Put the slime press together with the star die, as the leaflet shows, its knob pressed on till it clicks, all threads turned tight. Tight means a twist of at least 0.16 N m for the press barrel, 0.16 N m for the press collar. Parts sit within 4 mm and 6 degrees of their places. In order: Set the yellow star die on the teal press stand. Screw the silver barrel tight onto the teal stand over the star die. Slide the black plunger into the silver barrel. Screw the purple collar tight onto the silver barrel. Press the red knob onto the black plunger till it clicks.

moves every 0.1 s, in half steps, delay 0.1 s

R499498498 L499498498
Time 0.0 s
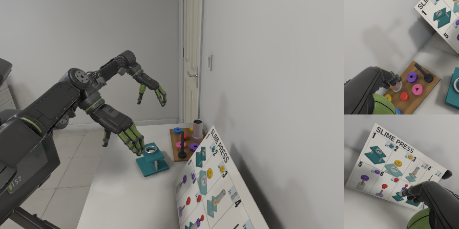C527 R461594384499600500598501479096t515488623i521606624m504606625r487607622l472604602e419560316 L474601480499600499402500521096t515512623i521394624m504394625r487393622l472396602e394587521

R499492498 L499492498
R496478498e500480503 L499478498e500482500
R496462498e501464502 L498460497e500468500
R498452497e500456503 L498450497e500458500
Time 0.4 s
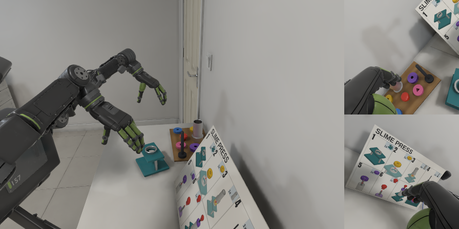C527 R461589385499600500598501479096t515488623i521606624m504606625r487607622l472604602e419556316 L474596480499600499402500520096t515512623i521394624m504394625r487393622l472396602e393582521

R499454498e500458503 L498452497e497456500
R499458498e500460503 L499458498e498462501
R499470498e503466500 L497470500e504480502
hold
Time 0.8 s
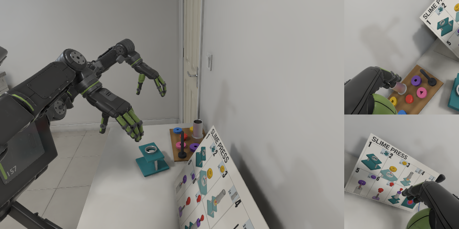C527 R461580384499600500598501479096t515488623i521606624m504606625r487607622l472604602e419547316 L474587480499600499402499520096t515512623i521394624m504394625r487393622l472396602e393574521

hold
R496500498
hold
hold
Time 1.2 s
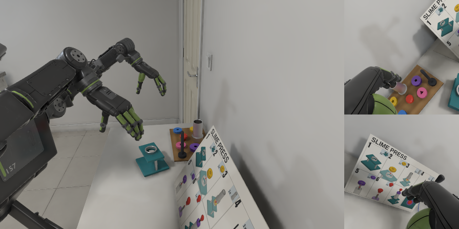C527 R461580384499600500598501479096t515488623i521606624m504606625r487607622l472604602e419547316 L474588480499600499402499521096t515512623i521394624m504394625r487393622l472396602e394574521

B499501497
L499496498 B495508486
B491518471
B488523462
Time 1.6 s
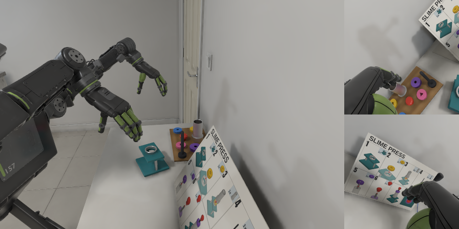C527 R460581383499600500597501476096t515488623i521606624m504606625r487607622l472604602e417547317 L476587478499600500403499523096t515512623i521394624m504394625r487393622l472396602e395574521

B489520468
B494510484
hold
hold
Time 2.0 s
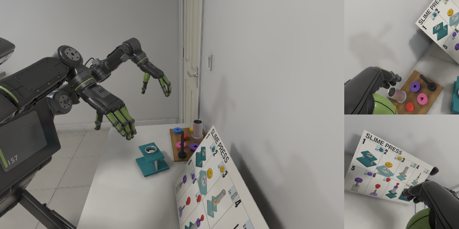C527 R456580385499600499595500469096t515488623i521606624m504606625r487607622l472604602e407547320 L479587479499600499405500531096t515512623i521394624m504394625r487393622l472396602e404573526

hold
hold
hold
hold
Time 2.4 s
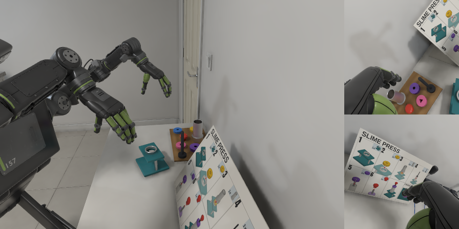C527 R457580383499600500595501469096t515488623i521606624m504606625r487607622l472604602e408547320 L480587477499600500405499531096t515512623i521394624m504394625r487393622l472396602e404574526

hold
hold
hold
hold
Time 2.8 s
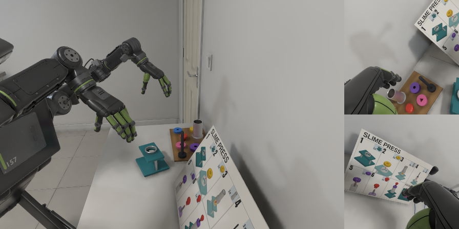C527 R457580383499600500595501469096t515488623i521606624m504606625r487607622l472604602e408547320 L480587477499600500405499531096t515512623i521394624m504394625r487393622l472396602e404574526

Lr500501500
Li501500500m501500500r500518501l500505503
Li502500500r501547490l503533506
Li502500500m502500500r502561461l507560489
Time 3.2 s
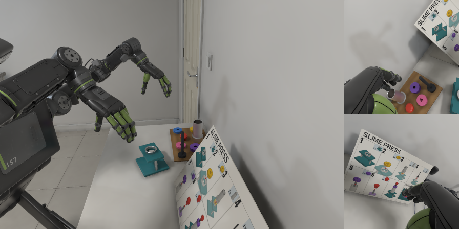C527 R457580383499600500595501469096t515488623i521606624m504606625r487607622l472604602e408547320 L480587477499600499405499531096t515512623i522395624m505394625r488418621l473408608e404574526

Lr502542450l507555459
Lr501515460l502526455
Lr501502482l501504472
Ll500500493
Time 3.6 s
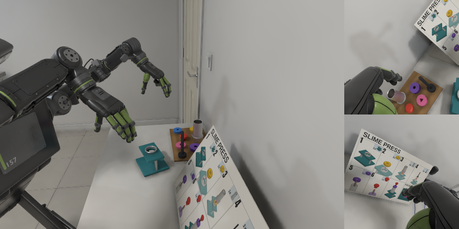C527 R457580383499600500595501469096t515488623i521606624m504606625r487607622l472604602e408547320 L480587477499600500405499531096t515512623i523394624m506394625r490460568l478461563e404574526

R496498498 L498500501t500496501i500506501m500505500r500500498l501500496
R487498480e482484484 L499516511500496500500t500488501i500515501m500512500
R473498455e466480460 L500536526500490500500t500488501i500514501m500512500
R458496434e459492438 L502558539502484499500t500487500i501511500m500512500
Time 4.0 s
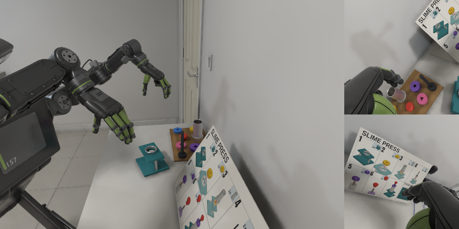C527 R454580379499600500595501469096t515488623i521606624m504606625r487607622l472604602e404544315 L480592480499600499404499527080t515502624i523408626m506405625r490460566l479461560e406583526

R450498417 L507574548502480499500t500494500i501504500m500506500e527650476
R446498408 L515582555502476499500t500494500i500503500m500505500e507622474
R443498405 L523584558502474499500t500497500i499500500m500501500e491590479
R442496406 L534580560502474499500t500493500i500503500m500503500r500500498l500500499
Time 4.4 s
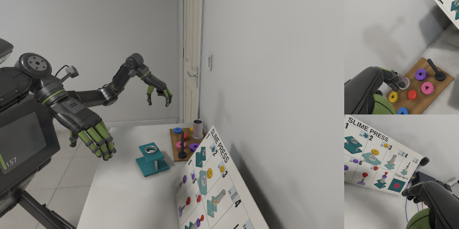C527 R443580359499600500595501469096t515488623i521606624m504606625r487607622l472604602e392547297 L484610492500600499401500510066t515494624i523413626m506412625r490460566l479461559e409611521

R443496408 L545574561502472499500t500499500i500500499m500501500r500500499l500499500
R452498423 L560566557503472500500t500493500i500504500m500505500r500500499l500500499
R467500445 L573558554503472500500t500501500i501500500m500502500r500500501l500500501
R481498469 L583548551502472499500i500500501
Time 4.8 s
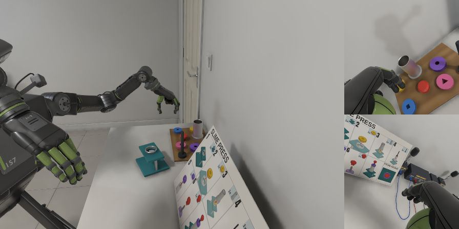C527 R433580343499600500595501469096t515488623i521606624m504606625r487607622l472604602e378553283 L496625504499600500401499490058t515488624i524416625m506415625r490460565l478461559e409614519

L591540548500472497500i500499500m500499500e545484483
R499498498 L594534548500472497500t500502500e564496465
L594534546500474497500
L589538539500476497500
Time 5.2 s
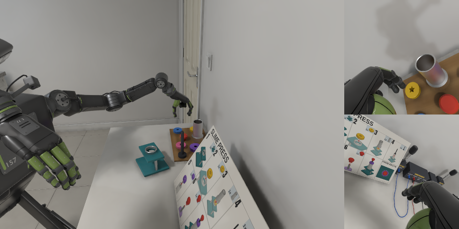C527 R433580342499600500595501469096t515488623i521606624m504606625r487607622l472604602e377554283 L517635515499600499405499470062t515492624i524415625m506415625r490460566l478461560e423613512

L578546535500478497500
L553550525502484499500
R496498498 L525548513503492498500
L508530507
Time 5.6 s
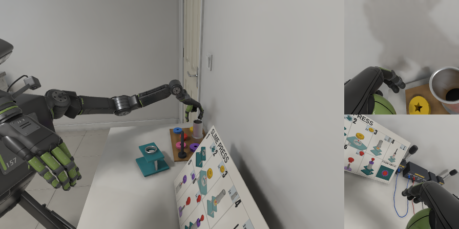C527 R433580341499600500595501469096t515488623i521606624m504606625r487607622l472604602e377554283 L529646519499600500408499460062t515492624i524415625m506415625r490460566l478461560e433614503

hold
hold
hold
hold
hold
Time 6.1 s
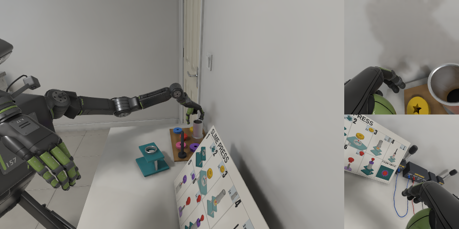C527 R433580341499600500595501469096t515488623i521606624m504606625r487607622l472604602e377554283 L529647520500600500409500460062t515492624i524415625m506415625r490460566l478461560e433614502

hold
R496496498 L496494498
hold
L497494500
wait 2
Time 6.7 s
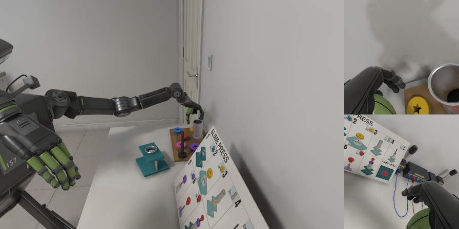C527 R433580341499600500595501469096t515488623i521606624m504606625r487607622l472604602e377553283 L529647520500600500409500460062t515492624i524415625m506415625r490460566l478461560e432614503

L496514495
L497532492
L498538494
L498536497
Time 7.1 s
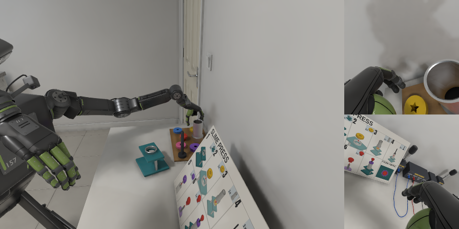C527 R433580341499600500595501469096t515488623i521606624m504606625r487607622l472604602e377554283 L529652519500600500408500460062t515492624i524415625m506415625r490460566l478461560e432617502

L499534498
L499530498
L498516497
hold
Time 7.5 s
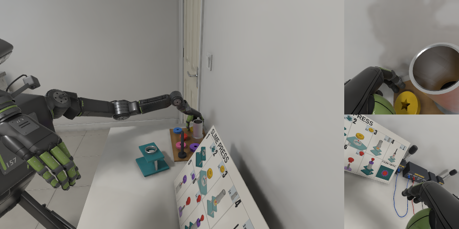C527 R433580341499600500595501469096t515488623i521606624m504606625r487607622l472604602e377553283 L529659519500600500409500460062t515492624i524415625m506415625r490460566l478461560e431619501

L497496500
hold
Lt500495500i500505500m500505500
L499496498500498500500
Lt500495500i500505500m500505500
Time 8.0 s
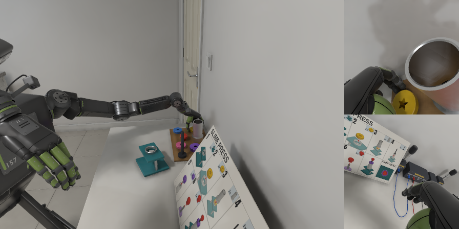C527 R433580341499600500595501469096t515488623i521606624m504606625r487607622l472604602e377553283 L529660519500600500409500459055t515488624i524419625m506418625r490460566l478461560e431619501

Lt500496500i500505500m500505500
Lt500496500i500505500m500505500
L497496500500498500500t500496500i500505500m500505500
Lt499500500i500501500m500501500
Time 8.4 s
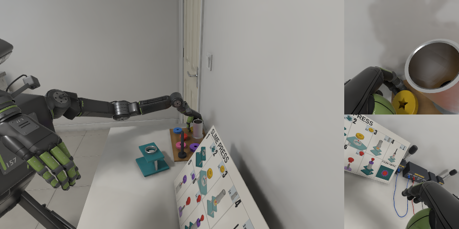C527 R433580341499600500595501469096t515488623i521606624m504606625r487607622l472604602e377553283 L529660519500600500409500458047t515486625i524423626m506423626r490460566l478461560e431619501

Lt500493499i500502499m500502499r500500499l501500499
L497498500500498500500t501487498i499505499m500505498r500500497l501500497
Lt502483497i499507499m500507498
Lt501485498i499508499r500500497l501500497
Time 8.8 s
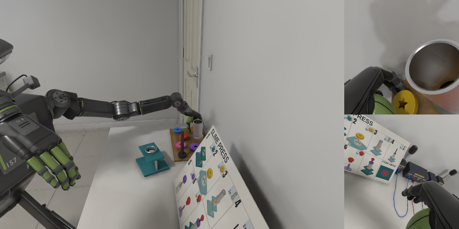C527 R433580341499600500595501469096t515488623i521606624m504606625r487607622l472604602e377553283 L529660519500600500410500457045t515484624i524424625m506424625r490460564l479461557e431619501

L499490498t501484498i499509499m500509498r500500497
L499482498r500500497l501500498
L496464498r500500497l500500498
L496446498
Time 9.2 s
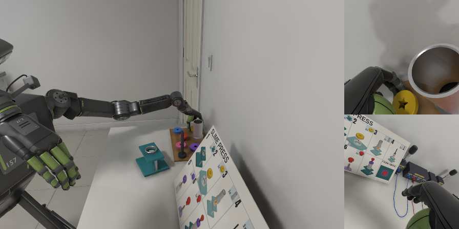C527 R433580341499600500595501469096t515488623i521606624m504606625r487607622l472604602e377553283 L529656519500600500410500457045t515484624i524424625m506424625r490460560l479461555e432618501

L495422497m500507498r500499497l500500498
L492406493
L485402484500504500500
L476406473500506500500r500499498l500499499
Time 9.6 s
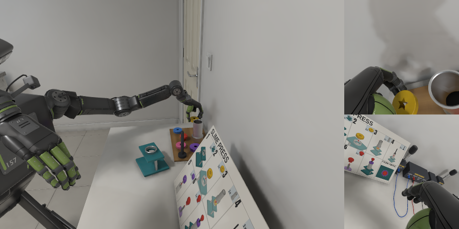C527 R433580341499600500595501469096t515488623i521606624m504606625r487607622l472604602e377553283 L528638517500600500409500458045t515484624i524424625m506424625r490459558l479461553e433612503

L464416457500510500500
L453430440500514500500
L443454428500518500500r499498499l500499499e473500527
L436472418500520500500
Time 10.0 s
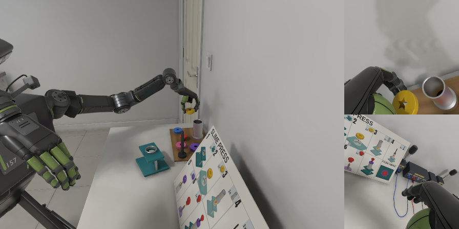C527 R433580341499600500595501469096t515488623i521606624m504606625r487607622l472604602e377554283 L519623505501600500405501467045t515484624i524424625m506424625r490458556l478459552e429611508

L431490415500522503500
L431500412498522501500
L433506411498522501500
L431508412498522501500
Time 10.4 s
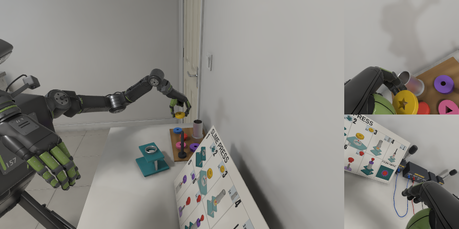C527 R433580341499600500595501469096t515488623i521606624m504606625r487607622l472604602e377554283 L504622486501600501401501483045t515484624i524424625m506424625r490457556l478459551e422614512

L431508412498522501500
L431508412500522503500
L430508410500522503500
L433510411498522501500
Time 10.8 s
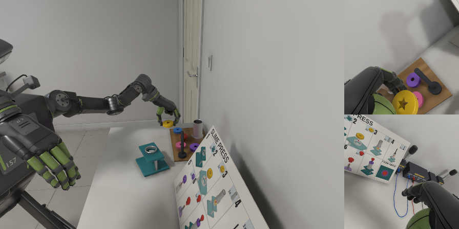C527 R433580341499600500595501469096t515488623i521606624m504606625r487607622l472604602e377553283 L489624467500600501400500499045t515484624i524424625m506424625r490457556l478459551e420618512

L434508412498520501500e503500498
L435508417498520501500e507490499
L445504434500516500500e509488498
L460502452498512501500e509488498
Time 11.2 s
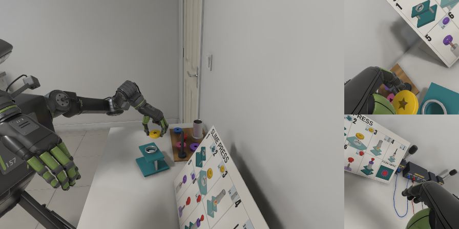C527 R433580341499600500595501469096t515488623i521606624m504606625r487607622l472604602e377553283 L476626450501600501401500513045t515484624i524424625m506424625r490457556l478459551e421617511

L480500475498506501500e504490502
hold
hold
hold
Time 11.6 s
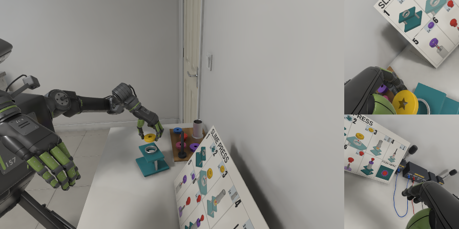C527 R433580341499600500595501469096t515488623i521606624m504606625r487607622l472604602e377553283 L474626447500600500401500516045t515484624i524424625m506424625r490457556l478459551e421616511

hold
hold
L497514500
L497532500
L497540500
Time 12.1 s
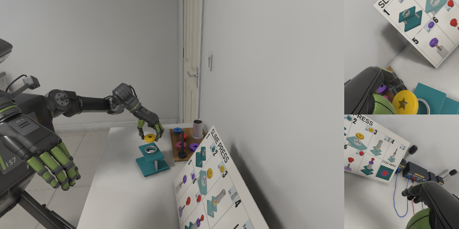C527 R433580341499600500595501469096t515488623i521606624m504606625r487607622l472604602e377553283 L474629447500600500401500516045t515484624i524424625m506424625r490457556l478459551e419617512

L497540500
L497534500
L499524498
L499518498
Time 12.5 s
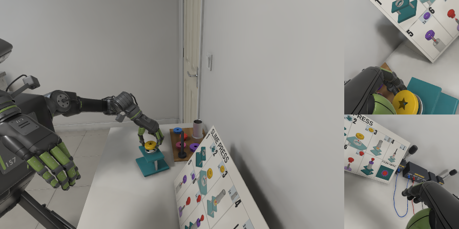C527 R433580341499600500595501469096t515488623i521606624m504606625r487607622l472604602e377553283 L474637447500600500401500516045t515484624i524424625m506424625r490457556l478459551e416619513

L499516498
hold
L497502500
hold
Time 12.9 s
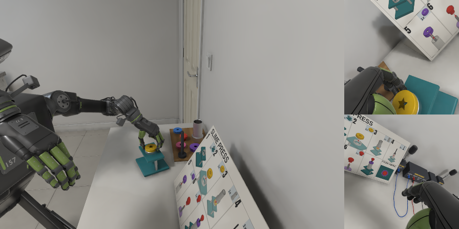C527 R432580341499600500595501469096t515488623i521606624m504606625r487607622l472604602e377553283 L474640447500600500401500516044t515484624i524424625m506424625r490457556l478459551e415619514

hold
Lt500492499i500504500m500504500
Lt501500500i500501500m500501500
Lt500502500i500498500m500498500
L497498500t500504500i500496500m500496500
L497478500500498500500t500508500i500491500m500491500r500501502l500500502
L501452502r501503503l501503503
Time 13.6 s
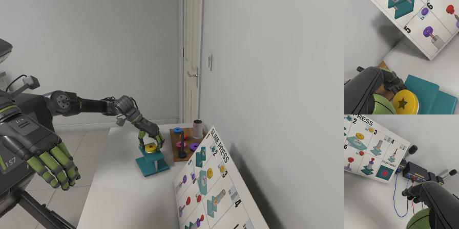C527 R433580341499600500595501469096t515488623i521606624m504606625r487607622l472604602e377553283 L474638447500600500401500515055t515489624i524419626m506419625r490457556l478459551e415619514

L511432511500492500500t500503500r500501505l501502505
L527424525500484500500i500499500r500501503l501501503
L545438538500474500500r500500502e534468491
L557460550500468500500r500500502l500500502e523464500
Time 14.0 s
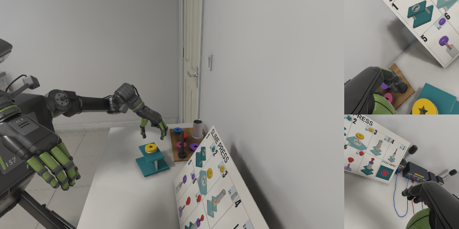C527 R433580341499600500595501469096t515488623i521606624m504606625r487607622l472604602e377553283 L480624452500600500400500503063t515492624i524414626m506414625r490459561l479461556e423614511

L563476557500464500500r500500502e518476496
L566486558500464500500r500500502e517490492
L566496555499464498500r500500502l501500502
L564500556500462497500r500500502
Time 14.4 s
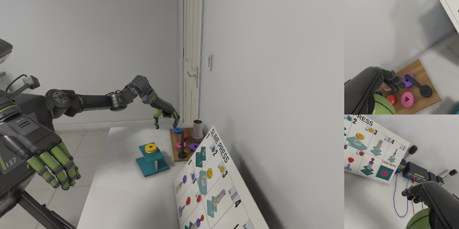C527 R433580341499600500595501469096t515488623i521606624m504606625r487607622l472604602e377553283 L495622465499600499403499476063t515492624i524415626m506414625r490459564l478461558e427610510

L564500556502462499500r500500502
L564500556502464499500l500500501
L564500556502464499500
L564502556500464497500
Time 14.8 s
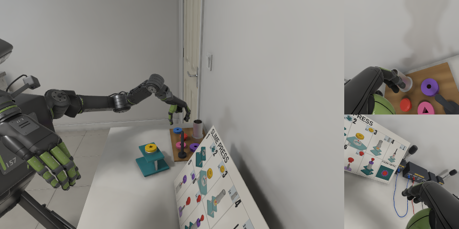C527 R433580341499600500595501469096t515488623i521606624m504606625r487607622l472604602e377553283 L510622478499600500413499450063t515492624i524415626m506414625r490459565l479461560e433610504

L564502556500464497500
L564502556500464500500
L565506553500464500500
L561514549502466499500
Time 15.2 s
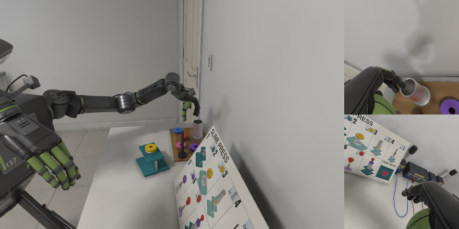C527 R433580341499600500595501469096t515488623i521606624m504606625r487607622l472604602e377553283 L524623491499600499430498428063t515492624i524415626m506414625r490459565l479461560e441607496

L544522537503474498500
L527524525502484496500
L511514511500492497500
hold
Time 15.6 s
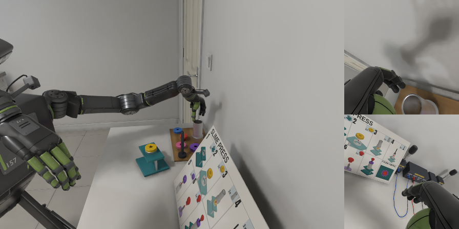C527 R433580341499600500595501469096t515488623i521606624m504606625r487607622l472604602e377553283 L531628497500600500441499419063t515492624i524415626m506414625r490459565l479461560e445605490

L499498498
hold
hold
L497512500
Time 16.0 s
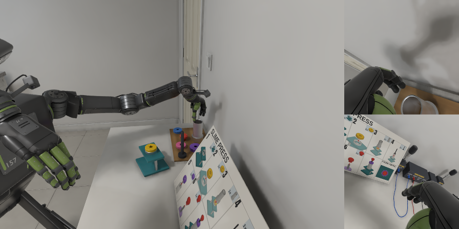C527 R433580341499600500595501469096t515488623i521606624m504606625r487607622l472604602e377553283 L532628497500600500441500419063t515492624i524415626m506414625r490459565l479461560e445605490

L497526500
L497532500
L497532500
L497530500
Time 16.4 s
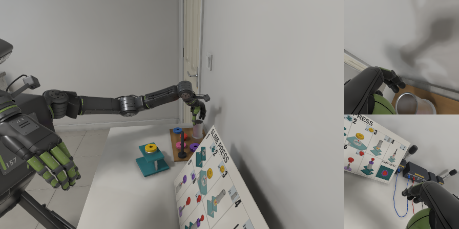C527 R433580341499600500595501469096t515488623i521606624m504606625r487607622l472604602e377553283 L532636497500600500441500419063t515492624i524415626m506414625r490459565l479461560e444609490

L497524500
L496514498
hold
hold
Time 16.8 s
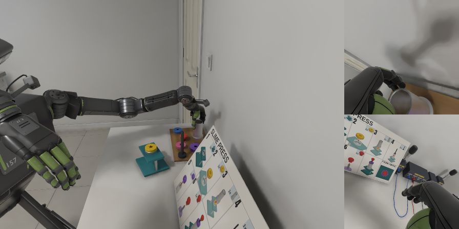C527 R433580341499600500595501469096t515488623i521606624m504606625r487607622l472604602e377553283 L531640497500600500441500419063t515492624i524415626m506414625r490459565l479461560e443611491

hold
Lt500495500i500505500m500505500
hold
L499496498500498500500i500505500m500505500
Lt500496500i500505500m500505500
Lt500496500i500505500m500505500
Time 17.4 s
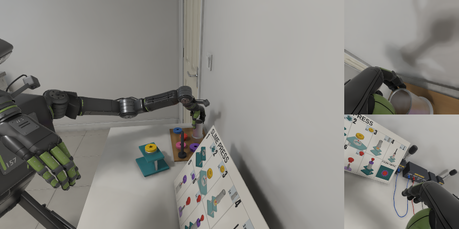C527 R433580341499600500595501469096t515488623i521606624m504606625r487607622l472604602e377553283 L532640497500600500442500419052t515488624i524420626m506420625r490459565l479461560e443610490

L497498500502498499500t500496500i500505500m500505500
Lt500501500i500505500m500505500
Lt499500500i500501500m501500500
Lt500490499i499504499m500503499l500500499
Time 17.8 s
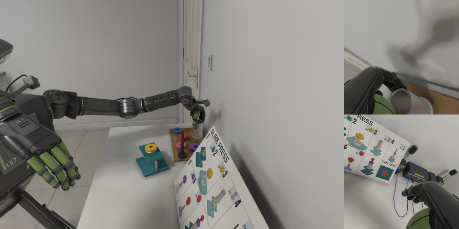C527 R433580341499600500595501469096t515488623i521606624m504606625r487607622l472604602e377553283 L532640497500600500443500418046t515486625i524425626m506425625r490459565l479461560e443611490

L498496497500498500500t501480497i499507498m500506498r500500497l501500497
L496492498t502475495i499511498m500510497
L497484500r500500497l501499497
L497466500t502476495i499513498m500512497r500500497l501499497
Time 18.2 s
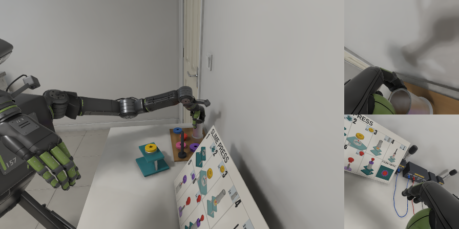C527 R433580341499600500595501469096t515488623i521606624m504606625r487607622l472604602e377553283 L532639497500600500443500418043t515483624i524425625m506425625r490459563l479461557e443610490

L496446498t502477495
L492424493500498500500r500500497l500500498
L483410488500496500500e513460497
L472410477500492500500r500499497l500500498e510462500
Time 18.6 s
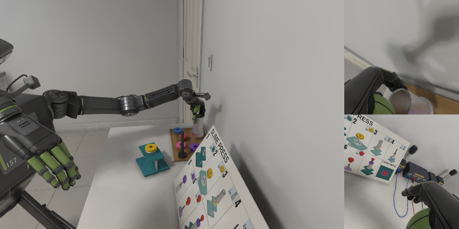C527 R433580341499600500595501469096t515488623i521606624m504606625r487607622l472604602e377553283 L531629497500600500444500417043t515484624i525426625m506425625r490459560l479460554e445606490

L461420470500488500500e508474497
L464444470500490500500
L470466475500492500500t503476495r499499498l500499499
L474474477498492501500e501488502
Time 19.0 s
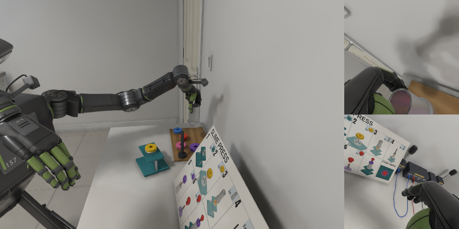C527 R433580341499600500595501469096t515488623i521606624m504606625r487607622l472604602e377553283 L524612491501600500450501413043t515484624i525426626m506425625r490458557l479460552e447601489

L476474476498492501500e495468517
R496498498 L473472475500492500500r500499499l500499499e490438533
L466474473500492500500e482424542
Re499502498 L461478470498488501500e480420533
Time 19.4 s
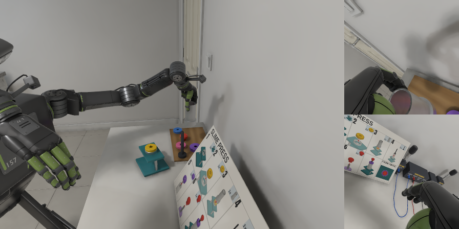C527 R433580341499600500595501469096t515488623i521606624m504606625r487607622l472604602e377553283 L519607485501600500456501410043t516484624i525426626m506425625r490457556l478459551e444589496

L458480466498486501500e482422522
L456480463498486501500e483426514
L451480457498486501500e484424505
L443478450500484503500e482418496
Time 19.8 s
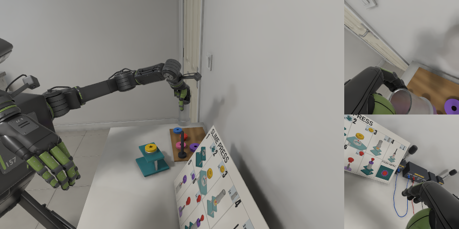C527 R433580341499600500595501469096t515488623i521606624m504606625r487607622l472604602e377553283 L510604478501600500465500406043t516484624i525426626m506425625r490457555l478458551e440572499

L436474444500480503500e483412485
L429472439500476500500e483412475
L423470434500476500500e481410466
L421470432500476503500e482416458
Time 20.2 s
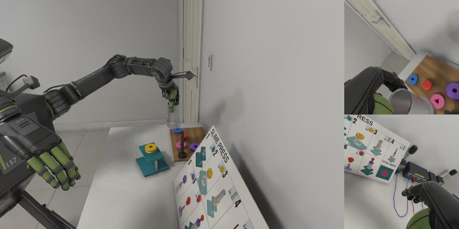C527 R433580341499600500595501469096t515488623i521606624m504606625r487607622l472604602e377553283 L496599466501600500481500402043t516484624i525426626m506425625r490457555l478458551e436553495

L421472432500474503500e483426452
L423478434501476502500e486438453
L432486439501480502500e488450456
L450502455498484501500e494468467
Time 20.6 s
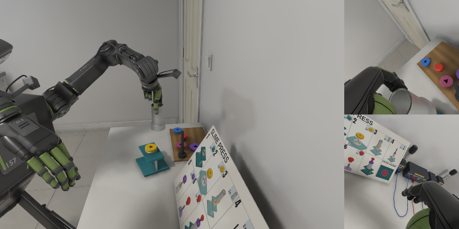C527 R433580341499600500595501469096t515488623i521606624m504606625r487607622l472604602e377553283 L479594452501600501500501400043t516484624i525426626m506425625r490457555l478458551e432539485

L471512472498490501500e500486480
L487506487
hold
L497498500
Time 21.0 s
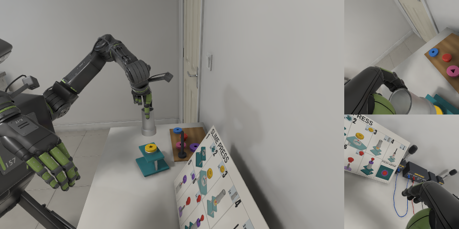C527 R433580341499600500595501469096t515488623i521606624m504606625r487607622l472604602e377553283 L474596447500600500507500400043t516484624i525426626m506425625r490457555l478458551e432537483

hold
L497504500t502478496
L498522501t501479496i498511498m499510497
L500540503
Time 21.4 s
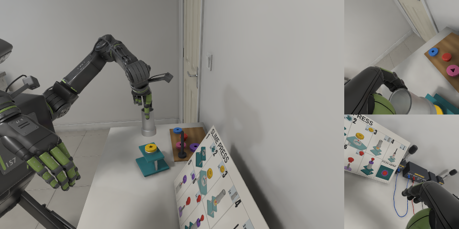C527 R432580341499600500595501469096t515488623i521606624m504606625r487607622l472604602e377553283 L473597447500600500506500400043t516484624i525426626m506426625r490457555l478458551e433538483

L499550506t501480496m500509497
L499552506
L498550504t501481497i499510498m500509498
L498542501
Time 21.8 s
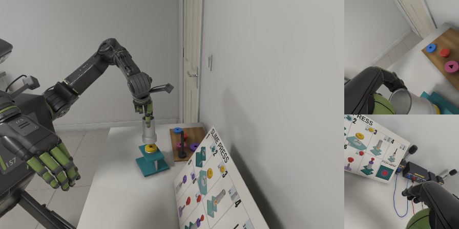C527 R433580341499600500595501469096t515488623i521606624m504606625r487607622l472604602e377553283 L474609448500600500506500400043t516484624i524426625m506426625r490457555l478458551e436543484

L497532500
L497522500
L497518500
L497516500
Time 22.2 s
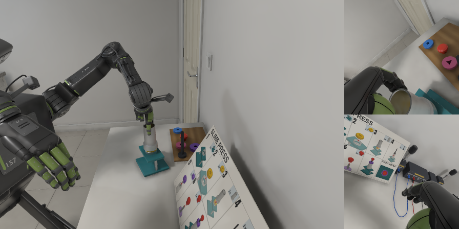C527 R433580341499600500595501469096t515488623i521606624m504606625r487607622l472604602e377553283 L474616448500600500506500400043t516484625i524426625m506426625r490457555l478458551e438545484

L498516501
L498512501
L497506500e501498494
hold
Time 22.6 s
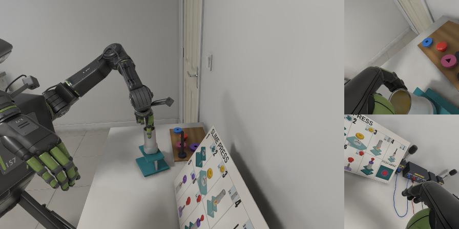C527 R432580341499600500595501469096t515488623i521606624m504606625r487607622l472604602e377553283 L474619448500600500506500400043t516484625i524426625m506426625r490457555l478458551e439546484

hold
L499506498500516500500
L499506498500538500500t500483497i498509499m500507498
L500506500498568501500t500484497
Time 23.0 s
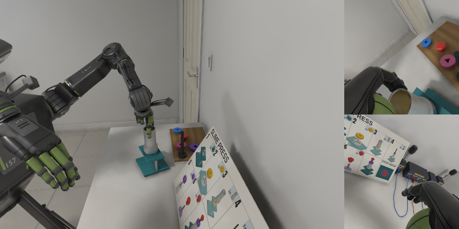C527 R432580341499600500595501469096t515488623i521606624m504606625r487607622l472604602e377553283 L474619448501600501498501400043t516484625i524426625m506426625r490457555l478458551e438546485

L500506500498592501500
L500506500499602498500t501485498i499508499e473550582
L500506500499602498500t501485498m501507499e468574596
L500506500500602500500e458588596
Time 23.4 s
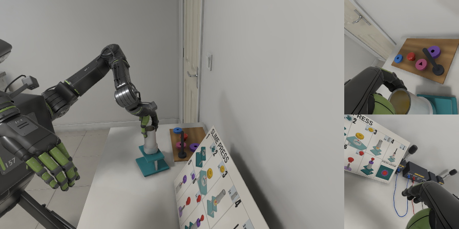C527 R432580341499600500595501469096t515488623i521606624m504606625r487607622l472604602e377553283 L474619448500600500435500424044t515484624i523426626m505426625r490457555l478458551e431555502

L499504498500604500500m501506499e448598592
L499504498500604500500
L500504500499602498500
L499504498499600498500
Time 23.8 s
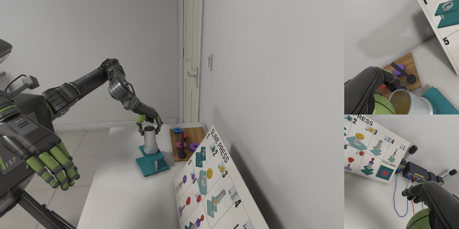C527 R432580341499600500595501469096t515488623i521606624m504606625r487607622l472604602e377553283 L474619448499600500400499491044t515485624i523426626m506426625r490457555l478458551e418573519

L499504498500596497500
L499504498502594499500
L499504498500592500500
L499504498500590500500
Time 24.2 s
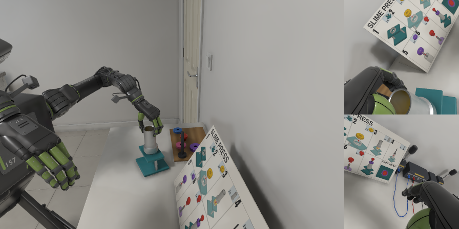C527 R432580341499600500595501469096t515488623i521606624m504606625r487607622l472604602e377553283 L474620448500600501419499559044t516485624i524426626m506426625r490457555l478458551e411582524

L499504498499590498500
L499504498499592498500t500486498
L497502500500594500500
L499502498500594500500
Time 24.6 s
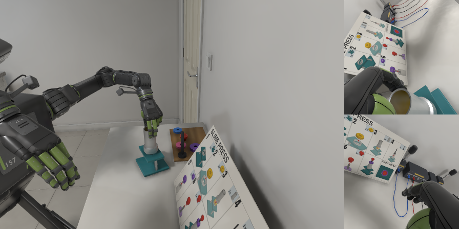C527 R432580341499600500595501469096t515488623i521606624m504606625r487607622l472604602e377553283 L474620447500600500474500597044t516485624i524426626m506426625r490457555l478458551e417578521

L499502498500582500500e550470463
L499502498500562500500
L499502498500536500500
hold
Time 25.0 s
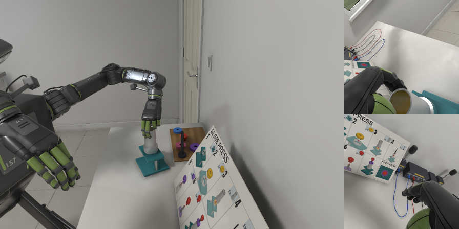C527 R432580341499600500595501469096t515488623i521606624m504606625r487607622l472604602e377553283 L474620447500600501527499596044t516485624i524426626m506426625r490457555l478458551e425574515

Lt498486498i500507499
hold
Lt499490499i499505499m500504499
L499504498500500500500t500497500i499501500m500501500
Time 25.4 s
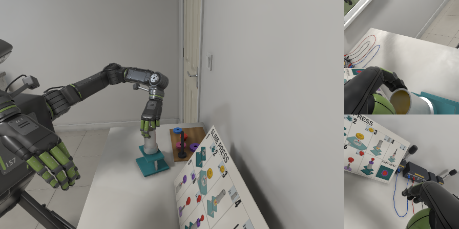C527 R432580341499600500595501469096t515488623i521606624m504606625r487607622l472604602e377553283 L474620447500600500529500596044t516485624i525426626m507426625r490457555l478458551e425574514

Lt501501500i499499500m500499500
L499502498500498500500t501503500i500496500m500497500
L497500500500496500500t500505500i500493500m500493500
L497496500500488500500t499508500i500490500m500491500r500501502l500501501
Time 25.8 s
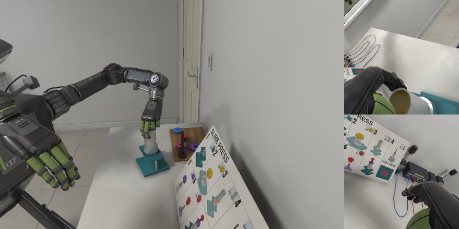C527 R433580341499600500595501469096t515488623i521606624m504606625r487607622l472604602e377553283 L474620447500600500529500596048t516487624i524424626m507424625r490457555l478458551e425574514

L497492500500472500500t499503500i500494500r500502506l501502505
L496492501500438500500r500501504l501501504
L496494501500410500500r500501506l501501506
L496494498499406498500r500501505
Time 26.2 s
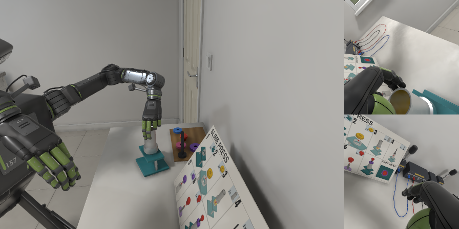C527 R433580341499600500595501469096t515488623i521606624m504606625r487607622l472604602e377553283 L474620448500600501494499600061t516492624i524415626m507415625r490459560l479460555e417579521

L498496497500410500500r500501505l500501504
L498498497500410500500r500500502l500500502
L498498497500410500500r500500501
L500498497498410501500
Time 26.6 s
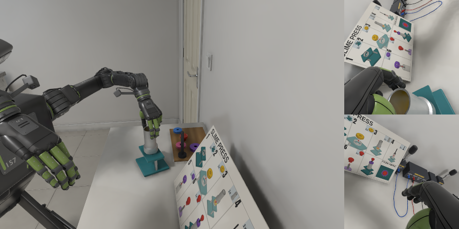C527 R432580341499600500595501469096t515488623i521606624m504606625r487607622l472604602e377553283 L473620447500600500431500573061t515492624i524415626m507415625r490460566l478461559e411583524

L502498499498410501500e520474487
L500496500500406500500
L500496500500400500500
L500500497501396502500
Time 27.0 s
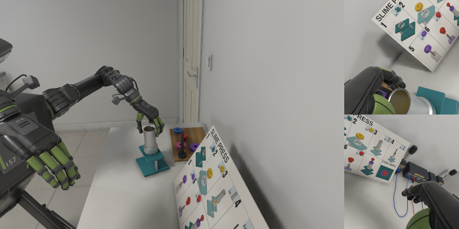C527 R432580341499600500595501469096t515488623i521606624m504606625r487607622l472604602e377553283 L474619448500600500401500511061t515492624i524415626m507415625r490460566l479461560e418575519

L500500497501394502500
L499498498501394502500e574438416
L497498500501392502500
L498498501501392502500e554454417
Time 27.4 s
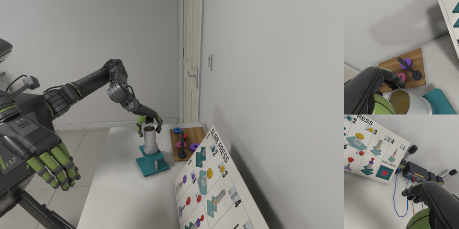C527 R433580341499600500595501469096t515488623i521606624m504606625r487607622l472604602e377553283 L474619447500600500423500437061t515492624i524415626m507415625r490460566l479461560e434563503

L497500500500394503500e541450420
L496498501500396503500e529458429
L497496500501412502500e518466445
L497498500501434502500
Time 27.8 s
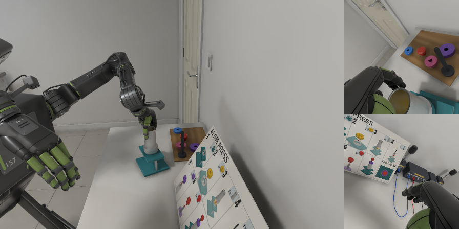C527 R433580341499600500595501469096t515488623i521606624m504606625r487607622l472604602e377553283 L474620448500600500491500400061t515492624i524415626m507415625r490460566l479461560e441554488

L497498500500462500500
hold
hold
hold
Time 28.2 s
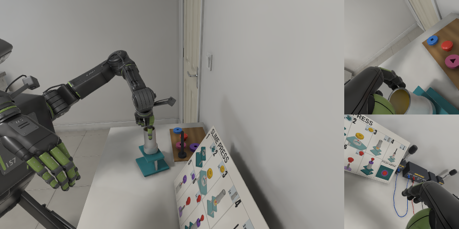C527 R433580341499600500595501469096t515488623i521606624m504606625r487607622l472604602e377553283 L474619448500600500515500401061t515492624i524415626m507415625r490460566l479461560e442554486

hold
hold
L498500501
hold
hold
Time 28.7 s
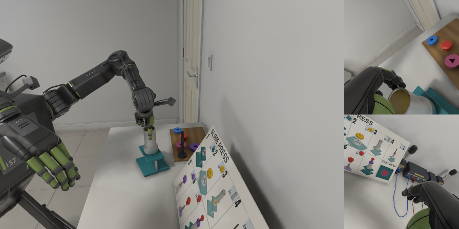C527 R433580341499600500595501469096t515488623i521606624m504606625r487607622l472604602e377553283 L474620448500600500514500401061t515492624i524415626m507415625r490460566l479461560e442554486

hold
Lt500495500i500504500m500505500
hold
L498500501500502500500t499495500i500504500m500505500
Lt499496500i500505500m500505500
L497498500500504500500t500496500i500505500m500505500
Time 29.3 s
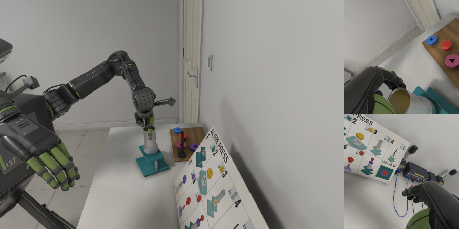C527 R433580341499600500595501469096t515488623i521606624m504606625r487607622l472604602e377553283 L474620448500600500513500401051t515486624i524420626m507421625r490460566l479461560e442554486

L499498498500506500500t500496500i500505500m500505500
L499498498500518500500t500501500i500506500m499500500e494492502
L499498498499536498500t500498499i500502499m500502499
L499498498499564498500t500492499i499504499m500504499r500500498l500500498
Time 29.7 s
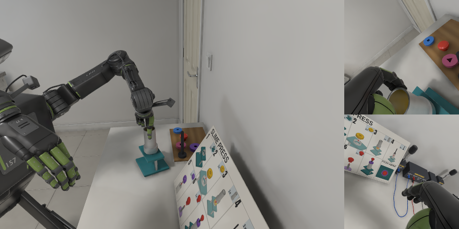C527 R433580341499600500595501469096t515488623i521606624m504606625r487607622l472604602e377553283 L474620448500600500503500400047t515486625i524424626m506423626r490460566l479461560e441553488

L499498498499590498500t501486499i499506499m500506499r500500497l501500497
L499498498499602498500t500487498m500507498r500500497e463510560
L498498497502604499500t501487498i499508499m500508498r500500497l501499497
L498498497502604499500r500500497
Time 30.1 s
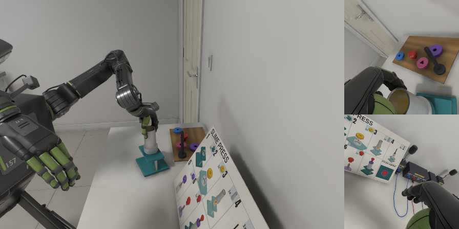C527 R432580341499600500595501469096t515488623i521606624m504606625r487607622l472604602e377553283 L474620448500600500439500421044t515483624i524424626m506424625r490460563l479461557e433556500

L498498497499602498500r500500497l500500498e444572587
L498496497499602498500r500500497l500500498
L497496500502604499500
L496496498502600499500t501487498r500499498l500499498
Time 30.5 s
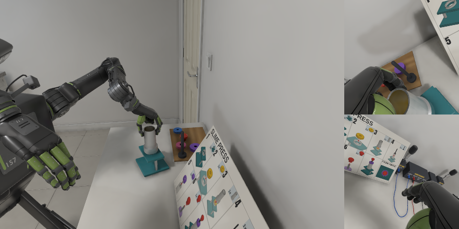C527 R433580341499600500595501469096t515488623i521606624m504606625r487607622l472604602e377553283 L474620447499600500401499487044t515484624i523425625m506424625r490460559l479460554e419572518

L498496497499596498500
L498496497499594498500
L496496498500590497500t500487498r500499499l500499499
L497496500500588497500
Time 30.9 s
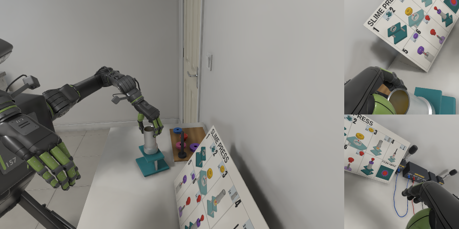C527 R433580341499600500595501469096t515488623i521606624m504606625r487607622l472604602e377553283 L474620447499600500417499556044t515484624i523425625m506424625r490459558l478459552e411582524

L497496500499588498500
L497496500499588498500r499499499
L497496500500594497500
L497496500500598497500
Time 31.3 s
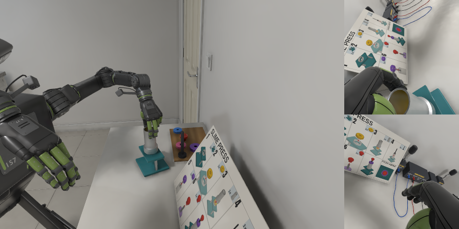C527 R433580341499600500595501469096t515488623i521606624m504606625r487607622l472604602e377553283 L474620448500600500470500595044t515484624i524425626m506424625r490458557l478458551e416579521

L499494498500588500500
L499494498500568500500
L497496500499538498500
L497494500
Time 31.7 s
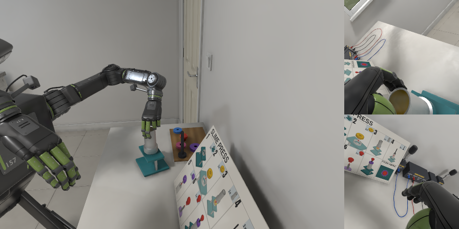C527 R433580341499600500595501469096t515488623i521606624m504606625r487607622l472604602e377553283 L474621448500600500527500596044t516484624i524425626m506425625r490458556l478458551e424575515

Lt497487498m501506499r500499499
hold
Lt498490499i500505499m500505499
Lt500497500i500502500m499502500
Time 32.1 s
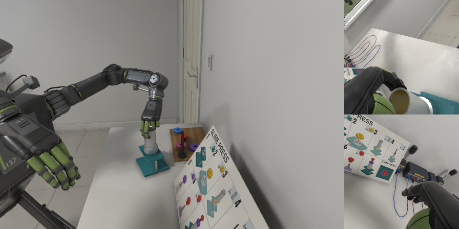C527 R433580341499600500595501469096t515488623i521606624m504606625r487607622l472604602e377553283 L474620448500600499529501596044t515484624i524425626m507424626r490457556l478458551e425575515

Lt501501500i500499500m499499500r500501500
Lt501503500i499497500m500497500
L497496500503496500500t500505500i499495500m500495500
L497498500503488500500t499508500i499491500m500493500r500501502l501502502
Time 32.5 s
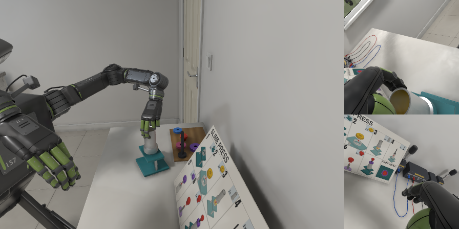C527 R433580341499600500595501469096t515488623i521606624m504606625r487607622l472604602e377553283 L474620448500600499528500596049t516486624i524422626m506422626r490458556l478458551e425575515

L496498498500476500500t499504500i500494500r500501506l501503503
L494498499500442500500r500501505l500502505
L496498501500412500500l500500504
L496496498500404500500r500500502l501500503
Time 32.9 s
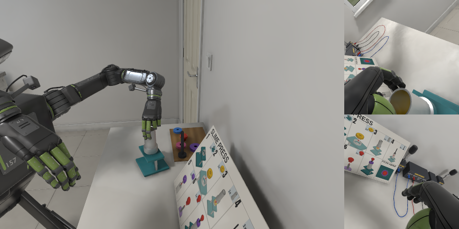C527 R433580341499600500595501469096t515488623i521606624m504606625r487607622l472604602e377553283 L474620448500600501496499600061t515491624i523415626m506416626r490459561l478461556e417579521

L498496497500408500500r500500502l501500502
L499498496498412501500r500500502l500500502
L499500496498412501500r500500502
L499498498500410500500r500500502l500500501
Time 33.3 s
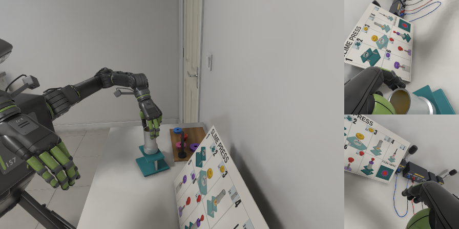C527 R432580341499600500595501469096t515488623i521606624m504606625r487607622l472604602e377553283 L474620447500600500433500574061t515491624i524415626m506416626r490459564l478461558e411583524

L500498500500408500500e519480488
L499498498500406500500r500500501
L500496497500404500500e556448461
L502498499500400503500
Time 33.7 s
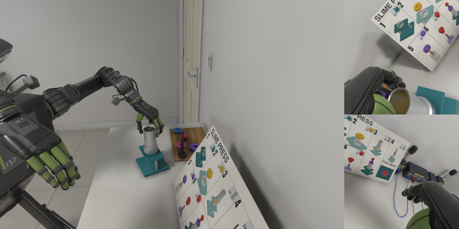C527 R432580341499600500595501469096t515488623i521606624m504606625r487607622l472604602e377553283 L473620447500600500401500513061t515491624i524415626m506416626r490459565l478461559e418576520

L500498500501396502500
L500498500501394502500e575438421
L500498500501394502500
L497498500501394502500e559454416
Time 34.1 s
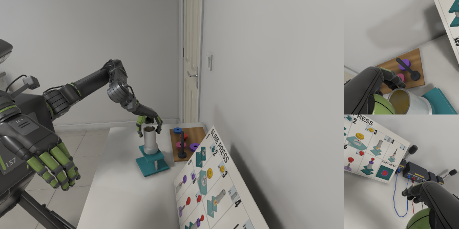C527 R433580341499600500595501469096t515488623i521606624m504606625r487607622l472604602e377553283 L474620447500600499420500439061t515491624i524415626m506416626r490459566l478461559e433564504

L497500500500394503500e546454419
L497498500500394503500e532452424
L496498501501408502500
L497496500501428502500e512476457
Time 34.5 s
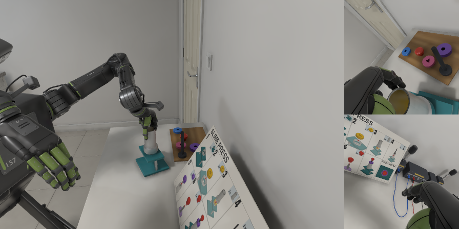C527 R433580341499600500595501469096t515488623i521606624m504606625r487607622l472604602e377553283 L474620448500600500487500401061t515491624i524415626m506416626r490459566l478461559e441555489

L498498501500456500500
L498496501500484500500e500488487
hold
L497498500
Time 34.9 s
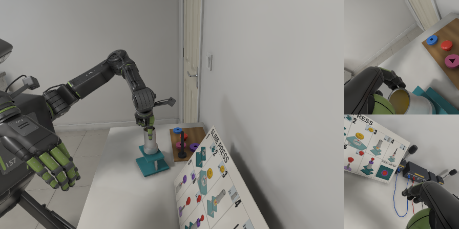C527 R432580341499600500595501469096t515488623i521606624m504606625r487607622l472604602e377553283 L474620448500600500515500401061t515491624i524415626m506416626r490459566l478461559e442552485

Lt500496500i500502500m501504500
Lt500495500i500504500m501505500
Lt500495500m500505500
L498498501500502500500t500496500i500504500m500506500
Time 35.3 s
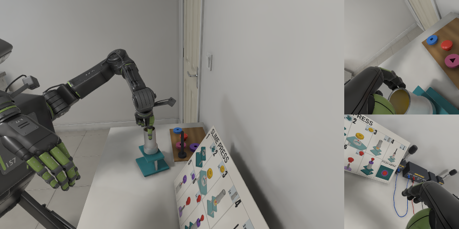C527 R433580341499600500595501469096t515488623i521606624m504606625r487607622l472604602e377553283 L474620448500600500514500401054t515488624i524418626m507420626r490459566l478461559e442552485

Lt500496500i500505500m500506500
L497498500499504498500t500496500i500505500m500506500
L499498498499506498500t500501500i500506500m500500499
L499498498500516500500t499500500i500502500m500502499
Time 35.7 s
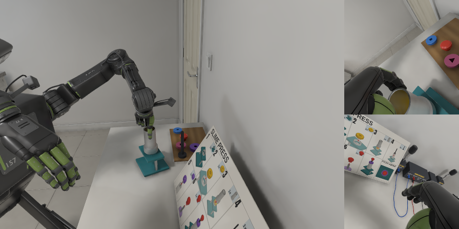C527 R433580341499600500595501469096t515488623i521606624m504606625r487607622l472604602e377553283 L474620448500600500512500401046t516485625i524423626m506424626r490459566l478461559e441552486

L499500498502530499500t499495499i500503499m500505498
L499498498502558499500t500489499i500506499m500507499r500500497l501499498
L499498498499586498500t501486498i499507499m500508498e473502544
L499498498499600498500t501487498m500508498r500500497l501500497
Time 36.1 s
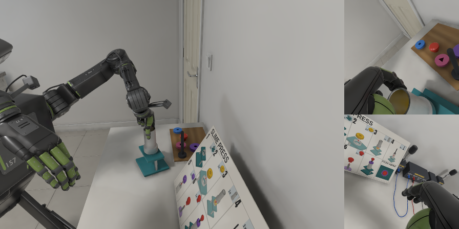C527 R433580341499600500595501469096t515488623i521606624m504606625r487607622l472604602e377553283 L474620448500600500487500401045t515484624i524424625m506424625r490459565l479461559e440553489

L498498497499604498500r500500497l500500498
L498498497500604500500l500500498
L498498497500604500500i500507499m500509498r500500497l500499498e445570589
L498498497499602498500
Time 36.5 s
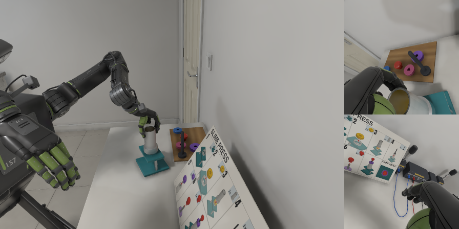C527 R433580341499600500595501469096t515488623i521606624m504606625r487607622l472604602e377553283 L474620448499600500415499447044t515483624i523424626m506424625r490459561l479460555e427563509

L498498497500602497500r500499497l500499498
L496498498502602499500
L496496498500598500500i499506499m500508498r500499498l500499498
L496496498499592498500
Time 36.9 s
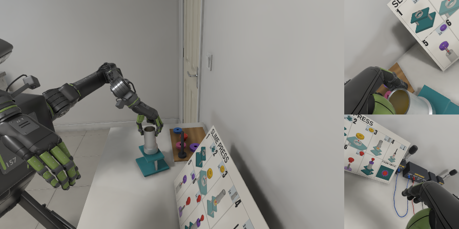C527 R433580341499600500595501469096t515488623i521606624m504606625r487607622l472604602e377553283 L474620448499600500402499521044t515484624i524425625m506425625r490459558l478459553e414579522

L496496498499590498500
L496496498500588497500r499499499l500500499
L496496498500588497500
L496496498502588499500
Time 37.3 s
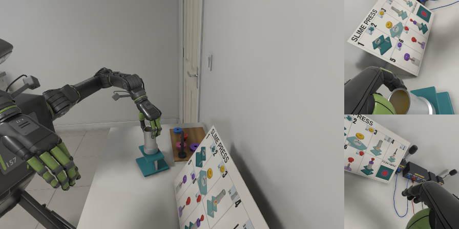C527 R433580341499600500595501469096t515488623i521606624m504606625r487607622l472604602e377553283 L474621447500600500431500572044t515484624i524425625m506425625r490458557l478458552e411582524

L497496500500592500500
L497496500499596498500
L497496500499588498500
L497496500499574498500
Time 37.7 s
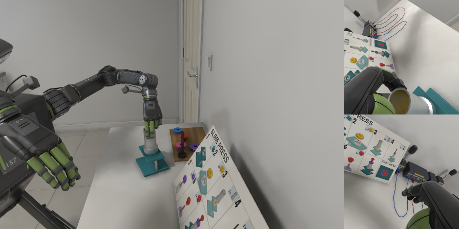C527 R433580341499600500595501469096t515488623i521606624m504606625r487607622l472604602e377553283 L474621448500600500501500600044t516484624i524425625m506425625r490458556l478458551e421577518

L497496500499546498500
L497494500500518500500
hold
hold
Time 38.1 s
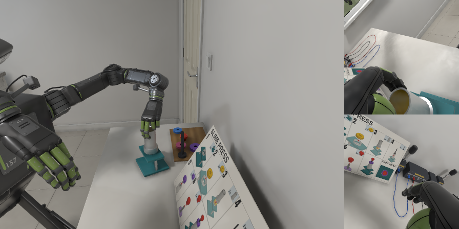C527 R433580341499600500595501469096t515488623i521606624m504606625r487607622l472604602e377553283 L474621448500600500530500596044t516484624i524425625m506425625r490458556l478458551e425575515

Lt499489499m500507498
Lt499495499i500503499m500503499
L497496500499498498500t500501500i500499500m500499500
L497496500499496498500t500503500i500497500m500497500
L497496500500488500500t500504500i500496500m500496500
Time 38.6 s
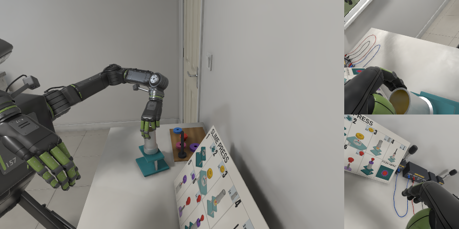C527 R433580341499600500595501469096t515488623i521606624m504606625r487607622l472604602e377553283 L474621448500600499528500596048t516486624i524423625m506423626r490458556l478458551e424575515

L497496500501474502500t500507500i500492500m500491500r500502502l500501501
L496496498501442502500t499505500m500493500r500501504l501502505
L498498497500412500500t499502500i500496500m500496500l500501504
L496498498500406500500r500501506l501501502
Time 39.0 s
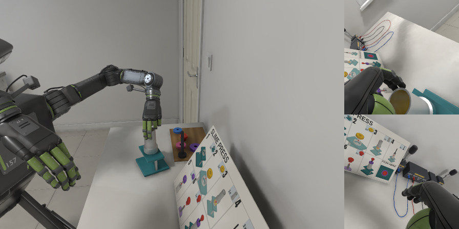C527 R433580341499600500595501469096t515488623i521606624m504606625r487607622l472604602e377553283 L474620448500600500486500599061t515491624i524415625m506415626r490459560l478460555e417579521

L496496498500410500500l501500502
L498496497500410500500r500501505
L500498497500410500500r500500502l500500502
L500500497500410500500r500500502l500500502
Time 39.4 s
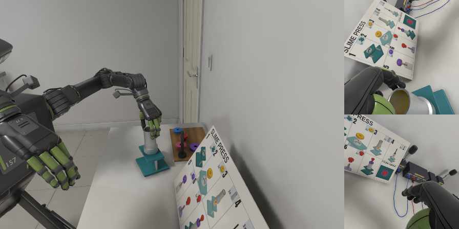C527 R432580341499600500595501469096t515488623i521606624m504606625r487607622l472604602e377553283 L474620447500600500427500568061t515491624i524415625m506415626r490460565l478460557e411583524

L499498498500410500500e517478489
L499498498500408500500l501500502
L502496499500400500500
L502500499498396501500
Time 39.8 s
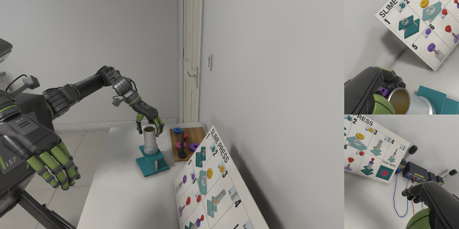C527 R432580341499600500595501469096t515488623i521606624m504606625r487607622l472604602e377553283 L474620448500600500400500504061t515491624i524415625m506415626r490460566l479461559e418576519

L500498497498394501500
L500498500501392502500e577436417
L500498500501392502500
L497496500501394502500e556450416
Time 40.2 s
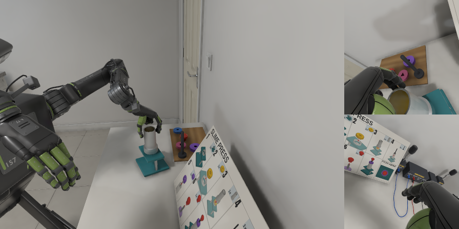C527 R433580341499600500595501469096t515488623i521606624m504606625r487607622l472604602e377553283 L474620448501600499428500430061t515491624i524415625m506415626r490460567l479460559e434564504

L496498498500394503500e541446420
L497498500500396503500e529448424
L497498500501410502500e521468443
L498496501501430502500e513482462
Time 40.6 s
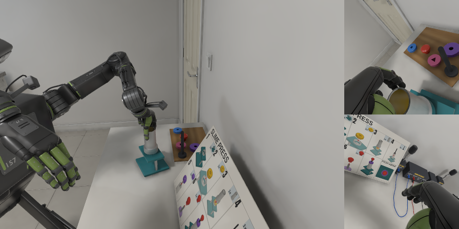C527 R433580341499600500595501469096t515488623i521606624m504606625r487607622l472604602e377553283 L474620447500600500496500400061t515491624i524415625m506415626r490460567l479460559e441554488

L497498502500460500500
L497498500500486500500
hold
hold
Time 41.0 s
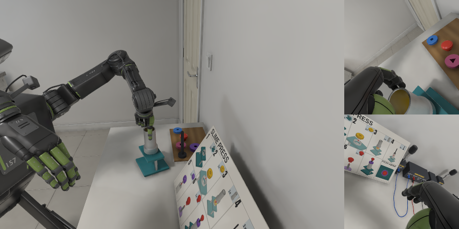C527 R432580341499600500595501469096t515488623i521606624m504606625r487607622l472604602e377553283 L474620448500600500515500401061t515491624i524415625m506415626r490460567l479460559e442553486

L498498501t500495500i500505500m500505500
hold
L498500501499502498500t500495500i500505500m500505500
L498500501499504498500t500496500i500505500m500505500
L497498500500504500500t500496500i500505500m500505500
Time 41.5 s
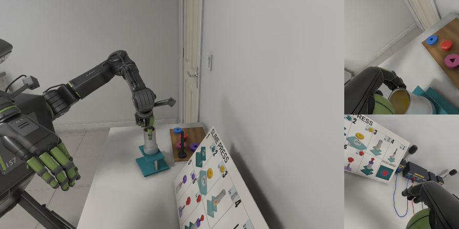C527 R433580341499600500595501469096t515488623i521606624m504606625r487607622l472604602e377553283 L474620448500600500514500401050t515486624i524421625m506420626r490460567l479460559e442554486

L499498498500506500500t500496500i500505500m500506500
L499498498500518500500t499500500i500501500m500501500
L497498500500536500500t500495500i499503500m500503499r500500499l500500499e490494510
L499498498500564500500t500490499i499505499m500505498r500500497l500500497
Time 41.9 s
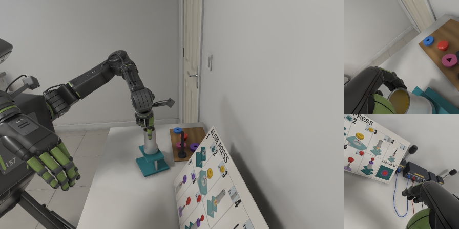C527 R433580341499600500595501469096t515488623i521606624m504606625r487607622l472604602e377553283 L474620448500600500503500400047t515485624i524423626m506423626r490460567l479460559e441553488

L499498498499590498500t500487498i499507499m500507498
L499498498499602498500r500500497l501500497e464512564
L499498498500604497500r500500497
L498498497500604497500r500500497l501499498
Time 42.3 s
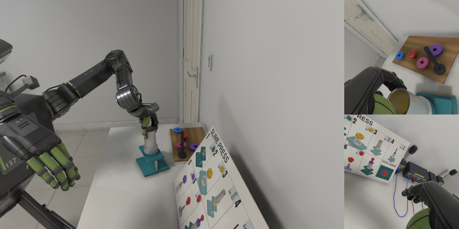C527 R432580341499600500595501469096t515488623i521606624m504606625r487607622l472604602e377553283 L474620448500600500439500421044t515483624i523424625m505424625r490460563l479460556e433556501

L498498497500604500500r500500497l500500498e442574588
L497498500500602500500r500500497l500500498
L497496500500602497500
L496496498500600497500t501488498r500499498l500499498
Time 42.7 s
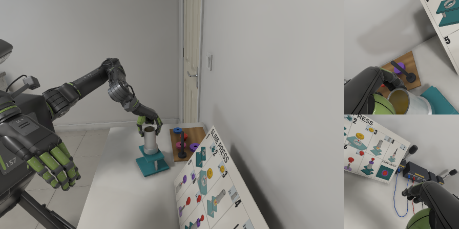C527 R433580341499600500595501469096t515488623i521606624m504606625r487607622l472604602e377553283 L474621447499600500401499487044t515484624i523424625m505424625r490461559l479460553e419573518

L497496500502596499500
L499496498502592499500
L498496497499590498500r500499499l500499499
L496496498499588498500
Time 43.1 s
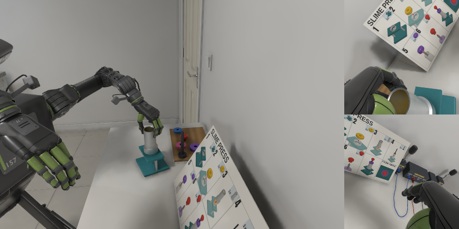C527 R433580341499600500595501469096t515488623i521606624m504606625r487607622l472604602e377553283 L474621448499600501413499549044t516484624i524425626m505424625r490460558l478459552e412581523

L497496500499588498500
L497496500500588497500r500499499
L497496500500592497500
L497496500502596499500
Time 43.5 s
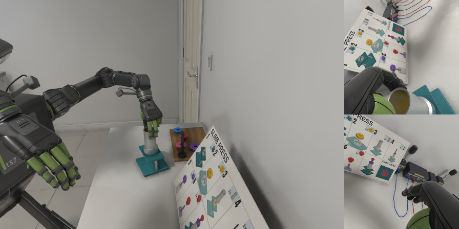C527 R433580341499600500595501469096t515488623i521606624m504606625r487607622l472604602e377553283 L474621448500600500469500595044t516483624i524424626m505424625r490459557l478458551e415579521

L499496498500586500500r499499499
L499494498499570498500
L497494500499542498500
Lt498489499r500499500
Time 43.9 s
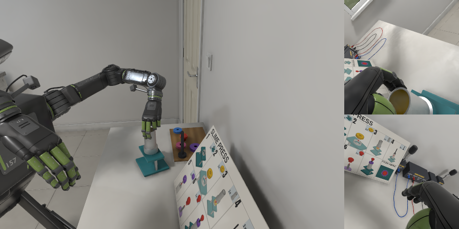C527 R433580341499600500595501469096t515488623i521606624m504606625r487607622l472604602e377553283 L474621448500600499527501596044t517483624i524424626m506424625r490458556l478458551e425576515

hold
hold
Lt498491499i500505499m501505499
Lt500497500i500502500m500502500
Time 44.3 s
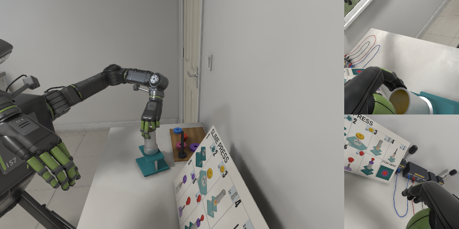C527 R433580341499600500595501469096t515488623i521606624m504606625r487607622l472604602e377553283 L474621448500600500529500596044t516483625i524424626m506424626r490457556l478458551e425575515

L497496500500498500500t500501500i500499500m500499500
L496496498500496500500t500503500i499497500m500497500
L496496498500490500500t500505500i499495500m500495500
L497496500500476500500t500508500i500492500m500493500r500500503l500501501
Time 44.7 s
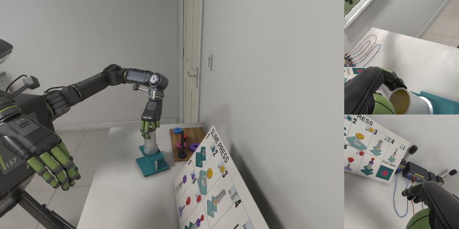C527 R433580341499600500595501469096t515488623i521606624m504606625r487607622l472604602e377553283 L474621448500600500527500596049t516486625i524422626m506421626r490457556l478458551e424576516

L497498500502442499500t499505500i500494500r500502506l501502505
L496498498501412502500r500501503l500501504
L496496498498404501500t499500500r500502505l501502504
L498496497500408500500r500501505l501502503
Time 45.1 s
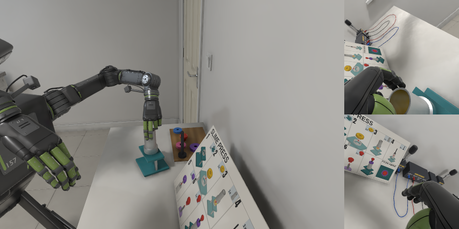C527 R433580341499600500595501469096t515488623i521606624m504606625r487607622l472604602e377553283 L474621448500600500478500597062t515492625i523415626m506415626r490458561l478460555e414581522

L499498496500410500500l501501503
L500498497500412500500
L499498498498410501500
L499498498498408501500l500500501e517478489
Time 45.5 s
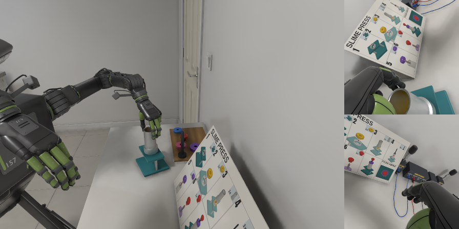C527 R433580341499600500595501469096t515488623i521606624m504606625r487607622l472604602e377553283 L474620447500600500421500562061t515492625i523415626m506415626r490459565l479461558e411583524

L499498498500408500500
L502498499500404500500e554448462
L502500499501400502500
L500496500501396502500
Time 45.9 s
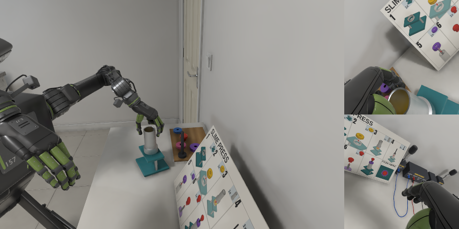C527 R432580341499600500595501469096t515488623i521606624m504606625r487607622l472604602e377553283 L474621447500600500400500495061t515492625i523415626m506415626r490459566l479462559e422573517

L499498498501394502500e576438422
L500500500501394502500
L498500501500392503500e557454417
L497498500500392503500e546454419
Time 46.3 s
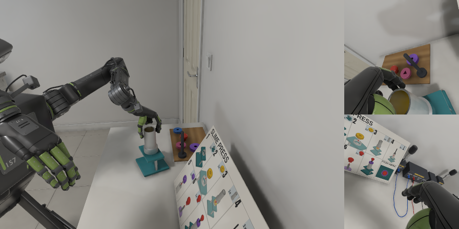C527 R433580341499600500595501469096t515488623i521606624m504606625r487607622l472604602e377553283 L474620448501600499434500425061t515492625i523415626m506415626r490459566l479461559e436561500

L497496500501394502500e532452424
L497498500501410502500
L497498500501428502500e512476457
L497498500500456500500
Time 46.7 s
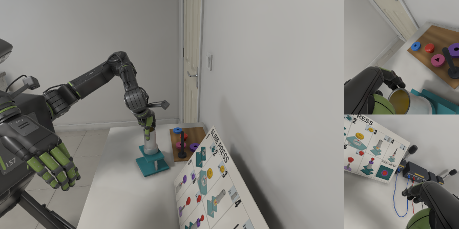C527 R433580341499600500595501469096t515488623i521606624m504606625r487607622l472604602e377553283 L474620448500600500501500400061t515492625i523415626m506415626r490459566l479461559e442554486

hold
hold
Lt500498500i500502500m500504500e499494498
L498500501t500496500i500504500m500506500
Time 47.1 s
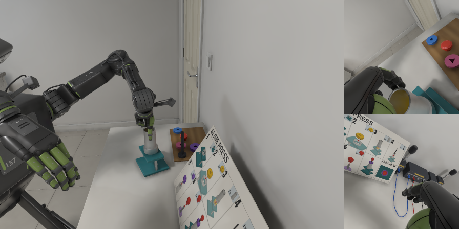C527 R432580341499600500595501469096t515488623i521606624m504606625r487607622l472604602e377553283 L474620448500600500514500401061t515492625i523415626m506415626r490459566l479461559e442552485

L497500500498502501500
L497500500498504501500t500496500i500504500m501506500
L498498501500504500500t500496500i500505500m501506500
L498498501502506499500i500505500m500503500
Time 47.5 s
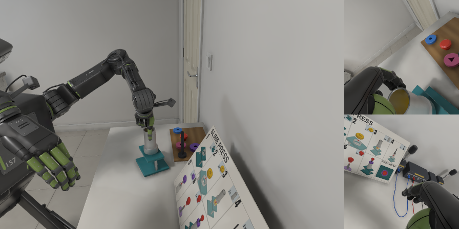C527 R433580341499600500595501469096t515488623i521606624m504606625r487607622l472604602e377553283 L474621448500600500512500401051t515487625i523420626m506422626r490459566l479461559e442552486

L499498498500518500500t500496500i500505500m500500499
L499498498500534500500t500501500i500506500
L499498498499564498500t500499499i500502499m500504499
L499498498499590498500t500493499i500504499m500507499r500500499l500499499e471502548
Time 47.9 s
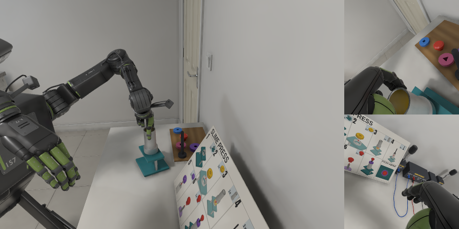C527 R433580341499600500595501469096t515488623i521606624m504606625r487607622l472604602e377553283 L474621448500600500492500400047t515486625i524424626m506423625r490459566l479461559e440553489

L499496498499602498500t500488499i500506499m500508499r500500497l501500497
L498496497499604498500t500487498i499507499m500508498l501499497
L498498497500604497500t500487498i499507499m500509498r500500497
L498498497500604497500r500500497l501499498e443580590
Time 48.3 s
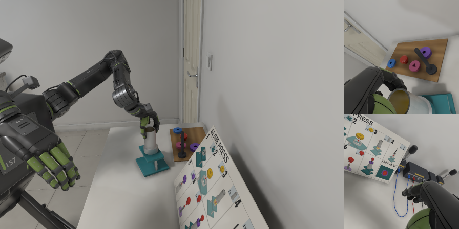C527 R432580341499600500595501469096t515488623i521606624m504606625r487607622l472604602e377553283 L474621448499600499432499427044t515484624i524425625m506424626r490459563l479461557e433556501

L496496498499604498500l500500498
L494496499500602500500r500500497l500500498
L496496498502600499500
L496496498500596497500r500499497l500499498
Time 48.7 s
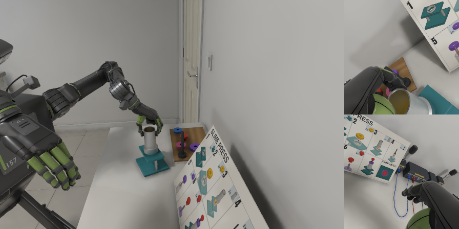C527 R433580341499600500595501469096t515488623i521606624m504606625r487607622l472604602e377553283 L474621447499600500400499507044t515484624i523425625m506424626r490459560l479460554e416577521

L496496498499592498500
L497496500499590498500
L497496500499588498500r500499498l500499499
L497496500500588497500
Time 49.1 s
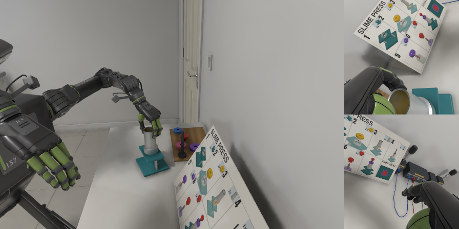C527 R433580341499600500595501469096t515488623i521606624m504606625r487607622l472604602e377553283 L474621447499600500428500569044t516484624i523425625m506425626r490459557l478459552e411583524

L497496500502588499500
L497496500500592500500
L497496500500596500500
L497494500499586498500
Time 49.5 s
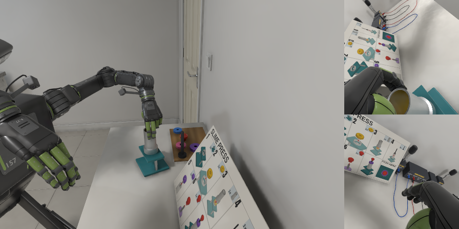C527 R433580341499600500595501469096t515488623i521606624m504606625r487607622l472604602e377553283 L474621448500600500487500599044t516484624i524425625m506424626r490458556l478458551e419578519

L497494500499570498500e544470465
L497494500500542500500
hold
hold
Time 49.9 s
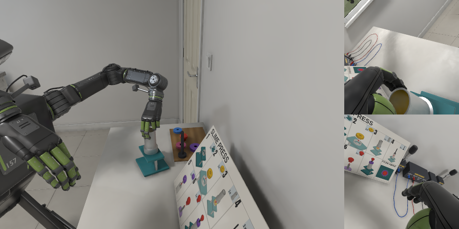C527 R433580341499600500595501469096t515488623i521606624m504606625r487607622l472604602e377554283 L474621448500600499529501596044t517484624i524425625m506425626r490458556l478458551e424574515

Lt497487498r499499500
Lt498490499i500506499m500507498
Lt499496500i500502500m500503500r500500499
Lt501501500i500499500m500499500r501501500
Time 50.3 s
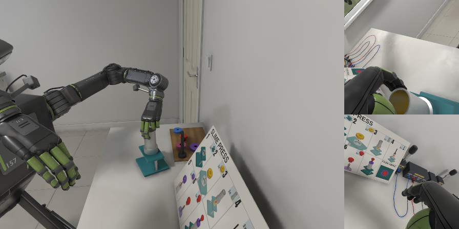C527 R433580341499600500595501469096t515488623i521606624m504606625r487607622l472604602e377554283 L474621448500600500529501596044t516484624i524425625m506424626r490457556l478458551e425574515

Lt501503500i500497500m500497500
L497496500500498500500t500505500i500495500m500495500
L497498500500490500500t499508500i500491500m500491499r500502502l500501503
L497498500500478500500t499504500i500494500m500494499r500501506
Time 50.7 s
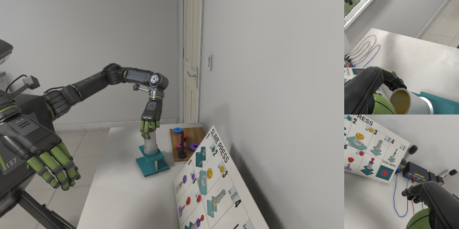C527 R433580341499600500595501469096t515488623i521606624m504606625r487607622l472604602e377554283 L474621448500600499527501596053t517488625i524420626m506420626r491458556l478459551e424574515

L497498500503446500500r499500505l501503504
L496498498503412500500r500500503l501501504
L496496498500404500500t499500500r500500502l501501504
L496496498497408500500r500500502l500499503
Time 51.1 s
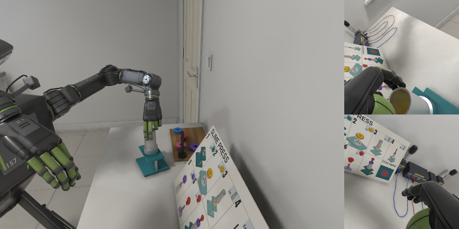C527 R433580341499600500595501469096t515488623i521606624m504606625r487607622l472604602e377554283 L474621448500600501479499598061t516491624i524416626m506415625r490459562l479461557e414580522

L498498497498410501500r500500502l500500502
L498498497501412502500r500500502
L500498497500412500500r500500502
L500498497500408500500
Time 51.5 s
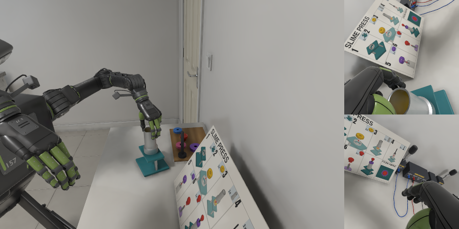C527 R432580341499600500595501469096t515488623i521606624m504606625r487607622l472604602e377554283 L473621448500600500423500563061t515492624i524416626m506415625r490460565l479461559e411583524

L499498498500406500500e534462481
L500498500500402500500
L502498499498396501500
L500500497500394503500
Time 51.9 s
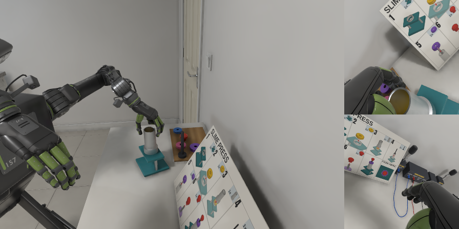C527 R432580341499600500595501469096t515488623i521606624m504606625r487607622l472604602e377553283 L474621448500600500400500496061t515492624i524416626m506415625r490459566l479461559e421573517

L502498499501394502500
L500498500501394502500e570448415
L497498500500392503500e559454416
L497498500501392504500e546452419
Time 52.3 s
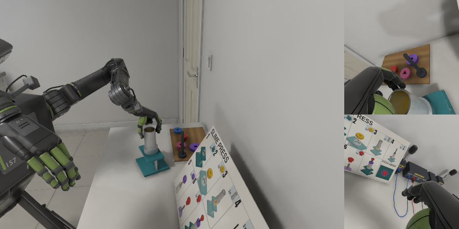C527 R433580341499600500595501469096t515488623i521606624m504606625r487607622l472604602e377553283 L474621448501600499434500425061t515492624i524416626m506415625r490459566l479461559e436562500

L497500500502396503500e533454426
L497496500501408502500e520462441
L497496500500426500500
L498498501500456500500
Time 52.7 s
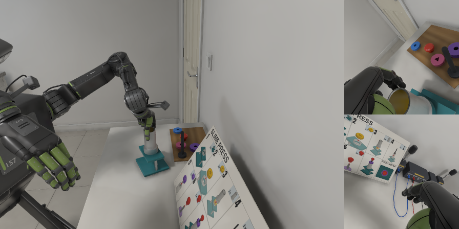C527 R433580341499600500595501469096t515488623i521606624m504606625r487607622l472604602e377553283 L474620448500600500502500400061t515492624i524416626m506415625r490459566l479461559e442555487

hold
hold
L497498500
Lt500497500i500503500m500504500
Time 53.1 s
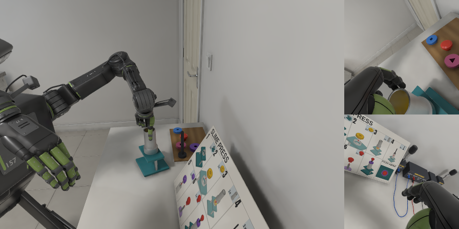C527 R432580341499600500595501469096t515488623i521606624m504606625r487607622l472604602e377553283 L474621448500600500514500401061t515492624i524416626m506415625r490459566l479461559e442555486

L497498500t500495500i500504500m500505500
Li500505500m500505500
L497498500500502500500t500496500i500505500m500505500
Lt500496500i500505500m500505500
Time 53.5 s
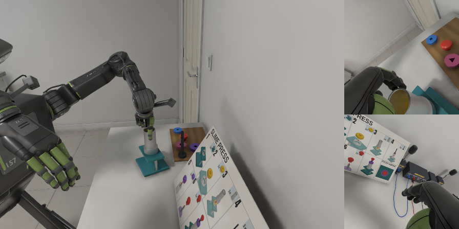C527 R433580341499600500595501469096t515488623i521606624m504606625r487607622l472604602e377553283 L474621448500600500514500401051t515487625i524421626m506421625r490459566l479461559e442555486

L497498500500504500500t500496500i500505500m500505500
L497498500500506500500t500496500i500506500m500500499
L499498498499516498500i499503499m500502499
L499498498499530498500t500486497i499507498m500507498r500500498l500500498e492494509
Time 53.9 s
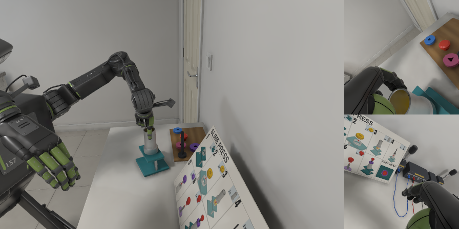C527 R433580341499600500595501469096t515488623i521606624m504606625r487607622l472604602e377553283 L474621448500600500507500400046t515485625i524424626m506423625r490459566l479461559e442555487

L497498500500558500500t501475494i499512497m500513497r500500497
L499498498502588499500t502472493i499515497m500514496l501500497
L499498498500602497500t502472493i498516497m499515496r500500497e464510561
L497498500499606498500r500500497l501499498
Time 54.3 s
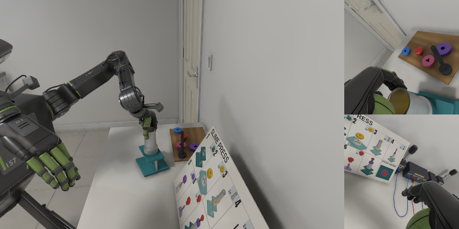C527 R432580341499600500595501469096t515488623i521606624m504606625r487607622l472604602e377553283 L474621448500600500450500414043t515483624i524425625m506424625r490460562l479461556e436556496

L499498498499606498500l500499498
L498498497499606498500r500500497l500500498
L496498498502606499500l500500498
L496498498502604499500t502472493r499499497l500499498
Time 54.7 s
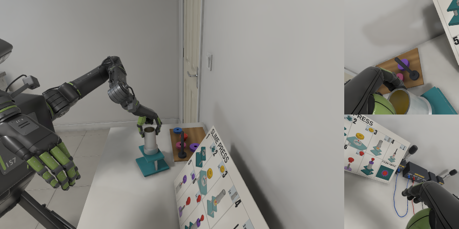C527 R433580341499600500595501469096t515488623i521606624m504606625r487607622l472604602e377553283 L474621448500600500403499477043t515483624i523425625m505424625r491460559l479460554e423568515

L496498498500600497500
L497496500499594498500
L496496498500592500500t501472493r500499499l500499499
L496498498500592497500
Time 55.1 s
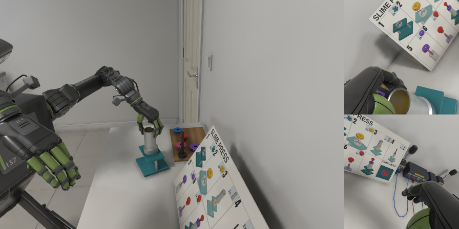C527 R433580341499600500595501469096t515488623i521606624m504606625r487607622l472604602e377553283 L474621448499600500408499540043t515483624i523425625m505424625r490459557l478459552e413579523

L497498500500590497500
L497500500499590498500
L497500500499590498500
L499500498500584497500
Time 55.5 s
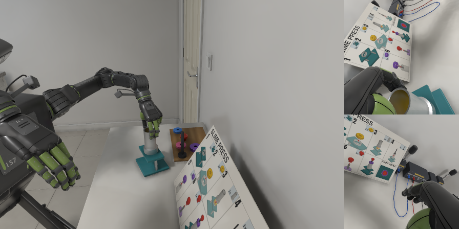C527 R432580341499600500595501469096t515488623i521606624m504606625r487607622l472604602e377553283 L474621448500600500461500592043t518483624i523425625m505425625r490458557l478458551e413581523

L499500498500574497500t497472493m501514496r500499499l500500499
L499500498500560500500
L496500498500544500500t490471493m501511497
L494500499499526498500t486471492
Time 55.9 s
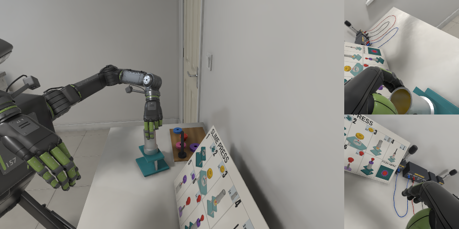C527 R433580341499600500595501469096t515488623i521606624m504606625r487607622l472604602e377553283 L474621447499600500504500600042t526483624i522424625m505427625r490457556l478458551e420577518

Lt483471492i501517497m502510497
L497500500500506500500
Lt482472492i500516497
Lt490473493i499515497m501511497
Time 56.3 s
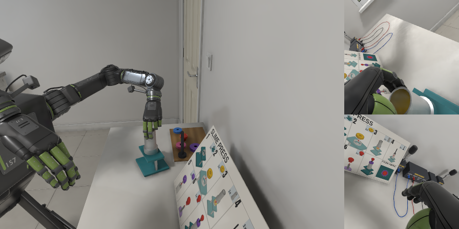C527 R433580341499600500595501469096t515488623i521606624m504606625r487607622l472604602e377553283 L474621448500600499507501600042t519483624i525424626m505426625r490457556l478458551e421577518

Lt494487498i499507499m501505499
L494500499502502499500t501500500i499500500m499500500
Lt501502500i500498500m500498500
Lt501504500i500496500m500496500
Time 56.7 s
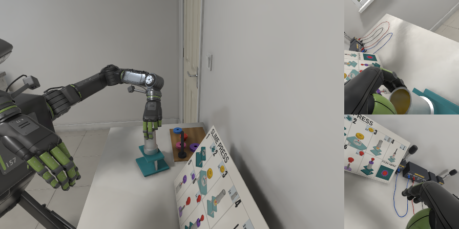C527 R433580341499600500595501469096t515488623i521606624m504606625r487607622l472604602e377553283 L474621448500600500507500600046t520485625i524423626m504425625r490457556l478458551e421577518

L497484500500500500500t499509500i500490500m501489500r500501502l501501502
L500460500500498500500t497508500i500492500m502488500r500501504l500501503
L507448502500488500500t496504500m501493500r500503505l501502506
L518450506500476500500t496500500m501499500r500501506l500501504
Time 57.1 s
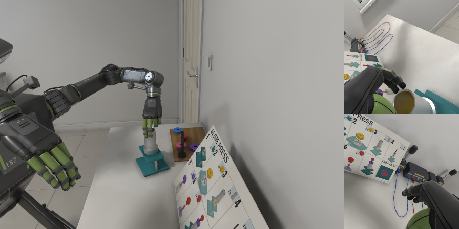C527 R433580341499600500595501469096t515488623i521606624m504606625r487607622l472604602e377553283 L475615448500600500504500600064t518493625i524414626m506413625r490459560l478460554e421576518

L526462510500468500500i499500500
L529478511500464500500r500499503l500500502
L530490509500462500500r500500502
L530496509500462500500r500500502
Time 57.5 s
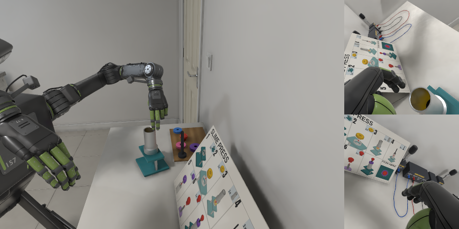C527 R433580341499600500595501469096t515488623i521606624m504606625r487607622l472604602e377553283 L482610450500600499477500597063t515492625i523414626m506414625r490459564l478460558e420575518

L529498511502462499500l501500501
L529500511502462499500l501500501
L527500509500464500500r500501501
L527500509500464500500l500500501
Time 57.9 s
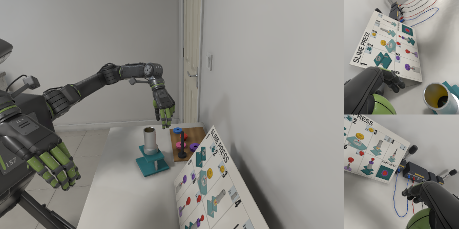C527 R433580341499600500595501469096t515488623i521606624m504606625r487607622l472604602e377553283 L489610453500600500450500587063t515492625i523414626m506414625r490459566l479461559e419576519

L530500509500464500500
L530500509500464500500
L529500511502462499500e500488497
L527500509502462499500
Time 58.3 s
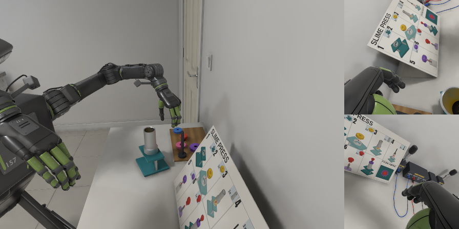C527 R433580341499600500595501469096t515488623i521606624m504606625r487607622l472604602e377553283 L495611455499600499431500572063t515492625i523414626m506414625r490460567l479461559e420575518

L527498509500462500500
L529500511500464500500
L529502511500464500500
L529504511500462500500
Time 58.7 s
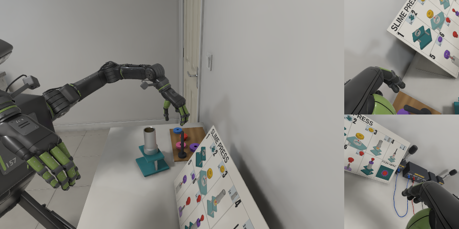C527 R433580341499600500595501469096t515488623i521606624m504606625r487607622l472604602e377553283 L503612458499600499411500546063t515492625i523414626m506414625r490460567l479461559e422572516

L527512509502464499500
L526524507502466499500
L519536505500472500500
L510544503500484500500
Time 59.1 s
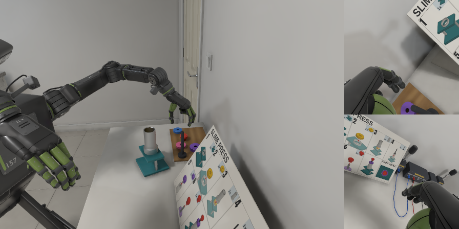C527 R433580341499600500595501469096t515488623i521606624m504606625r487607622l472604602e377553283 L509617460500600500403500522063t515492625i523414626m506414625r490460567l479461559e425571514

L501534502500494500500
L498512501
hold
hold
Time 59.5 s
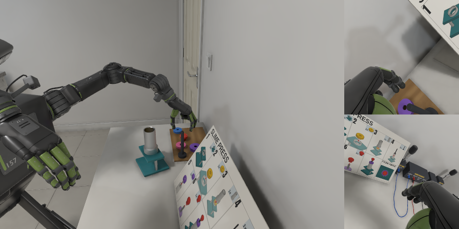C527 R433580341499600500595501469096t515488623i521606624m504606625r487607622l472604602e377553283 L510622461500600500402500520063t515492625i523414626m506414625r490460567l479461559e425573514

hold
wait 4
L499510498t500494500i500506500m500507500
L498524501t500489500i500511500m500512500
L498532501t500489500i500511500m500512500
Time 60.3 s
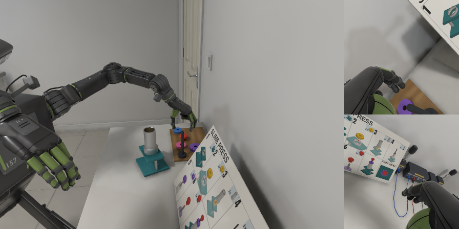C527 R433580341499600500595501469096t515488623i521606624m504606625r487607622l472604602e377553283 L510624461500600500402500520056t515489625i523418626m506418626r490460567l479461559e425573514

L497532500t500490500i500512500m500511500
L497528500t500492500i500506500m500505500
L497524500t499497500i500504500m500503500
L496512498i500502499m500502499
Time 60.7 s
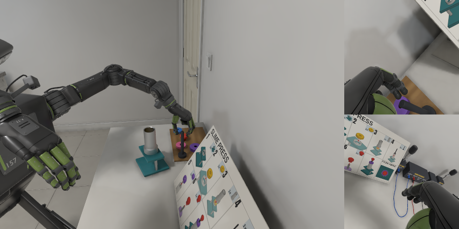C527 R433580341499600500595501469096t515488623i521606624m504606625r487607622l472604602e377553283 L510631461500600500402500520031t516477625i523430626m506430626r490460567l479461559e426575514

L496502498t500495499i500504499m500504499r500499498l500500499
Lt500498500i500501500m500501500r500500499l500501500
Lt500499500
Lt500496500i500504500m500504500r500500501
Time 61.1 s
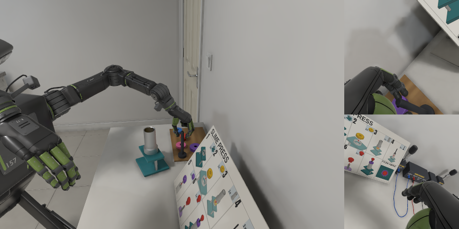C527 R433580341499600500595501469096t515488623i521606624m504606625r487607622l472604602e377553283 L510632461500600500402500520027t515474625i523432625m506433625r490460565l478461559e426575514

L499498498502498499500t500495500
Lt500495500i500505500m500505500
L499496498500498500500t500495500i500504500m500504500
L497496500t500495500i500505500m500504500
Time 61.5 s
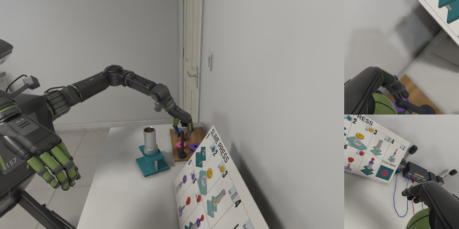C527 R433580341499600500595501469096t515488623i521606624m504606625r487607622l472604602e377553283 L510633461500600500402500519015t515468625i523438625m506438625r490460566l478461559e426575514

Lt500495500i500505500m500505500
L497496500500498500500t500495500i500505500m500504500
Lt500500499i500501500m500505500
L499498498t500497499i500501500m500501500
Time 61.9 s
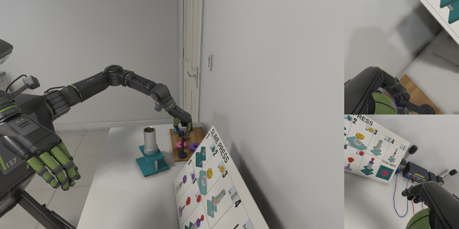C527 R433580341499600500595501469096t515488623i521606624m504606625r487607622l472604602e377553283 L510632461500600500402500518008t515466625i524442626m506443626r490460566l478461559e426575514

Lt500492498i499503499m500502499r500500499l501499499
L497498500500498500500t500491498r500500497l501500497
Lt500493499l501500497
L499496498r500500497
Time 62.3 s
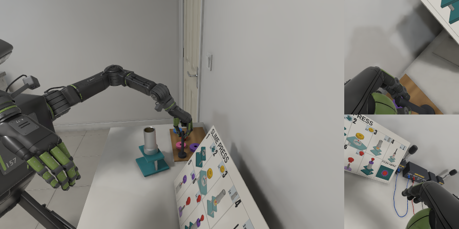C527 R433580341499600500595501469096t515488623i521606624m504606625r487607622l472604602e377553283 L510633461500600500401500517007t515464625i523442626m506443626r490460564l479461557e426575514

L499492498t501494498r500500497l500499498
L496486498i500504499
L496468498
L496448498m500503498r500499498l500499499
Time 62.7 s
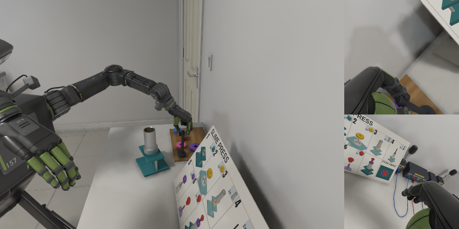C527 R433580341499600500595501469096t515488623i521606624m504606625r487607622l472604602e377553283 L510629461500600500401500517007t515464625i524442626m506443626r490460561l479460555e426575514

L497428500
L496412498l500499499
L491406495500502500500t501493498i499504498r499499499l500500499
L485408494500504500500t501492498r499499498l500500499
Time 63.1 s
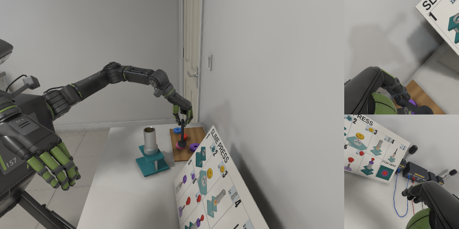C527 R433580341499600500595501469096t515488623i521606624m504606625r487607622l472604602e377553283 L509612461500600500401500517006t515464625i524443626m507443625r490459559l478459554e425571514

L475410491500508500500l500500499
L463414486500512500500e490474500
L450418481500514500500
L439424477502518499500
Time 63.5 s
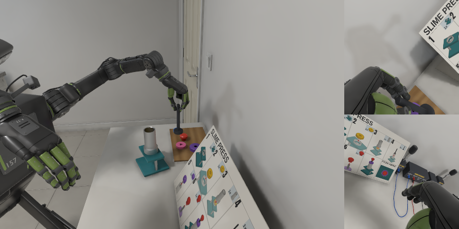C527 R433580341499600500595501469096t515488623i521606624m504606625r487607622l472604602e377553283 L502593458500600500403500525006t515464625i524442625m507443625r490458558l478459553e423566514

L428434473500522500500
L418444467500526500500
L413456467501528502500
L414466468501528502500
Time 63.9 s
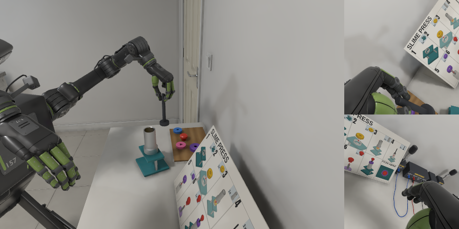C527 R433580341499600500595501469096t515488623i521606624m504606625r487607622l472604602e377553283 L487582452501600500408501540006t515464625i524442625m507443625r490458558l478459553e420566516

L431476473500522500500
L450482481500516500500
L474490490
L492496496
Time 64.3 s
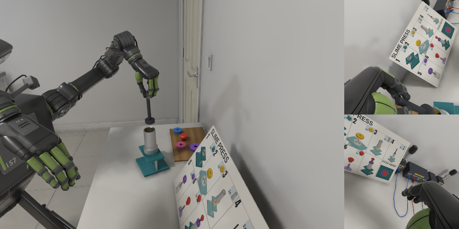C527 R432580341499600500595501469096t515488623i521606624m504606625r487607622l472604602e377553283 L474577447501600500416500554006t515464625i524442625m507443625r490458558l478459553e418566517

hold
hold
L497518502497500502500
L497538505495500504500
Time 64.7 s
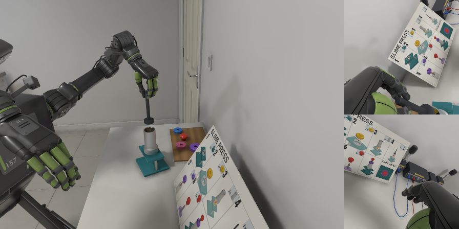C527 R433580341499600500595501469096t515488623i521606624m504606625r487607622l472604602e377553283 L474579447499600499416500554006t515464625i524442625m507443625r490458558l478459553e418567518

L497540505496500501500
L497534502
L499530498
L498528497
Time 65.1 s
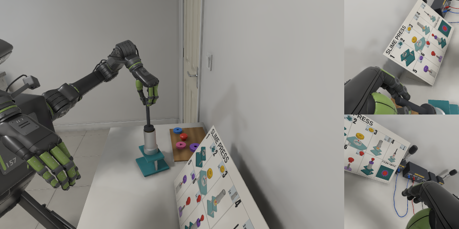C527 R433580341499600500595501469096t515488623i521606624m504606625r487607622l472604602e377553283 L474588448499600497416501554006t515464625i524442625m507443625r490458558l478459553e416572520

L498536497e487510510
L499546498
L499552498
L497554500
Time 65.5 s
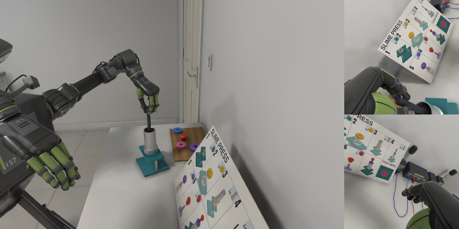C527 R433580341499600500595501469096t515488623i521606624m504606625r487607622l472604602e377553283 L474598448499600497416500554006t515464625i524442625m507443625r490458558l478459553e413576522

L497548500
L499540498
L498530497
L496520498
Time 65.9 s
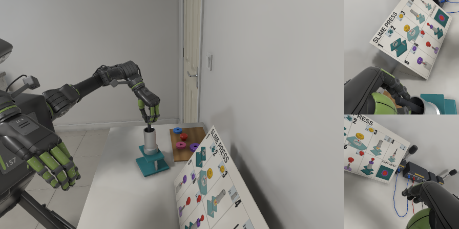C527 R433580341499600500595501469096t515488623i521606624m504606625r487607622l472604602e377553283 L474608448499600497416500554006t515464625i524442625m507443625r490458558l478459553e412580523

L497508500
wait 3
Lt501496499i499503499m500501499
Lt500501500i500501500m500501500
L499502498500498500500t500502500i500498500m500498500
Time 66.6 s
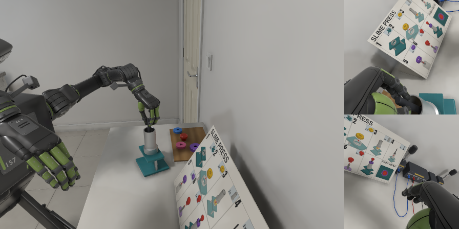C527 R432580341499600500595501469096t515488623i521606624m504606625r487607622l472604602e377553283 L474609448499600497416501554007t515464625i524442625m507443625r490458558l478459553e411580524

L499498498t500504500i500496500m500496500
L498476501501498502500t500510500i501489500m500489500r500500502l500500502
L502454503500496500500t500521500i500479500m500478501r500501504l501502503
L520454510500486500500t500527500i499475500m500476501r500500504l501502503
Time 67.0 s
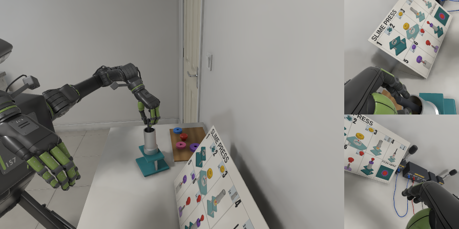C527 R433580341499600500595501469096t515488623i521606624m504606625r487607622l472604602e377553283 L474606449499600497415500552023t515472625i525434626m507434625r490458559l478459554e412579523

L543470519501474502500i499481500m500480500r500500503l501501503
L555498525501466502500r500500502
L558524528502464499500r500500502l500500502
L559538530502464499500r500500502l500500502
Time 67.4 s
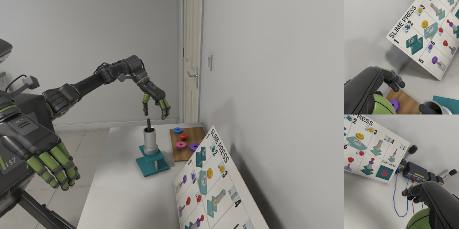C527 R433580341499600500595501469096t515488623i521606624m504606625r487607622l472604602e377553283 L484603453498600497406499534070t515496625i524411626m507411625r490459563l479461557e416575521

L559546530503464500500
L559548527502462499500r500501501e520490487
L559550527502462499500r500501501e524486482
L559548527502464499500
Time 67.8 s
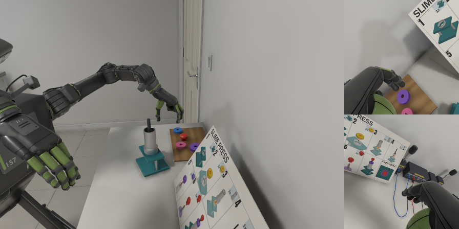C527 R433580341499600500595501469096t515488623i521606624m504606625r487607622l472604602e377553283 L498613460499600498400499506071t515497625i524411626m507410625r490459565l479461559e421573517

L558548528502464499500r500500501
L558550528502462499500
L559552530502462499500
L559554530502464499500
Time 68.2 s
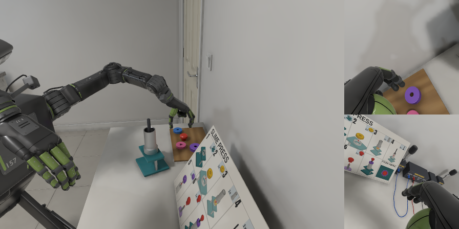C527 R433580341499600500595501469096t515488623i521606624m504606625r487607622l472604602e377553283 L511625467499600499403499478071t515496625i524411626m507410625r490460566l479461559e429572511

L558558528502464499500
L553564525502466499500
L543568519502472499500e542514457
L527560512500482497500e529516469
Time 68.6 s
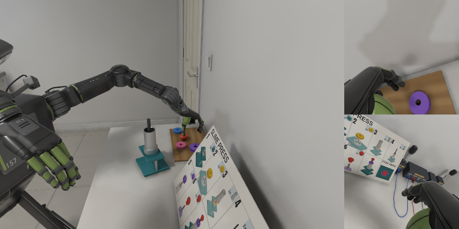C527 R433580341499600500595501469096t515488623i521606624m504606625r487607622l472604602e377553283 L524640473499600500412499453071t515496625i524411626m507410625r490460566l479461559e439575502

L511546507e516512482
L500526503500498500500e507510492
hold
hold
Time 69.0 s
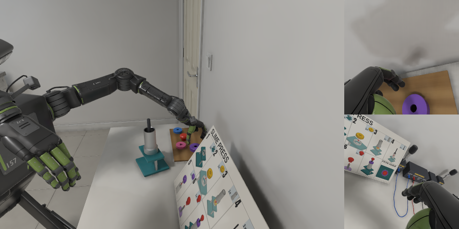C527 R433580341499600500595501469096t515488623i521606624m504606625r487607622l472604602e377553283 L527648475500600500415500448071t515496625i524411626m507410625r490460566l479461559e441577499

hold
L499512498
L500526500e504526499
L498530501
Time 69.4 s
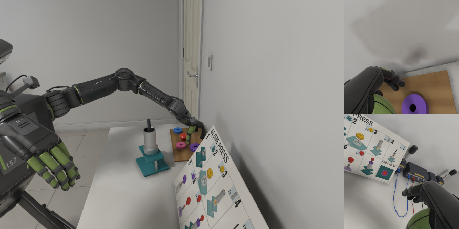C527 R433580341499600500595501469096t515488623i521606624m504606625r487607622l472604602e377553283 L527651475500600500414500448071t515496625i524411626m507410625r490460566l479461559e441579499

L500530503
L500528500
L496524498
L496512498
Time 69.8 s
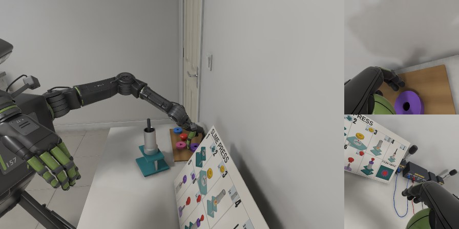C527 R433580341499600500595501469096t515488623i521606624m504606625r487607622l472604602e377553283 L527658475500600500414500448071t515496625i524411626m507410625r490460566l479461559e442582499

L499502498
hold
hold
L497496500500498500500t500496500i500504500m500505500
hold
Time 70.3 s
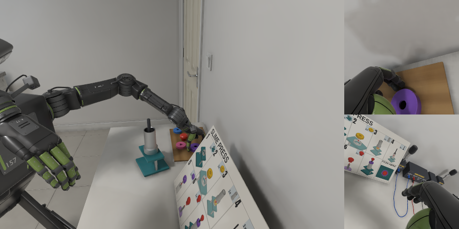C527 R433580341499600500595501469096t515488623i521606624m504606625r487607622l472604602e377553283 L527659475500600500414500448071t515496625i524411626m507410625r490460566l479461559e442583498

Li500504500m500505500
Lt500497500i500504500m500505500
L497498500502498499500t500497500i500504500m500505500
Lt500496500i500504500m500505500
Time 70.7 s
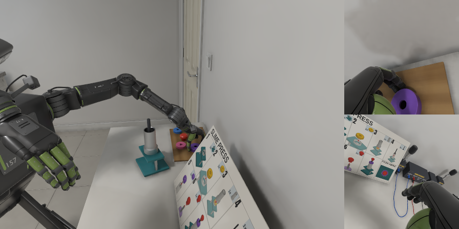C527 R433580341499600500595501469096t515488623i521606624m504606625r487607622l472604602e377553283 L527659475500600500415500447060t515492625i524417626m507417625r490460566l479461559e442583498

L499496498500498500500i500505500m500505500
L499496498t500501500i500505500m499500500
Li500505500m500499500
Lt500496500i500501500m500502500
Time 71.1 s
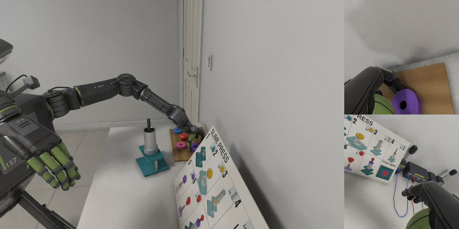C527 R433580341499600500595501469096t515488623i521606624m504606625r487607622l472604602e377553283 L527659475500600500416500446056t515492625i524422626m506420625r490460566l479461559e443583498

L497492500t500489499i499502499m500505499r500500498l500500499
L497484500t501483499i499505499m500508499r500500497l501500497
L496466498i499507499m500507498r500500497
L496446498500498500500t501485498i500509499m500509498r500500497l501499497
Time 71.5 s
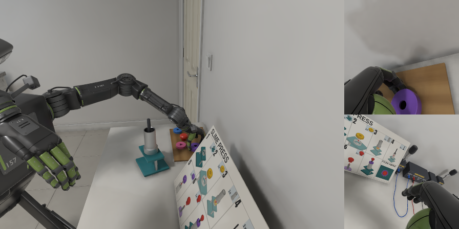C527 R433580341499600500595501469096t515488623i521606624m504606625r487607622l472604602e377553283 L527657475500600500416500446053t515489625i524421625m506421625r490460564l479461557e442582499

L492424496500496500500r500500497e491468507
L487412493500494500500i499508499r500500497l500500498
L477406487500490500500r500500497l500500498
L466410483500484500500
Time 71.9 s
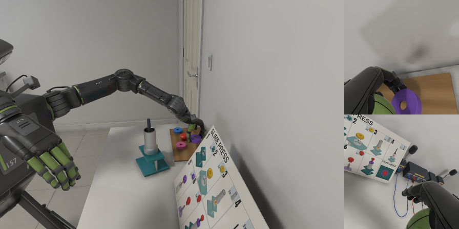C527 R433580341499600500595501469096t515488623i521606624m504606625r487607622l472604602e377553283 L525641474500600500418500443053t516490624i524422625m506421625r490460560l479460554e439575501

L454412477500478500500t500484499r500499497l500499498
L445414472501474502500e493462498
L436420467501470502500e495462494
L430426463501466502500r500499499l500499499e499464488
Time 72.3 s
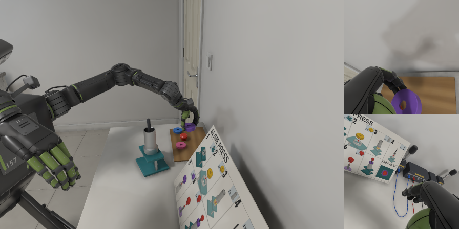C527 R433580341499600500595501469096t515488623i521606624m504606625r487607622l472604602e377553283 L515622469501600500429500429053t515490624i524422625m506421625r490459557l478459552e437568501

L426434464500462503500e502468483
L425436462500462503500e504468479
L426438461501464502500r499499499e503460475
L426438461501464502500e495438468
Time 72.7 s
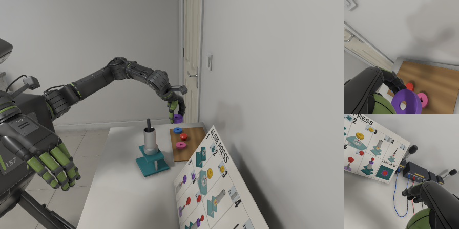C527 R433580341499600500595501469096t515488623i521606624m504606625r487607622l472604602e377553283 L501609462500600500448500414053t515490624i524422625m506421625r490458557l478458551e437562499

L426440461500462503500e487424464
L426442461500462503500e482424461
L428446463501464502500e478428459
L432456465501466502500e474432460
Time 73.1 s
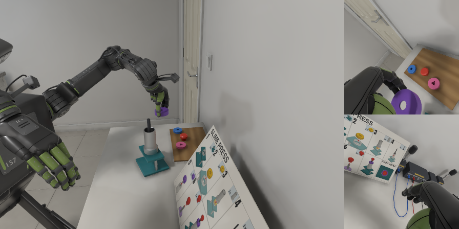C527 R433580341499600500595501469096t515488623i521606624m504606625r487607622l472604602e377553283 L484595453501600500477500403053t515490624i524422625m506421625r489458556l478458551e433544490

L446476474498472501500e481452469
L465496482498482501500e491476482
L483504491
L494502499501496502500
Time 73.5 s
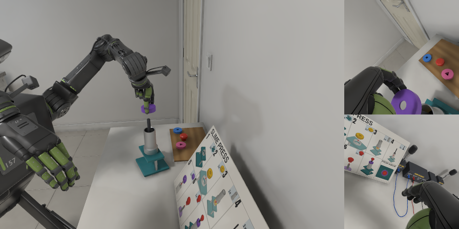C527 R432580341499600500595501469096t515488623i521606624m504606625r487607622l472604602e377553283 L474590448501600500494500400053t515490624i524422625m506421625r489458556l478458551e430537486

hold
L497498500
hold
hold
hold
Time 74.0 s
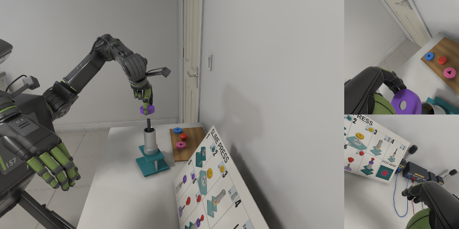C527 R432580341499600500595501469096t515488623i521606624m504606625r487607622l472604602e377553283 L474591448500600500496500400053t515490624i524422625m506421625r489458556l478458551e431537485

L497500500
hold
hold
hold
L500518503
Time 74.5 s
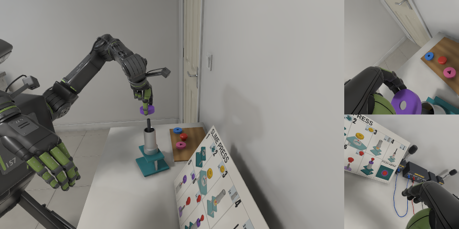C527 R433580341499600500595501469096t515488623i521606624m504606625r487607622l472604602e377553283 L474591448500600500496500400053t515490624i524422625m506421625r489458556l478458551e431537485

L501538504
L501546504
L500544503
L498534501499500498500
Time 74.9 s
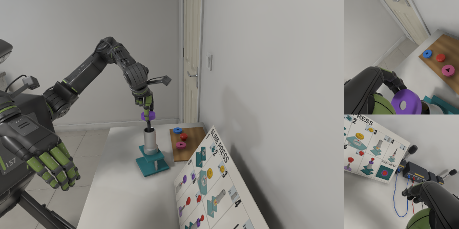C527 R433580341499600500595501469096t515488623i521606624m504606625r487607622l472604602e377553283 L474601449500600500496500400053t515490624i524422625m506421625r489458556l478458551e433541486

L497526500
L497526500
L499532498
L500536500
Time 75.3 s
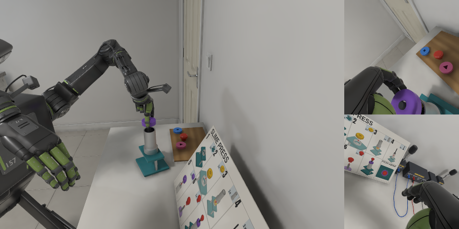C527 R432580341499600500595501469096t515488623i521606624m504606625r487607622l472604602e377553283 L474608448500600500495500400053t515490624i524422625m506421625r489458556l478458551e435543486

L498534501t502484498e508508497
L497528500
L497518500
L497510500
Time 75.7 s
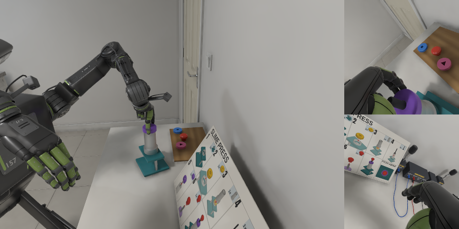C527 R432580341499600500595501469096t515488623i521606624m504606625r487607622l472604602e377553283 L474615448500600500495500400052t516490624i524422625m506422625r489458556l478458551e437545486

hold
hold
hold
L500502500498518501500t501485499
L500502500500538500500
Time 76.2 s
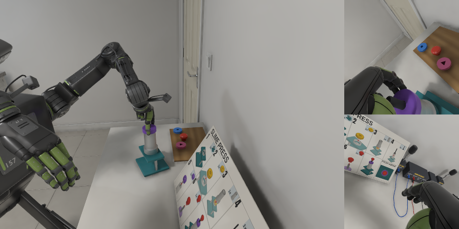C527 R432580341499600500595501469096t515488623i521606624m504606625r487607622l472604602e377553283 L474615448501600500494500400052t516490624i524422625m506422625r489458556l478458551e436545487

L500502500499564498500
L502502499499586498500e470512556
L502502499500594500500e470538572
L502502499500596500500t500485499i500506500m500507499e468570586
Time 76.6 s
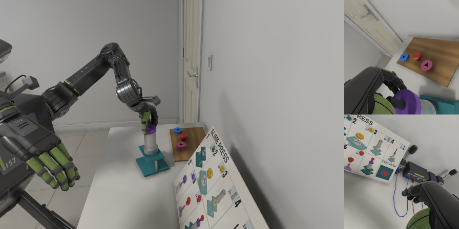C527 R432580341499600500595501469096t515488623i521606624m504606625r487607622l472604602e377553283 L474615448500600500444500417052t516490624i524423625m506422625r489458556l478458551e431550498

L502502499499598498500e462592591
L500502500499598498500
L500502500502596499500
L499500498502596499500
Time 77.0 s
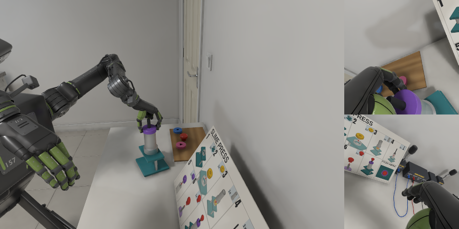C527 R432580341499600500595501469096t515488623i521606624m504606625r487607622l472604602e377553283 L475615448500600499403500475053t516491624i524423626m506422625r489458556l478458551e421567516

L499500498499596498500
L500502500499596498500
L499500498500596497500
L499500498500594497500
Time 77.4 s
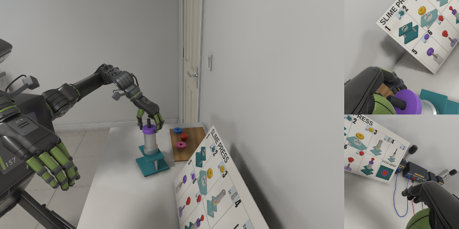C527 R432580341499600500595501469096t515488623i521606624m504606625r487607622l472604602e377553283 L474615447500600500411500546053t516490624i524423626m506422625r489458556l478458551e412579523

L498500501499592498500
L498500501499592498500
L500500500500594500500
L500500500500594500500
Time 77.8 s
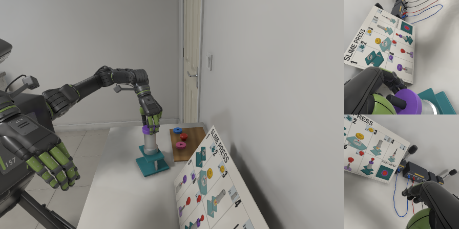C527 R432580341499600500595501469096t515488623i521606624m504606625r487607622l472604602e377553283 L474615447500600500461500592052t517490624i524422626m506422625r489458556l478458551e415578521

L500500500499584498500
L500500500499568498500t498486499i499507499
L500500500499540498500
L500500500499516498500
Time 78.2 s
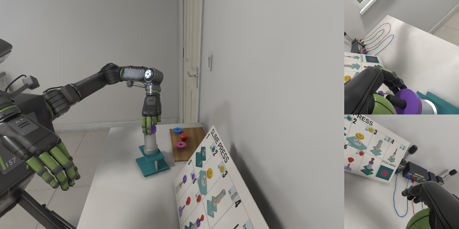C527 R432580341499600500595501469096t515488623i521606624m504606625r487607622l472604602e377553283 L474615447500600500516500599052t517490624i524422626m506422625r489458556l478458551e423574516

hold
hold
Lt498492499i499504499m500504499
L500500500500498500500t500499500i500501500m500501500
Lt500502500i500498500m500498500
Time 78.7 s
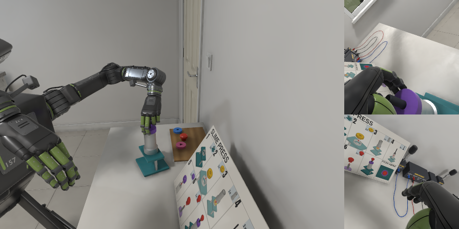C527 R432580341499600500595501469096t515488623i521606624m504606625r487607622l472604602e377553283 L474615447500600499519501598053t517490624i524422625m506421625r489458556l478458551e423574516

L500498500500496500500t500504500i500496500m500496500
L500498500500488500500t500507500i500490500m500491500r500501501l500501501
L497496500500476500500t499505500i500491500r501503503l500500503
L496494501500448500500t499501500i499495500r500501506l500501504
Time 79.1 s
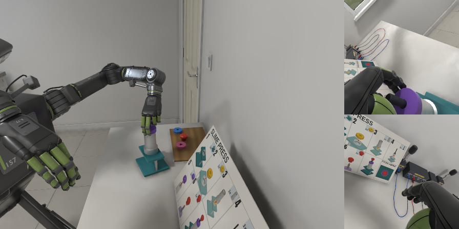C527 R433580341499600500595501469096t515488623i521606624m504606625r487607622l472604602e377553283 L474616447500600500512500599066t517496624i524414626m506414626r490458557l478459552e421575517

L494494499500418500500t498498500r500501505
L494496499500408500500l501502504
L496496498500408500500r500500502
L500498497500406500500r500500502l501501503
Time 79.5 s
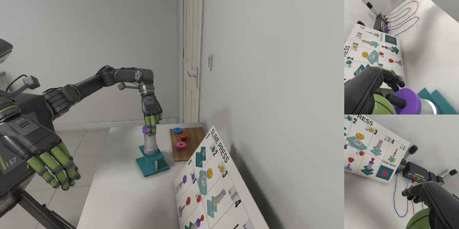C527 R432580341499600500595501469096t515488623i521606624m504606625r487607622l472604602e377553283 L474615448500600500454500589068t515495624i523411626m506412626r490460562l478461557e412581523

L500498497498406501500r500500502
L500498497498408501500r500500502e509482493
L500498497501408502500r500500502l500500501
L500496500501404502500
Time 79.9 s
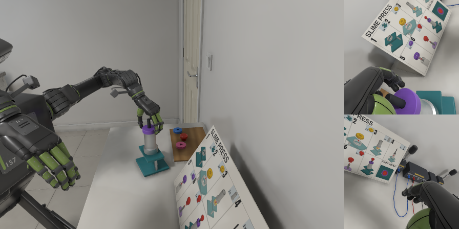C527 R432580341499600500595501469096t515488623i521606624m504606625r487607622l472604602e377553283 L474615447500600500407500538068t515495624i523411626m506412625r490460565l479461559e414578522

L499498498500402500500e554438458
L500498497500402500500
L500496500501402502500
L500498500500402503500e560440425
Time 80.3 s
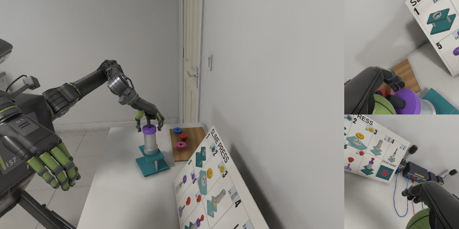C527 R432580341499600500595501469096t515488623i521606624m504606625r487607622l472604602e377553283 L474615447501600500403500475068t515495624i523411626m506412625r490460566l478461560e423568514

L500498500500402503500
L497498500501404502500
L497498500501404502500e537458428
L497498500501414502500e525460437
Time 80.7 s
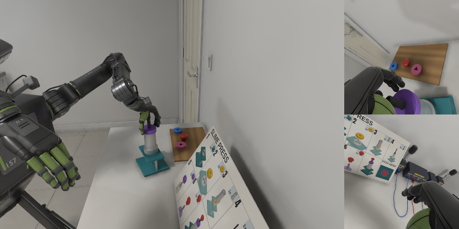C527 R433580341499600500595501469096t515488623i521606624m504606625r487607622l472604602e377553283 L474615448500600500453500412068t515495624i523411626m506412625r490460566l478461560e437555494

L497496500500432500500e511466453
L496498501500458500500
L497498500500484500500
L498500501e499494496
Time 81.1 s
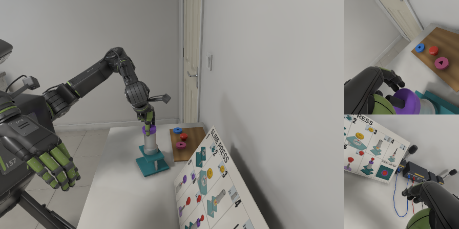C527 R432580341499600500595501469096t515488623i521606624m504606625r487607622l472604602e377553283 L474615448500600500495500400068t515495624i523411626m506412625r490460566l478461560e439551488

L498498501
hold
Lt500498500i500501500m500502500
Lt500495500i500504500m500505500
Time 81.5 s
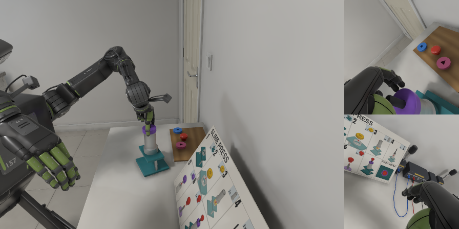C527 R433580341499600500595501469096t515488623i521606624m504606625r487607622l472604602e377553283 L474615448500600500495500400067t515494624i523412626m506412626r490460566l478461560e439550487

Lm500505500
L497500500t500496500i500504500m500505500
L497500500500502500500t500496500i500504500m500505500
L497498500500504500500t500496500i500504500m500505500
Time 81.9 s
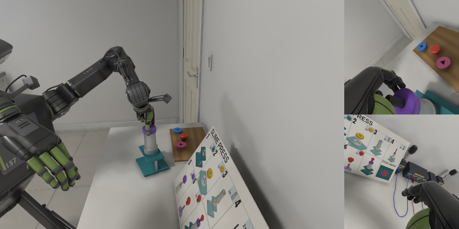C527 R433580341499600500595501469096t515488623i521606624m504606625r487607622l472604602e377553283 L474615448500600500495500400057t515489624i523417626m506418626r490460566l478461560e439550487

L499498498499506498500t500501500i500505500m500500499
L499498498499514498500i500501500m500499500
L499498498500528500500t500495500m500503500r500500499
L499498498500556500500t500490499i500504499m500506499r500500497l501499498
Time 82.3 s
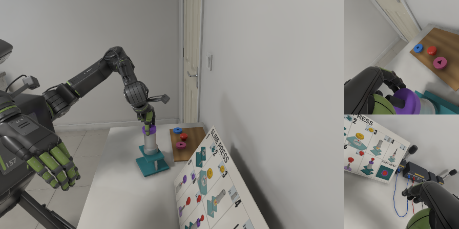C527 R433580341499600500595501469096t515488623i521606624m504606625r487607622l472604602e377553283 L474615448500600500482500402056t515489624i523418626m506418626r490460566l478461560e438550489

L499498498499586498500t500486498i500506499m500508498e469512555
L497498500499602498500t500488499r500500497l501500497
L497498500500608497500t501487499i500506500m500509499r500500497l500500498
L496498498500608497500r500500497l500500498
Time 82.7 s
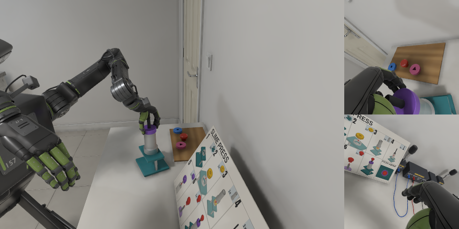C527 R432580341499600500595501469096t515488623i521606624m504606625r487607622l472604602e377553283 L474615447500600499421500439053t515487624i524420625m506419625r490460562l479461556e429556504

L497498500502606499500r500500497l500500498
L497498500502604499500r500499497l501499498
L499498498502600499500
L499498498499596498500r500499498l500499498
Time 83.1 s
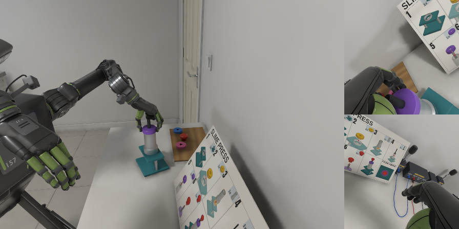C527 R432580341499600500595501469096t515488623i521606624m504606625r487607622l472604602e377553283 L474615447500600500401500513053t516488624i524421626m506420626r490459559l479460554e416573520

L497498500499592498500
L497498500500592497500
L499498498500590497500t499486498i499505499r500499498l500499498
L499498498502590499500
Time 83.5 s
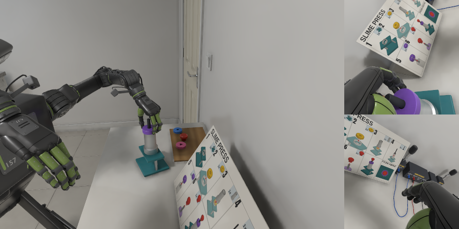C527 R432580341499600500595501469096t515488623i521606624m504606625r487607622l472604602e377553283 L474615447500600500432500573053t516488624i524421625m506420626r490459557l478459552e411581524

L497498500502594499500
L499498498499596498500r499498499
L499498498499590498500
L499498498500578500500
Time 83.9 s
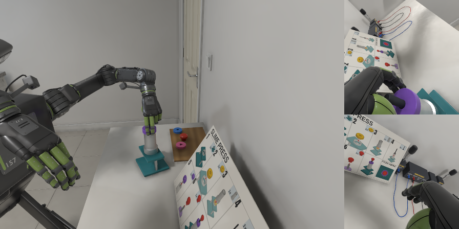C527 R432580341499600500595501469096t515488623i521606624m504606625r487607622l472604602e377553283 L474616448500600499494501600052t517488624i524420625m506420626r490457555l478458551e418576520

L499496498500556500500
Lt497486499
L498496497502506499500
hold
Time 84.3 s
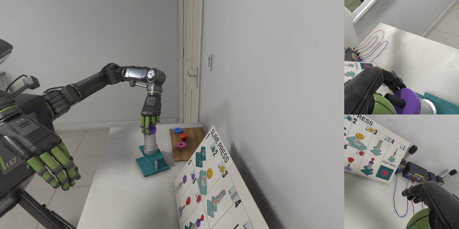C527 R433580341499600500595501469096t515488623i521606624m504606625r487607622l472604602e377553283 L474616448500600499519501598053t517488624i524420625m506420626r490457555l478458551e423574516

hold
L499498498t498493499i500503500m500504499
Lt501500500i500499500m500501500
L499498498501498502500t500502500i500498500m500498500
L499498498501496502500t500504500i500496500m500496500
L498498497500490500500t499507500i500493500m500492500r500501502l500501501
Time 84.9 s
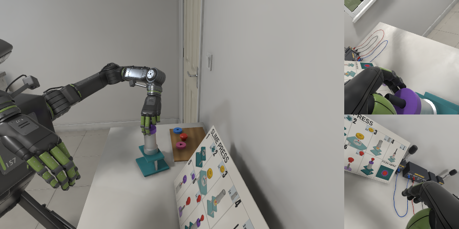C527 R433580341499600500595501469096t515488623i521606624m504606625r487607622l472604602e377553283 L474616448500600500517500599058t517490624i524418625m506417626r490457555l478458551e423574516

L496496498500476500500t498506500m500494500r500502506l501503503
L496496498501446502500t498502500m500497499r500501504l500501504
L496496498501418502500r501503504l500501503
L496496498500408500500r500501505l500499504
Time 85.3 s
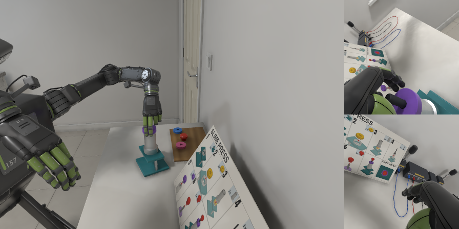C527 R433580341499600500595501469096t515488623i521606624m504606625r487607622l472604602e377553283 L474615447500600500478500598068t515495624i524412625m506412625r490459561l478460555e416578521

L496496498500408500500
L499498498500408500500r500499503
L500498497500406500500r500500502l500500501
L500498497498406501500
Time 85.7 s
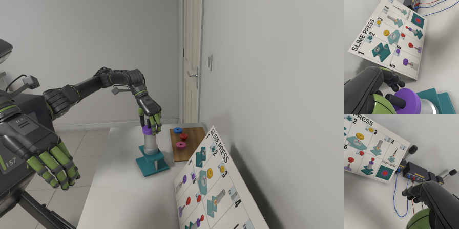C527 R432580341499600500595501469096t515488623i521606624m504606625r487607622l472604602e377553283 L474615447500600500426500567068t515495624i524412625m506412625r490460565l478459558e411582524

L499498498498408501500e526468482
L499498498500406500500l501501501
L500496500501404502500
L500498497500402503500
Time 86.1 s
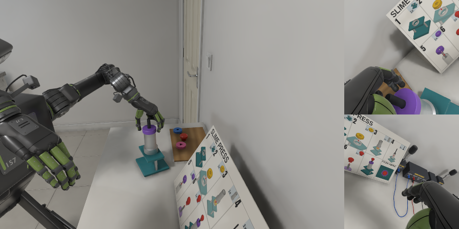C527 R432580341499600500595501469096t515488623i521606624m504606625r487607622l472604602e377553283 L474615447500600500400500494068t515495624i524412625m506412625r490460566l479460559e420573518

L500498497500402500500l500501501e567436433
L500498500501402502500
L498498501500402503500
L497500500500402503500e545450424
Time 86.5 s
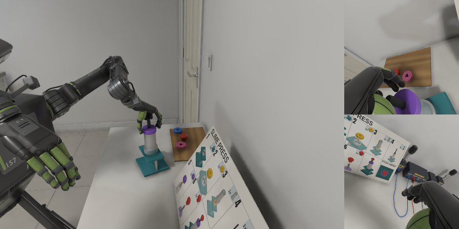C527 R433580341499600500595501469096t515488623i521606624m504606625r487607622l472604602e377553283 L474615447500600499431500428068t515495624i524412625m506411625r490460566l478461560e434561503

L497498500501404502500e531440423
L497496500501416502500e522454437
L497496500500432500500
L497498500500456500500
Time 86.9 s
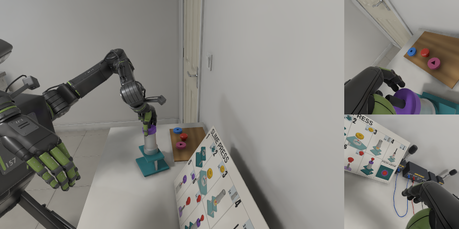C527 R432580341499600500595501469096t515488623i521606624m504606625r487607622l472604602e377553283 L474615447501600500488500401068t515495624i524412625m506411625r490460566l478461560e439552490

hold
L498498501
hold
Lt500498500i500503500m500502500
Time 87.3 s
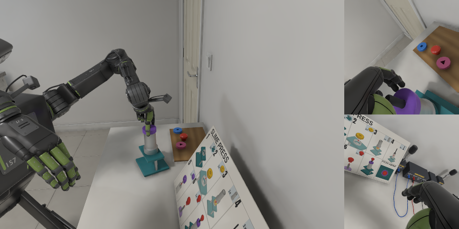C527 R432580341499600500595501469096t515488623i521606624m504606625r487607622l472604602e377553283 L474615448500600500495500400068t515495624i524412625m506411625r490460566l478461560e440552488

Lt500495500i500505500m500505500
L497500500i500505500
L497500500500502500500t500496500i500505500m500505500
L498500501t500496500i500505500m500505500
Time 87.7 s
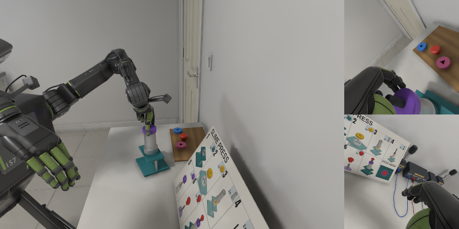C527 R433580341499600500595501469096t515488623i521606624m504606625r487607622l472604602e377553283 L474615448500600500495500400058t515490625i524417625m506417625r490460566l478461560e440552489

L498500501500504500500t500496500i500505500m500505500
L497500500500504500500t500499500i500501500m501500500
L499498498500514500500t500494500i499502500m500501500r500500499l501500499
L499498498499528498500t500489499i499504500m500504499r500500497l501500497
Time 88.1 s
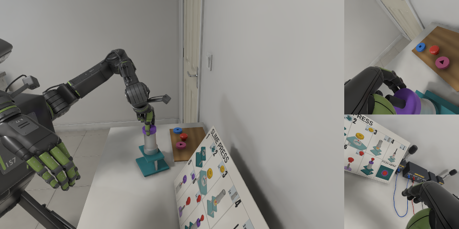C527 R433580341499600500595501469096t515488623i521606624m504606625r487607622l472604602e377553283 L474615448500600500489500401055t516489625i524419625m506418625r490460566l479461560e440553489

L499500498499556498500t500487499i499506500m500506499e481500530
L499500498500586500500r500500497l501500497
L497498500499602498500t501487499i500508499m500508499r500500497l501499497
L497498500499608498500r500500497e446540583
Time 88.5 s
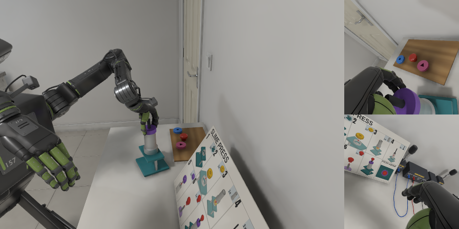C527 R432580341499600500595501469096t515488623i521606624m504606625r487607622l472604602e377553283 L474615447500600499436499423053t515487625i524419626m506419625r490460562l479461555e433556500

L499500498500608497500r500500497l500500498
L498500497502608499500r500499497l500500498
L496498498502604499500
L497498500499600498500
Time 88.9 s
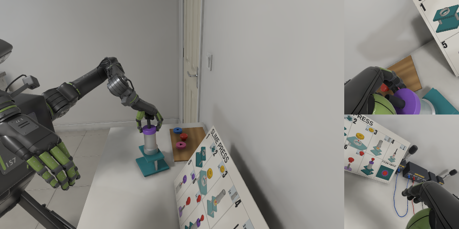C527 R432580341499600500595501469096t515488623i521606624m504606625r487607622l472604602e377553283 L474615447500600500400500494053t515488625i524420625m506419625r490460559l479460553e419570517

L499498498499596498500r500499498l500499499
L498498497500592497500
L496498498500590497500
L497498500502590499500m500506499r499499499l500499499
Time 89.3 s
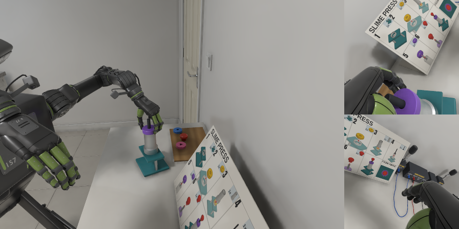C527 R432580341499600500595501469096t515488623i521606624m504606625r487607622l472604602e377553283 L474616447500600500416500554053t515488625i524420625m506420625r490459557l479459552e412579523

L499498498500592497500
L499498498499592498500
L497498500499592498500
L497498500500588497500t499486498r500499499
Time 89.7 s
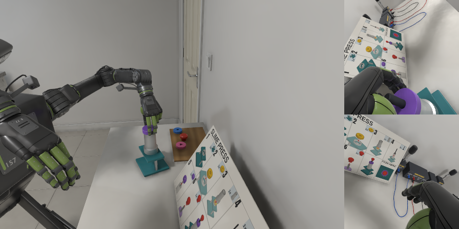C527 R432580341499600500595501469096t515488623i521606624m504606625r487607622l472604602e377553283 L474616448500600500477500597053t516488625i524420625m506420625r490458556l478459551e416578521

L499498498500578497500
L499498498499556498500
L499496498499528498500
L498496497500508500500
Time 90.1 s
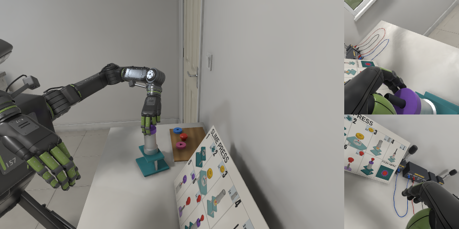C527 R433580341499600500595501469096t515488623i521606624m504606625r487607622l472604602e377553283 L474616448500600499519501598053t517488624i524420625m506420625r490457556l478459551e423575516

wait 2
L499498498t499492500i499504500m500503500
Lt500499500i500501500m500501500
L499498498502498499500t500502500i500498500m500498500
L497498500502494499500t500504500i500496500m500496500
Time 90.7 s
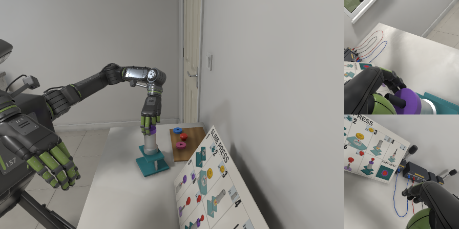C527 R432580341499600500595501469096t515488623i521606624m504606625r487607622l472604602e377553283 L474616447500600500519500598055t517490624i524419625m506419626r490457556l478459551e423575516

L497498500500488500500t499506500i500492500m500492500r500501502l500501501
L496496498500476500500m500494500r500501504l500501503
L496496498500446500500t499502500i500497500
L496496498500418500500r500501506l501501505
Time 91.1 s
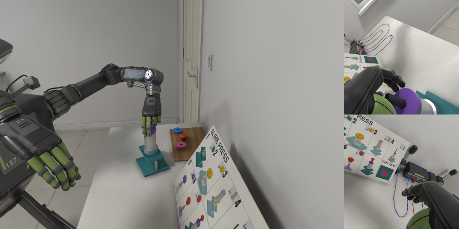C527 R433580341499600500595501469096t515488623i521606624m504606625r487607622l472604602e377553283 L474616447500600500496500600068t516495625i524412625m506412626r490458559l478460553e419577519

L497498500500408500500i499500500r500500504
L499496498500408500500r500499503l500500503
L498498497498408501500r500500502l500500502
L498498497498406501500
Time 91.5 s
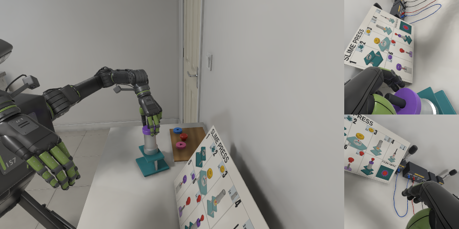C527 R432580341499600500595501469096t515488623i521606624m504606625r487607622l472604602e377553283 L474616447500600500432500574068t516495625i523412625m506412626r490458564l478460558e411582524

L499498498500406500500e509484493
L500498497500406500500r500501501l501500501
L502496499500406500500
L502498499500404503500r500501501e558440454
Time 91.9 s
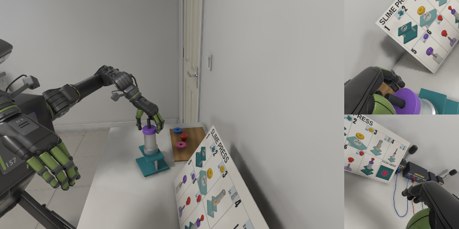C527 R432580341499600500595501469096t515488623i521606624m504606625r487607622l472604602e377553283 L474615447500600500401500512068t516495625i523412625m506412626r490460565l479460559e417576520

L502498499498402501500
L499498498500402500500
L497498500501402502500e563440425
L497498500500402503500
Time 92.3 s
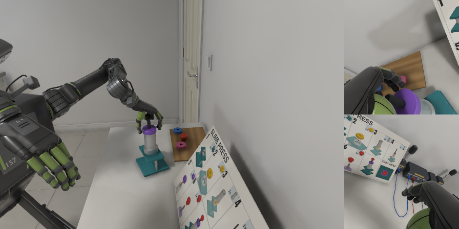C527 R433580341499600500595501469096t515488623i521606624m504606625r487607622l472604602e377553283 L474615447501600499419500442068t516495625i523412625m506412626r490460566l479460559e430563507

L499498498500402503500e546452423
L497498500501404504500e536456426
L498496501501416502500e522458440
L497498500500432500500
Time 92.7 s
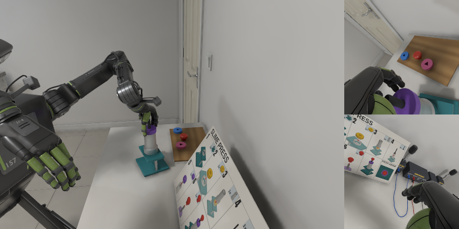C527 R433580341499600500595501469096t515488623i521606624m504606625r487607622l472604602e377553283 L474615448500600500476500403068t516495625i523412625m506412626r490460566l479460559e438553492

L497496500500458500500e509486473
L498498501500484500500
L498498501500496500500
hold
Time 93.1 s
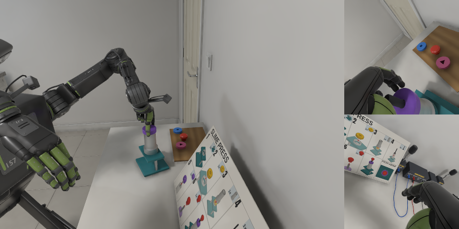C527 R432580341499600500595501469096t515488623i521606624m504606625r487607622l472604602e377553283 L474615448500600500496500400068t516495625i523412625m506412626r490460566l479460559e440552488

Lt499498500i500502500m500502500
L497498500500502500500t499495500i500505500m500505500
hold
L497498500500502500500t500496500i500505500m500505500
Lt500496500i500505500m501505500
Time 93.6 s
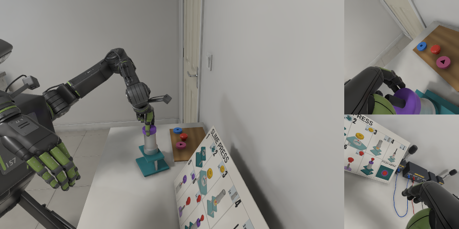C527 R433580341499600500595501469096t515488623i521606624m504606625r487607622l472604602e377553283 L474615448500600500495500400059t515490625i523416625m506416626r490460566l479460559e440552488

L498500501500504500500t500496500i500505500m501505500
L498500501500506500500t501500500i501500500m500501500
L499498498499514498500t500495500i500502500m500502499
L499498498499528498500t500489499i500504500m500504499r500500497l500500497
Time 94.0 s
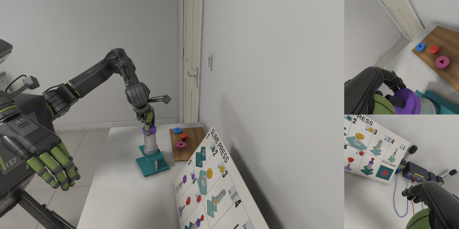C527 R432580341499600500595501469096t515488623i521606624m504606625r487607622l472604602e377553283 L474615448500600500491500400056t515490625i524418625m506419626r490460566l479460559e439552489

L499500498500556500500t500487499i499506500m500506499
L499500498500586500500r500500497e469510552
L499500498499602498500t501487499i499508499m500508499r500500497l501499498
L499500498500606497500l501499498
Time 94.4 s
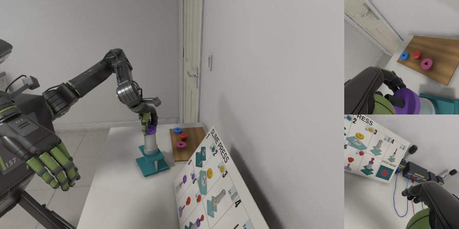C527 R432580341499600500595501469096t515488623i521606624m504606625r487607622l472604602e377553283 L474616447499600500444499417053t514487624i523419626m506419625r490460562l479460556e433555500

L499500498500608497500r500500497l500499498
L498500497499608498500t502487499r500499497l500500498
L496498498500604500500
L497498500502600499500r500499498l500499498
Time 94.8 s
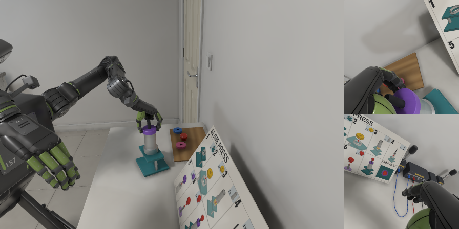C527 R432580341499600500595501469096t515488623i521606624m504606625r487607622l472604602e377553283 L474616447500600499403500475053t514488625i523420625m506420625r490460559l479459554e423566514

L498500497500596497500
L498498497499594498500
L498498497500592500500r500499499l500500499
L498498497500590497500
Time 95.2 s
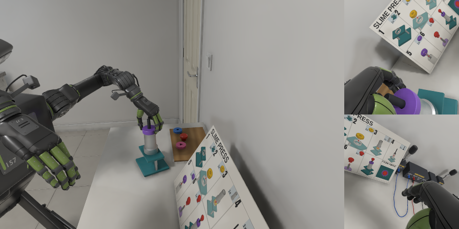C527 R432580341499600500595501469096t515488623i521606624m504606625r487607622l472604602e377553283 L474616447499600500416499554053t515488625i523420625m506420625r490459557l478458552e411581523

L496498498500590497500
L497498500500592497500i500506500r499499499
L497498500499596498500
L496498498499592498500
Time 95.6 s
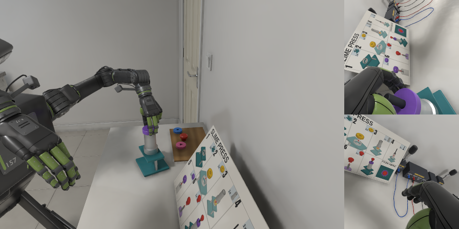C527 R432580341499600500595501469096t515488623i521606624m504606625r487607622l472604602e377553283 L474616448500600500469500595053t516488625i524420626m506420626r490458556l478458551e416578521

L496498498499578498500
L498498497499554498500
Lt500486498r500499500
L496498498500506500500
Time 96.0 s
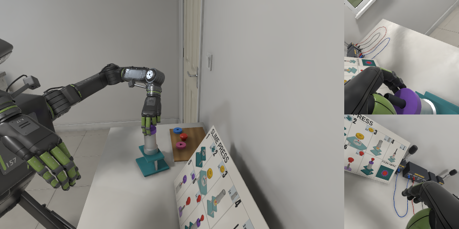C527 R433580341499600500595501469096t515488623i521606624m504606625r487607622l472604602e377553283 L474616447500600500519500598053t517489625i524420626m506421626r490458556l478458551e423575516

hold
hold
Lt499493500i500503500m500503500
L497498500500498500500t500500501i500499500m500500501
Lt500502500i500498500m500498500
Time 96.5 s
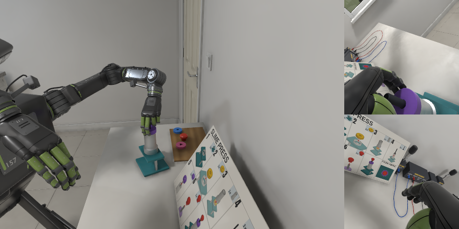C527 R433580341499600500595501469096t515488623i521606624m504606625r487607622l472604602e377553283 L474616447500600500519500598054t516489624i524420626m506420626r490457556l478458551e423575516

L497498500500496500500t500504500i500496500m500496500
L497498500500488500500t500506500i500493500m500492499r500501502l500501501
L498496497500476500500r500502505l500501504
L496496498502446499500t500502500r500501504l500501503e467512523
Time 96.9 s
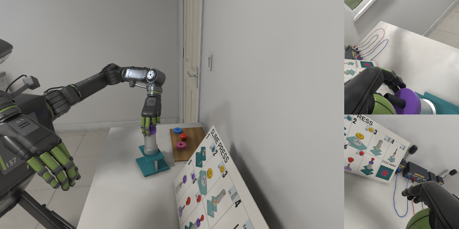C527 R433580341499600500595501469096t515488623i521606624m504606625r487607622l472604602e377553283 L474616447499600500512500599066t516494625i524414626m506414626r490458557l478459552e421576517

L497496500502418499500m500499500l501501505
L497496500500408500500t500499500r500502504
L498498497498406501500l501501504
L499498496498406501500r500501503l500500502
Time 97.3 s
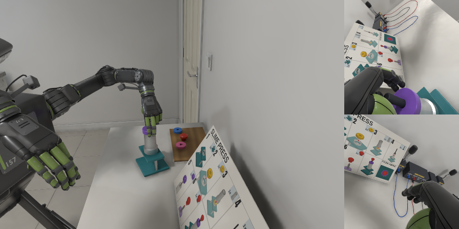C527 R432580341499600500595501469096t515488623i521606624m504606625r487607622l472604602e377553283 L474616448500600501454499589068t515495625i524412626m506411625r490460563l478461558e412581523

L499496498500408500500r500500502
L500496500500408500500
L500498497500406500500r500500501l501500501e526466485
L500498497500404500500
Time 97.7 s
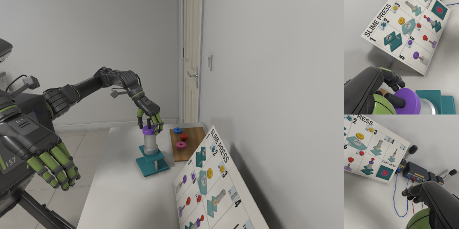C527 R432580341499600500595501469096t515488623i521606624m504606625r487607622l472604602e377553283 L474616447500600500407500538068t515495625i524412626m506411625r490460565l478461559e414578522

L502496499500404500500
L499498498500404503500
L499498498500402503500e565432431
L500498500501402502500
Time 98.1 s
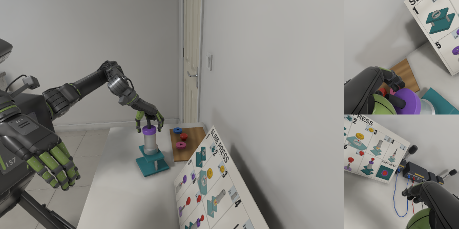C527 R433580341499600500595501469096t515488623i521606624m504606625r487607622l472604602e377553283 L474616447500600499406500467068t515495625i524412626m506411625r490460566l479461560e427565511

L498498501501402502500
L497500500501402502500e549460423
L497498500501404502500e536454426
L497496500501416502500e525462437
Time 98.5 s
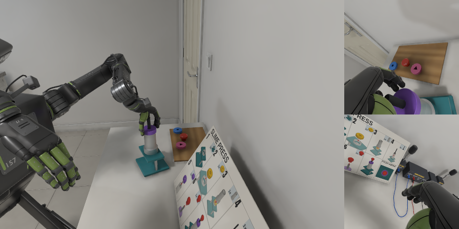C527 R433580341499600500595501469096t515488623i521606624m504606625r487607622l472604602e377553283 L474616448500600500454500411068t515495625i524412626m506411625r490460566l479461560e437555494

L497496500500432500500e514468453
L497498500500456500500
hold
hold
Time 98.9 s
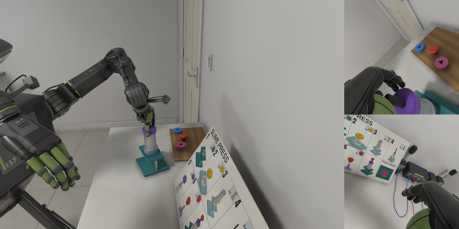C527 R433580341499600500595501469096t515488623i521606624m504606625r487607622l472604602e377553283 L474615447500600500495500400068t515495625i524412626m506411625r490460566l479461560e440551488

hold
Lt500499500m500502500
Lt500497500i500503500m500505500
L500500500500502500500m500505500
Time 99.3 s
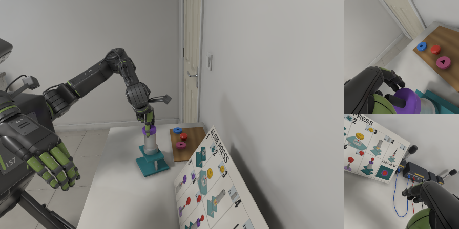C527 R432580341499600500595501469096t515488623i521606624m504606625r487607622l472604602e377553283 L474616448500600500495500400068t515495625i524412626m506412625r490460566l479461560e440551488

Lt499497500i500503500m500505500
L498500501500504500500t499497500i500503500m500505500
L497498500499508498500t500497500i500503500m500505500
L497498500499518498500t500497500i500504500m501500500
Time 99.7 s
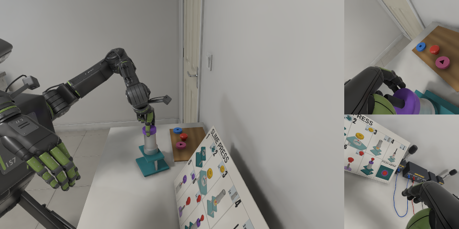C527 R433580341499600500595501469096t515488623i521606624m504606625r487607622l472604602e377553283 L474616448500600500493500400059t515491625i524416626m506418626r490460566l479461560e440552488

L497498500500534500500t500497500i500504500
L499498498500566500500t500501500i500504500e477502536
L499498498499594498500t500500499i500500499m500502500
L497498500499604498500t500495499i500502499m499504499r500499499l500500499
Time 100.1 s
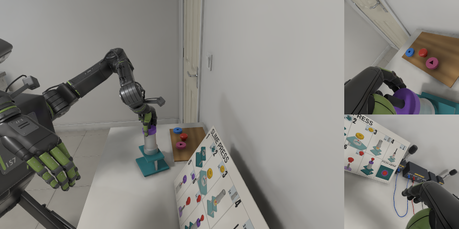C527 R433580341499600500595501469096t515488623i521606624m504606625r487607622l472604602e377553283 L474616448500600500464500407056t515490625i524419626m507418626r490460566l479461560e437552493

L497498500499606498500t500489499i499505499m499506498r500500497l500500497e446544583
L496498498502608499500t500487500i499507500m500507499e441568587
L496498498502606499500t500488499r500500497l501500497
L497498500499602498500t500487499i500508500m500508499r500500497
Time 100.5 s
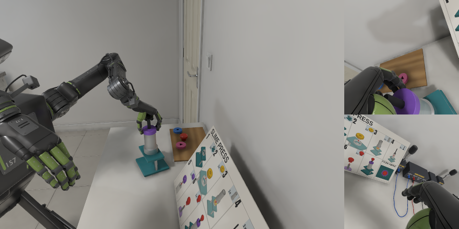C527 R433580341499600500595501469096t515488623i521606624m504606625r487607622l472604602e377553283 L474616447499600500404499471053t516488624i523420625m506419625r490460563l479461557e422567515

L497498500499600498500r500500497l501499498
L497498500500596497500r500500497l500500498
L497498500500592497500
L497498500500590500500t499486499r500499497l500500498
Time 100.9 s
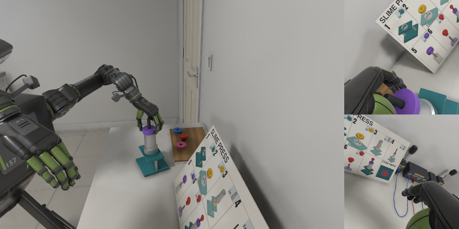C527 R432580341499600500595501469096t515488623i521606624m504606625r487607622l472604602e377553283 L474616447500600500410500544053t516488624i524421626m506420626r490460559l479460554e412580523

L497498500500590500500
L498498501499590498500
L498498501500594500500i499507499r500499499l500499498
L500498500500596500500
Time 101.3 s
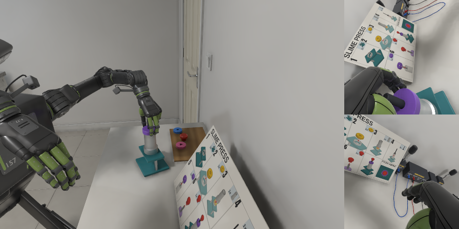C527 R432580341499600500595501469096t515488623i521606624m504606625r487607622l472604602e377553283 L474616447500600500450500587053t516488625i524420626m506420626r490459557l479460553e412581523

L500498500500586500500
L499496498500572500500t498487498r499499499l500499500
L499496498498546501500
L499496498498518501500
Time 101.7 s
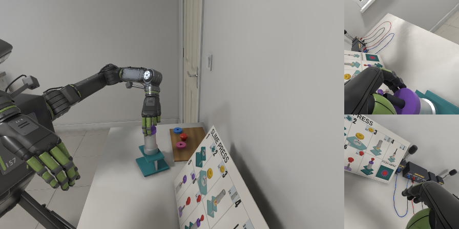C527 R432580341499600500595501469096t515488623i521606624m504606625r487607622l472604602e377553283 L474616448501600500516500599053t516488624i524420626m506420626r490458556l478459551e422575517

L499496498
hold
Lt497489499i499507499m500506498r500499500
Lt499495500i500503500m500503500
Lt500501500i500499500m500499500r500501500
L499496498501498502500t500503500i500497500m500497500r500501500
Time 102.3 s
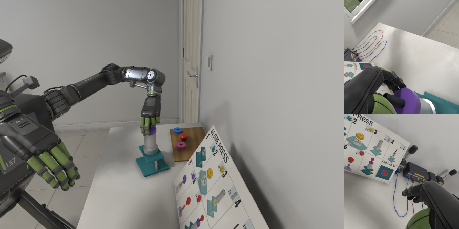C527 R432580341499600500595501469096t515488623i521606624m504606625r487607622l472604602e377553283 L474616448501600499519500598055t517489624i524419626m506419626r490458556l478458551e423575516

L499496498501496502500t500505500i500495500m500495500
L498498497501490502500t499506500i500493500m500493500r500500503l501502502
L496498498500480500500t499504500i500495500m500495500r500501504l500501502
L496496498500454500500t499501500r500501507l501502505
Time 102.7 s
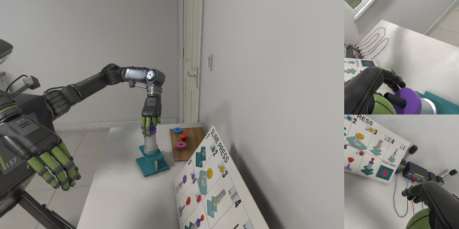C527 R433580341499600500595501469096t515488623i521606624m504606625r487607622l472604602e377553283 L474616448501600500510500599068t516495624i524412626m506412626r490459559l478460553e421576517

L496494498501422502500t499500500
L496496498500408503500r500500504
L496496498498408501500m500501500r500500502l500500502
L498498497500408500500r500500502
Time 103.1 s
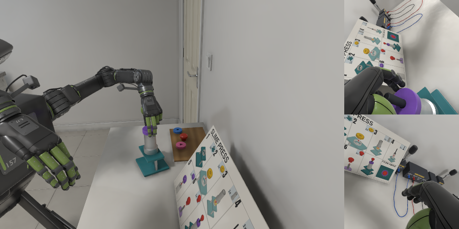C527 R432580341499600500595501469096t515488623i521606624m504606625r487607622l472604602e377553283 L474616448500600500449500586068t515495624i524412626m506411626r490459565l479461557e412581523

L500498497500406500500l500500502
L500498497500406500500
L499498498500408500500e523470484
L500498500500406500500m500500499
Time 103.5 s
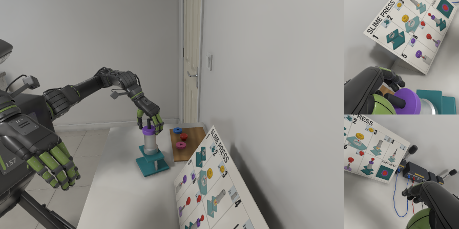C527 R432580341499600500595501469096t515488623i521606624m504606625r487607622l472604602e377553283 L474616447500600500406500533068t515495624i524412626m506412626r490459566l478461559e414579522

L502496499498404501500
L500498497500402503500
L499498498501402502500
L500498500501402502500e566444425
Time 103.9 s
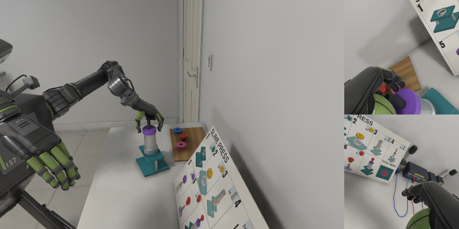C527 R433580341499600500595501469096t515488623i521606624m504606625r487607622l472604602e377553283 L474616448500600500408500461068t515495624i524412626m506412625r490459566l478461559e427568512

L500500500500402503500
L497498500501402502500e549450423
L496500498501404502500e535440422
L497496500500412500500e523452436
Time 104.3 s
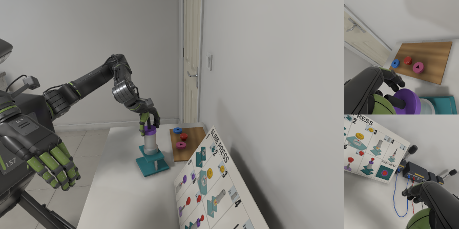C527 R433580341499600500595501469096t515488623i521606624m504606625r487607622l472604602e377553283 L474616448500600500458500409068t515495624i524412626m506412625r490459566l478461559e437556495

L497496500500428500500e515468450
L497498500500452503500e507476467
L497498500498478501500
L498498501500496500500
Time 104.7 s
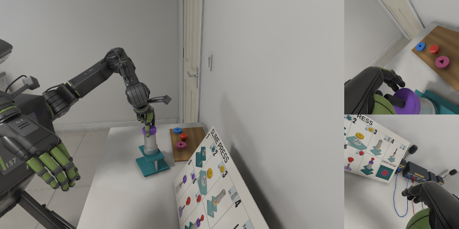C527 R433580341499600500595501469096t515488623i521606624m504606625r487607622l472604602e377553283 L474616448500600500496500400068t515495624i524412626m506412625r490459566l478461559e439551488

hold
hold
hold
Lt500495500i500504500m500505500
hold
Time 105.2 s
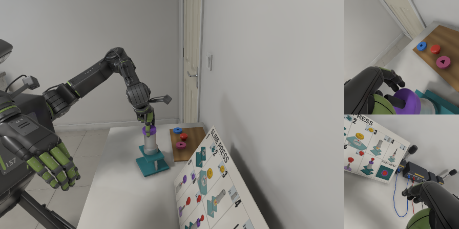C527 R433580341499600500595501469096t515488623i521606624m504606625r487607622l472604602e377553283 L474616448500600500495500400066t515494624i524412626m506413625r490459566l478461559e439551488

L497498500499502498500t500495500i500504500m500505500
L497500500499504498500t500495500i500504500m500505500
L497498500500504500500i500504500m500505500
L497498500500506500500t500501500i500505500m500499500
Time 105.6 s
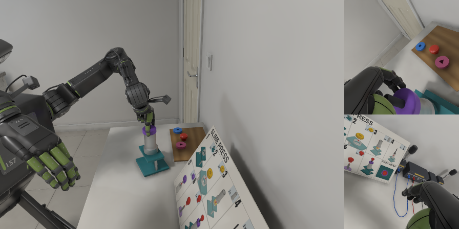C527 R432580341499600500595501469096t515488623i521606624m504606625r487607622l472604602e377553283 L474616448500600500493500400055t516489624i524418626m506419625r490459566l478461559e439551488

L499498498500518500500i500505500m500499500
L499498498500534500500t499496500i499502500m500502500
L499498498500560500500t500484499i499507499m500509499r500500498l501500499e480502533
L499498498499584498500t501473495i499512498m500513497r500500497l501500497
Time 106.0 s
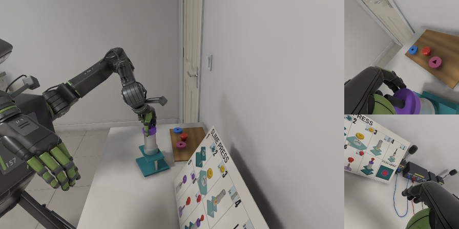C527 R433580341499600500595501469096t515488623i521606624m504606625r487607622l472604602e377553283 L474616448500600500466500406053t515488625i524420626m506419625r490459565l479461559e437551492

L497498500500594497500t502471494i499515498m500514497r500500497
L497498500500596497500t502470494i499516498m500516497r500500497l501500497e454534574
L497498500499598498500r500500497e449560581
L497498500500596500500m500515496r500500497l500499498
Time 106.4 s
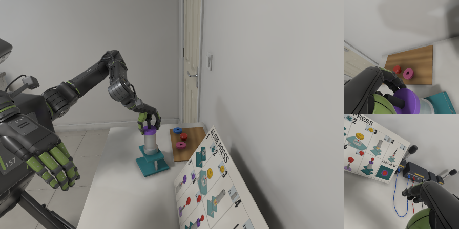C527 R432580341499600500595501469096t515488623i521606624m504606625r487607622l472604602e377553283 L474616447500600499412500453051t515487625i524421626m506420625r490460561l479461555e427560509

L497498500502596499500r500500497l500500498
L497498500500596497500
L497498500499594498500t502470493r500499497l500499498
L497498500499594498500
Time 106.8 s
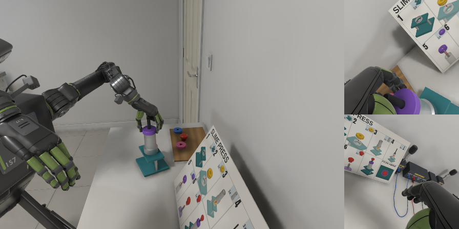C527 R432580341499600500595501469096t515488623i521606624m504606625r487607622l472604602e377553283 L474616447499600500403500523051t515487625i524421626m506420625r490459558l479460553e415576522

L499500498500592497500
L499500498500588497500
L499500498502588499500i498514497r500499499l500499499
L500502500500592500500
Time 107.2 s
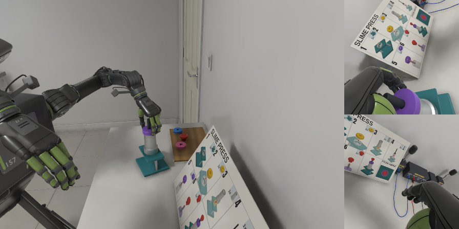C527 R432580341499600500595501469096t515488623i521606624m504606625r487607622l472604602e377553283 L474617447500600500439500579051t516487624i524421626m506420625r490459557l478459551e411581524

L500502500500584500500
L500502497499570498500
L500502497500554500500t496470494i499516498m500514497r499499499
L499500498500540500500t493470494m500513497
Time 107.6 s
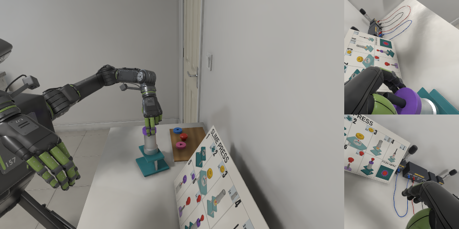C527 R432580341499600500595501469096t515488623i521606624m504606625r487607622l472604602e377553283 L474617448501600500487500599051t522487624i523420625m506421625r490458556l478458551e417577520

L498500497498526501500
L498502497t488471494
Lt486470493
hold
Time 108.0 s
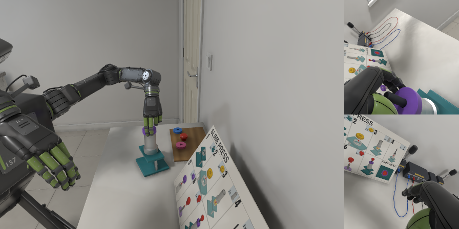C527 R432580341499600500595501469096t515488623i521606624m504606625r487607622l472604602e377553283 L474617448500600499496501600051t525487624i522420626m505422625r490457556l478458551e419576519

Lt487471494i500516498m501511497
Lt494487499i501508500m501506499
Lt500501500i500499500m500499500
L496502498501504502500t500502500i500498500m500498500
L496502498t499504500i500496500m500496500
L496486498t495510500i500490500m500489500r500501502l500501502
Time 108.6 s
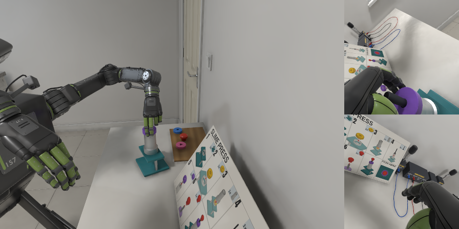C527 R433580341499600500595501469096t515488623i521606624m504606625r487607622l472604602e377553283 L474617448500600500497500600055t526489624i523418626m505420625r490457556l478458551e419576519

L496460498t492509500i501492500m501490500r500501504l500501503
L498436501500498500500t492504500i501497499m501494500r501503505l501503504e501476494
L502418506500492500500t494500500r500501506l501501505
L511422517500484500500
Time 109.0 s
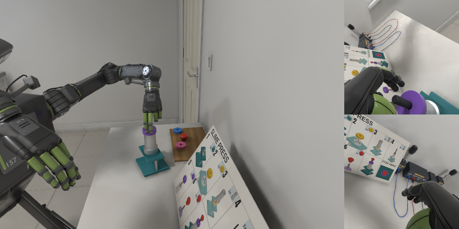C527 R433580341499600500595501469096t515488623i521606624m504606625r487607622l472604602e377554283 L475607448500600499496501600072t518497624i523411625m506410625r490460561l478461555e419572518

L521448530500474500500t498499500r500499503l500500503
L530480538500466500500r500500502
L532506541500464500500r500500502l500500502
L532526541501464502500
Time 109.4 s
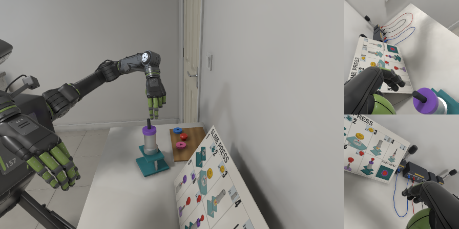C527 R433580341499600500595501469096t515488623i521606624m504606625r487607622l472604602e377553283 L480599455500600499475501597071t515496624i524411625m506410625r490459565l478461558e417573519

L531536539501464502500l501500501
L531538539502464499500
L531540539502464499500
L531540539500464500500
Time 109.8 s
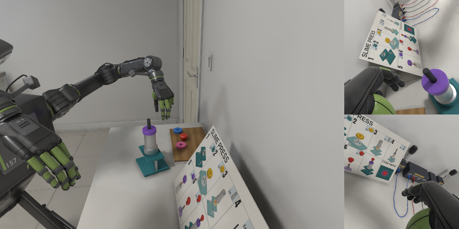C527 R433580341499600500595501469096t515488623i521606624m504606625r487607622l472604602e377554283 L488607465500600500449500586071t515496624i524411625m506410625r490459566l479461560e414578522

L531540539500464500500
L531540539502464499500
L531540539502464499500
L531540539500464500500
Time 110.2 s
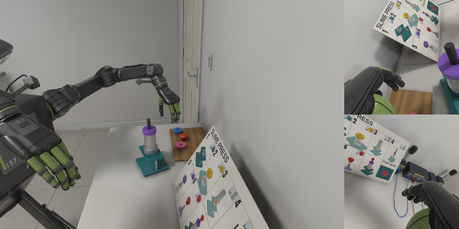C527 R433580341499600500595501469096t515488623i521606624m504606625r487607622l472604602e377554283 L495617474500600500427500569071t515496624i524411625m506410625r490459566l479461560e412581523

L531540539499464498500
L532540541502464499500
L532538541502462499500
L531540539500464500500
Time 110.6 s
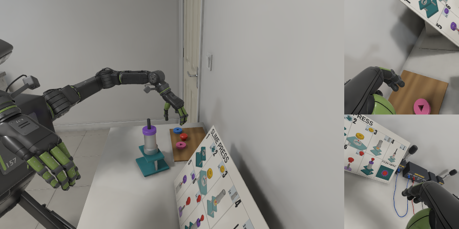C527 R433580341499600500595501469096t515488623i521606624m504606625r487607622l472604602e377554283 L503626483500600500411500546071t515496624i524411625m506410625r490459566l479461560e412583523

L531542539500464500500
L531544539502464499500
L531546539502466499500
L523546533500472500500
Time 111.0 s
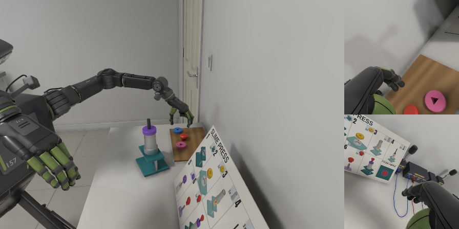C527 R433580341499600500595501469096t515488623i521606624m504606625r487607622l472604602e377554283 L510636492500600500402500520071t515496624i524411625m506410625r490459566l479461560e415583522

L515544519500480500500
L506530508502490499500
L500510503
hold
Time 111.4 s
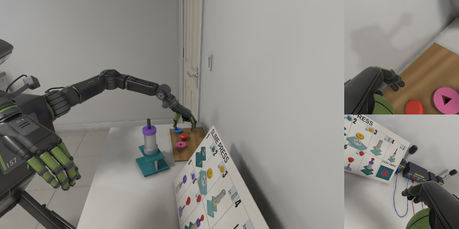C527 R433580341499600500595501469096t515488623i521606624m504606625r487607622l472604602e377554283 L513645496500600500400500508071t515496624i524411625m506410625r490459566l479461560e417583521

hold
hold
hold
L498512501t500495500i500506500m501505500
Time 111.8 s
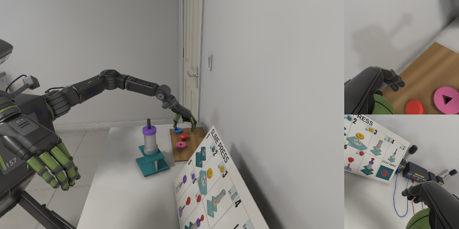C527 R433580341499600500595501469096t515488623i521606624m504606625r487607622l472604602e377554283 L513645496500600500400500508071t515496624i524411625m506410625r490459566l479461560e417583521

L498526501
L497532500t500495500i500506500m500505500
L497532500t500495500i500504500m500505500
L497530500t500499500i500501500m500501500
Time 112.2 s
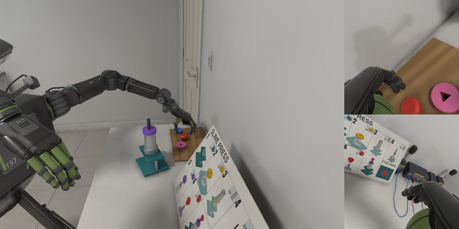C527 R433580341499600500595501469096t515488623i521606624m504606625r487607622l472604602e377554283 L513652497500600500400500508058t515490624i524418625m506417625r490459566l479461560e418584520

L497524500t500495500i500503500m500502499r500500499l500500499
L497512500t500498500i500501500m500502500r500501500l500501500
Lt500495500i500503500m500503500l500500499
Lt499500500i500499500m500501500l500500501
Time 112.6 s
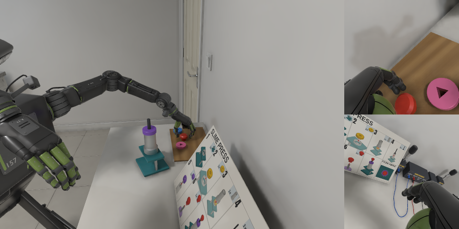C527 R433580341499600500595501469096t515488623i521606624m504606625r487607622l472604602e377554283 L513656497500600500400500508051t515486624i524421625m506420625r490460566l479461559e419584520

Lt500501500
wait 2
L499498498500498500500t500495500i500505500m500505500
hold
L497498500500498500500t500495500i500505500m500505500
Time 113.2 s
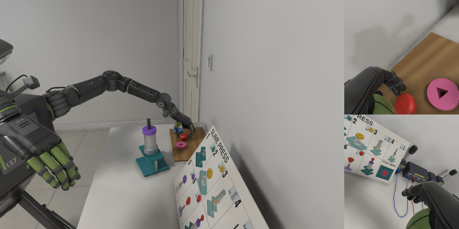C527 R433580341499600500595501469096t515488623i521606624m504606625r487607622l472604602e377554283 L513656497500600500400500507046t515484624i524423625m506423625r490460566l478461560e419584520

L497496500t500496500i500504500m500504500
Lt500496500i500504500m500504500
Lt500496500i500504500m500504500
L499496498500498500500t500501500i500504500m500504500
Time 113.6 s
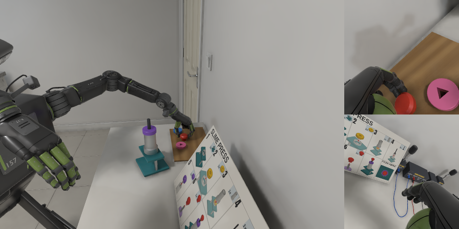C527 R433580341499600500595501469096t515488623i521606624m504606625r487607622l472604602e377554283 L513656497500600500400500506038t515481625i524427625m506427625r490460566l478461560e419584520

Lt500497499i500501500m500501500l501500499
L496498498500498500500t500490498i500502499m500502499r500499498l501499498
L496496498t501484497i499504499m500504498r500500497l501500497
L497492500i499506499m500506498r500500497l501500497
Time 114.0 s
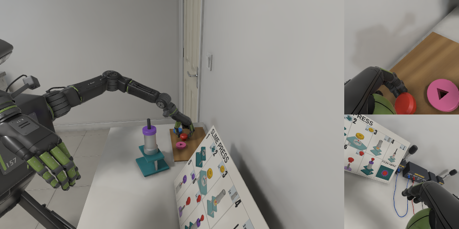C527 R433580341499600500595501469096t515488623i521606624m504606625r487607622l472604602e377554283 L513656497500600500400500505036t515479624i524427625m506428625r490460564l479461558e419584520

L499484498i499507499m500507498r500500497
L493466495r500500497l500500497
L489446489500502500500r500500497
L477428474500506500500r500500497l500500498
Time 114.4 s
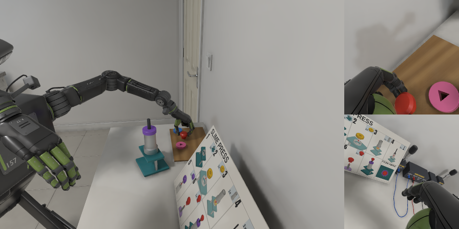C527 R433580341499600500595501469096t515488623i521606624m504606625r487607622l472604602e377554283 L512649496500600500400500505036t515479624i523428625m507428625r490460560l479461555e417584521

L466418460500508500500r500499497l500499498
L458414449500510500500
L454416445500512500500
L452418441500512500500r500499499l500499498
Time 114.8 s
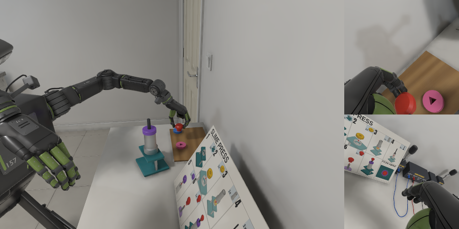C527 R432580341499600500595501469096t515488623i521606624m504606625r487607622l472604602e377554283 L504631486500600500401500513036t515479624i523428625m507428625r490459558l479460553e411584524

L450418440500512500500
L451418437500512500500
L451420437500512500500r499499499l500499500
L449420438500514503500
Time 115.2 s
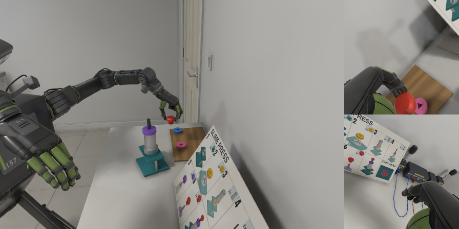C527 R433580341499600500595501469096t515488623i521606624m504606625r487607622l472604602e377554283 L494614472501600500402501521036t515479624i523428625m507428625r490458557l478459551e410583524

L449418438500514503500
L451418437500512500500
L451420437500512500500
L449424438501512502500
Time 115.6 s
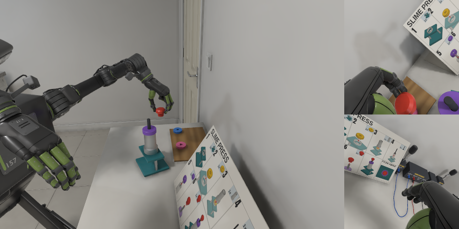C527 R433580341499600500595501469096t515488623i521606624m504606625r487607622l472604602e377554283 L483596459501600500405501531036t515479624i523428625m507428625r490458556l478458551e415577522

L450430440500512500500e519456482
L459454451498510501500
L470482465498508501500
L485496481
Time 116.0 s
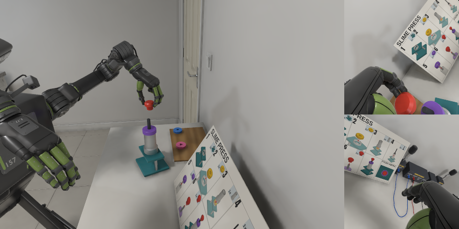C527 R432580341499600500595501469096t515488623i521606624m504606625r487607622l472604602e377553283 L475587448500600500407500538036t515479624i523428625m507428625r490458556l478458551e418571519

hold
L497498500
hold
L497500500t501483496i499509498m499509497r500499500
L497516500t503471491i499515496m499514495
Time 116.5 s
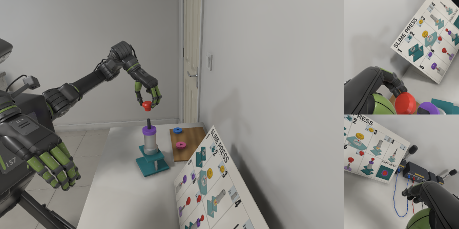C527 R433580341499600500595501469096t515488623i521606624m504606625r487607622l472604602e377553283 L474587448500600499408500538035t515479624i523428625m507428625r490458556l478458551e418571519

L494532499t504463487i498519495m499518494
L494538499t504463486m500518493
L497536500t504462486i498520495m500519493
L499528498r500500499
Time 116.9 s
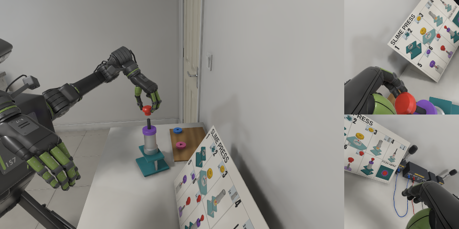C527 R433580341499600500595501469096t515488623i521606624m504606625r487607622l472604602e377553283 L474594448500600499408500538034t516478624i524428625m506429625r490457557l478458551e416574520

L499520498
L497518500
L496516498
L497516500
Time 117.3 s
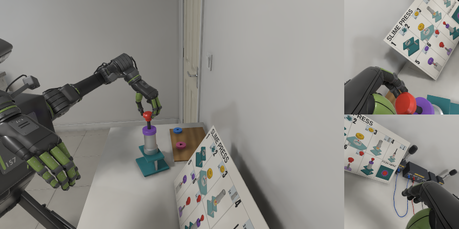C527 R433580341499600500595501469096t515488623i521606624m504606625r487607622l472604602e377553283 L474599448500600499408500538034t515478624i524429625m507429625r490457556l478458551e415576521

L499516498
L497520500
L497528500
L497536500
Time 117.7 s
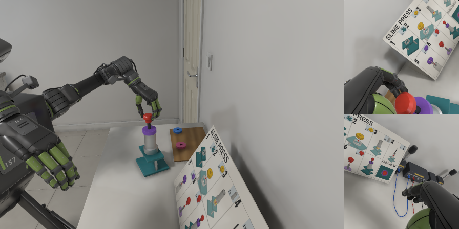C527 R432580341499600500595501469096t515488623i521606624m504606625r487607622l472604602e377553283 L474601448502600499408502538033t515478624i524429625m507429625r490457556l478458551e415577522

L498540501
L498542501
hold
hold
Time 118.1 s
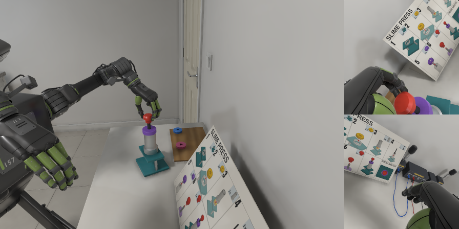C527 R431580341499600500595501469096t515488623i521606624m504606625r487607622l472604602e377553283 L474601447503600498408503538033t515477624i524429625m507429624r490457556l478458551e415577522

L500524500t504465487i497517495m499517494
L498504501t503469490i498515496m499515496
L498482501t503472492i498514497m499513496
L500460500t503474493i498513497m500512496
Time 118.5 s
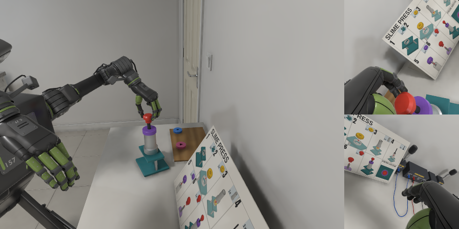C527 R433580341499600500595501469096t515488623i521606624m504606625r487607622l472604602e377553283 L474600448500600499408500538034t515478624i524428625m506429625r490457556l478458551e415577521

L496442498t502476493i498512497
L493438498t502477493m500511496
L496446498t502478494i499511498m500511497e507472489
L499458498m500510497
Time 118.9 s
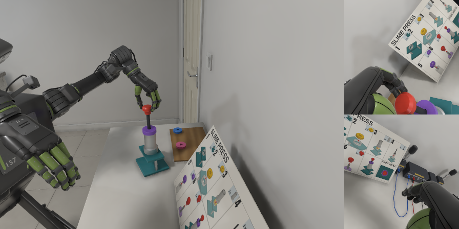C527 R432580341499600500595501469096t515488623i521606624m504606625r487607622l472604602e377553283 L474588448500600499408500538034t515478624i524428625m506429625r490457556l478458551e418572519

L497474500t501479495i499510498
hold
hold
hold
L498514497t501480495
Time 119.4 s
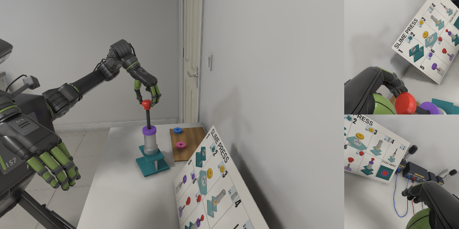C527 R433580341499600500595501469096t515488623i521606624m504606625r487607622l472604602e377553283 L474585448500600499408500538035t515478624i524428625m506429625r490457556l478458551e418570518

L498532497
L497540500
L497540500
L497538500
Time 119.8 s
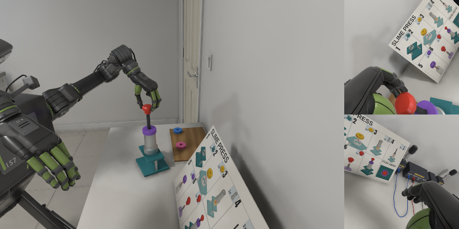C527 R433580341499600500595501469096t515488623i521606624m504606625r487607622l472604602e377553283 L474592448500600499408500538035t515478624i524428625m506429625r490457556l478458551e417574520

L497536500
L497528500
L499518498
L499508498
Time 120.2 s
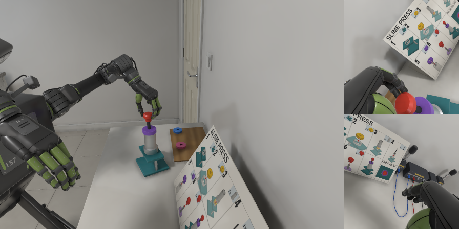C527 R433580341499600500595501469096t515488623i521606624m504606625r487607622l472604602e377553283 L474600448500600499408500538035t515478624i524428625m506429625r490457556l478458551e415577521

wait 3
Lt500490498i500505499m500505498
Lt500499500i500500501m500501500
Lt500502500i500498500m500498500
L497496500501498502500t500503500i500496500m500496500
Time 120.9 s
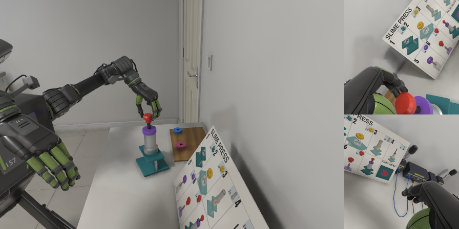C527 R432580341499600500595501469096t515488623i521606624m504606625r487607622l472604602e377553283 L474601448500600499408501538038t515480624i524427626m506428625r490457556l478458551e415577521

L497478500t500510500i500490499m500489500r500501502l500501501
L494456499502500499500t500518500i500482500m500481500r500503503l501502505
L476442499500502497500t500514500i500486500m500486500r500502506l500501503
L453442499i500493500r500501504l501502503
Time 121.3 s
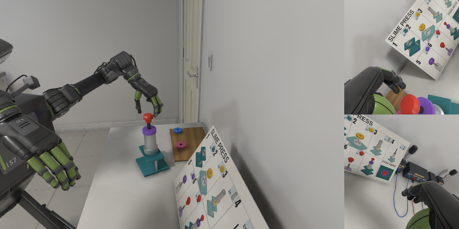C527 R433580341499600500595501469096t515488623i521606624m504606625r487607622l472604602e377553283 L472593448500600500407500538070t515496625i524410626m506410625r490460560l478460555e416574520

L426460502l501502503
L407482504r500500502
L400494505r500500502
L404496504t500499500r500500502l500500502
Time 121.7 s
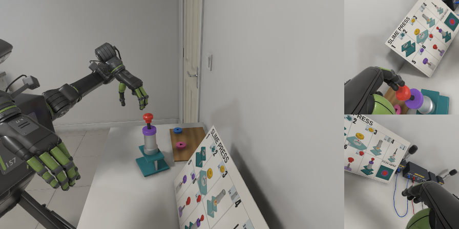C527 R432580341499600500595501469096t515488623i521606624m504606625r487607622l472604602e377553283 L454587449501600499408501538073t515498624i524409626m506409625r490460563l479462557e411576523

L424498504r500500502
L446498502r500500502
L472498499l500499501
hold
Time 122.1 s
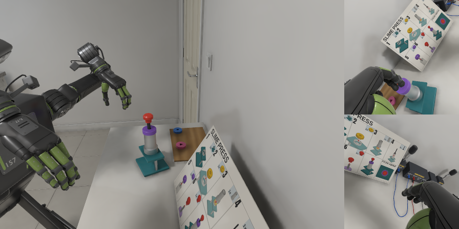C527 R432580341499600500595501469096t515488623i521606624m504606625r487607622l472604602e377553283 L441587449501600499408501538073t515497624i524409626m506409625r490460565l478462559e409578524

hold
hold
hold
hold
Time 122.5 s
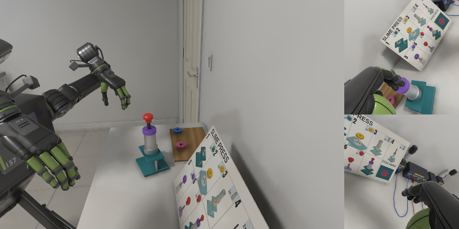C527 R432580341499600500595501469096t515488623i521606624m504606625r487607622l472604602e377553283 L441587449500600499408501538073t515497624i524409626m506409625r490460566l478461560e409578524

hold
hold
hold
hold
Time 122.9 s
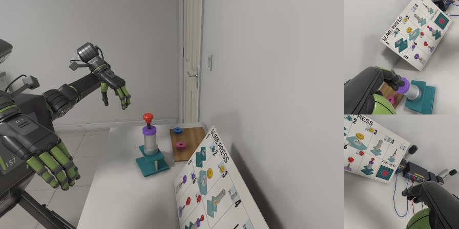C527 R432580341499600500595501469096t515488623i521606624m504606625r487607622l472604602e377553283 L441587449500600499408501538073t515497624i524409626m506409625r490460566l478461560e409578524

hold
hold
hold
hold
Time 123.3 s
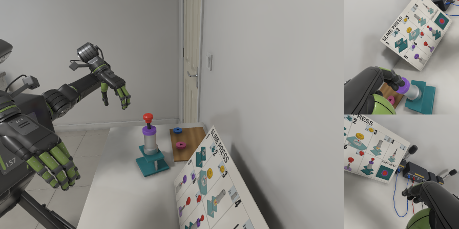C527 R432580341499600500595501469096t515488623i521606624m504606625r487607622l472604602e377553283 L441587449500600499408501538073t515497624i524409626m506409625r490460566l478461560e409578524

done
